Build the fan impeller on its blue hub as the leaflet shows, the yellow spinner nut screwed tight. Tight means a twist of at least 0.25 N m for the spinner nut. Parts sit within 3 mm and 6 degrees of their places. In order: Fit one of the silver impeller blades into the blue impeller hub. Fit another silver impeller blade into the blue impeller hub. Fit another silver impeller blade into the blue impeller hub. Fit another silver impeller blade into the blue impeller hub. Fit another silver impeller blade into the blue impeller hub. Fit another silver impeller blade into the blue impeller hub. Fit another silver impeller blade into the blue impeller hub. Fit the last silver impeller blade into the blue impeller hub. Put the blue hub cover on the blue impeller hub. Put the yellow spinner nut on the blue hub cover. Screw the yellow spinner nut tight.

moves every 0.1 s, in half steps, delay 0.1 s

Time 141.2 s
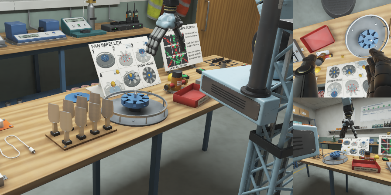C523 R528597646500600500412500453152t500408676i530590678m500590678r470590678e589451583

hold
Ri500503499r500503499
Ri500513494r500513494
Ri500521490r500521490
Ri500528482r500528482
Ri500521485r500521485
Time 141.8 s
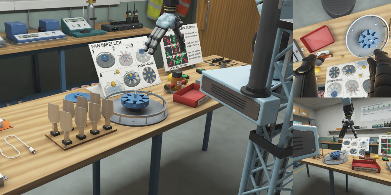C523 R528597646500600500412500453152t500408676i530606671m500590678r470606671e589451583

Ri500512490r500512490
hold
Ri500508494r500508494
Ri500507494r500507494
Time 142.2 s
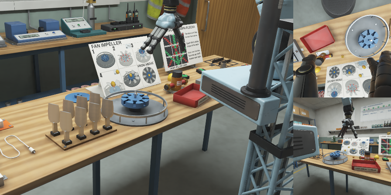C523 R528597646500600500412500453152t500407676i530618663m500590678r470618663e589451583

Ri500505496r500505496 B501500497
Ri500503497r500503497 B503500491
B507500482
B510500472
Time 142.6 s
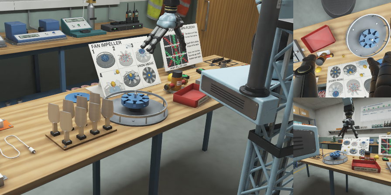C523 R530597648500600501411500455152t500407676i530623659m500590678r470623659e589451584

R502500504i500504497r500504497 B514500463
B517499455
R502500502i500503497r500503497 B519499447
B521499441
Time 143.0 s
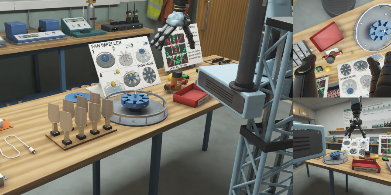C523 R544597664500600501406500466152t500407676i530625657m500590678r470625657e594451593

R502500500 B524499435
B526498430
B527498425
B528498424
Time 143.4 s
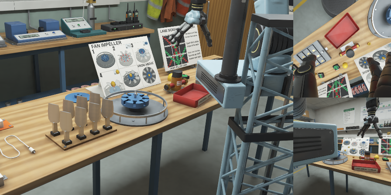C523 R571598687500600500401500485152t500407676i530625656m500590678r470625656e605451606

B529498423
B529498422
R502500500 B529498423
B528498425
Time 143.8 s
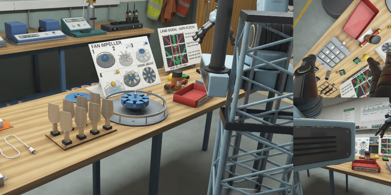C523 R607598706500600500400500508152t500407676i530625656m500590678r470625656e622451619

B526498428
B525498433
B523498439
B521499445
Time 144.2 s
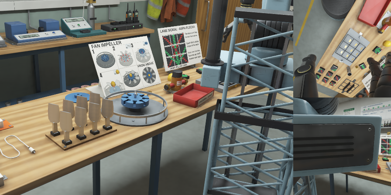C523 R643597715500600500404500529152t500407676i530625656m500590678r470625656e640451628

B518499452
B515499459
R498500500 B512499467
B509499477
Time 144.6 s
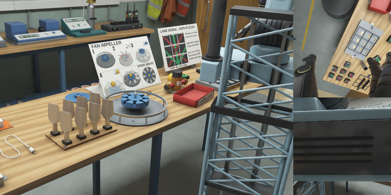C523 R667598718500600500409500541152t500407676i530625656m500590678r470625656e653451631

B505499486
R496498500 B501499495
B494499499
B486499500
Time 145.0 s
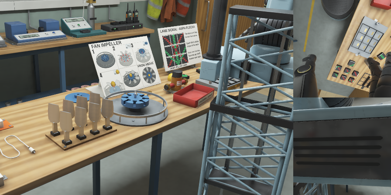C523 R672597718500600500410500544152t500407676i530625656m500590678r470625656e657451632

B478500498
B470500497
B462500497
B455500497
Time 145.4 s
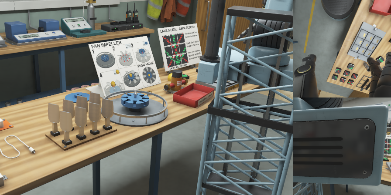C523 R667598709500600500410500544152t500407676i530625656m500590678r470625656e653451625

B448500497
B443500498
B438500499
B434500499
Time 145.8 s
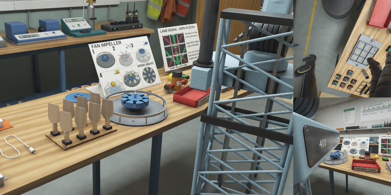C523 R657597688500600500410500544152t500407676i530625656m500590678r470625656e643451606

B430500499
B428500499
B428500499
B428500499
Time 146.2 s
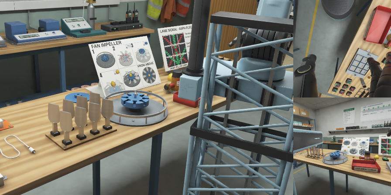C523 R643597661500600500410500544152t500407676i530625656m500590678r470625656e630451579

B429500499
B431500499
B434500499
B438500499
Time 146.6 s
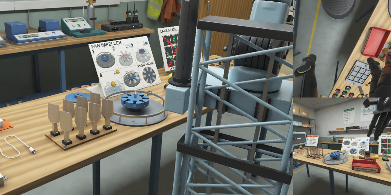C523 R630597635500600501410500544152t500407676i530625656m500590678r470625656e617451552

B444501499
B450501500
B456500501
B464500502
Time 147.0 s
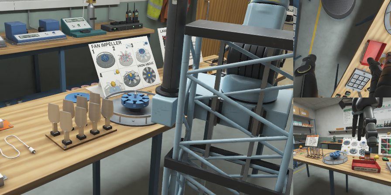C523 R620597614500600501410500545152t500407676i530625656m500590678r470625656e606451530

B472500500
B480500500
B488500500
B496500503
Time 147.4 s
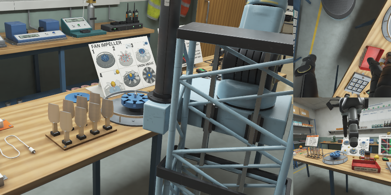C523 R615597604500600501410500544152t500407676i530625656m500590678r470625656e600451519

B500500511
B500500522
R496500500 B500500535
B500500546
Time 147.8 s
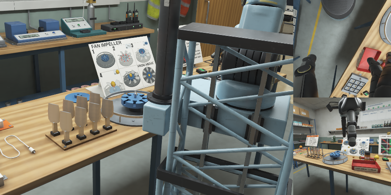C523 R609597606500600500409500541152t500407676i530625656m500590678r470625656e598451519

B501500556
B501500563
R498500498 B500500569
B500500572
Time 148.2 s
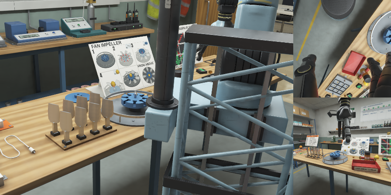C523 R582598611500600500403500525152t500407676i530625656m500590678r470625656e587451523

R498498498 B500500573
B500500572
R500500500 B500500569
B500500563
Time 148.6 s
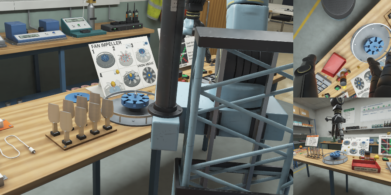C523 R547597610500600500400500504152t500407676i530625656m500590678r470625656e571451526

B500500555
B500500545
R504500500 B500500534
B500500521
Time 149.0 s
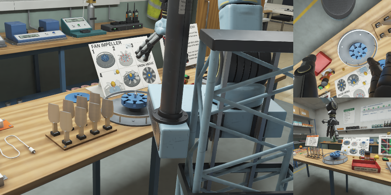C523 R523598605500600500401500488152t500407676i530625656m500590678r470625656e558451526

B501500509
R504500502
hold
hold
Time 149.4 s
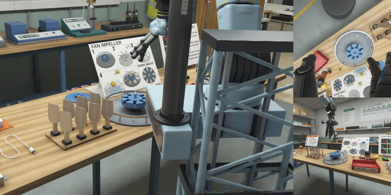C523 R519598604500600500401500485152t500407676i530625656m500590678r470625656e555451525

hold
R493504493t500503500m500497500
R483508483t500507500m500493500
R463514465502496498500t500510500m500490500
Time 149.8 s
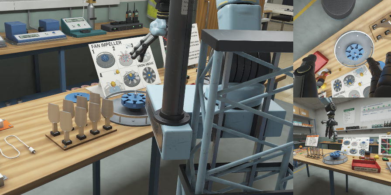C523 R519598603500600500401500486152t500409676i530625656m500588678r470625656e555451525

R445520444504490496500t500511500m500490500
R430524427507480491500t500510499m500490499
R423522418509470487500t500508499m500490499
R423518418511464483500t500507500m500489500
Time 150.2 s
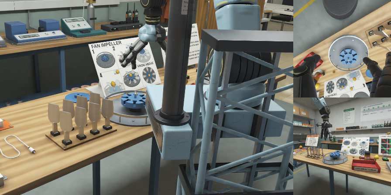C523 R506603591504600504403505475130t500422676i530625656m500575678r470625656e549450522

R430514425510460481500t500506500m500489500e449496470
R430510431510458481500t500507500m500489500
R432508433508458479500t500507500m500488500
R428506432508456475500t500508500m500489500
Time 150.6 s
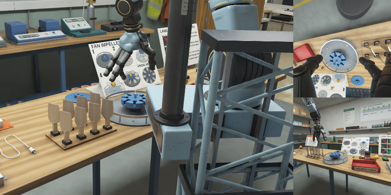C523 R491605575515598515416521449110t500429676i530625656m500562678r470625656e538449515

R424504430508454471500t500508500m500488500
R420504426506452469500t500509500m500488500
R418504424505452467500t500509500m500488500
R416506425503454464500t500509500m500488500
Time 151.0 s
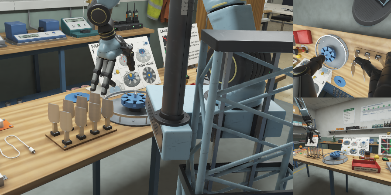C523 R475606560528592527445539426088t500437676i530625656m500548678r470625656e524451511

R412508425501454462500t500509500m500488500
R412510427499454460500t500509500m500488500
R414514427499456458500t500509500m500488500
R414518427497458458500t500510500m500495500
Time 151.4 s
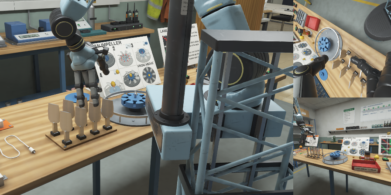C523 R457608544541582540486549414064t500447676i530625656m500535678r470625656e504460509

R412524429494460456500t500511500m500495500
R414530431494462454500t500512500m500497500
R416536435492464454500t500512499
R419542438490468455500t500512499
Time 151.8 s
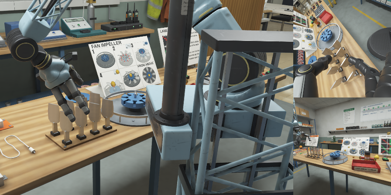C523 R439613529552568551527543414047t500458676i530625656m500528678r470625656e481476506

R425548446490470455500t500503499i500499501m500496499r500499501
R430556450490472455500m500499500
R434562455491476459500t500502500
R439568461491480463500t500504500
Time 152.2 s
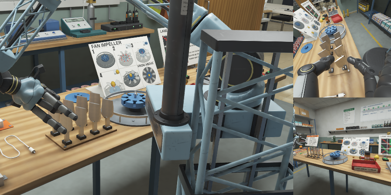C523 R423623517561554559557523421038t500464675i530624657m500526678r470624657e461499500

R445578470491482467500m500501500
R458592481494486472500t500504500i500501500r500501500
R478594498494490480500m500495499
R503576518497494488500t500510497i500495504m500483494r500495504
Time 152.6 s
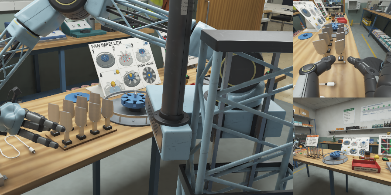C523 R413640510565542563568503427035t500468675i530625657m500527678r470625657e447525492

R520552526t500501500i500499500m500501500r500499500
R524530524t500501501i500502498r500502498
R517516517i500503497r500503497
R509508511
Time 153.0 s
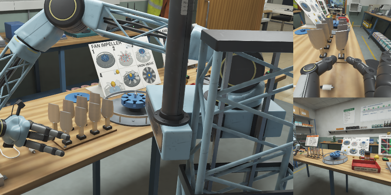C523 R416650515566540564570500428029t500472675i530620661m500524677r470620661e444536493

R507504507i500505496r500505496
Ri500505496r500505496
Ri500508493r500508493
Ri500504496r500504496
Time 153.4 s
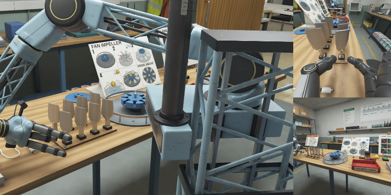C523 R417651516565541564570501428032t500471676i530622660m500527678r470622660e445535494

hold
R502504504
R511514513
R522524524500500498500
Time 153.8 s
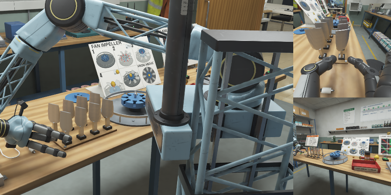C523 R417651516565541564570501428032t500471676i530624657m500527678r470624657e445535494

R535528539
R540526543
R537514535
R526502524
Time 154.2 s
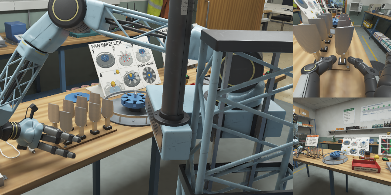C523 R424657525566540564569500428032t500471676i530625657m500527678r470625657e446537498

R515498515
R509498507
R504500504
hold
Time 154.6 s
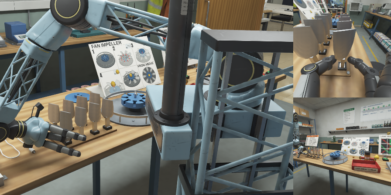C523 R427657527566540564570500428032t500471676i530625657m500527678r470625657e447535501

hold
Rt500506500i500502499m500494501r500502499
Rt500514500m500486495
Rm500486495
Rm500486495
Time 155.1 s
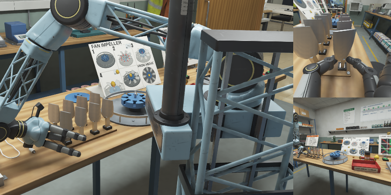C523 R427657527566540564570500428017t500478676i530626655m500519676r470626655e447535501

Rm500486494
Rt500505499m500487494
Rt500508498m500487494
Rt500511497
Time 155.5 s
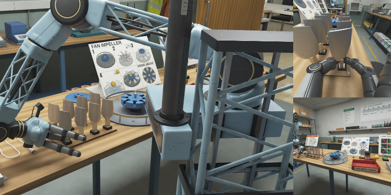C523 R427657527566540564570500428007t500482677i530626655m500513674r470626655e447535501

Rt500513496
Rt500514494
Rt500515493
hold
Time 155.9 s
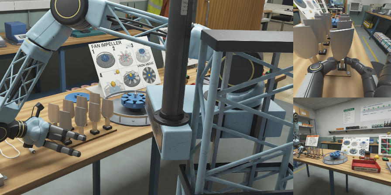C523 R427657527566540564570500428006t500485677i530626655m500514674r470626655e447535501

hold
R500492500
R500482500
R502464500e509472507
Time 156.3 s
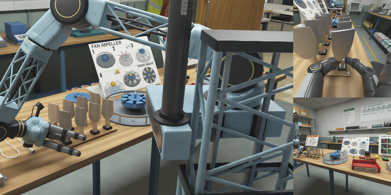C523 R427656527566540564570500428006t500486676i530626655m500515674r470626655e447534501

R502448500e513460509
R500434500
R500430498
R500440498
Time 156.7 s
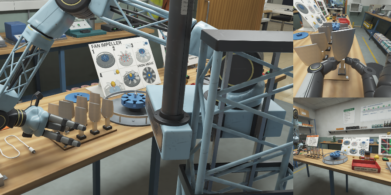C523 R427644527566540564570500428006t500486676i530626655m500515674r470626655e449526502

R500456500
R502478500
R502492500
hold
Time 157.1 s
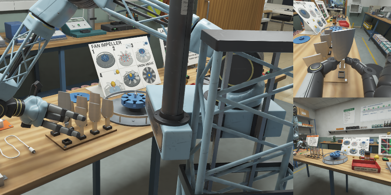C523 R427637527566540564570500428006t500486676i530626655m500515674r470626655e452518502

hold
R500476502502502500500
R502450506504506504500
R510418519509516513500
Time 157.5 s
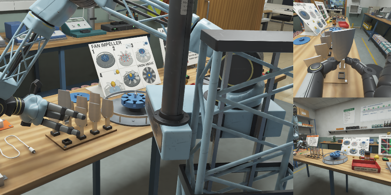C523 R427634528566540563569501428006t500486676i530626655m500515674r470626655e452518502

R517400537518528525500
R522404554527542536500
R527422564535552541500
R530440572540560543500
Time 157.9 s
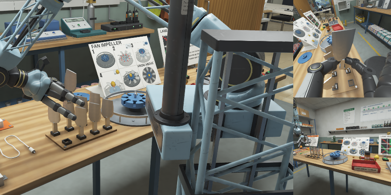C523 R431615536571546554547525416006t500486676i530626655m500515674r470626655e461502505

R532454576542562543500
R535464579543564541500
R537470581545564538500
R537478581545564536500
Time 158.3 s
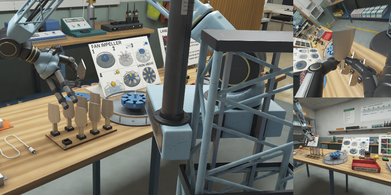C523 R437606552576555535494559420006t500486676i530626655m500515674r470626655e470492512

R539486581545566534500
R539492581547568532500
R539500579547568530500
R540514577548568528500
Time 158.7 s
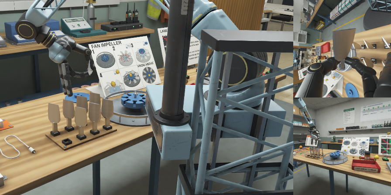C523 R445604569574565518445573460006t500486676i530626655m500515674r470626655e477487518

R540524573548570528500
R540532571546570526500
R540536569546572524500
R539540565546572522500
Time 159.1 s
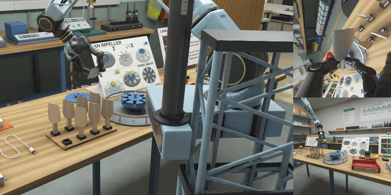C523 R453610585566575506426564520006t500486676i530626655m500515674r470626655e481487524

R539542563546574522500
R539544561546574522500
R537546561546576520500
R537550559544576521500
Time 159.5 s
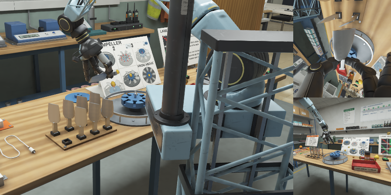C523 R461619598554584499445536575006t500486676i530626655m500515674r470626655e484489530

R537554559542574519500
R537564557538566517500
R532572554529554514500
R525570540519534510500
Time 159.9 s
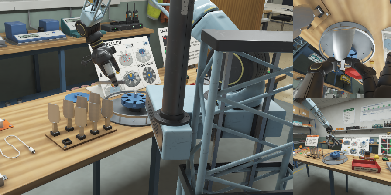C523 R468632611542591499490506599006t500486676i530626655m500515674r470626655e484494535

R518562527513518507500
R509546511506506503500
R502530504
R500518500
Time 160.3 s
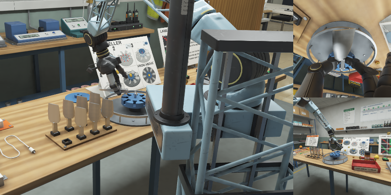C523 R471644616539592500504499600006t500486676i530626655m500515674r470626655e483501540

R500510500
hold
hold
hold
hold
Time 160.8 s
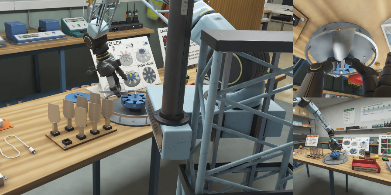C523 R471647616539592500503499600006t500486676i530626655m500515674r470626655e482503541

R504504496502500504500
R505510494
R505510494502500504500
R502506498
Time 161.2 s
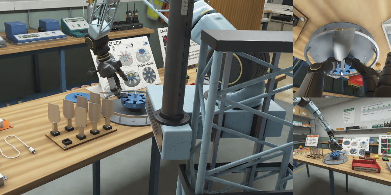C523 R472648615537593501503498600006t500486676i530626655m500515674r470626655e483502541

R500504500
R502508500
R502510500
R502510500
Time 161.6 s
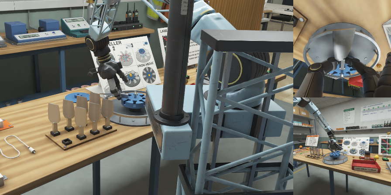C523 R472649615536593501503497600006t500486676i530626655m500515674r470626655e483502541

R500514500
R500516500
R500514500
R500510500
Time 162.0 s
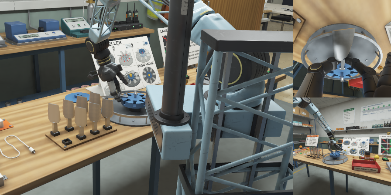C523 R472652615536593501503497600006t500486676i530626655m500516674r470626655e482504542

R500508500
R500510500t500499501
Rt500498501
Rt500497501
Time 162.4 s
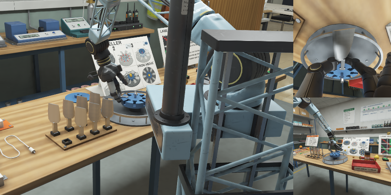C523 R472653615537593501503498600007t500485676i530626655m500515674r470626655e482505542

R502512498500498500500t500498501
Rt500500501
R502510496t500502501
R502506498t500503501
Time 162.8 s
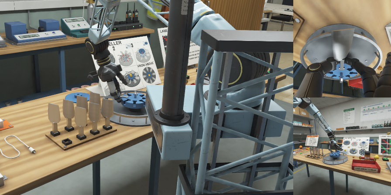C523 R472653616537593501502498600007t500484676i530626655m500514674r470626655e482505542

R502504500500500502500t500505500
Rt500506500
R502508500t500508498
R502512498t500509497
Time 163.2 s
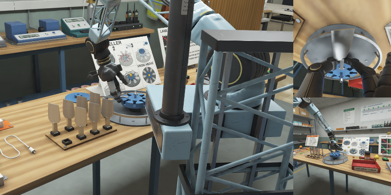C523 R472652616536593501503498600007t500484677i530626655m500514674r470626655e482505543

Rt500510495
R502512500t500510494
R502512502t500510493
Rt500511493
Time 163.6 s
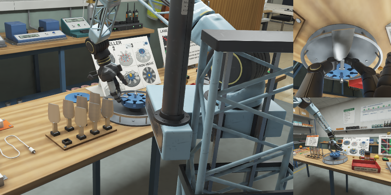C523 R472653616537593501503498600006t500484676i530626655m500514674r470626655e482505543

Rt500512494
R500508500t500513495
Rt500515496
R500504500502500502500t500515498
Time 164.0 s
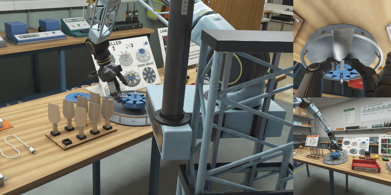C523 R472653616536593501503498600006t500484675i530626655m500514674r470626655e482506543

R502496500500500504500t500514499
R502498502t500514498
R502502502t500513496
R502504502t500512494
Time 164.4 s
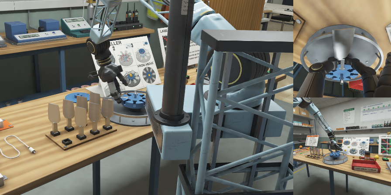C523 R472653615535594500503498600006t500486678i530626655m500515675r470626655e483505543

R502506502t500511492
R504506504t500508492
hold
hold
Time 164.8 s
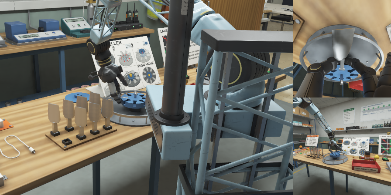C523 R472654616535594501503498600007t500484676i530626655m500514674r470626655e483505543

R502500500
R500500500t500501501m500490496
Rt500500501m500497499
Rm500501500
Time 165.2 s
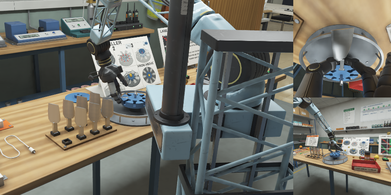C523 R472654616535594501503498600007t500483675i530626655m500513673r470626655e483505543

Rt500500499
R502498498m500501500
R502488500t500499499m500501500
R500474500t500497499m500503500
R496448494t500491500m500509502
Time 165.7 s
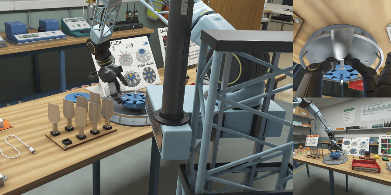C523 R472653616535594501503498600011t500482675i530626655m500516674r470626655e483504543

R487426485498496498500t500488500i500499501m500511503r500499501
R469412466494482495500t500491501
R452414448487466491500m500505503
R441424439479450490500i500499501r500499501
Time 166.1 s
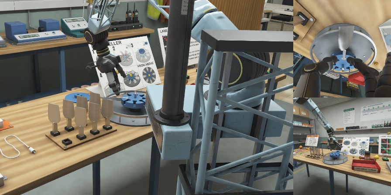C523 R469639612536593501497500600030t500472675i530626656m500525676r470626656e485495537

R439434439473440486500m500500501
R441444443468432483500
R441450443466426481500
R441456441464426479500
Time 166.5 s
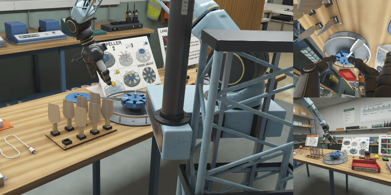C523 R457624600544590502457519588033t500471676i530625657m500527678r470625657e484488529

R441458441464426479500
R441462441464428477500
R439464441464428477500
R437470437462430475500
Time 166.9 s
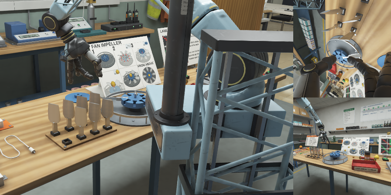C523 R444615587554584507424546545033t500471676i530625657m500527678r470625657e481488524

R436472435462430473500
R434478433462432473500
R434484433462434471500
R434494431461434469500
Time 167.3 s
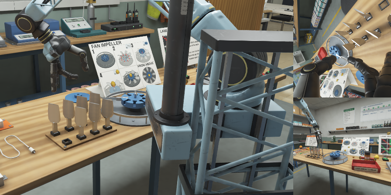C523 R431608573563576516425565488033t500471676i530625657m500527678r470625657e474492519

R434502429461436467500
R436514429461438467500
R438526431463438465500
R442540432463438463500
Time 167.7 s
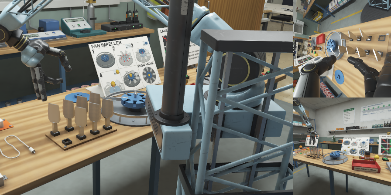C523 R417608558569567528459568440033t500471676i530625657m500527678r470625657e465501513

R446554434463440461500
R453566440463444459500
R459576445465444459500
R468584450466446457500
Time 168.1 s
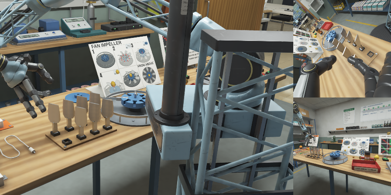C523 R406618545571556542510551415033t500471676i530625657m500527678r470625657e454517506

R474590456466448457500
R483600463469452458500
R494606474475458462500
R513604493481470469500
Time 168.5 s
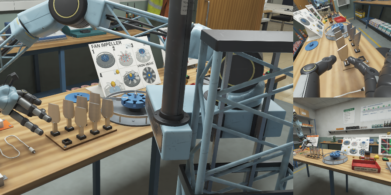C523 R400637536569546556554519418033t500471676i530625657m500527678r470625657e446536498

R533594513486480479500
R545562532493488491500
R545528538
R535506531e513480535
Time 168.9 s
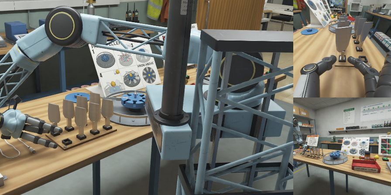C523 R405656538567539563569500427033t500471676i530625657m500527678r470625657e444548498

R524502522e510484525
R515502513498500500500
R508500505
hold
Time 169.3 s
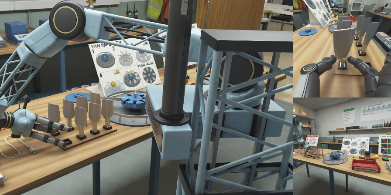C523 R411657543566540564569500428033t500471676i530625657m500527678r470625657e445545502

R502500504
hold
hold
Rt500511500i500501499m500492501r500501499
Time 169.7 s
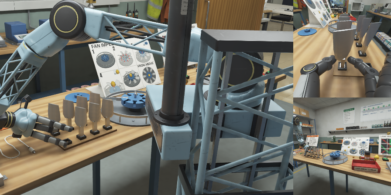C523 R411657544566540563569500428033t500471676i530625657m500527678r470625657e445545503

Rt500513500m500486495
Rt500513500m500486495
Ri500501499m500486495r500501499
Rm500486494
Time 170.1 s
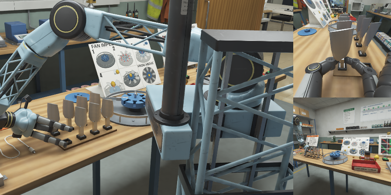C523 R411657544566540563569500428010t500482676i530626656m500515674r470626656e445545503

R500498498t500506500m500486494
Rt500509499
R500500500t500512497
Rt500514496
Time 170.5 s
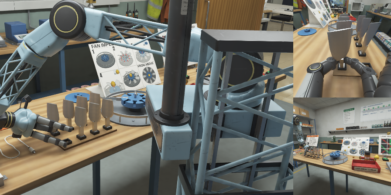C523 R411657543566540563569500428007t500483677i530626655m500513674r470626655e445545503

Rt500515494
Rt500515492
hold
R500498500
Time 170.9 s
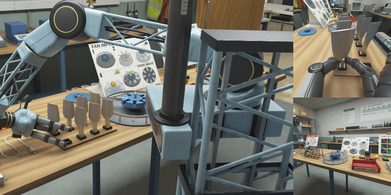C523 R411657544566540563569500428006t500486676i530626655m500515675r470626655e445545503

R500492500
R500482500
R502464500
R502446500
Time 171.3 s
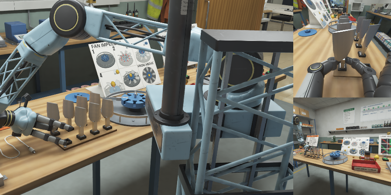C523 R411655544566540563569500428006t500486676i530626655m500516675r470626655e446544503

R500432500
R500430500
R500440498
R502456498
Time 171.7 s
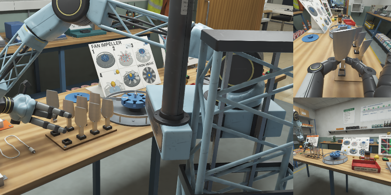C523 R411641544566541564570500428006t500486676i530626655m500516675r470626655e448532503

R500476500
hold
hold
hold
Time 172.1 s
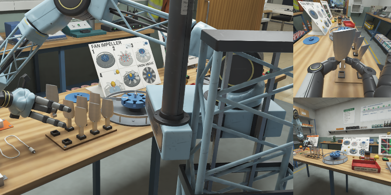C523 R411637544566540563569500428006t500486676i530626655m500516675r470626655e449528503

R502478500502502502500
R504452504504506504500
R510420519511516513500e524446518
R515404537518530525500
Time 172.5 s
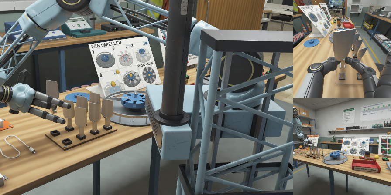C523 R412630544567540562567504426006t500486676i530626655m500516675r470626655e450525503

R521410555529544536500
R525430562535554539500
R528450568541560541500
R530462570543562541500
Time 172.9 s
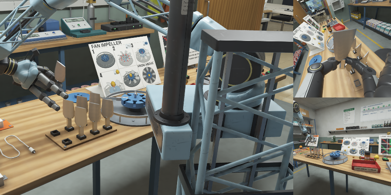C523 R416613555574547548534536413006t500486675i530626655m500516675r470626655e457512509

R536472571545564538500
R538480571547564534500
R540486571547566532500
R542492569547568530500
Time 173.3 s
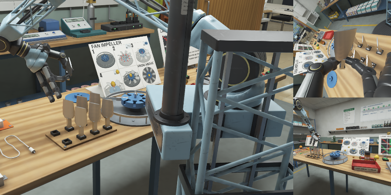C523 R423608570578555529480566428006t500486675i530626655m500516675r470626655e462509517

R546496567548568526500
R549502564548568524500
R551508560548570522500
R555510558548572520500
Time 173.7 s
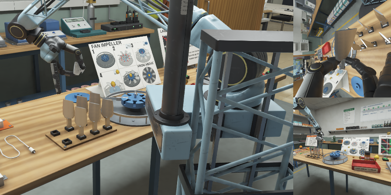C523 R433608584576564511439576476006t500486675i530626655m500516675r470626655e467508525

R555516556547572516500
R554518552547574514500
R554524552547576512500
R554524550545576512500
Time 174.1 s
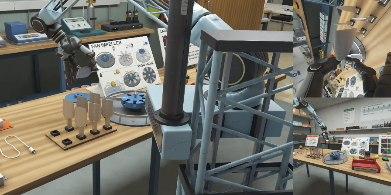C523 R444612595569572495435566538006t500486675i530626655m500516675r470626655e473507533

R554528550545576510500
R552528548543578507500
R552530548543580505500
R552530548541580505500
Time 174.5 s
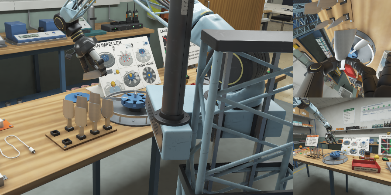C523 R455619606558580482469541586006t500486675i530626655m500516675r470626655e479506539

R552530548540580503500
R550532548538580503500
R550538550536580501500
R552542550532580499500
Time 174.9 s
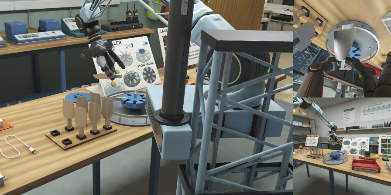C523 R465626616543587476525514596006t500486675i530626655m500516675r470626655e483507545

R554550552528570500500
R553556554522556500500
R542556543516538501500
R528552528508520501500
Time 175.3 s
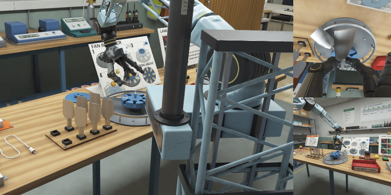C523 R476637627532591474567498574006t500486675i530626655m500516675r470626655e488512552

R513540515504508500500
R506528505
R500516502
R500508498
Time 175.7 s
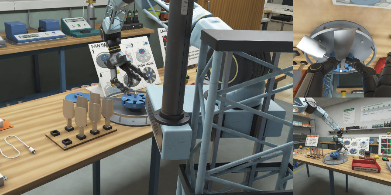C523 R479646630530592474572496569006t500486675i530626655m500516675r470626655e489518556

R500502498502500502500
hold
R500498500
hold
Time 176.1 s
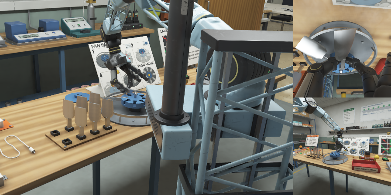C523 R479646630530592475572496569006t500486675i530626655m500516675r470626655e489518556

R500502500
R500506496504498498500
R497510492506496498500
R496510494506496498500
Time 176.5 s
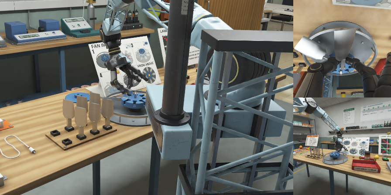C523 R478647630531592476571494570006t500486675i530626655m500516675r470626655e488518556

hold
R502506502t500498501
R502510500t500497502
R502516500t500496502
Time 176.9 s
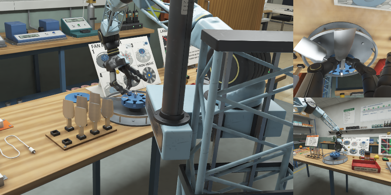C523 R478648629532592478570493571007t500485675i530626655m500516675r470626655e487518554

R502522498t500497502
R502528496t500498502
R502522498500500500500t500504500
R502514498t500511497
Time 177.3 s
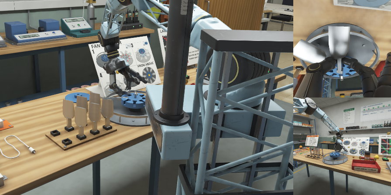C523 R478651629532592478570493571006t500478679i530626655m500508671r470626655e486520555

R502514500t500518493
R502512500t500522490
Rt500522489
R506502500t500513493
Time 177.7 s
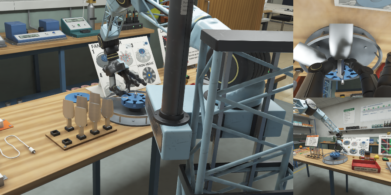C523 R477654629531592478570493571000t500488675i530626655m500506671r470626655e486522556

R508500501t500502499
Rt500498501
Rt500497501
Rt500497501
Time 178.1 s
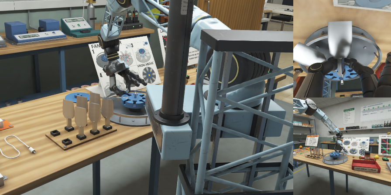C523 R477654630531593478571493571000t500487675i530626655m500506670r470626655e486522556

R504502496t500496501m500495498
R502504496t500496501
R502506496t500497501
R502506500t500500501
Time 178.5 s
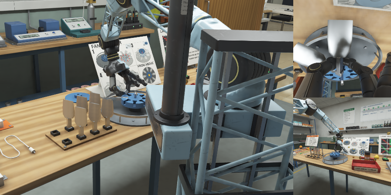C523 R478655629531592478571493570000t500483676i530626655m500503670r470626655e486522556

R502506500t500503500
R502506500t500506500
R500506500t500508498
Rt500509497
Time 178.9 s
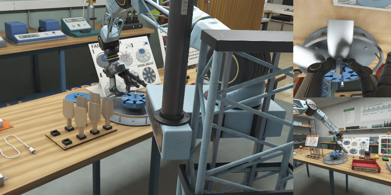C523 R477656629531592478570493571000t500484677i530626655m500503670r470626655e486523556

Rt500506497
Rt500502498
Rt500500499
Rt500496499i500498501m500513508r500498501
Rt500493500m500517509
R502500500t500490500i500499501m500519508r500499501
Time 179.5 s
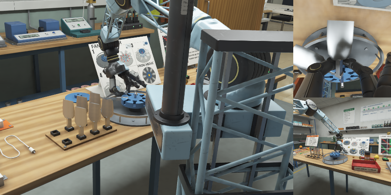C523 R478656629531592478570493571000t500484676i530626656m500504671r470626656e486523556

Rt500485500m500515502
Rt500485499m500511500
Rt500492500m500507500
Rt500497500
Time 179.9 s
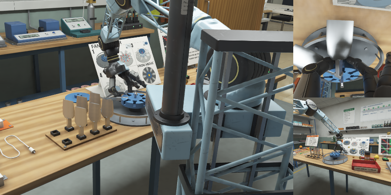C523 R478656629531592478570493571030t500471676i530625656m500525678r470625656e486523556

Rt500501500
hold
Rt500501500
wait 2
R498496498502500498500m500499500
R496492498503498494500t500503499i500498502m500494498r500498502
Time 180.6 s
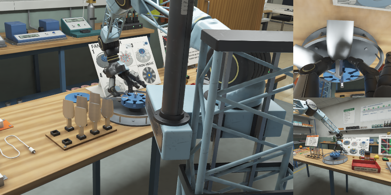C523 R478656629531592478570493571036t500469676i530625657m500528678r470625657e486523556

R494488497505496490500t500501500i500499500m500499500r500499500
R490488497505496486500t500503499i500499501m500496499r500499501
R488488499507496483500t500507499i500496504m500491498r500496504
R488488501509494481500t500500501i500501499m500500501r500501499
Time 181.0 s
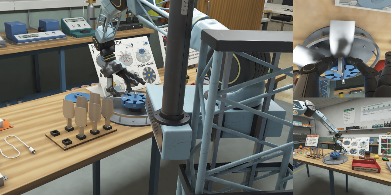C523 R476654629539590482568484572031t500471675i530624658m500525677r470624658e482524553

R486490499509494481500t500500501i500501499m500503501r500501499
R486492501507494481500
R486494503507496481500t500499500
R486496505507496483500
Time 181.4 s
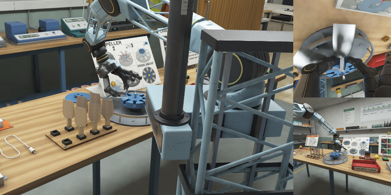C523 R473652630551585489562472573030t500472676i530624657m500526678r470624657e475528548

R488498503507496485500
R492498503505496488500
R496500504503496490500
R498500504502498494500
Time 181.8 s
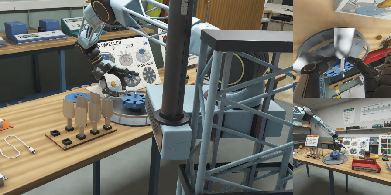C523 R472651630560580494557463573031t500472676i530624657m500526678r470624657e470534545

R498500500502500498500
hold
R500500500
hold
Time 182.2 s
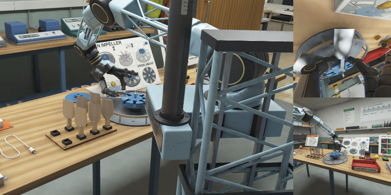C523 R471651631561579495556461573031t500472676i530624657m500526678r470624657e469536544

Rt500511500i500502498m500493501r500502498
Rt500513500m500486495
Rm500486495
Rt500507500m500486495
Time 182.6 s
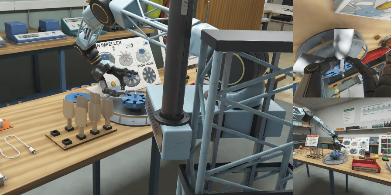C523 R471651631561579495556461573014t500480676i530626656m500518676r470626656e469536544

Rt500506500m500486494
Rt500508500m500486494
Rt500511499
Rt500513497
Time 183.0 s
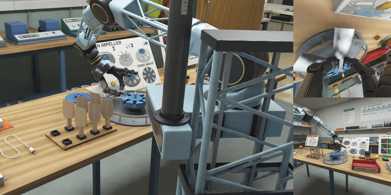C523 R471651631561579495556461573007t500482677i530626655m500513674r470626655e469536544

Rt500515494
Rt500516492
hold
hold
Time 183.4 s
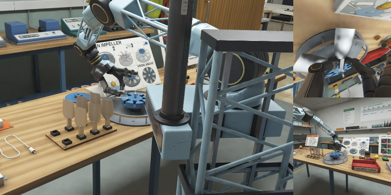C523 R471651631561579495556461573006t500486677i530626655m500515675r470626655e469536544

hold
R500496500
R502492500
R504486500498500506500
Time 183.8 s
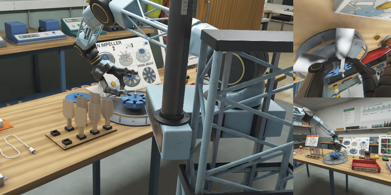C523 R471651631561579495556461573006t500486676i530626655m500516675r470626655e469536544

R506482498497500514500
R512478499496502522500
R516478497496502528500
R516482499495502533500
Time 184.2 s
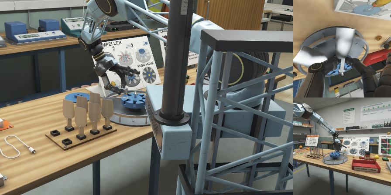C523 R473648631552585493561469573006t500486676i530626655m500516675r470626655e473528545

R516486497495502535500
R518490499495504537500
R518492499495504537500
R516494499495502533500
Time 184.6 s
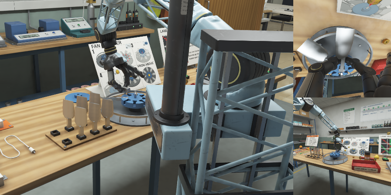C523 R475645630529595489567488573006t500487676i530626655m500516675r470626655e484512549

R512498499494502527500
R508500497496502520500
R508500497497502516500
R506500500499502510500
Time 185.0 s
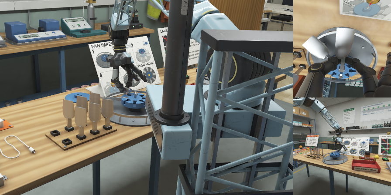C523 R477645630512598485569503573006t500487676i530626655m500516675r470626655e496504554

R506502502498502506500
hold
hold
R500498498
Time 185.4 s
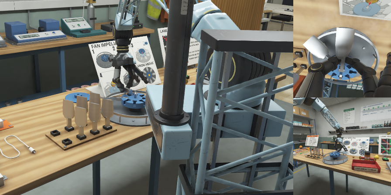C523 R478646630508598484569506572006t500487676i530626655m500516675r470626655e499503556

hold
R500500500502498500500
R500506500506498500500
R498512498510500501500
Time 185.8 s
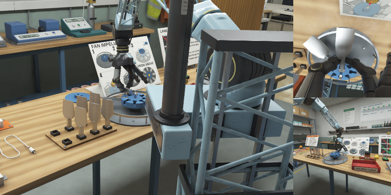C523 R478646630508599485569505573006t500487676i530626655m500516675r470626655e499503556

R498510496508500501500
R500504498
R502504500
R502506500
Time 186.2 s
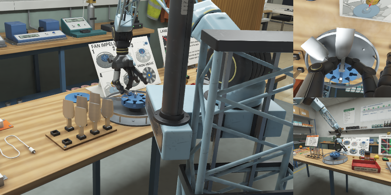C523 R478648630507599490568503573006t500487676i530626655m500516675r470626655e498501554

R500510500
R500510500
R500514500
R500514500
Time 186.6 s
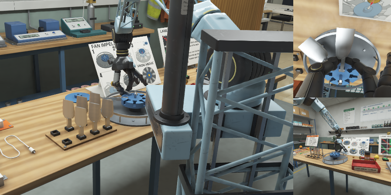C523 R478650630507599489568503573006t500487676i530626655m500516675r470626655e498503555

R500514500
R500510500
R500508500
R500504500
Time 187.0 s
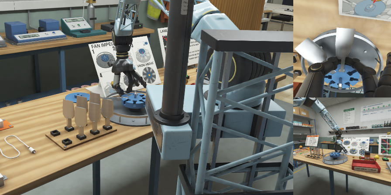C523 R478653630507599489568503573006t500487676i530626655m500516675r470626655e497505556

hold
hold
Rt500499500m500492497
Rt500499500m500499500
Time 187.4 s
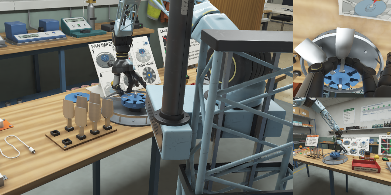C523 R478653630507599490568503573006t500487676i530626655m500516675r470626655e497505556

Rm500501500
R500502498
Rt500500499m500501500
Rm500501500
Rt500495499m500505500
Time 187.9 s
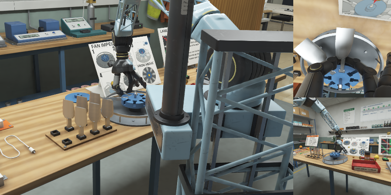C523 R478653630507599490568503573010t500485676i530626655m500518675r470626655e497505556

Rt500487500i500499501m500513502r500499501
Rt500485500m500513502
Rt500489500m500509502
Rt500495500i500499501m500503501r500499501
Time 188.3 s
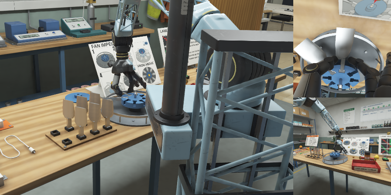C523 R478653629507599490568503573032t500474676i530626656m500530677r470626656e497505556

Rm500500501
Rm500498501
Rm500497500
Rm500497500
Rm500497500
R500498500
hold
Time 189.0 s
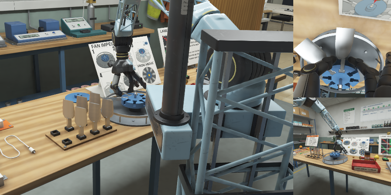C523 R478653629507599490568503573034t500471676i530625657m500528678r470625657e497505556

R500492500
R500482500
R498460496500498498500
R495434490
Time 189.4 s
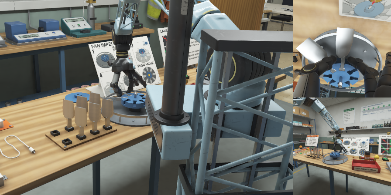C523 R478651629507599490568502573033t500471676i530625657m500527678r470625657e497504555

R480418474496486498500
R464416449492470497500
R448426434487450493500
R442438428481434491500
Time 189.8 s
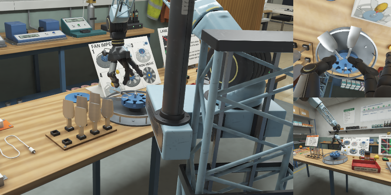C523 R472634622511599488556504583033t500471676i530625657m500527678r470625657e498494548

R444450432477424492500
R449460438475418490500
R447462440473414490500
R445466438469414488500
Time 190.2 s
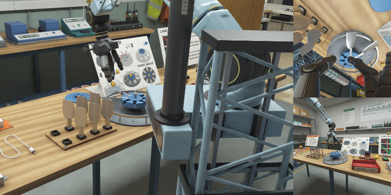C523 R461623608526595484503516599033t500471676i530625657m500527678r470625657e494489541

R447468440469416488500
R447470440467418489500
R445470438465418489500e462518477
R445476436465420487500
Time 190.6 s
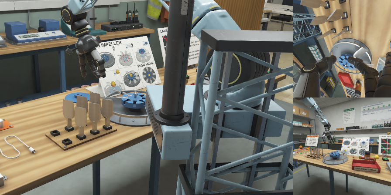C523 R450616595543589485448538577033t500471676i530625657m500527678r470625657e489490537

R446480432465420487500
R446484432463420485500
R448486430460422483500
R448492428460424481500
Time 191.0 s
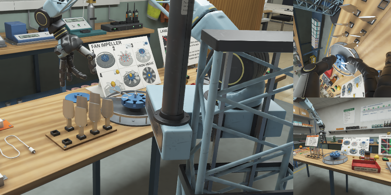C523 R439612580559581493422559523033t500471676i530625657m500527678r470625657e481493531

R450500426460426479500
R454508424460426479500
R458518423460426477500
R462526423460428473500
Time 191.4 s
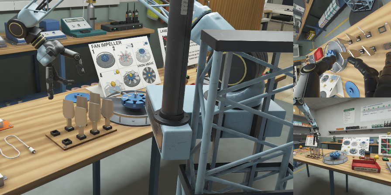C523 R429612565570571507436567462033t500471676i530625657m500527678r470625657e472499524

R468536424460430471500
R474546426459430469500
R482552427459432467500
R486558431461432465500
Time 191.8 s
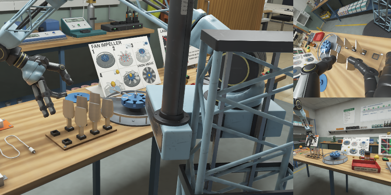C523 R423620549576559527483558420033t500471676i530625657m500527678r470625657e463507517

R493566436461434463500
R497570440463436461500
R507576443465440461500
R516586447469444460500
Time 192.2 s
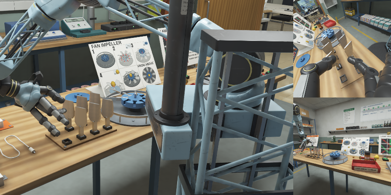C523 R421634536573548548538530412033t500471676i530625657m500527678r470625657e455518509

R533590463475452466500
R551588488482464473500
R561568513487478483500
R557540529
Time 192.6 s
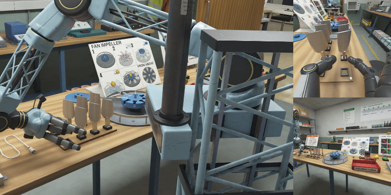C523 R429652531566541563568503427033t500471676i530625657m500527678r470625657e449529504

R545516532498498500500
R530504526
R519502516
R511500511
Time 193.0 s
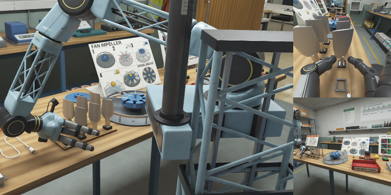C523 R438656537565541564570501428033t500471676i530625657m500527678r470625657e451529508

hold
R502498502
hold
hold
hold
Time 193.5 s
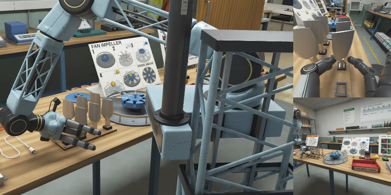C523 R439656538565541564570501428033t500471676i530625657m500527678r470625657e451528509

Rt500513500i500501499m500489498r500501499
Rm500486495
Rt500513500m500486495
Ri500501499m500486495r500501499
Rt500507500m500486494
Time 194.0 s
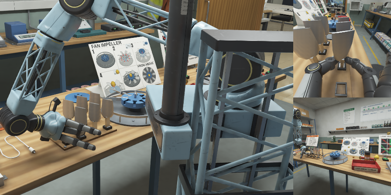C523 R439656538565541564570501428011t500481676i530626656m500516675r470626656e451528509

R500500500t500509499
Rt500512498
Rt500514496
Rt500514494
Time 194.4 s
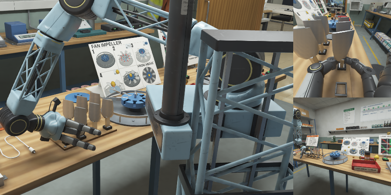C523 R439656538565541564570501428007t500483678i530626655m500514674r470626655e451528509

Rt500514492
hold
hold
R500492498
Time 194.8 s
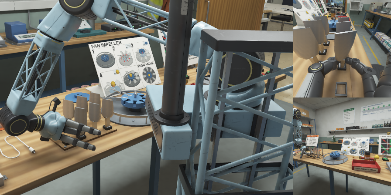C523 R439656538565541564570501428006t500486676i530626655m500516674r470626655e451528509

R500482498
R500464500
R500448500e517458507
R500434500
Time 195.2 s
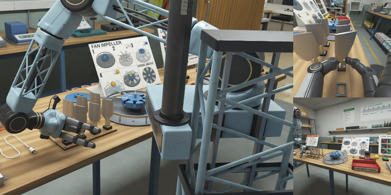C523 R439652538565541564570501428006t500486676i530626655m500516674r470626655e452525509

R502430500
R502440500
R502458500
R500478502
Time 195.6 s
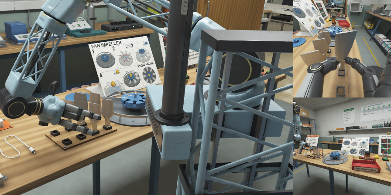C523 R439639538565541564570501428006t500486676i530626655m500516674r470626655e457514510

hold
R500498500
hold
R502496500
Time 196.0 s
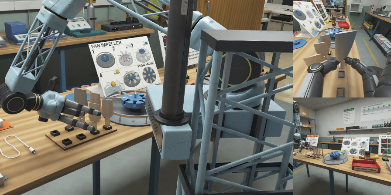C523 R439636538565541564570501428006t500486676i530626655m500516674r470626655e457512509

R502476502500502500500
R502450506504506504500
R508420519513520513500
R513402533522536524500
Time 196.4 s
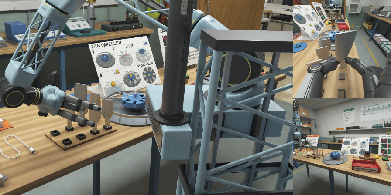C523 R439629539566541562567504426006t500486676i530626655m500516674r470626655e459508509

R518406549533550533500
R523422556539562537500
R525440558545568536500
R527452562549570534500
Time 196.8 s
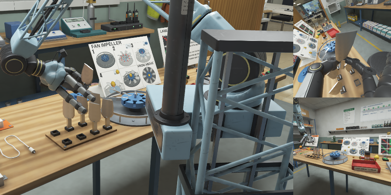C523 R443611549577546545529537412006t500486676i530626655m500516674r470626655e468495512

R531460562551570530500
R533466564550572528500
R536474567552572524500
R538480567554572522500
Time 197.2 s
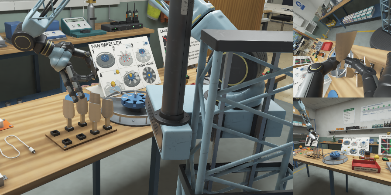C523 R450603562583553520473568432006t500486676i530626655m500516674r470626655e474490517

R542486567554572518500
R545492565553574514500
R545502565553576512500
R545508565553576510500
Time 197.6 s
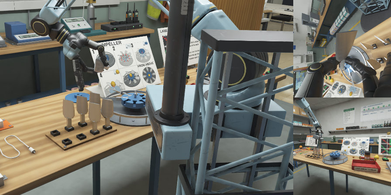C523 R458601575580559497441580488006t500486676i530626655m500516674r470626655e479490524

R545514563553576506500
R545518563552578504500
R543522561550580500500
R541524561548580498500
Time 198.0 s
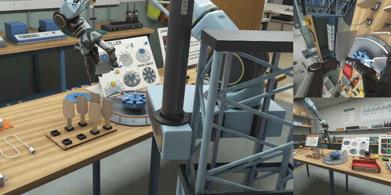C523 R467605589570568478450569552006t500486676i530626655m500516674r470626655e482492532

R541526561548580496500
R539528561546582494500
R537530559544584492500
R537530561542584493500
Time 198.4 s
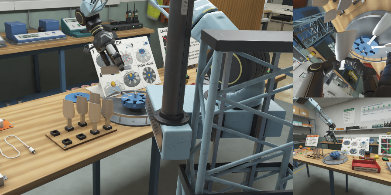C523 R475611601555575464497545589006t500486676i530626655m500516674r470626655e486497540

R537532559539584491500
R535532559537586489500
R533536560535586487500
R533538560533588487500
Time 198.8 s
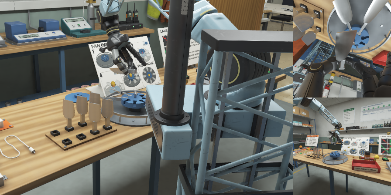C523 R482618614536583457557517581006t500486676i530626655m500516674r470626655e490502548

R533542560529588488500
R533548560527584488500
R533560562521576490500
R529570560517564493500
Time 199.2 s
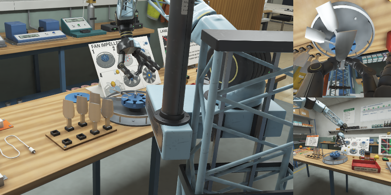C523 R488628627517589458595497532006t500486676i530626655m500516674r470626655e494509555

R524570546512544495500
R514564529508524497500
R505546512
R502532504502502500500
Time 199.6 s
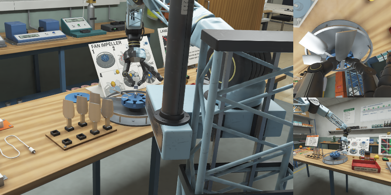C523 R492642636509592461600492503006t500486676i530626655m500516674r470626655e497519563

R500518500
R500510498
R500504500502500502500
R500500500
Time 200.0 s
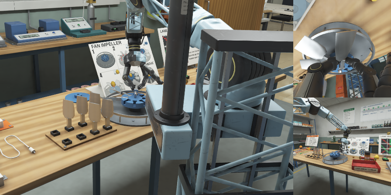C523 R492646636508592461600492503006t500486676i530626655m500516674r470626655e497522565

hold
hold
R498506498500498498500
R500514498
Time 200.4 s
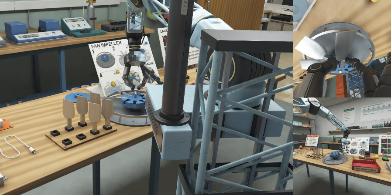C523 R492646636508592462600493503006t500486676i530626655m500516674r470626655e497522565

R500512498500500498500
R500504500
R500502500
R500506500
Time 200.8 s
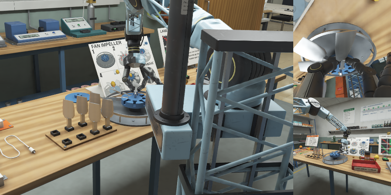C523 R492648636509592462600491503006t500486676i530626655m500516674r470626655e497524565

R500510500
R500512500
R500514500
R500514500
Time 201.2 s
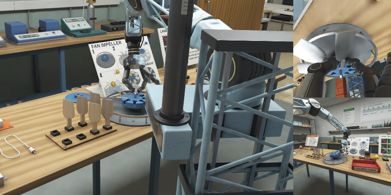C523 R492651636509592461600491503006t500486676i530626655m500516674r470626655e497525565

R500514500
R500510500
R500508500
R500504500
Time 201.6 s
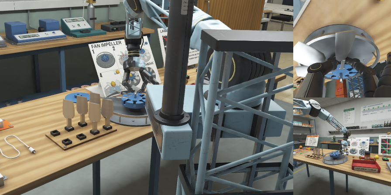C523 R492653636509592461600491503006t500486676i530626655m500516674r470626655e497527566

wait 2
Rt500499500m500493497
Rt500499500m500499500
Rm500501500
R500498500
R500488500t500500499m500501500
R500472498t500499500m500501500
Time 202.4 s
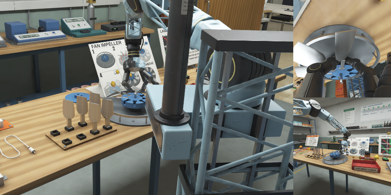C523 R492654636509592462600491503010t500484676i530626655m500518675r470626655e497527566

R496442496500498500500t500495500m500505500
R487418493498492500500t500487500i500499501m500511502r500499501e492454477
R464408477494476502500e481452467
R440414459490458505500m500507502
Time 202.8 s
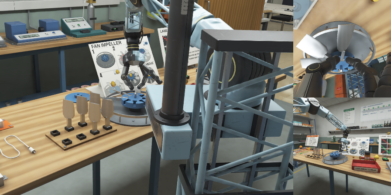C523 R491642635510592462599492506018t500480676i530626655m500522675r470626655e496520563

R428430448485438507500i500499501m500503502r500499501
R429446444479426508500m500500501
R433460445475418508500m500499501
R435466445473414510500m500498500
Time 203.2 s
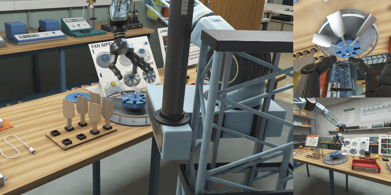C523 R477627625522589460589499546035t500471676i530625656m500529678r470625656e490512554

R435472443469414511500m500498500
R437476443467414511500
R437480443465414509500
R439480441462416507500
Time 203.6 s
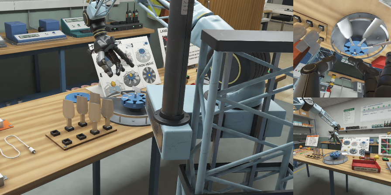C523 R464620613541583462543520588033t500471676i530625657m500527678r470625657e483511548

R439480439458418507500e459512465
R439482439456418506500
R441486439456420504500
R441488439454420502500
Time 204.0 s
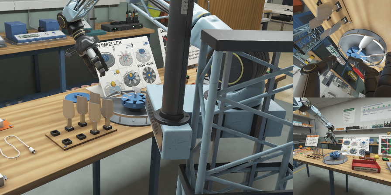C523 R452616601559575470484547587033t500471676i530625657m500527678r470625657e475512540

R441488439452422500500
R440490435452422498500
R440496433450424496500
R442498434449424492500
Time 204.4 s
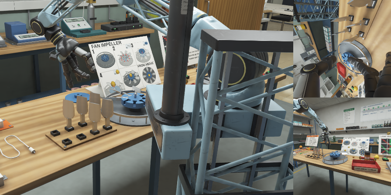C523 R439614587572567484444570543033t500471676i530625657m500527678r470625657e468514532

R444504434449426490500
R444508432447426488500
R446512432447428484500
R446518432448428482500
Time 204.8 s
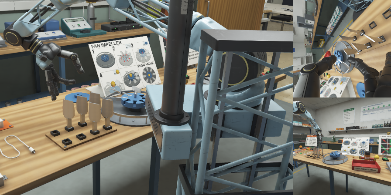C523 R427614573580560503442579479033t500471676i530625657m500527678r470625657e461517523

R450528434448428478500
R455534435448430476500
R459544437448432472500
R465552441449432470500
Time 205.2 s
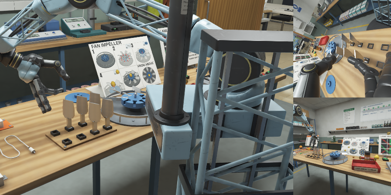C523 R416619560582552525480566428033t500471676i530625657m500527678r470625657e455523513

R471564444451432466500
R478570450453434466500
R488584457457438463500
R501594468461442465500
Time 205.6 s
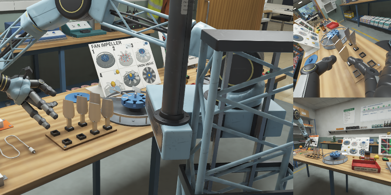C523 R410632548576545547534534412033t500471676i530625657m500527678r470625657e449530505

R523598490469454470500
R545590514478468478500
R555560536489482489500
R551528540496492496500
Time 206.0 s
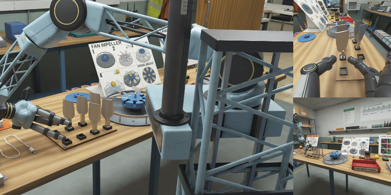C523 R413652546567541562567503426033t500471676i530625657m500527678r470625657e446539503

R537506533
R526504522
R515502513
R509500507
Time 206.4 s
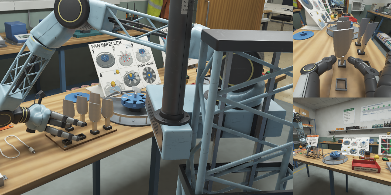C523 R422656553566541564570500428033t500471676i530625657m500527678r470625657e448537507

R504498504
hold
hold
hold
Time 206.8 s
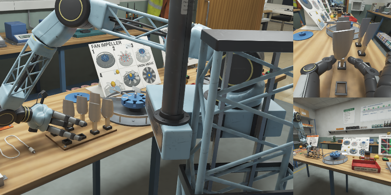C523 R423656554566541563569500428033t500471676i530625657m500527678r470625657e449536508

hold
Rt500509501i500501499m500492501r500501499
Rt500513500m500486495
Rt500513500m500486495
Ri500501499m500486495
Rt500506500m500486494
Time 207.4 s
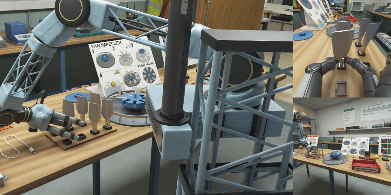C523 R423656554566541563569500428010t500482676i530626656m500515674r470626656e449536508

Rt500507500
Rt500510499m500487494
Rt500513497
Rt500515495
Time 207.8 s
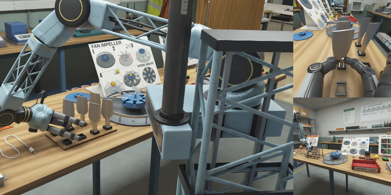C523 R423656554566541563569500428007t500483678i530626655m500514674r470626656e449536508

Rt500515493
Rt500515491
hold
R500498500
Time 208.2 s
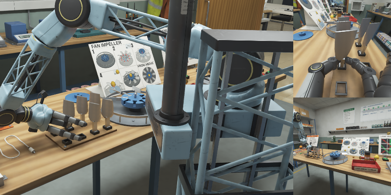C523 R423656554566541563569500428006t500486676i530626655m500516675r470626656e449536508

R500492500
R500482500
R500464500
R500446500
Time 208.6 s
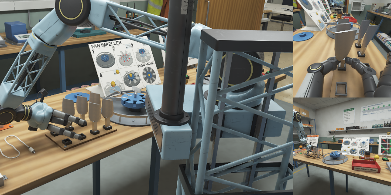C523 R423654554566541563569500428006t500486675i530626655m500516674r470626656e449535508

R500434498
R502430500
R502442500
R502458500
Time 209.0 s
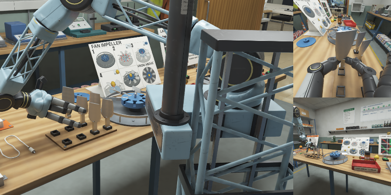C523 R423640554565541564570500428006t500486675i530626655m500516675r470626656e452524507

R500478500
hold
hold
hold
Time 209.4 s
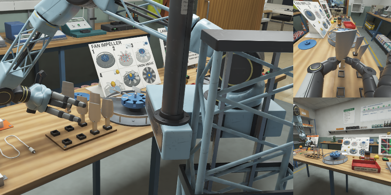C523 R423636554566541563569500428006t500486675i530626655m500516675r470626656e453520507

R502476500500502502500
R504450506502506506500
R512420519511520515500
R519406533522538526500
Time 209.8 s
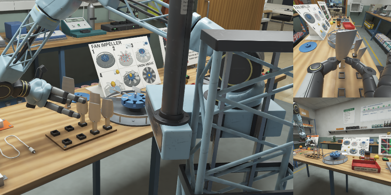C523 R423629555566542562567504426006t500486675i530626655m500516675r470626656e455516507

R526414544531554536500
R532434550535564539500e537464539
R534452553541568539500
R537462555545572536500
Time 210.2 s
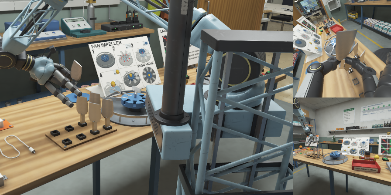C523 R429613564576549543528536411006t500486675i530626655m500516675r470626656e462505513

R538472551547574532500
R540476553547574530500
R544484553546576526500
R548488550548578522500
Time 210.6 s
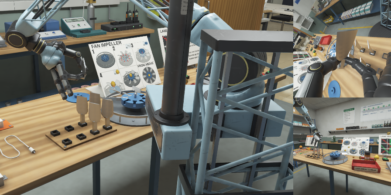C523 R437608575579558519469565430006t500486675i530626655m500516675r470626656e468502520

R550494546548578518500
R552496544547578514500
R554500544547580510500
R552504544547580508500
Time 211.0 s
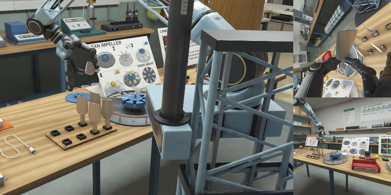C523 R448607584575566495434574486006t500486675i530626655m500516675r470626656e474500528

R552508542545582504500
R553510538542584503500
R555512538542584499500
R555514538542584497500
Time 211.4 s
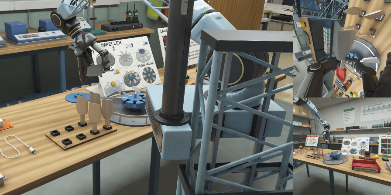C523 R458609593564573475444566550006t500486675i530626655m500516675r470626656e479499535

R553516536540586493500
R553516536537588491500
R553518536533588489500
R551518534531588489500
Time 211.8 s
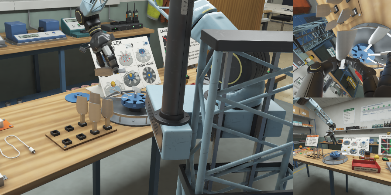C523 R469613600547579461494547588006t500486675i530626655m500516675r470626656e485498540

R551520534531588487500
R551520534529590486500e519498516
R549520536525590484500
R549522536521592482500
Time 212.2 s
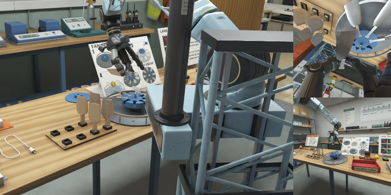C523 R480618608526585454556525579006t500486675i530626655m500516675r470626656e490498545

R549520536519592482500
R549522534517592483500
R545524532515592483500
R547528534511594483500e515504515
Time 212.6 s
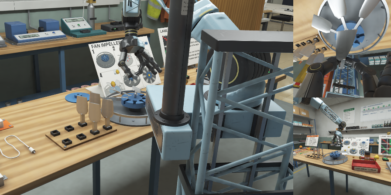C523 R489623615506589454596508526006t500486675i530626655m500516675r470626656e495499549

R549530536509592485500e514510519
R551536538507590485500
R553546540505582488500
R554554542503572490500
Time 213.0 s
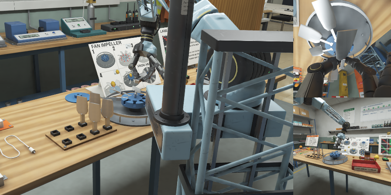C523 R499630623487592462591496460006t500486675i530626655m500516675r470626656e498501554

R543558533502550494500
R528556522500528496500
R513544511502512498500
R504532504
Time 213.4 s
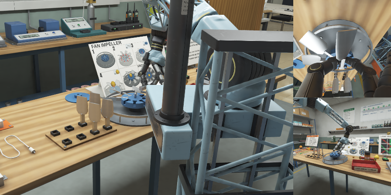C523 R506642630479592467573492432006t500486675i530626655m500516675r470626656e502508561

R500518498
R500510498
Re492506499
hold
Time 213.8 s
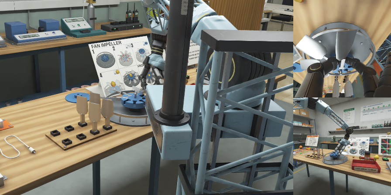C523 R507646630479593468573493432006t500486675i530626655m500516675r470626656e502511562

hold
hold
hold
hold
R500506500498500498500
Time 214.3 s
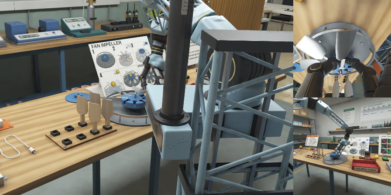C523 R507646630479593468573493432006t500486675i530626655m500516675r470626656e501512562

R498512502496500498500
R498510502
R500504502
R502504498
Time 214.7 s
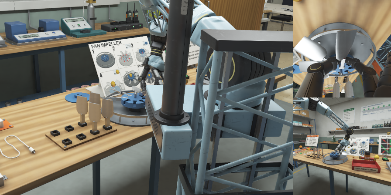C523 R506648630480592467573491432006t500486675i530626655m500516675r470626656e501514563

R500506498
R500510500
R500510500
R500514500
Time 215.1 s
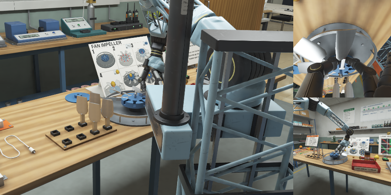C523 R507649630480592467573491432006t500486675i530626655m500516675r470626656e501515564

R500516500
R500514500
R500510500
R500508500
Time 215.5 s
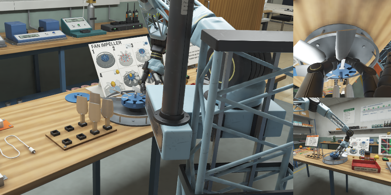C523 R506653630480592467573491432006t500487675i530626655m500516675r470626656e501517565

R500506500
Rt500498502
Rt500496503
Rt500495504
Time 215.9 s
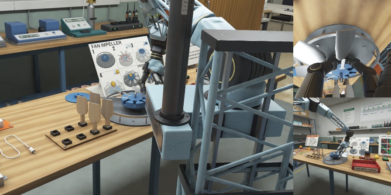C523 R507653630480592467573492432007t500485676i530626655m500516675r470626656e501517565

hold
Rt500499501m500490496
Rt500501499m500497499
Rm500501500
Rm500501500
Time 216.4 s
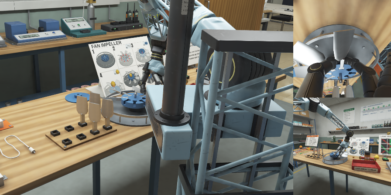C523 R507653630480592467573491432009t500482678i530626655m500514674r470626656e501517565

R498498502t500500499m500501500
R500488500t500498500
R500472500t500496500m500502500
R494442495500496500500t500492499m500508501
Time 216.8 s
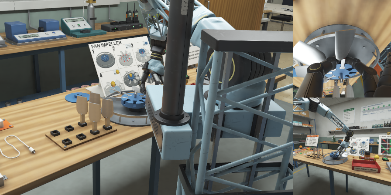C523 R506653630480592467573491432012t500482677i530626655m500518675r470626656e501517565

R487414487498490502500t500488499i500499501m500513502r500499501
R467402469496472504500e484440457
R452404452494452504500t500494499m500506502
R441418445493432507500i500499501
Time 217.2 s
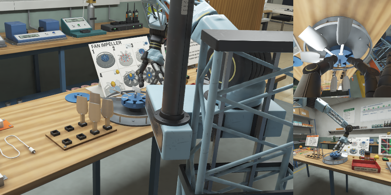C523 R503637627482592464579492440032t500473677i530626656m500528676r470625656e500506559

R441430447489418511500m500499501
R446442450485410513500m500498501
R448450452481406516500m500497500e476496476
R446454450477406518500
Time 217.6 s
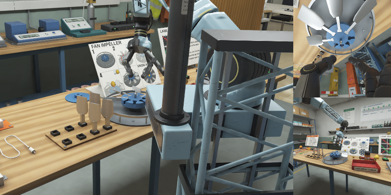C523 R492621616499588453600497492035t500470676i530625656m500529678r470625657e496498550

R446456450475408518500
R448458452473408518500
R448460450469408519500
R446462448465410519500
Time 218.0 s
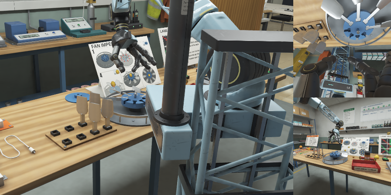C523 R481611605523582447582514556033t500470676i530625657m500527678r470625657e491497545

R446464448463412519500
R447466446459414517500e470504472
R447468444457416518500e467504471
R445472444455418516500
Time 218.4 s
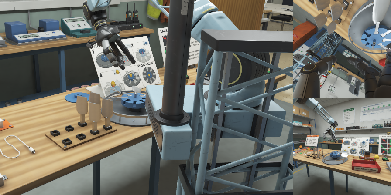C523 R471603594547573450528541587033t500470676i530625657m500527678r470625657e486496539

R447474442453418514500
R447480440451418512500
R445488436449418510500
R447496436446420506500
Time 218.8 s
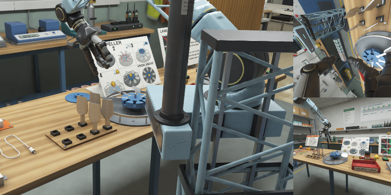C523 R460598582567564463472569567033t500470676i530625657m500527678r470625657e480496533

R448504434446422502500
R453516436444422501500
R455528435442424499500
R461540439441424495500
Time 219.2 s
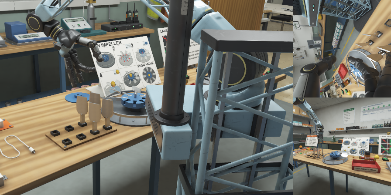C523 R449598568582555484446583509033t500470676i530625657m500527678r470625657e474498526

R467550444441424493500
R476558448441426489500
R480564451443428485500
R484568457442428481500
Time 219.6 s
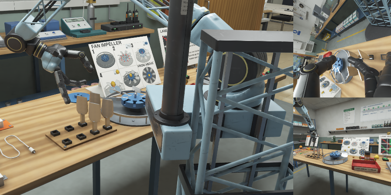C523 R442608556587548509464576445033t500470676i530625657m500527678r470625657e467503521

R489572459444426478500
R493574462446428476500
R497578464448430472500
R501586468451432470500
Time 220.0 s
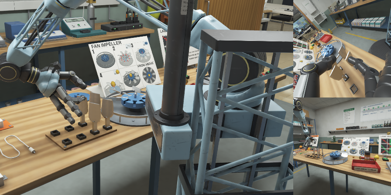C523 R439624548583543537514546413033t500470676i530625657m500527678r470625657e462510517

R508596471455436470500
R516604481464446473500
R527606492474460480500
R539580513485476489500
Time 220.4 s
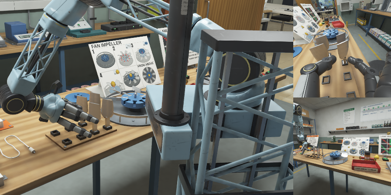C523 R440644543570541559561509421033t500470676i530625657m500527678r470625657e456520515

R546544528492490497500
R541516531
R528506522
R513502513500500500500
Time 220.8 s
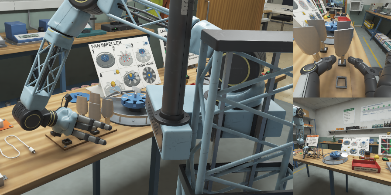C523 R449656548566541563569500428033t500470676i530625657m500527678r470625657e456525518

R507500507
R504498504
R502498502
hold
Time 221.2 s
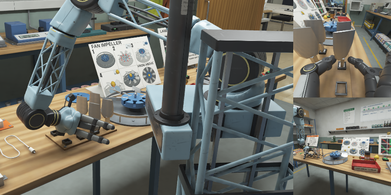C523 R450656549566541563570500428033t500470676i530625657m500527678r470625657e457525519

hold
Rt500513500i500501499m500490499r500501499
Rm500486495
Rt500513500m500486495
Rt500508500m500486495
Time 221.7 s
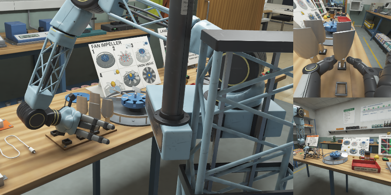C523 R450656550566541563569500428019t500478676i530625656m500520677r470625656e457524519

Rt500506500m500486494
Rt500508499
Rt500511498
Rt500513496m500488494
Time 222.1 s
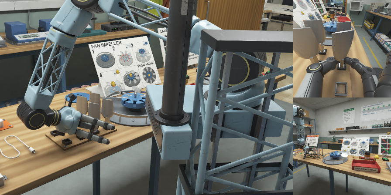C523 R450656550566541563569500428008t500482677i530626656m500514674r470626656e457525519

Rt500515495
Rt500515493
hold
hold
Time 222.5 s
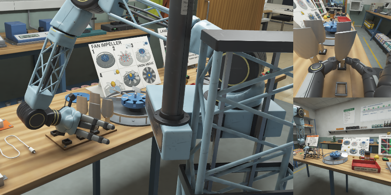C523 R450656550566541563569500428007t500486677i530626656m500516674r470626656e457525519

R500492500
R500482500
R500464500
R502448500
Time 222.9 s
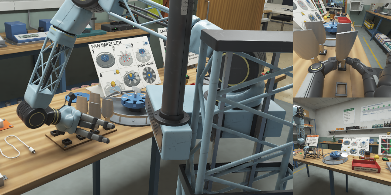C523 R450654550566541563570500428006t500487676i530626656m500517674r470626656e457523519

R502434498
R502432498
R500442500
R500458500
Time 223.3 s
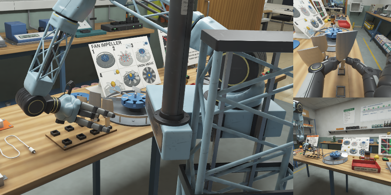C523 R450642550565541564570500428006t500487676i530626656m500517674r470626656e461512518

R500476500
hold
hold
hold
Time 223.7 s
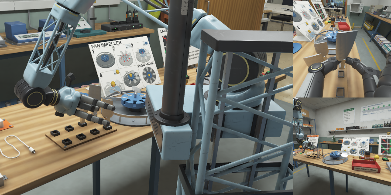C523 R450636549565541563570500428006t500487676i530626656m500517674r470626656e463507517

R502478502500500502500
R504454504500500504500e527458506
R515428515499502512500
R526416526496502520500
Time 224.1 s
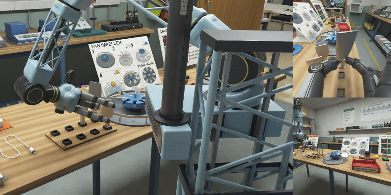C523 R451631550565542564570501428006t500487676i530626656m500517674r470626656e466503518

R537422537492502529500
R550440546491504537500
R557456556489508541500
R559468559487510543500
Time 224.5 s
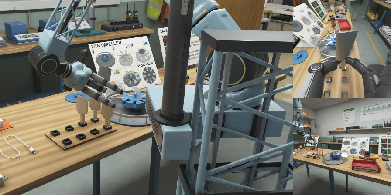C523 R458617557556557560567512427006t500487676i530626656m500517674r470626656e484481521

R563478563487510543500
R563488563485510543500e613430503
R561496561483510541500e604442501
R559500557483510540500
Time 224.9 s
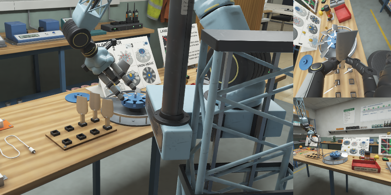C523 R470612571538577551556524421006t500487676i530626656m500517674r470626656e509464523

R557504554485510535500
R552508552485510533500
R548510548485510531500
R544512545484510527500
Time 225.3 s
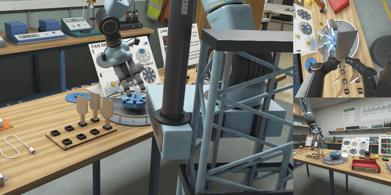C523 R481614582519590539542528414006t500487676i530626656m500517674r470626656e528457525

R539512539486510525500
R537512537486508523500
R537514535486508523500
R535514533486508521500
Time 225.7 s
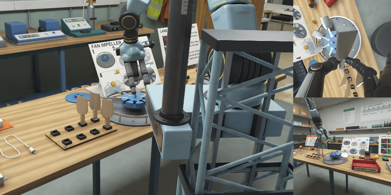C523 R489616591505596528531526408006t500487676i530626656m500517674r470626656e541456531

R533516531486508519500
R531518532486508519500
R531518532486508519500
R533520529486508519500
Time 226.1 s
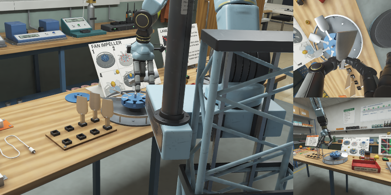C523 R496620598492598519521520404006t500487676i530626656m500517674r470626656e557460540

R533524531486508519500
R531528534484508519500
R533530533482508520500
R535534533482508522500
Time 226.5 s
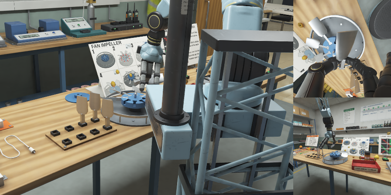C523 R503624605480598509513511401006t500487676i530626656m500517674r470626656e577470551

R535544535484508521500
R537558539484508519500
R531562536485508513500
R524560524491506509500
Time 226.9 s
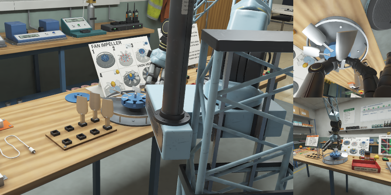C523 R510634612466594498506500400006t500487676i530626656m500517674r470626656e599488562

R513546511496502504500
R506534503
R502520502500500500500
R500512500
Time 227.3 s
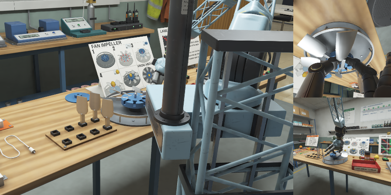C523 R513644616462592494504495400006t500487676i530626656m500517674r470626656e605500568

hold
R500502500
hold
hold
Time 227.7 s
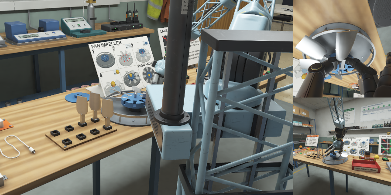C523 R513646616462592494504495400006t500487676i530626656m500517674r470626656e605501568

hold
R500504502500500502500
R500510504
R500510502500502502500
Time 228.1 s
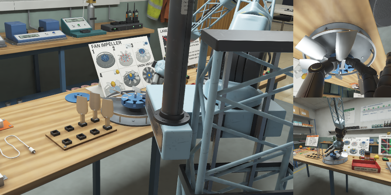C523 R513647616462592494504495400006t500487676i530626656m500517674r470626656e605502569

R500504500
R500502498
R500506500
R500510500
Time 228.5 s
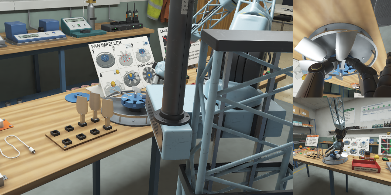C523 R513648616461592494503495400006t500487676i530626656m500517674r470626656e606503569

R500510500
R500512500
R500516500
R500514500
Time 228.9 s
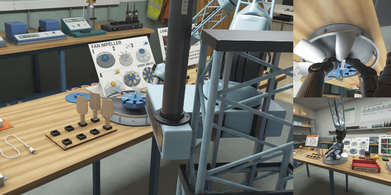C523 R513651616461592494503495400006t500487676i530626656m500517674r470626656e605505570

R500512500
R500508500
hold
R500502500
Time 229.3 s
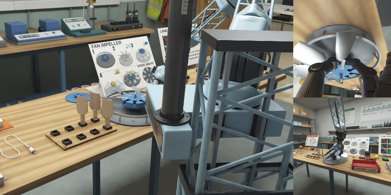C523 R513653616461592494503495400006t500487676i530626656m500517674r470626656e605507571

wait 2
Rt500498500m500488496
Rt500499500m500496499
R500500500m500501500
R500498502
R500488502t500501499m500501500
R500474498t500500499m500501500
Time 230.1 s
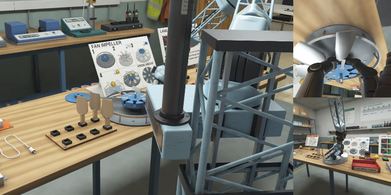C523 R513653616461592494503495400010t500485676i530626656m500519674r470626656e605507571

R495446492t500497500m500502500
R486422481498498498500t500491500m500509501
R463412461493492491500t500487500i500499501m500511502r500499501
R437418439491486485500t500488500m500510503
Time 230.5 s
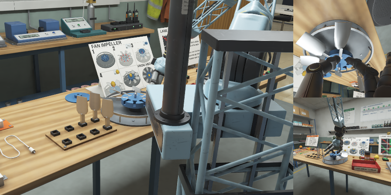C523 R512640614462592493504494400019t500481676i530626656m500523675r470626656e605499567

R420432432488482477500
R416442433485478469500m500502502
R421454440487476467500m500499501
R423462446489476467500
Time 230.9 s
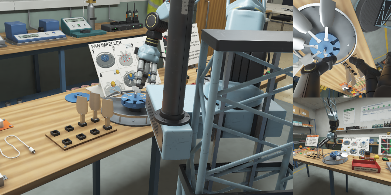C523 R496626599481597482516485402036t500471676i530625657m500531678r470625656e586486564

R428468448491476465500m500497500
R428470450495478464500m500497500
R426474450499480466500
R428476450501480468500
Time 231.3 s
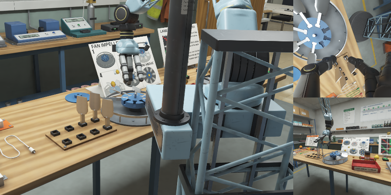C523 R481619588508597477526475407034t500471676i530625657m500528678r470625657e561482563

R432480451503480468500
R430484454505480467500
R430488454510480469500
R430490452512480471500
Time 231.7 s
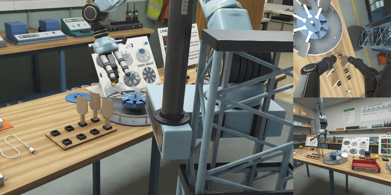C523 R467615578533593482533471410033t500471676i530625657m500527678r470625657e537483560

R430490452514480471500e387528473
R430496452516480471500
R430504452518480472500
R430508452520480472500
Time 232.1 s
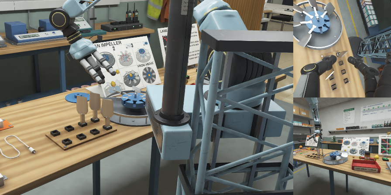C523 R453614568553585498540472413033t500471676i530625657m500527678r470625657e513488554

R430518454522478474500
R430530458524478476500
R432542459528478476500
R437562465532476477500
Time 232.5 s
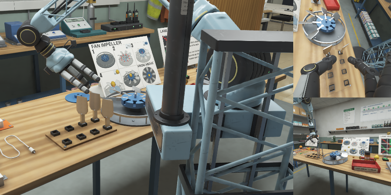C523 R438618559566572519549478415033t500471676i530625657m500527678r470625657e489498544

R441580469536472479500
R452600482539472481500
R465612493539472485500
R489618515533476489500e434606457
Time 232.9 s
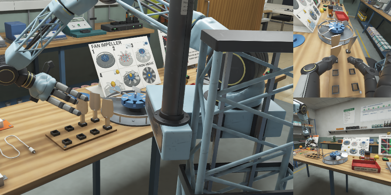C523 R427635554570553548561491421033t500471676i530625657m500527678r470625657e466516529

R511610531526482494500e462592483
R532580544514488499500
R542544545
R539516537
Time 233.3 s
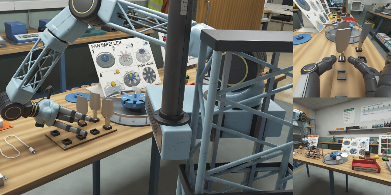C523 R429654561566541563569500428033t500471676i530625657m500527678r470625657e456535524

R528508526
R515504515500500500500
R509502507
R504500504
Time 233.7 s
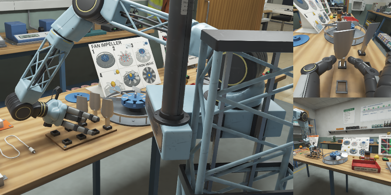C523 R434656565566541563569500428033t500471676i530625657m500527678r470625657e458534527

R504500504
R502500502
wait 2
R500500498
hold
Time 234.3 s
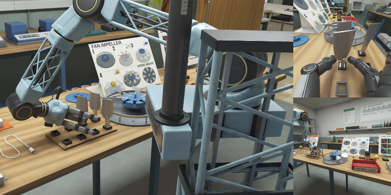C523 R435656566566541563569500428033t500471676i530625657m500527678r470625657e458534528

R500498498
hold
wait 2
Rt500514500i500501499m500491500r500501499
Rm500486495
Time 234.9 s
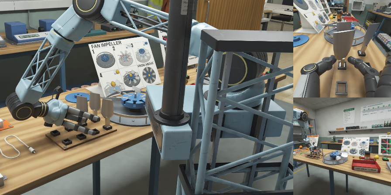C523 R435656566566541563569500428033t500471676i530625657m500527678r470625657e458534527

Rt500513500m500486495
Rm500486495
Rt500506499m500486494
R500500500t500507499
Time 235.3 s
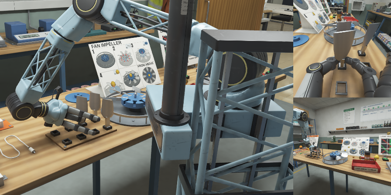C523 R435656566566541563569500428010t500483676i530626656m500516675r470626656e458534527

Rt500510498
Rt500512496
Rt500513495
Rt500513493
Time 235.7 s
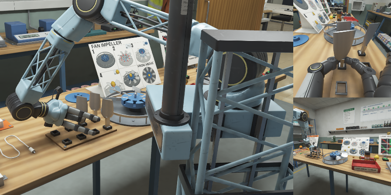C523 R435656566566541563569500428007t500484677i530626656m500515675r470626656e458534527

hold
hold
hold
hold
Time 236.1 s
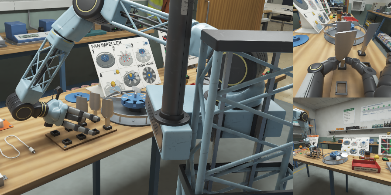C523 R435656566566541563569500428007t500486676i530626656m500516675r470626656e458534527

R500492498
R500482498
R500462500
R500446500
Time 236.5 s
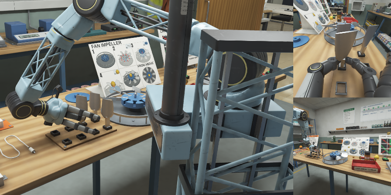C523 R435654566566541563569500428007t500486675i530626656m500516675r470626656e459533527

R500434500
R502432500e520448502
R502442500e518456503
R502456500e512468499
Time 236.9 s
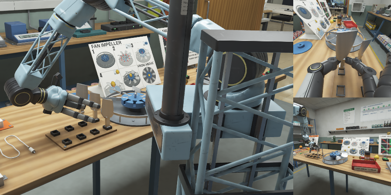C523 R434640566565542563570500428006t500486675i530626656m500516675r470626656e462522527

R502476500e506484500
R500492500
hold
hold
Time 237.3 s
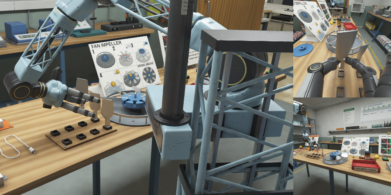C523 R435636566565541563569500428006t500486675i530626656m500516675r470626656e464518527

R502476500500500502500
R506450503500502506500
R521426510503506518500
R538416517506510530500
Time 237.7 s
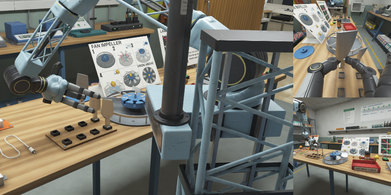C523 R435629566565543563569503427006t500486675i530626656m500516675r470626656e466513527

R550420526505514542500
R563438533506518550500e606384523
R574456540507522556500
R584468543505526562500
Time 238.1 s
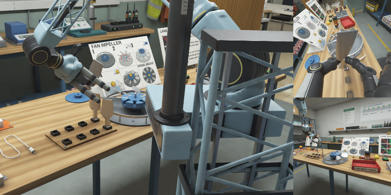C523 R446615572554559559556528422006t500486675i530626656m500516675r470626656e483490530

R590476543501530564500
R594482541499532562500
R592490541497532560500
R591500539495532561500
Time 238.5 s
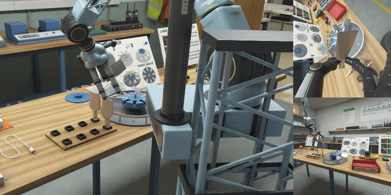C523 R465611581534579551519547414006t500486675i530626656m500516675r470626656e510469531

R591510539493534561500
R591524539489536559500
R587538537485536559500
R579550536483536558500e584498525
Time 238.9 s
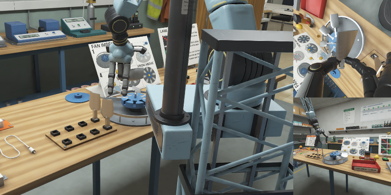C523 R483615590508591541476541412006t500486675i530626656m500516675r470626656e533457529

R573558532480536554500e570512540
R563558531482532548500e544520543
R548550522485522535500e507520532
R535544513488514523500e471518518
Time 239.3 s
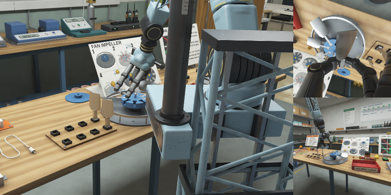C523 R497626596482594529443515419006t500486675i530626656m500516675r470626656e546458536

R529538514491512519500e467520519
R527536516491512517500e488524531
R532540517491510515500e503530540
R531550515493508513500e500538546
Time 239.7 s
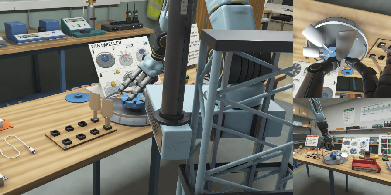C523 R503635599472593524435500424006t500486675i530626656m500516675r470626656e542463541

R525550512497504508500
R515540509
R506526503500500500500
R502514500
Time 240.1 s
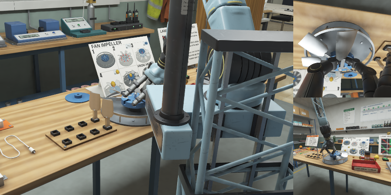C523 R507644601468592523433495426006t500486675i530626656m500516675r470626656e541470549

R500506500
hold
hold
hold
hold
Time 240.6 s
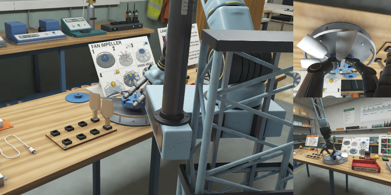C523 R507646601468592523433495426006t500486675i530626656m500516675r470626656e539472551

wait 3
R500506500498500502500
R500510500
R500510500
hold
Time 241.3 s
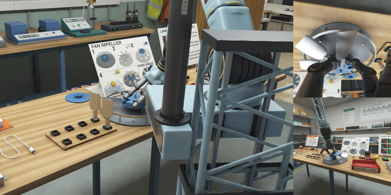C523 R507647601467592522433494426006t500486675i530626656m500516675r470626656e540473552

R500504500
R502506500
R502510500
R500512500
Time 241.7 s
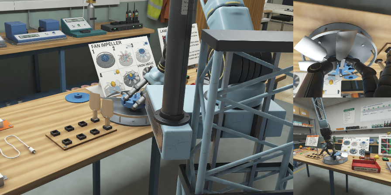C523 R507649601467592522433494426006t500486675i530626656m500516675r470626656e539474553

R500514500
R500514500
R500514500
R500512500
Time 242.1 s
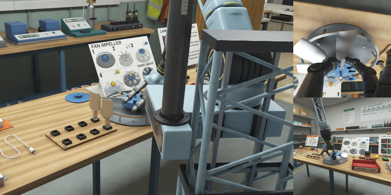C523 R507651601467592522433494426006t500486675i530626656m500516675r470626656e536476554

R500508500
R500504500
Rt500497502
Rt500496502
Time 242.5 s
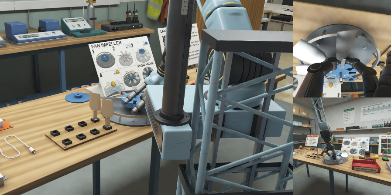C523 R507653601467592522433494426006t500487675i530626656m500517675r470626656e535478555

Rt500494503
Rt500496503
Rt500500501
R502500502498502498500t500504499
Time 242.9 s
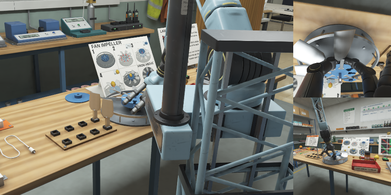C523 R507653601467592522433494426009t500481678i530626656m500514674r470626656e535478555

R502498502498504496500t500508496
Rt500511494
R502500502t500513492
R502502502500502500500t500514491
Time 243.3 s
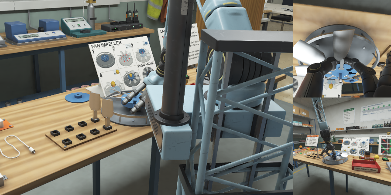C523 R507653601469593522432494427007t500483677i530626656m500514674r470626656e535477555

R502502500t500515491
R500502500t500516492
Rt500515494
Rt500515496
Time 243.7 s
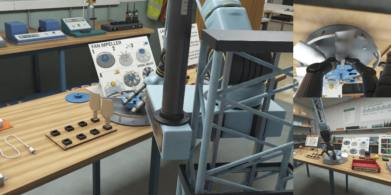C523 R507653601469593522431494428006t500486674i530626656m500515674r470626656e534478555

hold
Rt500499501m500490496
Rt500499500m500496499
Rt500499499m500499500
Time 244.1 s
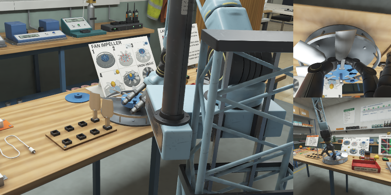C523 R507653601469593522431494428007t500485676i530626656m500516674r470626656e534478555

R500500500m500501500
R500498500t500501498m500501500
R500488500t500500499m500501500
R500474500t500497499m500503500
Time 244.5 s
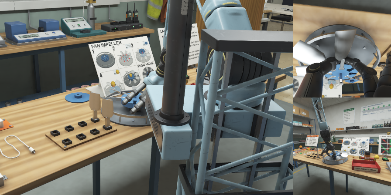C523 R507653601469593522431494428010t500484675i530626656m500517674r470626656e534478555

R500448498t500491500m500509501
R498428494t500487500i500499501m500511502r500499501
R491424487502498498500t500490501m500509503
R482430477502496496500
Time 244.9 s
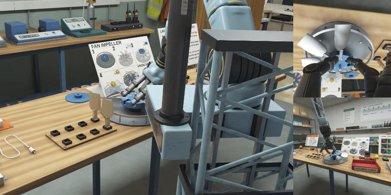C523 R506641600469592522431495428027t500475675i530626656m500526676r470626656e542470549

R474436472504494496500m500501502e526454448
R476448474505494494500m500499501e506462451
R475468466505490490500t500499500m500498500e512476469
R473478470509488487500e529486486
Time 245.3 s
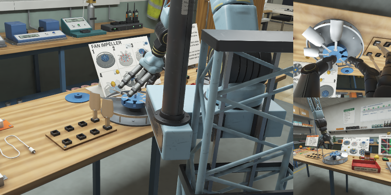C523 R501628594473593524434500425033t500472676i530625657m500528678r470625657e548460538

R476478476511488487500m500499500e515488485
R476476474511488487500e494484476
R467476467510486481500e475484470
R461478459514480473500e455484464
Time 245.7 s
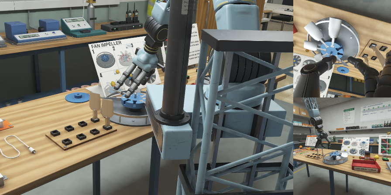C523 R496623589480593530442513420032t500471676i530625657m500527678r470625657e551456534

R456478453517476466500
R448478448519472462500
R439478445519468456500
R435482441518468452500
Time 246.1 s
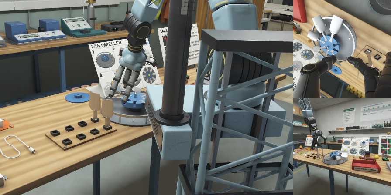C523 R486619579496592539464535414032t500471676i530625657m500527678r470625657e540453526

R431488437516468449500
R429494436512468445500
R427504438509468443500
R425514438507470441500
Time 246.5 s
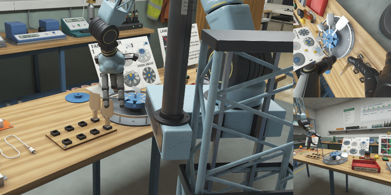C523 R473616566518584551502551414032t500471676i530625657m500527678r470625657e523457523

R429530444505474441500
R436542449501476444500
R447554460500478446500
R460562471498482448500
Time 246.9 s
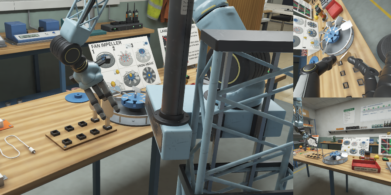C523 R459622554540571558539544420032t500471676i530625657m500527678r470625657e497473525

R466570479496484450500
R475580488494484448500e394618485
R484588495494484446500e390618455
R495592506492488450500e404618456
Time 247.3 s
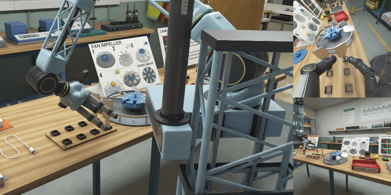C523 R453637551557554562562521425032t500471676i530625657m500527678r470625657e474497525

R512594521493492460500
R531576538494494474500
R542544543
R537518535500498498500
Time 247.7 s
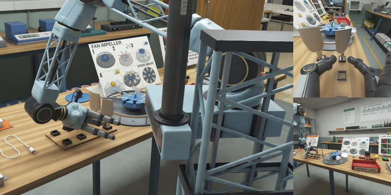C523 R457655556566541563569500428032t500471676i530625657m500527678r470625657e459520521

R530506526
R517502517
R509500509
R506500503
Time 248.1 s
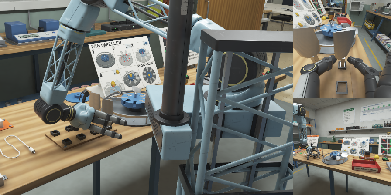C523 R462656561566541563569500428032t500471676i530625657m500527678r470625657e461521524

R504500504
hold
hold
R500500498
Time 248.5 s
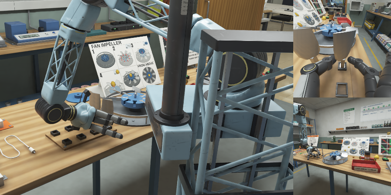C523 R462656562566541563569500428032t500471676i530625657m500527678r470625657e461521525

hold
Rt500511500i500501499m500492500r500501499
Rt500513500m500486495
Rt500513500m500486495
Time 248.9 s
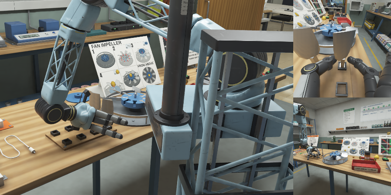C523 R462656561566541563569500428026t500475676i530625656m500524678r470625656e461521525

Rm500486495
Rt500505500m500486494
Rt500507500
R500498500t500510499
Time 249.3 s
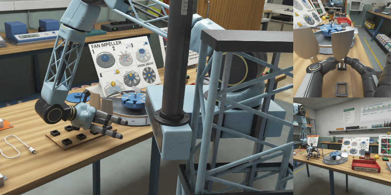C523 R462656561566541563569500428008t500482677i530626656m500514674r470626656e461521525

Rt500512498m500488494
Rt500514496
Rt500514494
Rt500513492
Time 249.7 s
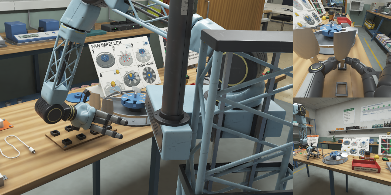C523 R462656561566541563569500428007t500486677i530626656m500516675r470626656e461521525

hold
hold
R500492500
R500482500
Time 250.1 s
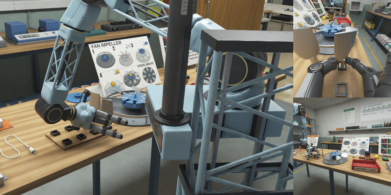C523 R462656561566541563569500428006t500486676i530626656m500516674r470626656e461521525

R500464500
R500448498
R500434500
R502432500
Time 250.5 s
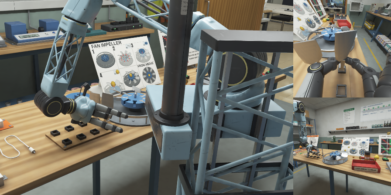C523 R462647561565541563569500428006t500486675i530626656m500516674r470626656e463514524

R502442500
R500458500
R500476500
hold
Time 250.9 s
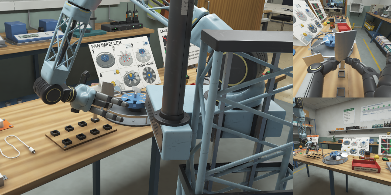C523 R462636561565542563570500428006t500486675i530626656m500516674r470626656e468504522

hold
hold
R506478502500504502500
R514456505499510508500
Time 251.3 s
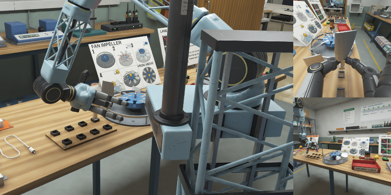C523 R463636561566541563569500428006t500486675i530626656m500516674r470626656e468503522

R532442517494526523500
R548440528491544537500e602412548
R553450538492556545500
R553464540496564548500
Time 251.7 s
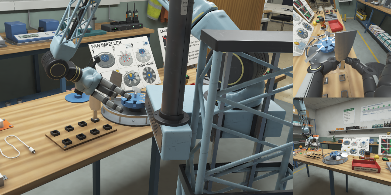C523 R470624565569557546550509414006t500486675i530626656m500516674r470626656e481489527

R551476540500568550500
R552484544506568552500
R552492546510570551500
R550498546514570551500
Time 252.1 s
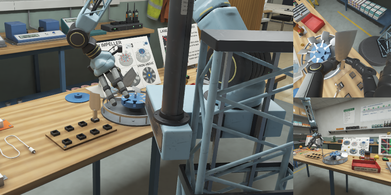C523 R480620573558580516499521402006t500486675i530626656m500516674r470626656e504475535

R548506546518572551500
R546512544520572551500
R542518543524572550500
R535526541528572548500
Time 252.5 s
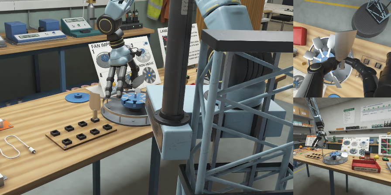C523 R489623583530595505443522421006t500486675i530626656m500516674r470626656e523466537

R527534536532570546500
R519538531533566541500
R510532521527550532500
R503524512520532522500
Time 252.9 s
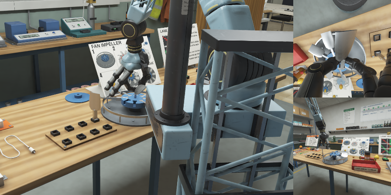C523 R494630591505598518408512463006t500486675i530626656m500516674r470626656e528462534

R501522508515524515500
R500522506513522513500
R498522506513520513500
R498522506515520513500
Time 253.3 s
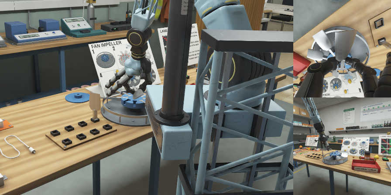C523 R493635593498596527402503482006t500486675i530626656m500516674r470626656e518463529

R497530506515520511500
R495540508513520509500
R495540508511516507500
R498532506
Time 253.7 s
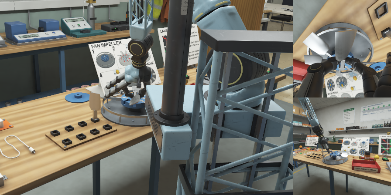C523 R492642595495593536400496497006t500486675i530626656m500516674r470626656e501469524

R500522500
R502514500502500500500
R500508500
hold
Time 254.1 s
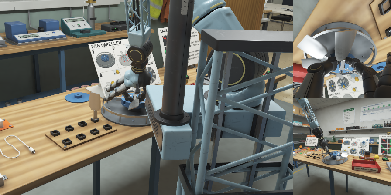C523 R492646595495592538400495499006t500486675i530626656m500516674r470626656e493475523

hold
hold
R500506500500498502500
R500512500
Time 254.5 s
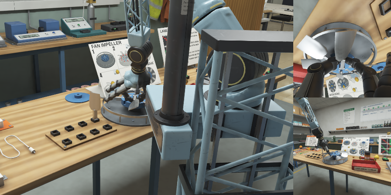C523 R492646595494592539400495498006t500486675i530626656m500516674r470626656e492476523

R502510500
R500504500
R502504500
R500508500
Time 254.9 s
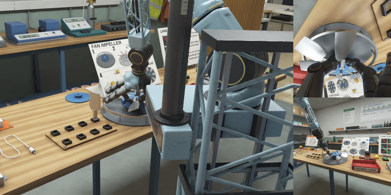C523 R492648595494592539400494498006t500486675i530626656m500516674r470626656e491477524

R500510500
R500510500
R502512500
R500514500
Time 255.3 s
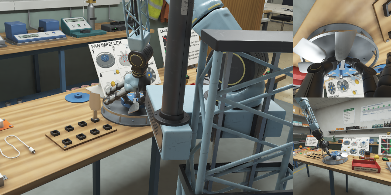C523 R492651595494592539400494498006t500486675i530626656m500516674r470626656e489479525

R500514500
R500512500
R500508500
R500508500t500497501
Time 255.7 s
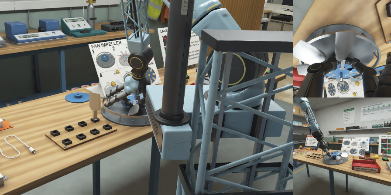C523 R492653595494592539400494498006t500487675i530626656m500516674r470626656e487482526

Rt500496503
R500510500t500495503
Rt500496504
hold
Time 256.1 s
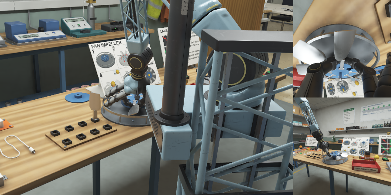C523 R492653595494592539400494497008t500483677i530626656m500514674r470626656e486482525

R506504502t500502501
R506496500498500496500t500507498
R504496500497500492500t500511494
Rt500512492
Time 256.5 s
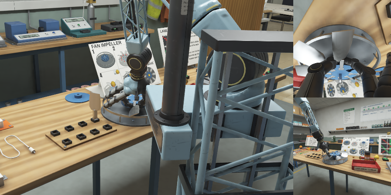C523 R492654595495592538400496497008t500482679i530626656m500513673r470626656e487483526

R502500500
R504502500t500513492
R502502500t500514491
Rt500515492
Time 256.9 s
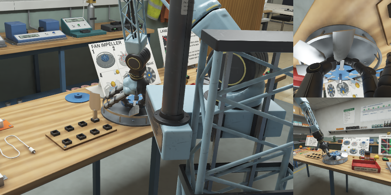C523 R492654595497593538400497498006t500484675i530626656m500514673r470626656e486483525

Rt500516493
R500500500
hold
Rt500500501m500490496
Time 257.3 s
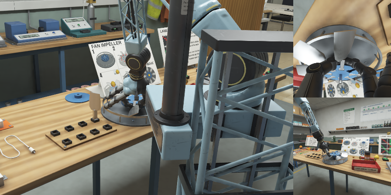C523 R492654595497593538400497498006t500485675i530626656m500515673r470626656e486483525

Rm500496499
Rt500500499m500500501
Rt500501498m500501500
R502498500t500500499m500501500
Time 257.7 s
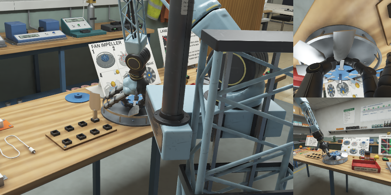C523 R492654595497593538400497498009t500483676i530626656m500515674r470626656e486483525

R500488500t500500499m500501499
R500472500t500498500m500503500
R500444498t500491500m500509502
R496418496t500487500i500499501m500511503r500499501
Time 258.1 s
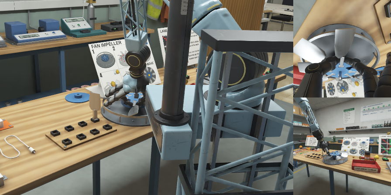C523 R492650595497593538400498497012t500482675i530626656m500518674r470626656e488480524

R479396488t500490501m500509504
R460392475498498498500
R436408459495484486500
R424430450490470471500m500499500
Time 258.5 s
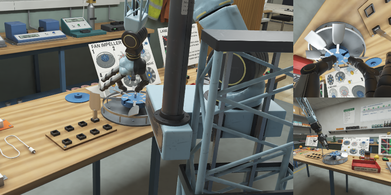C523 R486629591497593537400499496033t500471676i530625656m500528678r470625656e501464515

R422454448484454457500m500499500e510484477
R428470450482440447500e490504495
R434482449481434441500
R434488449481434439500
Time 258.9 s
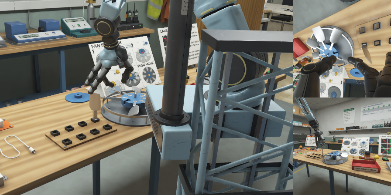C523 R471619580515594530413527459033t500471676i530625657m500527678r470625657e505459508

R431498447481436439500
R431506447481436437500
R432518449481436437500
R432530453481440437500
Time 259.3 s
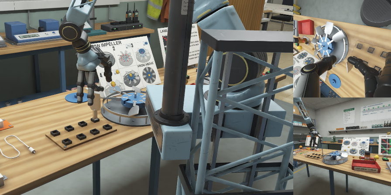C523 R458619569541585532461548422033t500471676i530625657m500527678r470625657e493467509

R437544463483444437500
R441554471485446439500
R450562482487452443500
R457564489489458445500
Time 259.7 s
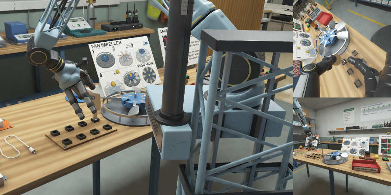C523 R445627562560567544517543411033t500471676i530625657m500527678r470625657e473486508

R466568497491460445500
R470572502492464447500
R477572510494466446500
R490578525494470448500
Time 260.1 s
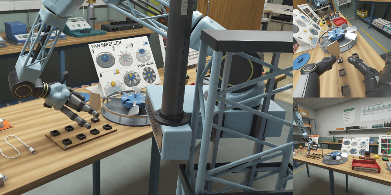C523 R438640562569545557554522419033t500471676i530625657m500527678r470625657e456511505

R505586542496476452500
R524570552497484466500
R540540551499490482500
R539516539
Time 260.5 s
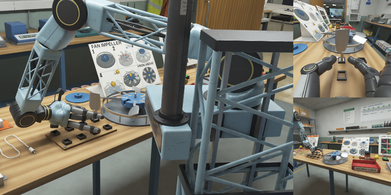C523 R440655571570526566568501427033t500471676i530625657m500527678r470625657e448536505

R530508526
R517504515
R509500507
R506500503
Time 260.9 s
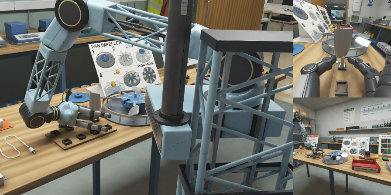C523 R446656576570525567570500428033t500471676i530625657m500527678r470625657e449537508

hold
R502500502
R500500500
Rt500504500i500501499m500496500r500501499
Rt500513500m500486495
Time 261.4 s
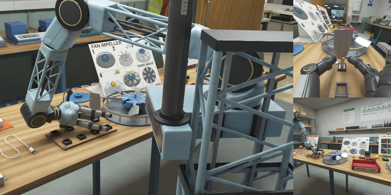C523 R446656577570525567570500428033t500471676i530625657m500527678r470625657e449537509

Rt500513500m500486495
Rt500511500m500486495
Rm500486494
Rt500508500m500487494
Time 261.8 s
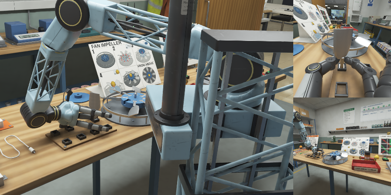C523 R446656577570525567570500428010t500482676i530626656m500515674r470626656e449537509

R500498500t500510499m500487494
Rt500513497
Rt500514495
Rt500515493
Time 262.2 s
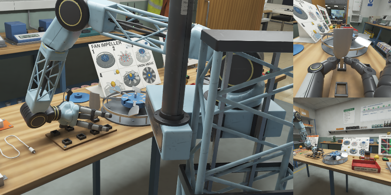C523 R446656577570525567570500428007t500484678i530626656m500514673r470626656e449537509

Rt500515492
hold
hold
R500492500
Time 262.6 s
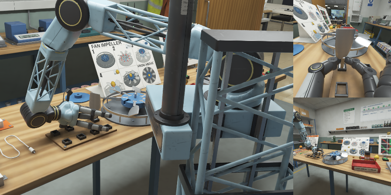C523 R446656577570525567570500428006t500486676i530626656m500516674r470626656e449537509

R502482500
R502464498
R500448498
R500434500
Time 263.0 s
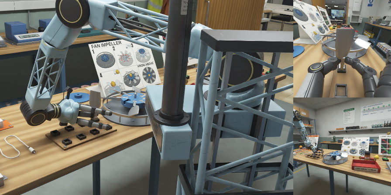C523 R446653577569525567570500428006t500486676i530626656m500516674r470626656e449533508

R500430500
R500440500
R500458500
R502478500
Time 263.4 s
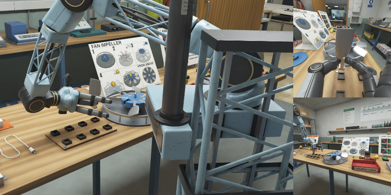C523 R446639577569525568570500428006t500486676i530626656m500516674r470626656e452521507

hold
hold
hold
R504478504502504506500
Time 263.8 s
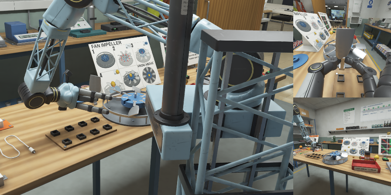C523 R446636577569525567570500428006t500486676i530626656m500516674r470626656e453519507

R511458509505512516500
R522448520513528537500
R532454527519544559500
R537466533526556568500
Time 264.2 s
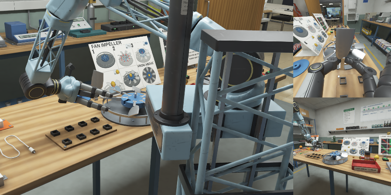C523 R448630578572532562561513422006t500486676i530626656m500516674r470626656e457511509

R539476533527562566500
R539486533529564564500
R539494531531568562500
R541498531531570558500
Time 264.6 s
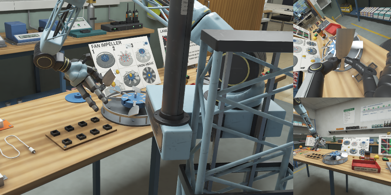C523 R456625585572557539509549413006t500486676i530626656m500516674r470626656e470497518

R539502531531572556500e554452526
R538506529532576554500
R536508527534578551500
R536512525532578548500
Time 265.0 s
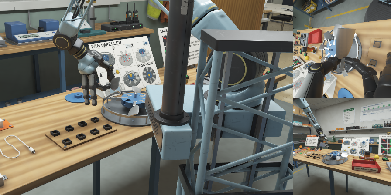C523 R464626591559578520444557440006t500487676i530626656m500516674r470626656e481487523

R536514525532580548500
R534520521532582546500
R534522519532584544500
R529528516529584542500
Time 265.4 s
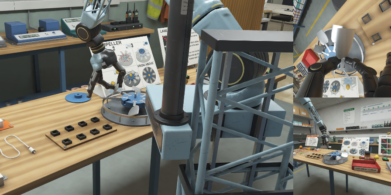C523 R471630596538592512408538500006t500487676i530626656m500516674r470626656e490480526

R527532516527582540500
R525540514525570534500
R521544510520554526500
R512540505511530515500
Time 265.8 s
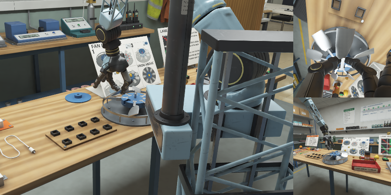C523 R476637600518597515419506558006t500487676i530626656m500516674r470626656e493477527

R506530502503510508500
R502518500500500502500
R502508500
R500504498
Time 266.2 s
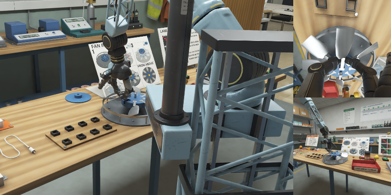C523 R478644601513598517428498569006t500487676i530626656m500516674r470626656e492480529

hold
R500500500
hold
hold
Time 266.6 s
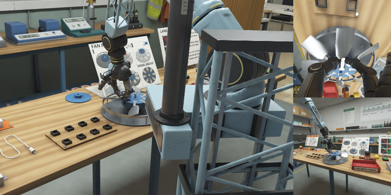C523 R478645601513598517428498569006t500487676i530626656m500516674r470626656e492481530

R502506500500500502500
R502510498
R502510498502500502500
hold
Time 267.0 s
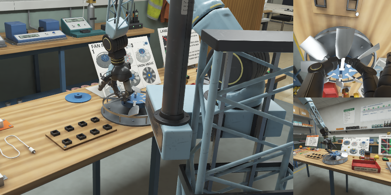C523 R478646601512598517428497569006t500487676i530626656m500516674r470626656e492481530

R500504500
R502506500
R502510500
R500512500
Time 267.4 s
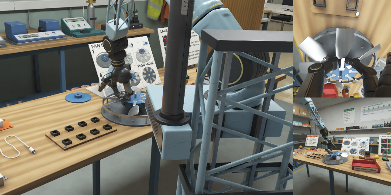C523 R478648601512598518428496569006t500487676i530626656m500516674r470626656e491482530

R500514500
R500514500
R500512500
R500510500
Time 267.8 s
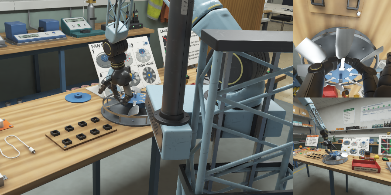C523 R478651601512598518428496569006t500487676i530626656m500516674r470626656e490484532

R500508500
R500506500
hold
hold
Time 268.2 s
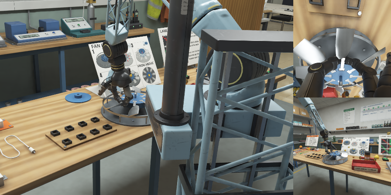C523 R478652601512598518428496569006t500487676i530626656m500516674r470626656e489485532

Rt500499500m500489496
Rm500496499
Rm500501500
R502498500
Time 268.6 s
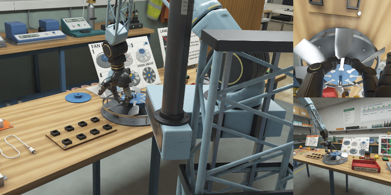C523 R477652601512598518428496569008t500484676i530626656m500515674r470626656e489485532

R502488500t500501499m500502500
R502474500t500500499m500501500
R500450498t500498499m500503500e512468477
R500428498t500492500m500509502e521454466
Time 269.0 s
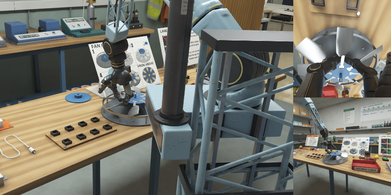C523 R478649601512598518428496569010t500484676i530626656m500518674r470626656e491483531

R500412500t500488500i500499501m500511503r500499501e531446461
R502410502t500488500m500510503e535448463
R500432500t500492500e526462472
R500462500m500502501e513480485
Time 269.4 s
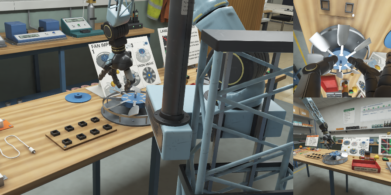C523 R478631601512598519428495569032t500473676i530625656m500529677r470625656e497472524

R500486500m500500501
R500496502m500499501
Rm500498501
Rm500497500
Rm500498500
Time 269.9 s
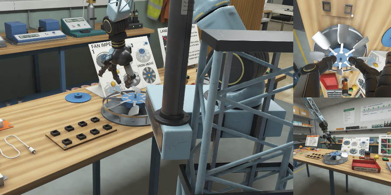C523 R478627601512598518428496569034t500471676i530625656m500529678r470625656e499470522

Rt500491504m500508503
Rt500470507m500529506
Rt500449504m500544504
Rt500445497m500553497
Rt500462494m500539494
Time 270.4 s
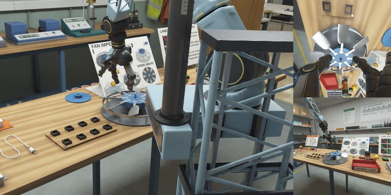C523 R478628601512598518428496569080t500448682i530625656m500552684r470625656e499470522

Rt500479494
Rt500488496
hold
R502500500t500496499
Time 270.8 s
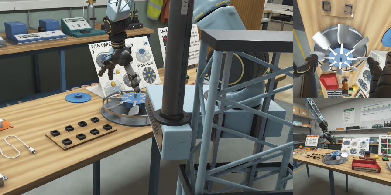C523 R478628601512598518428496569152t500411677i530625656m500590678r470625656e499470522

B504500494
Rt500501500 B512500483
B521499469
R505502508498500500500 B528499457
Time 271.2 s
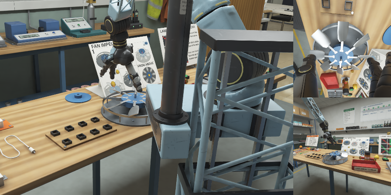C523 R481627604513597518429496570152t500407676i530625656m500590678r470625656e500470525

B534498448
B540498440
B544497434
B547497429
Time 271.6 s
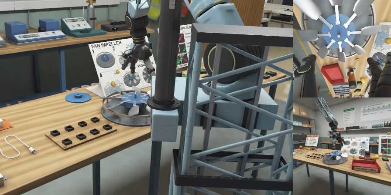C523 R504627630515598516440496580152t500408676i530625656m500590678r470625656e511470549

R504500500 B548497428
B547497429
B545497432
B541498438
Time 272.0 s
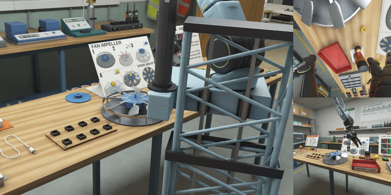C523 R543628659518598512459497591152t500408676i530625656m500590678r470625656e532470578

B536498447
B529499456
R498498498 B521499468
B513499480
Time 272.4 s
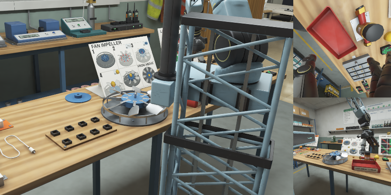C523 R576628676519598509474497597152t500408676i530625656m500590678r470625656e553470597

R496498496
R496498498
R496498498
hold
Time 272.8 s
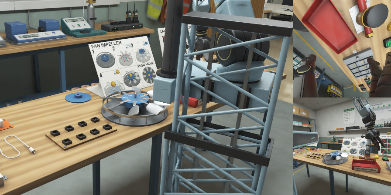C523 R583628679520598508477497597152t500408676i530625656m500590678r470625656e557470601

hold
hold
hold
hold
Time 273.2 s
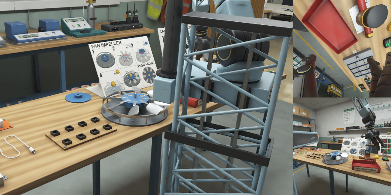C523 R583627678520598508477496597152t500408676i530625656m500590678r470625656e557470601

R490500499t500501500m500499500 B500500500
R472498496t500504500m500496500
R443494495t500507500m500493500
R417486495t500510500m500491500
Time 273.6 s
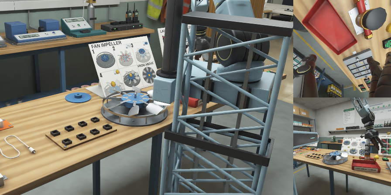C523 R580627678520598508477496597152t500409676i530625656m500589678r470625656e556470600

R393474493498496500500t500511500m500490500
R381464492498490500500t500510500m500489500
R379458488496482502500t500508499m500489499
R380456484492474503500t500506499m500490499
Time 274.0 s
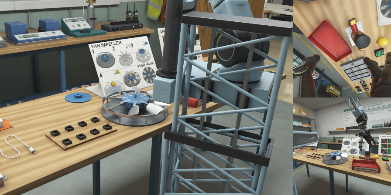C523 R559622677520598508474497597132t500421676i530625657m500576679r470625656e546468594

R384454479490466505500t500506499m500490499
R386452477490462505500t500506500m500490500
R385452471490462505500t500507500m500489500
R385452469490462505500t500508500m500488500
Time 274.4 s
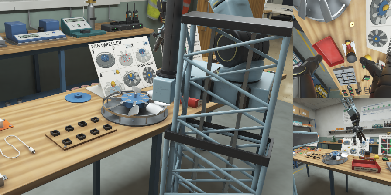C523 R534613672516599507452502588112t500428676i530625657m500564678r470625656e542463587

R387456465491462507500t500509500m500488500e490486473
R387458465493462507500t500509500m500488498
R385462463493462507500t500509500m500488493
R382466461493462507500t500509500m500488488
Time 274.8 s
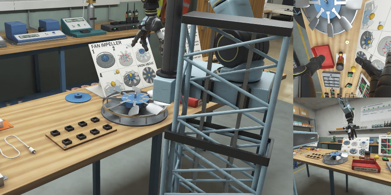C523 R509603664511599505429504571090t500437676i530625657m500550677r470625656e540460581

R383474463493462507500t500509500m500494493
R383480463495462506500t500509500m500496493
R381492464495462506500t500509498m500497494
R379504466495464508500t500511492
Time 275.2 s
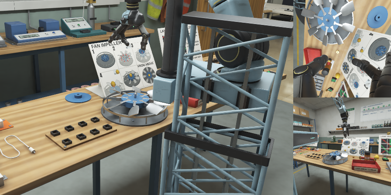C523 R484597656506600502412504547069t500446676i530625657m500539667r470625656e536460579

R379522472497470508500t500512487
R382538476498476506500t500511487m500500499
R384554481498484504500t500508497i500497503m500493497r500497503
R391568487498492504500t500497502i500500501m500500499r500500501e426564522
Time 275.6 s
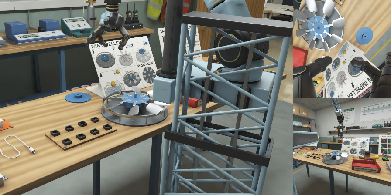C523 R458601649501600500403501526052t500460665i530625657m500535662r470625656e527468582

R401582492t500498498m500501500e421574520
R405590496502500502500t500499495e426580522
R414598501t500501495e430588526
R420604505i500501499e432592524
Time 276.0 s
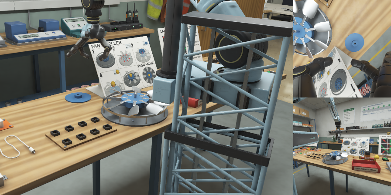C523 R436617647501600499402501522050t500461662i530624658m500535661r470624658e511483587

R430606506t500500499r500501499e438596521
R438602505e445592519
R458588507e459578515
R476570506
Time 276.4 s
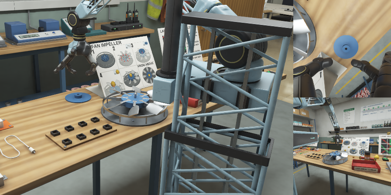C523 R420639647501600499402501522050t500462659i530623658m500535661r470623658e497504592

R490550505r500502498
R498532504
R504518502
R504508502
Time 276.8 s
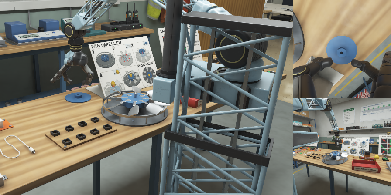C523 R416651648501600500402501522050t500462659i530623658m500535661r470623659e493514594

R502502500
hold
hold
hold
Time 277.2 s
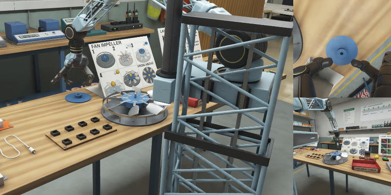C523 R416652648500600500402500522050t500462659i530623658m500535661r470623659e493514594

hold
R502512500
R504526500
R504542500
R502550500
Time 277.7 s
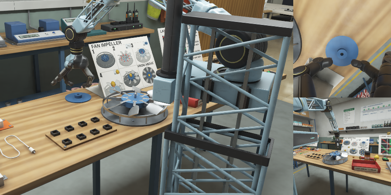C523 R417655648500600500402500522050t500462659i530623658m500535661r470623659e492516594

R500550500
R500540500
R500528500
R502520500
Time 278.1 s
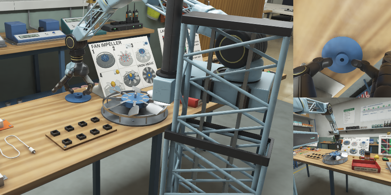C523 R417665648500600500402500522050t500462659i530623658m500535661r470623659e490523596

R502514500
R500506500
hold
hold
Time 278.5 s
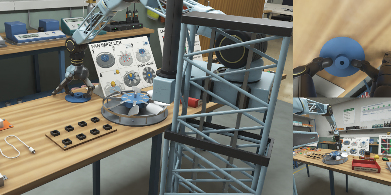C523 R417668648500600500402500522050t500462659i530623658m500535661r470623659e490525597

R502502498t500504499m500497499r500502498
R502504496t500505499m500495499
Rt500505499
R500504498m500495500
R500506500m500495500
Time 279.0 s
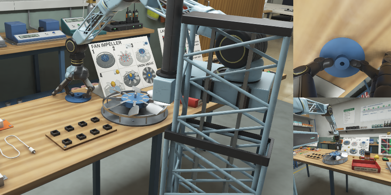C523 R417668648500600500402500522042t500466658i530623658m500531660r470622659e490525596

Rt500504500m500495500
Rt500506500m500495500
R502506500m500500501
Rt500500499m500498500
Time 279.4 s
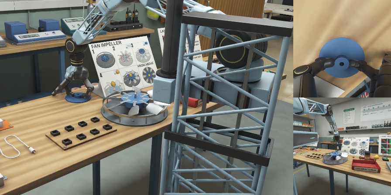C523 R416669648500600500402500522035t500469658i530623658m500527660r470622659e489525596

Rt500502499i500499501m500494498r500500499
Rt500505498i500495504m500489496r500496503
Rt500506498i500491507m500488496r500493506
Rt500507498i500491507r500493505
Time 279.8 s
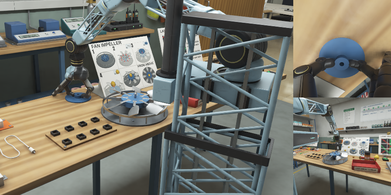C523 R416669648500600500402500522033t500470657i530620661m500526659r470617664e489525596

R502500500i500492506r500494504
R504496500i500492505m500489496r500494504
R504490500i500492505r500492505
R502480500i500492505r500492505
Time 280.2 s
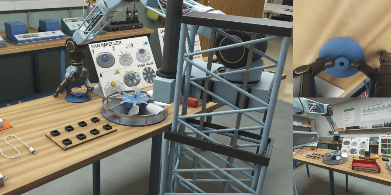C523 R417668648499600500402499522032t500470658i530612667m500526659r470613667e490525596

R500464500i500492505r500492505
R500450500i500492505r500492505
R500438500i500492504r500493504
R500434500
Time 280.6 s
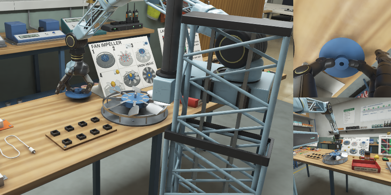C523 R417661648500600500402500522032t500470658i530603673m500526659r470603673e491520596

R500446498
R500460500i500496502r500498501
R500478500
hold
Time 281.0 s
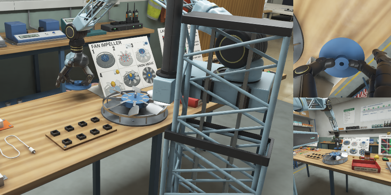C523 R417651648500600500402500522032t500470658i530597675m500526659r470599675e493513594

hold
hold
R504478498
R509458491
R528436470500504500500
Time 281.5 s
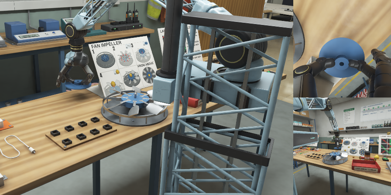C523 R417649648500600500402500522032t500470658i530595676m500526659r470598675e494511594

R552426448500510500500
R571430438500516500500e540394453
R587444437498520498500e542400450
R598456444498524498500e549410458
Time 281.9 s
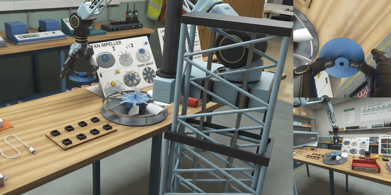C523 R426635639499600501404499528032t500470658i530595676m500526659r470598675e501493587

R605460453498524498500e555418463
R611464461498522498500
R614470467500522498500
R616478468500522498500
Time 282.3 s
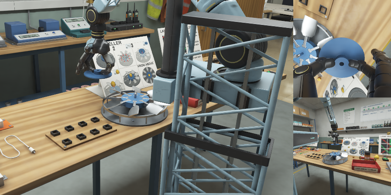C523 R448627629499600500410499544032t500470658i530595676m500526659r470598675e512475578

R616486468498522498500
R616498466498524498500
R614510467498522498500
R604524465498516498500
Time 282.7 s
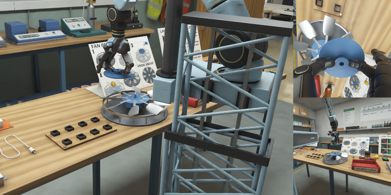C523 R473625622499600501419499559032t500470658i530595676m500526659r470598675e524463573

R588536471500512498500
R557546479
R527550490500502498500
R510540495
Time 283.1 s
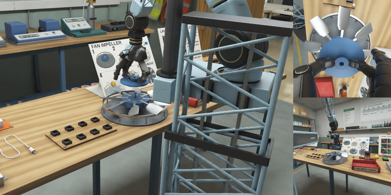C523 R491632616499600501425499566032t500470658i530595676m500526659r470598675e529461574

R504528498
R502514498
R500506500
R500502500
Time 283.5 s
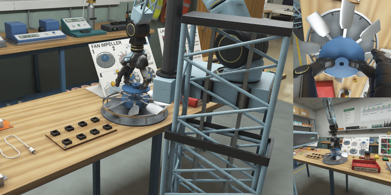C523 R492639616500600500425500566032t500470658i530595676m500526659r470598675e526465578

hold
hold
hold
R500504500
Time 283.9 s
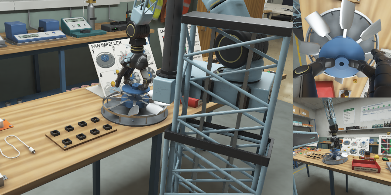C523 R492639616500600500425500566032t500470658i530595676m500526659r470598675e525466578

R498510500
R498510498
R500506498
R502504498
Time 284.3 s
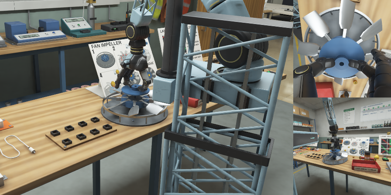C523 R492641616500600500425500566032t500470658i530595676m500526659r470598675e524467579

R502506500
R500510500
R500510500
hold
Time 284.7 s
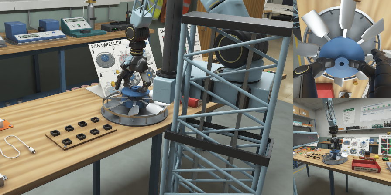C523 R492643616500600500425500566032t500470658i530595676m500526659r470598675e523468580

hold
hold
R500506500
R500516500
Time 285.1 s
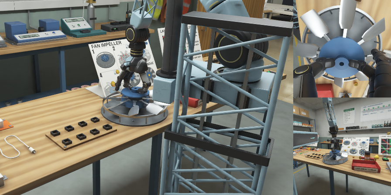C523 R492644616500600500425500566032t500470658i530595676m500526659r470598675e523469581

R502522500
R502520500
R500516500
R500512500
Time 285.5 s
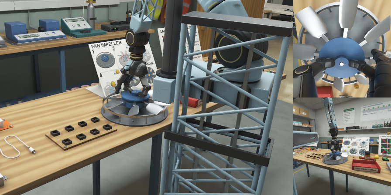C523 R492649616500600500425500566032t500470658i530595676m500526659r470598675e521472583

R500510500
R502508500
hold
hold
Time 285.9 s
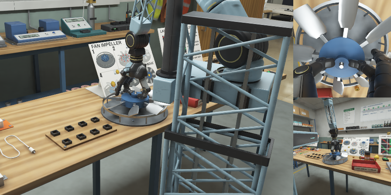C523 R492651616500600500425500566032t500470658i530595676m500526659r470598675e520473584

hold
R500500500t500504499m500494498
Rt500499500m500499500
R500498500m500501500
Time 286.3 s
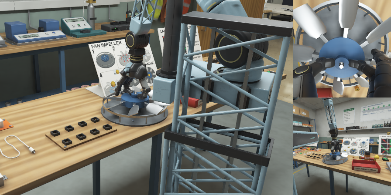C523 R492651616500600500425500566033t500470658i530595676m500526659r470598675e520474584

Rt500499500
R502500498498500500500t500499500m500501500
Rm500501500
R500500500t500495500i500502499m500505500r500502499
Rt500492504i500515492m500510503r500514492
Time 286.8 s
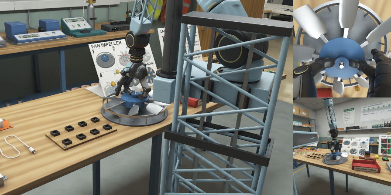C523 R492651616500600500425500566037t500468658i530595676m500528660r470598675e520473585

Rt500490509i500519489m500515509r500516490
Rt500489514i500519489m500520516r500514491
Rt500489513i500515489m500520516r500510492
Ri500512491m500520513r500511491
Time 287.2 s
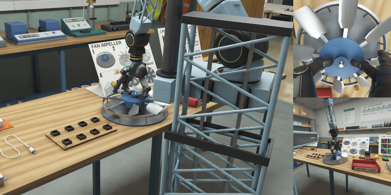C523 R492649616500600500425500566049t500463663i530612667m500535665r470612667e521473584

Rt500490505i500508493m500523510r500509492
Rt500490503m500525508r500507494
Rt500493500i500502498m500527507
Rt500493498m500528506
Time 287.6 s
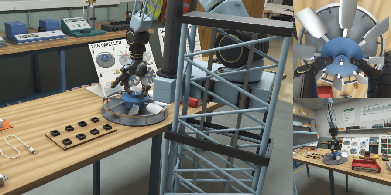C523 R492647616500600500425500566048t500462669i530623658m500534672r470623658e522471583

Ri500501499m500530505
Rm500531505
Rm500533504
R498524502t500499500m500534504
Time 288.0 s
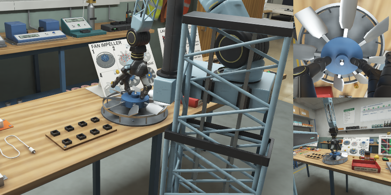C523 R492648616498600501425498566055t500456668i530624657m500535672r470624657e522471583

R498522502t500500501m500535504
Rt500500502m500535504
R498520502t500501502m500533503
R498520502t500502502m500529503
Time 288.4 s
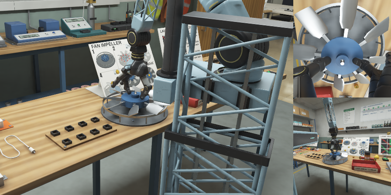C523 R492648615498600502425498566063t500456668i530624657m500543672r470624657e522471583

R496514502t500502502
R498502502t500502502m500518503
R498476504m500510502
R502440506t500499501m500495501e519464464
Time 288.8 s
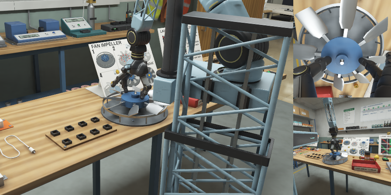C523 R492647616498600501425498566085t500457670i530624657m500565675r470624657e523470583

R514414527498508498500t500498501m500479499e537452461
R533418560500522498500t500497501m500477498e549460480
R548438590500538498500m500483497e542478503
R553456604498554498500m500491498e529494516
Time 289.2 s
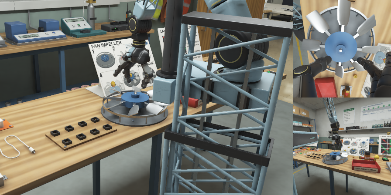C523 R495632622500600500430500571073t500456671i530624657m500552675r470624657e530462576

R552468602500566500500t500499500e514504521
R552478598500574500500
R552484598500576500500
R552488600502576498500
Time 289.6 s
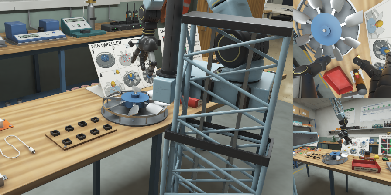C523 R506624644500600499469501595066t500455672i530624657m500544674r470624657e535462581

R552490600502576498500
R550492598502576500500
R552496600502576500500
R552500600502576500500
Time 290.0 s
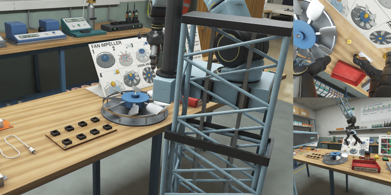C523 R517622665500600499526501597065t500455672i530624657m500544674r470624657e533468588

R550504600502576500500e482552546
R548506602502576500500
R547510603502576498500
R547514603502576498500
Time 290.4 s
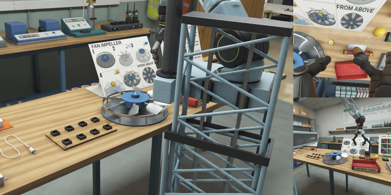C523 R527622687500600499575501567065t500455672i530624657m500544674r470624657e530479598

R544518601502576500500
R542520601502576500500
R541526603502574500500
R541532605502570500500
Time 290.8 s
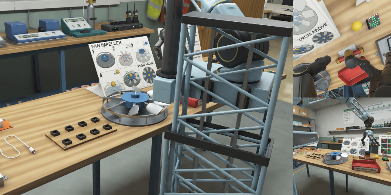C523 R536626709500600499599500515065t500455672i530624657m500544674r470624657e528495611

R539544603504560500500
R536556597504548500500
R528564578502532500500
R518566549502514502500e521582536
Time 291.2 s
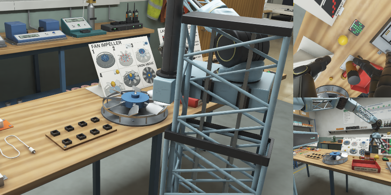C523 R544635730500600499595499470065t500455672i530624657m500544674r470624657e533518626

R508556521504504502500e507548517
R500538504
R500524500
R502514500
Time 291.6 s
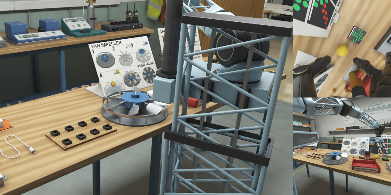C523 R546646737500600499593500463065t500455672i530624657m500544674r470624657e537531632

R502508498
R500502498
hold
hold
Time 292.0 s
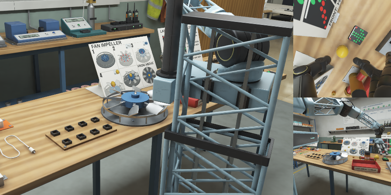C523 R546649737500600500593500464065t500455672i530624657m500544674r470624657e537532632

hold
R502510500
R502526502
R502544502
R502550500
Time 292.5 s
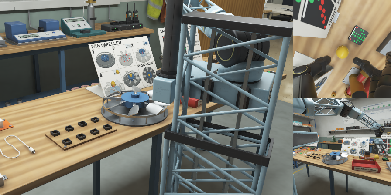C523 R547651737500600500593500464065t500455672i530624657m500544674r470624657e537534632

R502546500
R500540500
R500530500
R500520498
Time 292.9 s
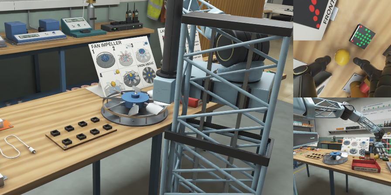C523 R547661737500600500593500464065t500455672i530624657m500544674r470624657e538540634

R500510500
R500506500
hold
hold
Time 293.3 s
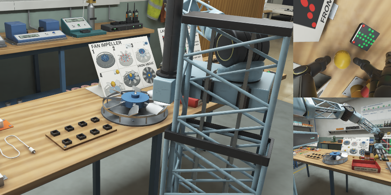C523 R547664737500600500593500464065t500455672i530624657m500544674r470624657e538542635

hold
R502500498t500503495m500496495
R502502498t500505492m500495492
R500506498
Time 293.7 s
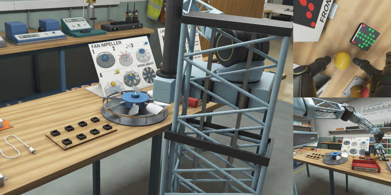C523 R547664737500600500593500464061t500456670i530624657m500541671r470624657e538542634

R500508498t500503494m500496493
R500510500m500496493
R500510500t500501497m500495495
R502510500t500501497m500496497
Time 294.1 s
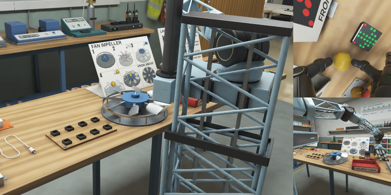C523 R547666737500600500593500464050t500461662i530624657m500535662r470624657e538543635

R502508500t500502497m500500499
Rt500503497m500501500
Rt500501503i500499501m500496499r500499501
Rt500503503i500495505m500490497r500494505
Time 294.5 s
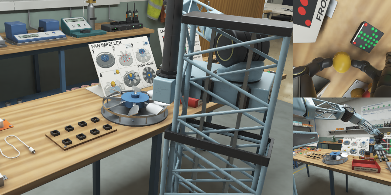C523 R547668737500600500593500464048t500463658i530624657m500534660r470624657e538544635

R500500498t500507502i500493506m500485495r500493506
Rt500508500i500493506m500486495r500492506
R500500500t500510496i500492506m500486495r500492506
R500498500t500510495i500492506m500486495r500492506
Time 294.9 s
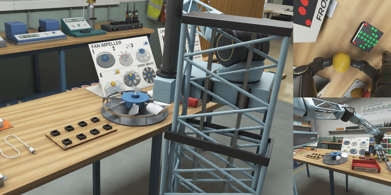C523 R547667737500600500593500464045t500463661i530618663m500531659r470617663e538544635

R500490500i500492506r500492505
R500480500i500492505r500492505
R500464500t500509496i500492505r500492505
R500452500i500493504r500492505
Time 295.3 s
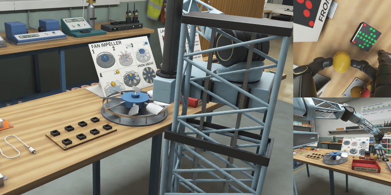C523 R547665737500600500593500464045t500463660i530608670m500532660r470608669e538543635

R500440500i500493504r500492505e491466491
R502438498i500494503r500492504
R500444500
R502460498i500496502r500496502
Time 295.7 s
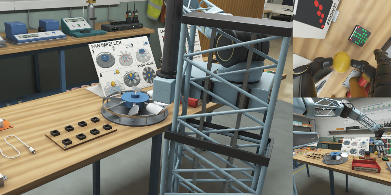C523 R547653737500600500593500464045t500463660i530600674m500532660r470598675e537535633

R502480500i500496502r500497501
R500494500
hold
hold
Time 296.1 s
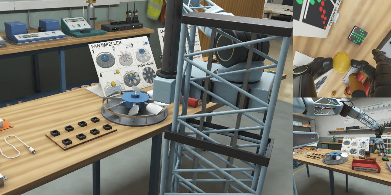C523 R547649737500600500593500464045t500463660i530597676m500532660r470594676e537532632

R500478496
R497454488
R487426459
R474416428500502500500
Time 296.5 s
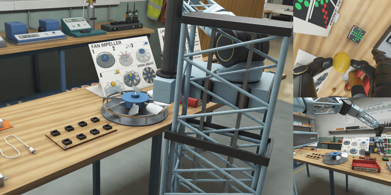C523 R546643735500600500593500464045t500463660i530596676m500532660r470594676e536528631

R462420405500506500500
R457436391500512500500e441394419
R453452385500520500500e439408415
R448462382500526502500e445418412
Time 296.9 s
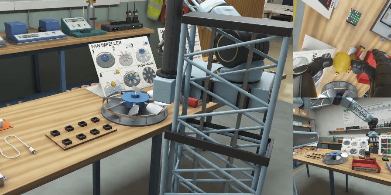C523 R539628715499600502591502458045t500463660i530596676m500532660r470594676e526505616

R444470382498532502500
R442476382498534502500
R440480384498534502500
R438484385498534502500
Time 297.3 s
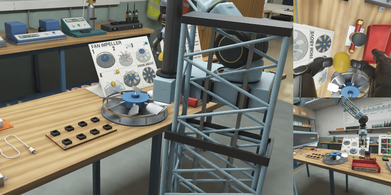C523 R527622690497600503578504438045t500463660i530596676m500532660r470594676e516488597

R438488385496534500500e452462410
R436492383496534500500e452468408
R434496383496534500500e456472407
R436500385496532498500
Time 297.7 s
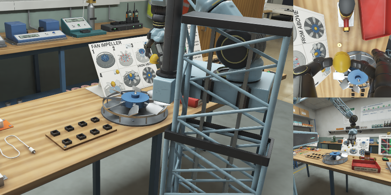C523 R514620666496600503560505420045t500463660i530596676m500532660r470594676e507478577

R440504384496530496500
R442508382496530496500
R446514382496528496500
R450522382496524496500
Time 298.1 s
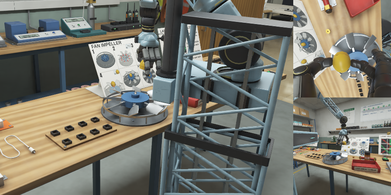C523 R501621641498600502540503408045t500463660i530596676m500532660r470594676e500473557

R457534389496516496500e489490441
R464546401498510498500e512482477
R479554434e509494507
R491556465e492514521
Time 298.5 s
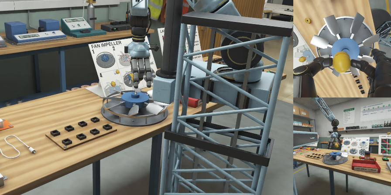C523 R493629618500600501529501404045t500463660i530596676m500532660r470594676e498470544

R495546484e486520523
R500532496e490516521
R502516500e495510514
R502510500e499506510
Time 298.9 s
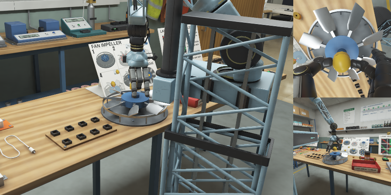C523 R492638615500600501529501404045t500463660i530596676m500532660r470594676e496473548

R500504500e500502506
Re500500502
hold
hold
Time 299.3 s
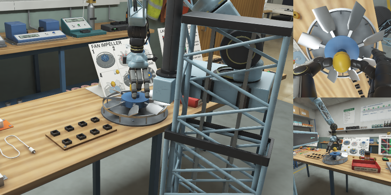C523 R492639615500600501529501404045t500463660i530596676m500532660r470594676e496474549

R500504500496500496500
R502508502493500493500
R500508502
R500504500498500498500
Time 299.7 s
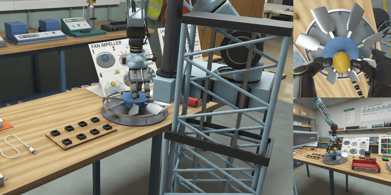C523 R492640615503600498529497404045t500463660i530596676m500532660r470594676e493476549

R502506498
R502508500
R500508500
R500506500
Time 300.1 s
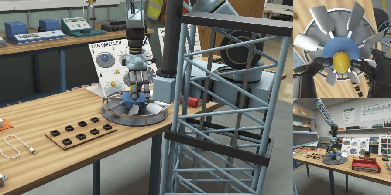C523 R492642615504600497529496404045t500463660i530596676m500532660r470594676e492478550

R500506500
R500504500
hold
hold
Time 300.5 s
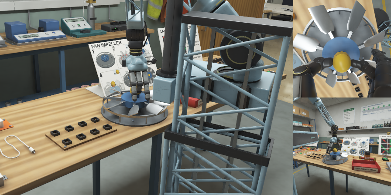C523 R492643615504600497529496404044t500464659i530596676m500532660r470594676e492479551

R500502500500456500500
R500502500502412500500
R500502502502392500500
R502504502500388500500
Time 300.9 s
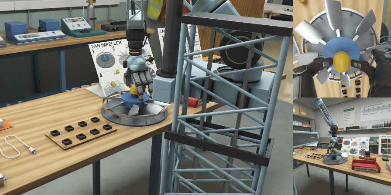C523 R492642615504600499564497423046t500463659i530596676m500533659r470594676e495476553

R500506502500388500500t500508497i500499500m500487497r500501500
R500504502500390500500
R498504498500388500500
R498508500500388500500t500507498i500501499m500489499r500501500
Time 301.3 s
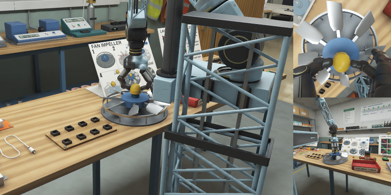C523 R492642616504600503600496492045t500463659i530595676m500531659r470596676e503471560

R500506496500388500500t500507499i500502499m500489498r500502499
R500504496500390500500
R500506498500390502500
R500508498498388500500t500506499i500503499m500492499r500503498
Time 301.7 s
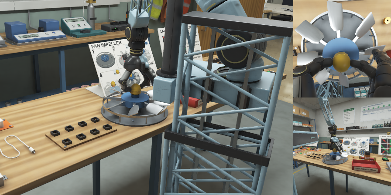C523 R492642617501600506575495566044t500463659i530597675m500531660r470597675e512468568

R504506498498388500500i500504498m500491498r500504498
R502506498498390500500
R500506500500390502500
R502508500498388500500t500504499i500505497m500496500r500504498
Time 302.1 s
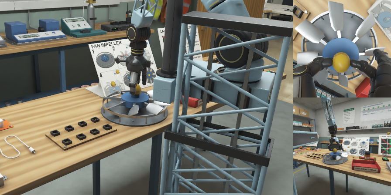C523 R491642616497600505504495600044t500463659i530600674m500531660r470601673e523467577

R506506502498390500500i500507496m500495499r500506497
R504504502498390500500
R500504500498390500500t500506498m500493498
R500504500500390500500i500501500m500492498r500501499
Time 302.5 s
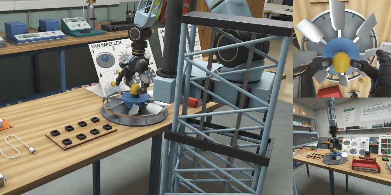C523 R491642615495600501431496572046t500461660i530606670m500531660r470606671e533467587

R500504500498390502500t500508497i500499501m500491498r500499500
R500502500498390500500i500497502r500498501e565526559
R500504502498390500500t500508497i500496502m500490497r500497502
R500504504500390500500t500509497i500496502m500489497r500496502
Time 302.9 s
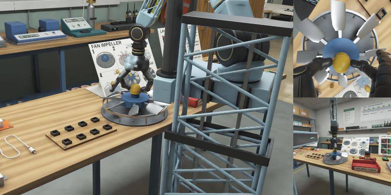C523 R492642615496600498400496501045t500462659i530606671m500531660r470605671e545471598

R500504498498392500500i500495502m500488497r500495502
R500504498498394500500t500509498i500495502r500495502
R500506500500394500500i500495503m500487496r500496502
R500508502500394500500t500508499m500489497
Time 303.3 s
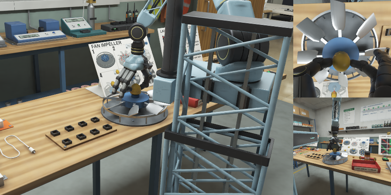C523 R492642615499600495428496431044t500463658i530600673m500531660r470600673e556476607

R500508500498396500500t500506499i500500501r500500501
R502506500498398500500i500502499r500502499
R504508498500424500500
R502510500500464500500t500505499i500502498m500490497r500502499
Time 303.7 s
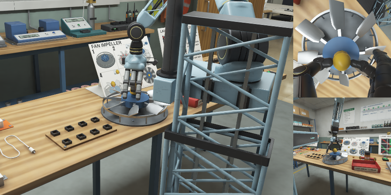C523 R492642615502600496492496400045t500463658i530599674m500532659r470600674e563482614

R502510500500490500500t500503500i500505497m500493499r500505498
Ri500506497m500493499r500506497
Rt500504500m500492499
R500508500500526500500
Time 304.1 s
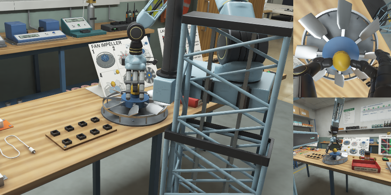C523 R492642615503600496501496400044t500463658i530605671m500531659r470605672e564484616

R500508502500566500500
R500510502500594500500
R500510502500604500500
R500510502498606500500
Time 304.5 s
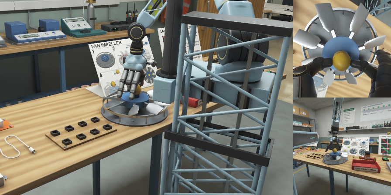C523 R492642615500600495453496412044t500463659i530606671m500531659r470606671e561480612

R500510502498606500500
R500510502500608500500
R500510504500608500500
R500510504498608500500
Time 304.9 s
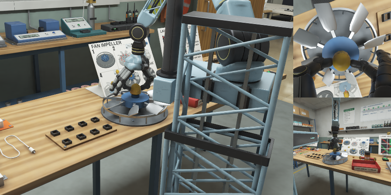C523 R491642616496600496404495472044t500463659i530606671m500531658r470606671e553474605

R500508504498608500500
R500510504500608498500
R502510504500608498500
R502510502500610500500
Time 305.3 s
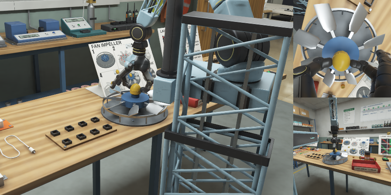C523 R492642616494600499413495548044t500462659i530606671m500530658r470606671e543470596

R502510502500610500500t500506499
R502510502500608500500
R502510502500608500500
R502510502500608500500
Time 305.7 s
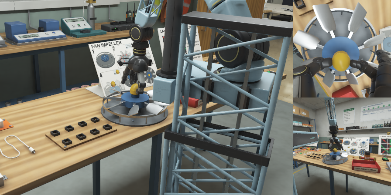C523 R492642616494600503474496597044t500462659i530606671m500530658r470606671e532467586

R502510502500608498500t500507498i500498501m500492499r500498501
R502510500500608498500
R502510500500608498500t500509498i500497502m500490499r500496502
R502510500500610500500i500496502m500490498r500496502
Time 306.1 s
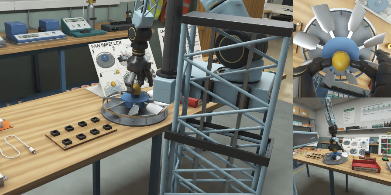C523 R493642616498600505551497586044t500462659i530605671m500530658r470605671e521467576

R500510500500610500500t500510497i500496502m500489498r500495502
R500510500500608498500i500496502m500488498r500495502
R500510500500608498500i500495502r500495502
R498510500500608498500e447524466
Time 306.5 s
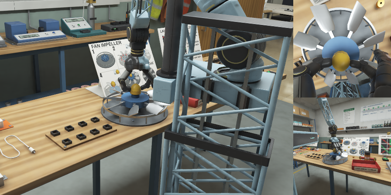C523 R493643615502600504597497523044t500462658i530601674m500530658r470599674e510469566

R500510502500608500500t500510497i500495502r500497502e449526468
R498510502500608500500e449530466
R498510502500608500500e451532468
R498510502500610500500e454532472
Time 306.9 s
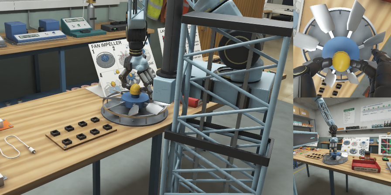C523 R493643615504600501584497446044t500463658i530596676m500530659r470596676e500473557

R498510502500610500500
R498510502500588500500
R500510502500546500500
hold
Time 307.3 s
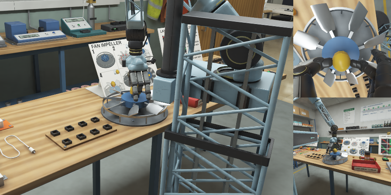C523 R492643615503600497531496405044t500463658i530595676m500531659r470595676e492478551

hold
Rt500508498m500489498r500499500
Rt500503499m500495499
Rt500500501m500500501r500501500
Rt500499501r500501500
Rt500498503m500501501
Rt500498503m500501501
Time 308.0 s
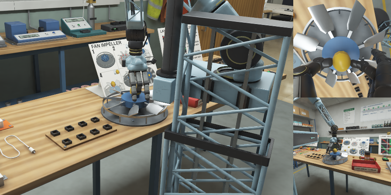C523 R492643615503600497529496404045t500463658i530595676m500532658r470596676e492479551

Rt500497505m500503502
Rt500490511i500508496m500509512r500508496
Rt500493512i500516491m500511516r500517490
Rt500496509i500517491m500510514r500519489
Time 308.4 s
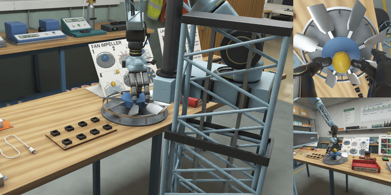C523 R492644615503600497529496404054t500458664i530596675m500536662r470597676e491479551

Rt500501502i500516490m500503505r500516489
Rt500499501i500513490r500514490
Rt500501498i500511491r500510492
Rt500503497i500508493m500499499
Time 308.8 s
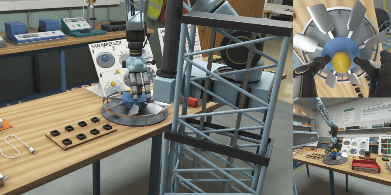C523 R492644615503600497529496404068t500453674i530616664m500544674r470617663e491479551

Rt500502498r500503497
R500498500i500503498
R500496500
R500490500
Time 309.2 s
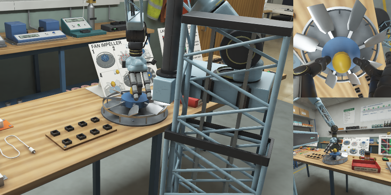C523 R492644615503600497529496404065t500455671i530624657m500543673r470624658e491479551

R502486500
R502486500
R500488500
R500492500
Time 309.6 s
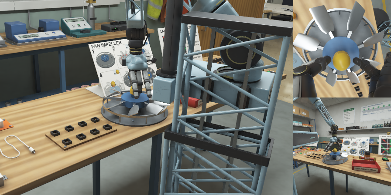C523 R492641615503600497529496404065t500455671i530625657m500543673r470624657e492478550

hold
hold
hold
Rt500494503i500496503m500506502r500496503
Rt500479508i500486511m500515505r500486511
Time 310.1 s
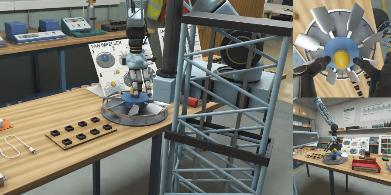C523 R492640615503600497529496404065t500455671i530625657m500543673r470624657e493477549

Rt500463507i500477516m500536506r500475517
Rt500460503i500472517m500536504r500473517
Rt500473499i500477512r500477512
Rt500486497m500512498r500487506
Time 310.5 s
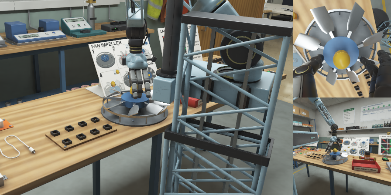C523 R492640615503600497529496404127t500424679i530605672m500574680r470603672e493477549

Rt500491497m500508498
Rt500494498
R500500500500496500500t500498499i500497501m500500499r500497501
R500500500500464500500t500505500i500494501m500494500r500494501
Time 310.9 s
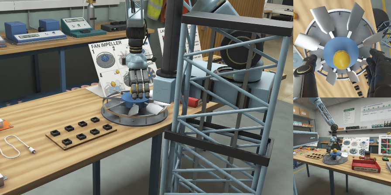C523 R492640615503600497529496404152t500408676i530591678m500589678r470591678e493477549

R502500500498426502500t500509500i500491500m500490500r500491500
R502500500496406504500t500511500i500489500m500490500r500490500
R502500500496400504500t500510499i500490499m500490499r500490499
R500500500498398504500t500509500i500490500m500490500r500490500
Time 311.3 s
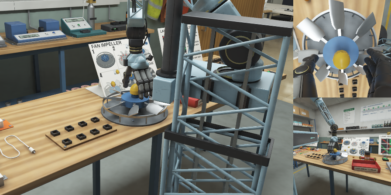C523 R492641615503600498568496427140t500416676i530581678m500579678r470582679e498474555

R500500500498396504500t500507500i500490500m500489500r500489500
R500500500496394502500t500506500i500489500m500489500r500489500
R500500500496394502500t500506500i500488500m500488500r500489500
R500500500498394504500t500507499i500488500m500488500r500489500
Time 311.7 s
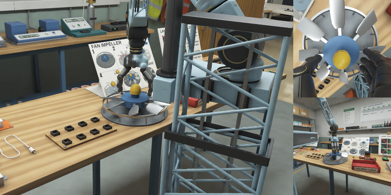C523 R492641615503600498600497497118t500425677i530569678m500566678r470569678e507470563

R502502500496394504500t500508499i500489500m500488500r500489500
R502500502496394504500t500509499i500489500m500488500r500488500
R500500502498394504500t500509500i500488500m500488500r500488500
R500500500498394504500t500510500i500488500m500495500r500488500
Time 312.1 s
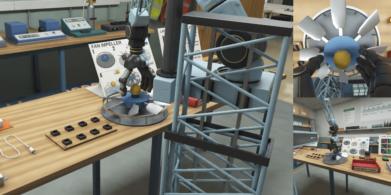C523 R492641615502600498572499569096t500433676i530556678m500553678r470556678e516468572

R500502498498394502500t500511500i500495500m500495500r500495500
R500502500498394502500t500511500i500495500m500497500r500495500
R500502500498394502500t500511500
R502500500498394502500t500510500
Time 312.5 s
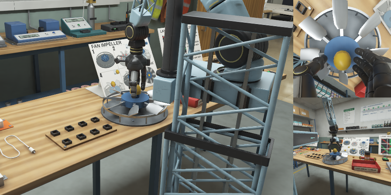C523 R492641615502600499500501600078t500444676i530546678m500545678r470546678e524467579

R502500500498394502500t500503500i500497500m500497500r500497500
R502502500498394502500t500510499i500493499m500493499r500493499
R500502500500394502500t500502500i500499500m500499500r500499500
R500502502500394502500t500505500i500499500m500499500r500499500
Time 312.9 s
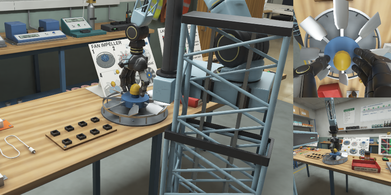C523 R492642615501600500428501570067t500452676i530542678m500542678r470542678e532468587

R500500500500394502500t500499500i500503500m500504500r500503500
R502500500498394502500
R502502500500394500500t500499500i500502500m500502500r500502500
R500502500500394500500
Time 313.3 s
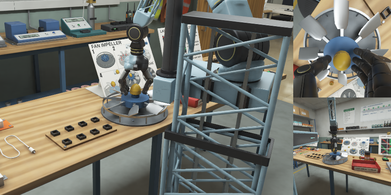C523 R492642616500600500400500497065t500455676i530542678m500543678r470543678e540469594

R500502500500394500500
R502500502500394502500
R502500500500396500500
R500500498500400500500
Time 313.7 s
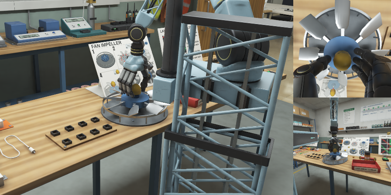C523 R492642616500600501432500427066t500454676i530543678m500543678r470543678e549473602

R498500498500402500500
R502500500500418500500
R502500500500456500500
hold
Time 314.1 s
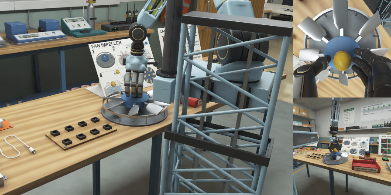C523 R492642616500600501496501400066t500454676i530543678m500543678r470543678e558477609

R498500500500500500500
hold
hold
hold
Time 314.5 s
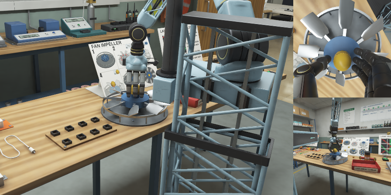C523 R492642616500600501501501400066t500454676i530543678m500543678r470543678e558478609

Rt500503500i500497500m500497500r500497500
R502500500500502500500t500506500i500494500m500494500r500494500
R502500500500504500500t500509500i500491500m500491500r500490500
R500498498500504500500t500501500i500499500m500499500r500499500
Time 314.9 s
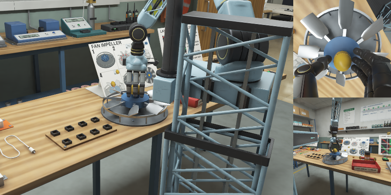C523 R492642616500600501500501400059t500457676i530540678m500540678r470540678e558478609

Rt500507499i500497500m500497500r500497500
R500500500500510500500t500515497i500492499m500492499r500493499
R500500500500544500500t500524493i500487497m500487497r500487497
R500500500500578500500t500523493i500487497m500487497r500487497
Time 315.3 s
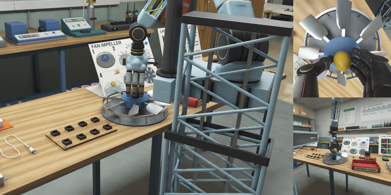C523 R492642616500600501492501400047t500465675i530533678m500536678r470534678e558477609

R500500498500596500500t500521494i500490498m500484497r500490498
R500498496500602502500t500516496i500496500m500485498r500496500
R498498496500606500500t500512498i500500501m500488499r500500501
R498500496500608500500t500508498i500502501m500490498r500504501
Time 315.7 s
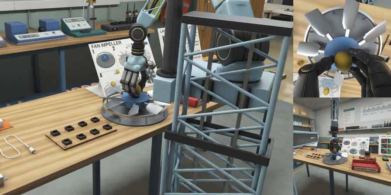C523 R493642616499600500429500429045t500468675i530524676m500537678r470523676e551473603

R496500496500608500500t500505499i500504501m500492498r500505501
R496500498500608500500t500503499i500505501m500493499r500505501
R496500500500608500500t500502500i500505501m500494499r500505501
R498500500500608500500t500503500
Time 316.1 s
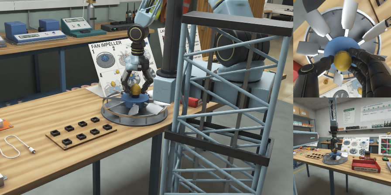C523 R492642616499600500400499501046t500466675i530528677m500535678r470528677e542470595

R498500498500608500500t500506499i500501500m500494499r500501500
R498502500500608500500t500509498i500499500r500499500
R498502500500608500500i500498500m500494499
R498500500500608500500t500509498r500498500
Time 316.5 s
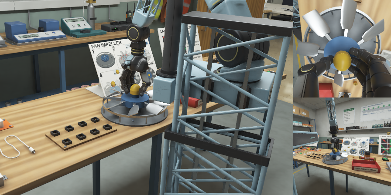C523 R492642616499600500431500572046t500465676i530529677m500534678r470529677e533468588

R498500500502608500500
R498500502502608500500
R498500502500608500500t500507499r500501500
R498502502500610500500i500501500m500495499
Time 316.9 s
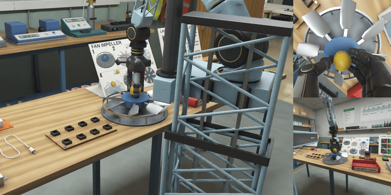C523 R492642615499600500504500600046t500465676i530528677m500535678r470528677e525467581

R498502502500608500500t500506499
R498500502500608500500t500506499
R500502502500608500500t500505499i500501500r500501500
R500502502500608498500
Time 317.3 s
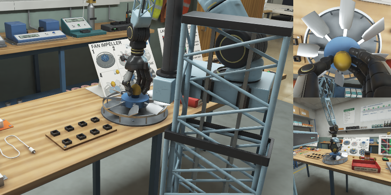C523 R492642615499600500575501567046t500465676i530529677m500535678r470529677e518468574

R500500502500608498500
R500502502500608500500
R502502500500608500500
R502502500500608500500
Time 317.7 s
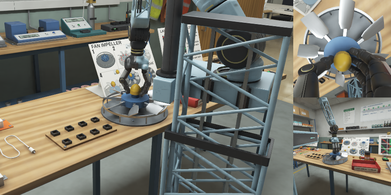C523 R492643616499600500600501493046t500465676i530529677m500535678r470530677e510470567

R500502500500608498500
R502500500500606498500
R502502500500604498500
R500502500500600500500
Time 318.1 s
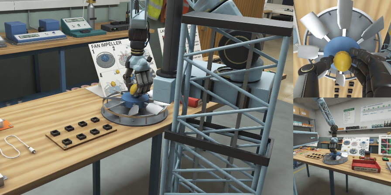C523 R492643616499600500564500423046t500465676i530529677m500535678r470530677e500473558

R500502500500568500500
R500500498500528500500
hold
hold
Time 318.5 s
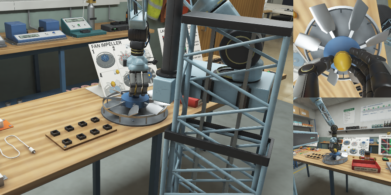C523 R492643616499600500528500404046t500466676i530529677m500535678r470530677e495476553

Rr500499500
R500500498500496500500t500502500m500498500
Rt500499500m500501500r500501500
R500500500500496500500i500501500
R500502500500496500500t500499500i500502500m500501500r500502500
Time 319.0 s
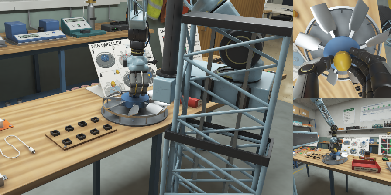C523 R492643616499600500530500405047t500465676i530529677m500536678r470529677e495476553

R500502500500490500500t500499500m500501500r500502500
R502500500500458500500t500498500i500503500m500503500r500503500
R502498500500422500500t500493500i500508500m500506500r500507500
R502498500500400500500t500489500i500511501m500509500r500511501
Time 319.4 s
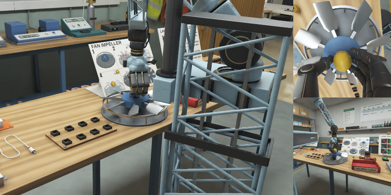C523 R492643616499600500544500410050t500463676i530531677m500537678r470532677e497475555

R502500500502394500500t500489500i500510501m500507500
R500498498500394500500t500494500m500503500
R500498500500394500500t500499500i500503500r500503500
R500498500500392500500m500499500
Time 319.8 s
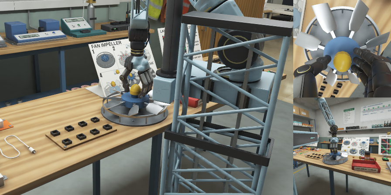C523 R492643616500600500594500465068t500453676i530542678m500545678r470542678e505471563

R502500500500392502500
R502500500500394502500m500499500
R502500500500394500500
R500498498500394500500
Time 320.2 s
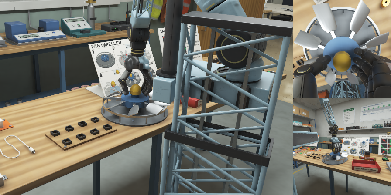C523 R492643616499600501590500543067t500454676i530543678m500544678r470543678e514469571

R500498498500394500500
R502498502500394500500
R500500500498394500500
R500500500498394500500
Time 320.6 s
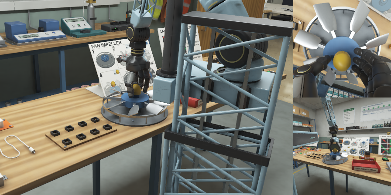C523 R492643616500600501532499595067t500454676i530543678m500544678r470543678e521468577

R502500500500394500500
R502500500500394500500
R500500498500394500500
R500500500500394500500
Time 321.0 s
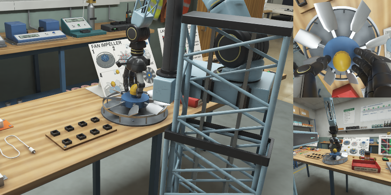C523 R492643616500600501454499589067t500454676i530543678m500544678r470543678e528468584

R502498500500394500500
R502498500498394500500
R502500500498394500500
R500500502500394500500
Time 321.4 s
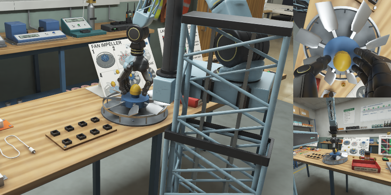C523 R492642615500600500404500529067t500454676i530543678m500544678r470543678e537469591

R500500500500394500500
R500500500500394500500
R502500500500394500500
R500500500500396500500
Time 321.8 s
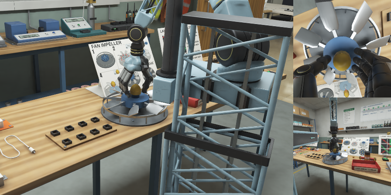C523 R492642616500600500413500452067t500454676i530543678m500544678r470543678e546472599

R500500498500398500500
R500500500500400500500
R502500500498404500500
R500500500500432500500
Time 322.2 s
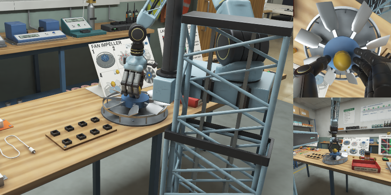C523 R492642616500600501471501404066t500454676i530543678m500544678r470543678e555476607

R500500500500470500500
hold
hold
hold
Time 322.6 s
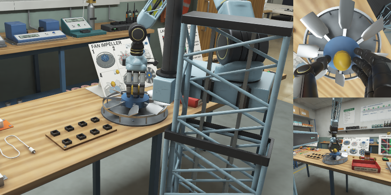C523 R492642616500600500502500400066t500454676i530543678m500544678r470543678e558478610

hold
R500500500500502500500t500503500i500497500m500497500r500498500
R502500500500504500500t500506500i500494500m500494500r500494500
Rt500509500i500491500m500491500r500491500
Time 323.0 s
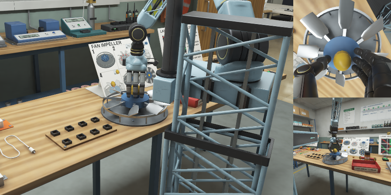C523 R492642616500600500501500400066t500454676i530543678m500544678r470543678e558478610

R500500500500504502500t500510500i500495500m500490500r500490500
R500500500t500505500i500494500m500495500r500495500
R500500500500510500500t500505500i500495500m500499500r500496500
R500500500500542500500t500505499i500497499m500497499
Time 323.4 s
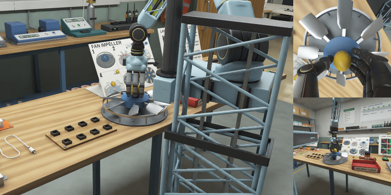C523 R492643616499600500498500400049t500463676i530536678m500536679r470534678e558478610

R500500500500578500500t500511497i500495499m500493498r500495499
R500500498500596500500t500515495i500494498m500489497r500494498
R500500498500602500500t500512497i500496499m500491498r500496499
R500498498500604500500t500512497i500496499m500489498r500496499
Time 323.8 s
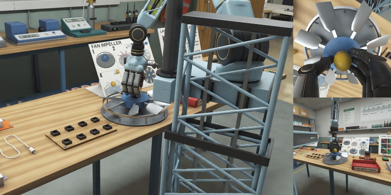C523 R492643616499600500452500412047t500466675i530530677m500536678r470530677e553475605

R498498498500606500500t500510498r500498500
R498498498500608500500t500509498i500499500m500490498r500499500
R498498498500608500500t500507499i500501501m500491499r500501501
R498498500500608500500t500507499m500492499
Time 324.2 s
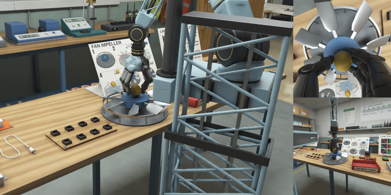C523 R492643616499600500404499472047t500466675i530527677m500536678r470526677e544471597

R496498500500606500500t500506499i500502501m500493499r500502501
R498500500500606500500t500506499r500502500
R498500500500608500500t500505499i500502500m500494499
R498500502500608500500t500504499m500495499r500502500
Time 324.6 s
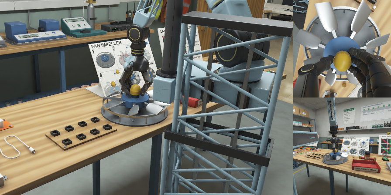C523 R492643615499600500413499549047t500465676i530528678m500536678r470528678e535469590

R498500502500608500500m500494499
R498500502500608500500t500506499
R500500502500608500500t500508498i500499500m500494499r500499500
R500500500500606500500t500510498i500498500m500493499
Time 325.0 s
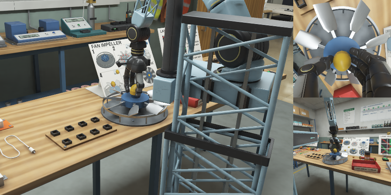C523 R492643615499600500475500597048t500464676i530530678m500535678r470530677e527468583

R500500500500606500500
R500500502500608498500t500509498
R500500502500608498500t500508498
R500500502500608500500t500507499i500501500m500494499
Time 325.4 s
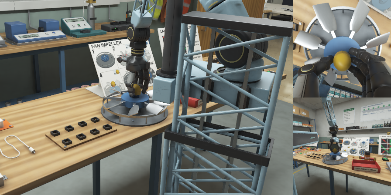C523 R492643615499600500552500586047t500464676i530528677m500535678r470529677e520468576

R500500502500608500500t500506499r500501500
R500500502500608500500m500495499
R500502500500606500500t500506499i500501500
R502502500500606500500t500505499i500501500
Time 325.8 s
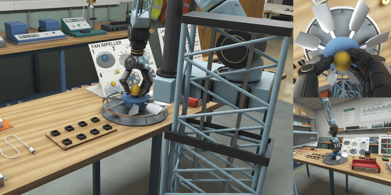C523 R492643616499600500598501522047t500464676i530529678m500535679r470529677e512469569

R502502500500608498500
R502500500500608498500t500504499
R502500500500606500500
R502502500500604500500t500505499m500494499
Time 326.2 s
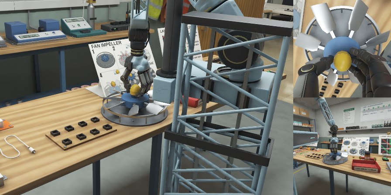C523 R492643616499600500584501445048t500465676i530530678m500536679r470530677e503472561

R500502500500600500500
R500500498500568498500
R500500498500528500500
hold
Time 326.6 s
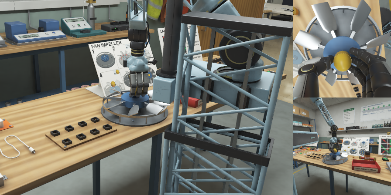C523 R492643616499600500531500405047t500465676i530530678m500536679r470530677e495476553

hold
hold
hold
R500500500500498500500t500503499m500496499
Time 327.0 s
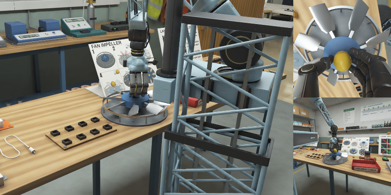C523 R492643616499600500529501404047t500465676i530530678m500536679r470530677e495476553

Rt500501500m500499500
R500500498500496500500t500499500m500501500
Ri500501500r500501500
R500500500500496500500t500499500i500502500m500501500r500502500
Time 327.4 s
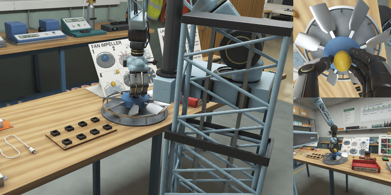C523 R492643616499600500531501405049t500464676i530530678m500536679r470530677e495476553

R500500500500490500500t500499500i500503500m500502500r500503500
R502500500500458500500t500495500i500505500m500504500r500505500
R502500500500422500500t500492500i500509500m500507500r500510500
R502500500500402500500t500491500i500510501m500507500r500511501
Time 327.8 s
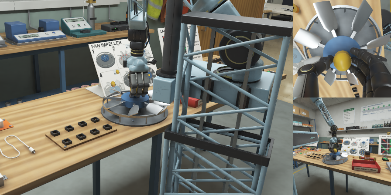C523 R492643616499600500544501410052t500463676i530533678m500538679r470532678e497475555

R502498500500394500500t500494500
R500498500500392500500i500505500m500501499
R500498500500394500500r500502500
R500500500500394500500m500499500
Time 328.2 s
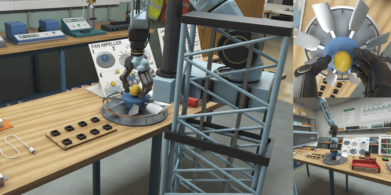C523 R492643616500600500594500466066t500455676i530542678m500544678r470543678e505471563

R500498500500394502500
R500498500500394502500
R502500500500394500500
R502500500500392500500
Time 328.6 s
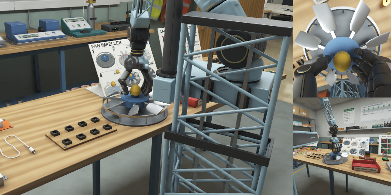C523 R492643616499600500590500543065t500455676i530543678m500544678r470544678e513469571

R500500500500394500500
R502498500500394500500
R500498500500394500500
R500500500498394500500
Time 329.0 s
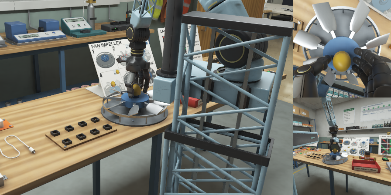C523 R492643616500600501532499595065t500455676i530543678m500544678r470544678e521468577

R502500500498394500500
R502500500500394500500
R500498500500394500500
R500500498500394500500
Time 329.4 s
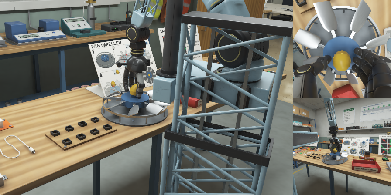C523 R492643616500600501454499589065t500455676i530543678m500544678r470544678e528468584

R502500500498394500500
R502500500498394500500
R500498502500394500500
R500500500500394500500
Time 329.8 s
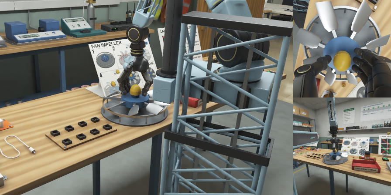C523 R492643616500600500404500529065t500455676i530543678m500544678r470544678e536469592

R502500498500394500500
R502500500500394500500
R500500500500394500500
R500500500498396500500
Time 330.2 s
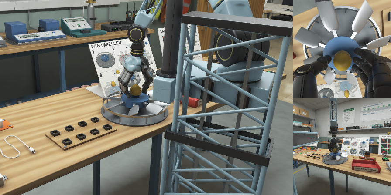C523 R492643616500600501412500452065t500455676i530543678m500544678r470544678e545472599

R500500500498398500500
R502500500500400500500
R500500498500404500500
R498500500500432500500
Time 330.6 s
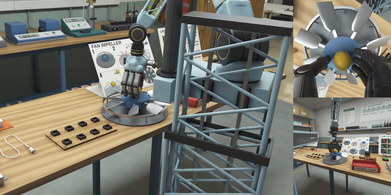C523 R492643616500600500471500404065t500455676i530543678m500544678r470544678e555476607

R500500502500470502500
R500500500
hold
hold
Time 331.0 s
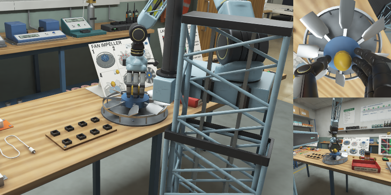C523 R492643616499600500502501400065t500455676i530543678m500544678r470544678e559478610

hold
R502500498500502500500t500503500i500498500m500497500r500497500
Rt500506500i500494500m500494500r500494500
R500498500500504500500t500510500i500491500m500491500r500490500
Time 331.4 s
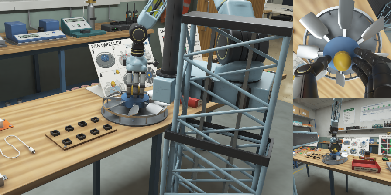C523 R492643616499600500501500400064t500455676i530543678m500542678r470543678e559478610

Rt500501500i500499500m500499500r500499500
R500500500500504500500t500507498i500497499m500496499r500496499
R500500500500510500500t500516496i500492499m500491498r500492498
R500500500500542500500t500525493i500486498m500486497r500486497
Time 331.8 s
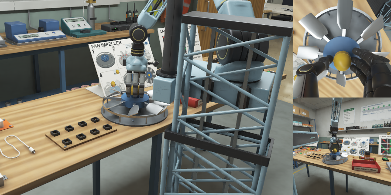C523 R492643616499600500498500400052t500462676i530538678m500537678r470537678e558478610

R500500500500578500500t500523493i500487498m500486497r500487497
R500500496500598500500t500521494i500490498m500484497r500491498
R500498496500602500500t500516496i500496500m500485498r500496500
R498498496500604500500t500511497i500501500m500488498r500501501
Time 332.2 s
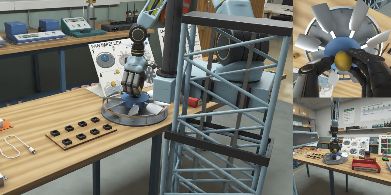C523 R492643616499600500444500417045t500468675i530524676m500537678r470523675e553475605

R498500496500608500500t500508499i500503501m500489499r500504502
R496500496500608500500t500505499i500505501m500491499r500505502
R496500498500608500500t500503499i500505501m500492499r500505501
R496500498500608500500t500503500i500504501m500494499r500505501
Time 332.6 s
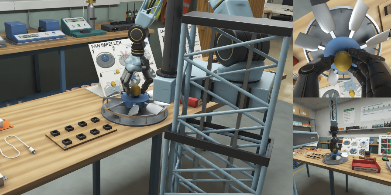C523 R492643616499600500402499481046t500466676i530528677m500536679r470527677e544471598

R496500500500608500500t500503500i500503501
R498502498500608500500t500505499m500494499r500502500
R498502500500610500500t500507499i500501500r500499500
R498500500500610500500i500499500r500499500
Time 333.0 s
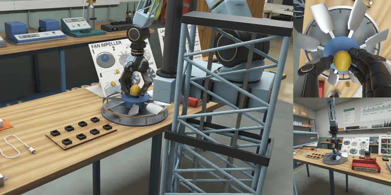C523 R492643616499600500418500557046t500464676i530531678m500534678r470530678e535469590

R498500500500608500500t500508498
R498500500500608500500
R498500500500608500500t500507498
R498500502502608500500t500506499i500501500r500501500
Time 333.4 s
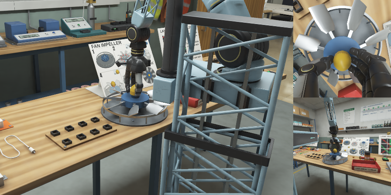C523 R492643615499600500484500599046t500465676i530530678m500534678r470529678e527468583

R498500502502608500500m500495499
R498500502500608500500m500496499
R500502502500610500500t500506499
R500502502500610500500
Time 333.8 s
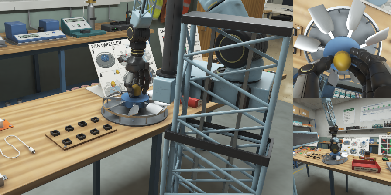C523 R492643615499600500559501580046t500465676i530531678m500534678r470530678e520468577

R500500502500608500500
R500500502500608500500
R500502502500608498500
R502502500500608498500
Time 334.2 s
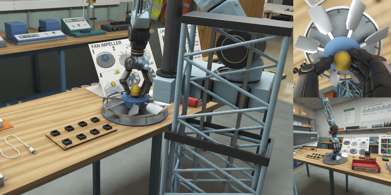C523 R492643616499600500599501513046t500465676i530531678m500535678r470530678e512469569

R502502500500608500500
R502502500500608500500
R502502500500606498500
R500502500500604498500
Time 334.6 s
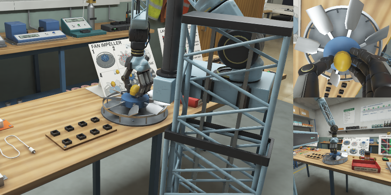C523 R492643616499600500578501437046t500465676i530531678m500535678r470530678e503472561

R500500500500600500500
R502500498500568500500
R500502498500528500500t500504499m500494499
hold
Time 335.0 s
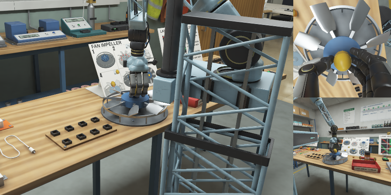C523 R492643616499600500529500404046t500466676i530531678m500535678r470530678e495476554

hold
Rt500503499m500495499
R500500498500496500500t500501500m500498500
Rt500501500m500501500
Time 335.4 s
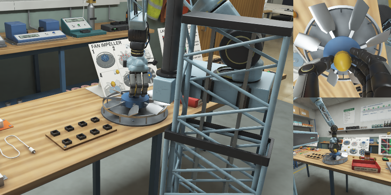C523 R492644616499600500529500404046t500466676i530531678m500535678r470530678e495476554

R500500500500496500500t500499500i500501500r500501500
Ri500502500m500501500r500502500
R500500500500490500500t500499500m500501500
R502500500500458500500t500498500i500503500m500503500r500503500
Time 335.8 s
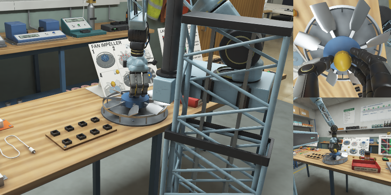C523 R492644616499600500532500405049t500464676i530532678m500537678r470531678e495476554

R502500500500422500500t500493500i500507500m500506500r500507500e526486524
R502500500500400500500t500489500i500510500m500509500r500510500
R500500498500394500500t500489499i500509500r500509500
R500498500500392500500t500494500m500504500r500506500
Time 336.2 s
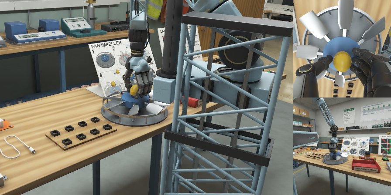C523 R492644616500600500579500439062t500457676i530539678m500543678r470539678e500474559

R500498500500392500500t500498500m500500499
R500498500500394500500t500501500m500498500
R500498500500394502500
R502498500500394502500
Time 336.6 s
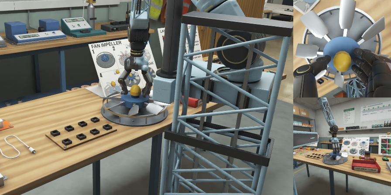C523 R492644616500600500599500515067t500453676i530543678m500544678r470543678e508471566

R502500500500394500500
R500500500500394500500
R500500498500394500500
R502498500500394500500
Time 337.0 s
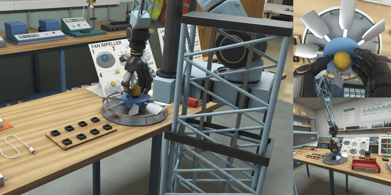C523 R492644616500600501559500581066t500454676i530543678m500543678r470543678e516469574

R502498500500394500500
R500500500498394500500
R502500500498394500500
R502500500500394500500
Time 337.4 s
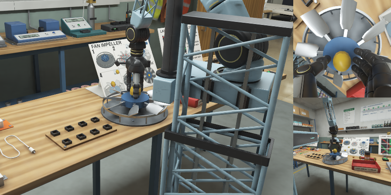C523 R492644616500600500483500598066t500454676i530543678m500543678r470543678e524468581

R500498500500394500500
R500500500498394500500
R502500500498394500500
R502500500500394500500
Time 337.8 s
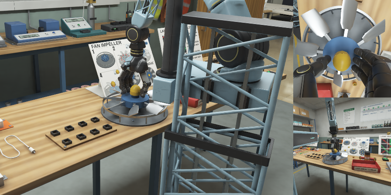C523 R492643616500600500417500556066t500454676i530543678m500543678r470543678e532469588

R500500498500394502500
R500500500500394500500
R502500502500394500500
R500500500500392500500
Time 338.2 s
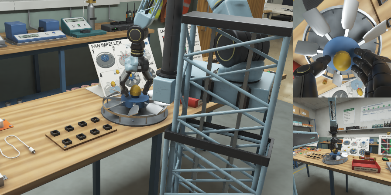C523 R492643616500600501402500480066t500454676i530543678m500543678r470543678e540470595

R500500500500394500500
R502500500500396500500
R502500500500402500500
R500500500500436500500
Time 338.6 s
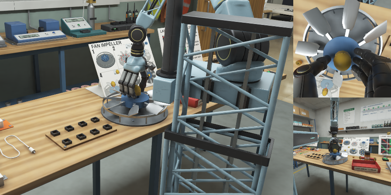C523 R492643616499600501445500416066t500454676i530543678m500543678r470543678e549474603

hold
hold
R500498498
hold
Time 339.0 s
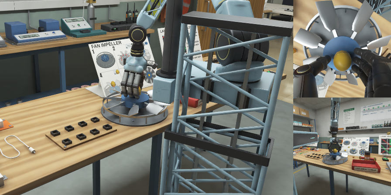C523 R492643616500600501462500407066t500454676i530543678m500543678r470543678e553476606

hold
Rt500503500i500497500m500497500r500497500
Rt500505500i500495500m500495500r500495500
Rm500495500
Rt500505500i500495500m500495500r500495500
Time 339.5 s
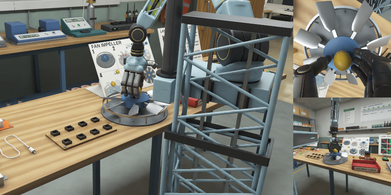C523 R492643616499600501462500408061t500456676i530540678m500540678r470540678e553475606

Rt500505500i500495500m500495500r500496500
Rt500505500i500495500m500495500r500495500
Rt500505500i500495500m500495500r500496500
Rt500505500i500495500m500499500r500496500
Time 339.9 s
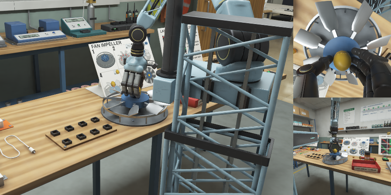C523 R492643616499600501462500408051t500461676i530535678m500536678r470535678e553475606

Rt500505500i500495500r500496500
Rt500500499i500495500r500496500
Rt500499499i500495500r500496500
Ri500495500r500496500
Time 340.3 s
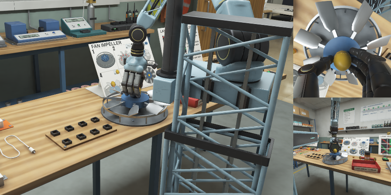C523 R492643616499600501462500408049t500464676i530529678m500536678r470530678e553475606

Ri500496500r500496500
Rt500499500i500496500r500496500
Ri500496500r500496500
R500500500500518500500i500496500r500496500
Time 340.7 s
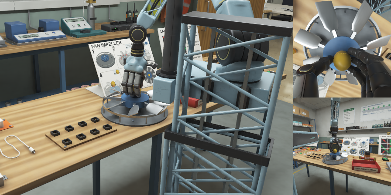C523 R492643616499600501462500408050t500462675i530524678m500536678r470526678e553475606

R500500500500558500500i500496500r500496500
R500500500500592500500i500496500r500496500
R500500500500604500500i500496500r500496500
R500500500500604500500i500496500r500496500
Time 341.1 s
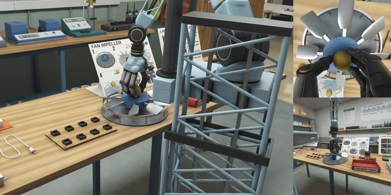C523 R492643616500600500423500436051t500462675i530520678m500536678r470521678e548473602

R502500500500604500500i500495500r500496500
R502500500500604500500t500499500i500495500r500496500
R500498500500604500500i500495500r500496500
R500500500500604500500i500495500r500496500
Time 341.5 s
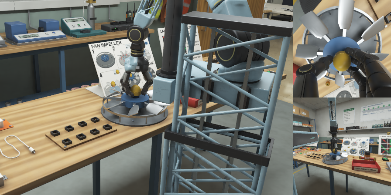C523 R492644616500600500400500508052t500461675i530516678m500536679r470517678e540470595

R500500502500604500500i500495500r500496501
R502500502500604500500i500494500r500495500
R504500500500602500500i500494500r500500499
R504500500500602500500t500504500i500498499m500497500r500497499
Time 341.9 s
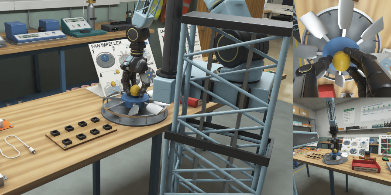C523 R492644616499600500434499575052t500460675i530512679m500535678r470515679e532469588

R504500498500604500500t500513498i500494497m500492499r500493497
R504500498500604498500t500522494i500490494m500488497r500487495
R504500498500604498500t500523493i500488494m500488496r500485494
R502500498500584500500t500524493i500486494m500487496r500484494
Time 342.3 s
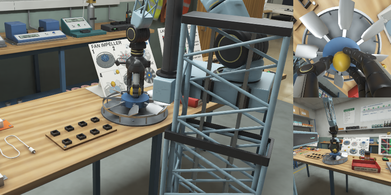C523 R492644616499600500506500600045t500464675i530510678m500533678r470515678e524468581

R502500498500544500500t500523493i500487495m500487497
hold
Ri500489495r500484494
hold
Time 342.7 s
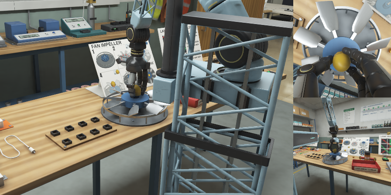C523 R492644616500600500534500594045t500464675i530508678m500532678r470515678e521468578

R502498498500514500500
R502500498500540500500
R502500498500562500500
R502500498500572500500
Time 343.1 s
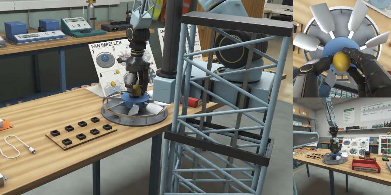C523 R492644616500600501550500587044t500464675i530508677m500532678r470515678e519469577

R500500498500560500500i500491496r500483493
R500498496500532500500i500494498r500481493
R502498496
R502498496500506502500i500497499r500478492
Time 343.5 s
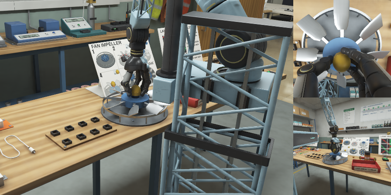C523 R492644616500600500574500567044t500464675i530504676m500532678r470518679e515469573

hold
hold
Rt500513497i500498499m500493499r500488496
Rt500501500i500499500m500499500r500499500
Rt500499500i500501500m500501500r500501500
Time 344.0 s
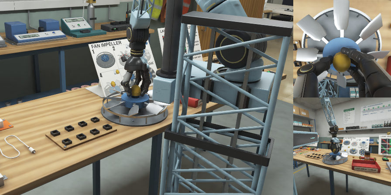C523 R492644616500600500574500567045t500464675i530504677m500532678r470518679e515469573

hold
Rt500499500i500502500m500501500
Rr500500499
Rt500495500i500506500m500504500r500503500
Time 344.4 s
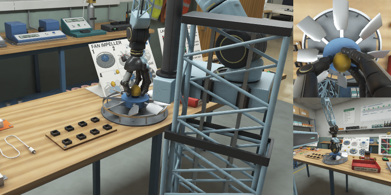C523 R492644616500600500576500565048t500462675i530505677m500534678r470521680e515469573

Rt500490500i500516500m500508500r500509499
Rt500488500i500519499m500513499r500514498
Rt500487500i500528500m500512499r500522497
Rt500488500i500534500m500511500r500520499
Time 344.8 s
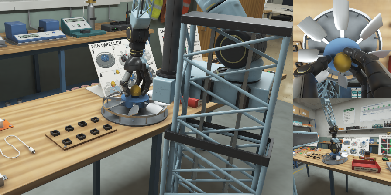C523 R492644616499600500576500565066t500454675i530517676m500543678r470530678e515469573

Rt500487500i500530501m500510500r500517500
Ri500521501
Rt500495500i500510501m500504500
Rt500499500i500503501m500501500
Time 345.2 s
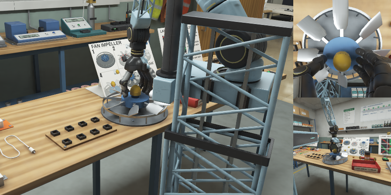C523 R492644616499600500576500565089t500441676i530549677m500554678r470550678e516469573

Rt500501500m500499500
Rt500502500m500498500
Rt500503500m500497500
Rt500504500m500497500
hold
Rt500504500m500498500
hold
R500494500t500503500
R500484500
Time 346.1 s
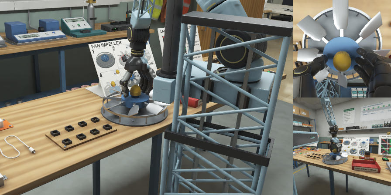C523 R492644616499600500576500565082t500445675i530551678m500551678r470550678e516469573

R502466500
R502442498
R500416500
R500396500
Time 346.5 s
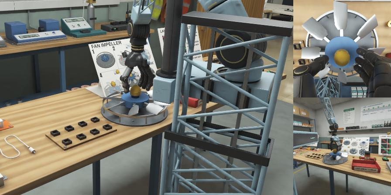C523 R492637616499600501576500565080t500447676i530551678m500551678r470550678e519464569

R500386500
R500382500
R500386500
R500396500
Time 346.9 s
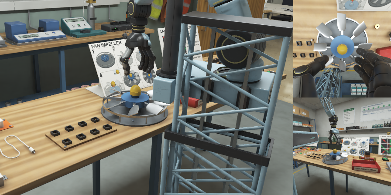C523 R492613616499600501576500565080t500447676i530551678m500551678r470550678e530452555

R500416502
R498444500
R500472500
R500490502
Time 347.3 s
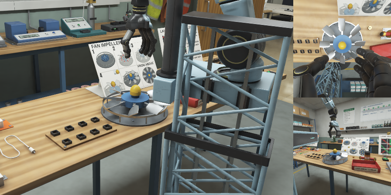C523 R492595616499600501576500565080t500447676i530551678m500551678r470550678e540445546

hold
R500500500
hold
hold
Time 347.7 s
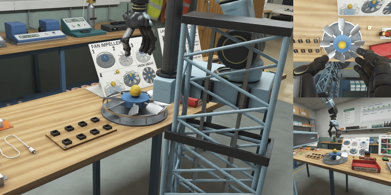C523 R492594616499600501576500565080t500447676i530551678m500551678r470550678e541445546

hold
hold
hold
hold
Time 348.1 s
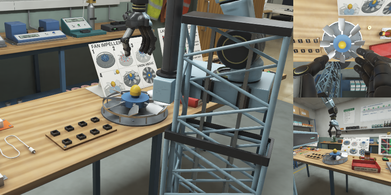C523 R492594616499600500576500565080t500447676i530551678m500551678r470550678e541445546

hold
hold
hold
hold
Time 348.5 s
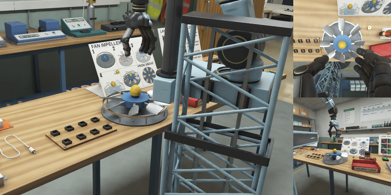C523 R492594616499600500576500565080t500447676i530551678m500551678r470550678e541445546

done
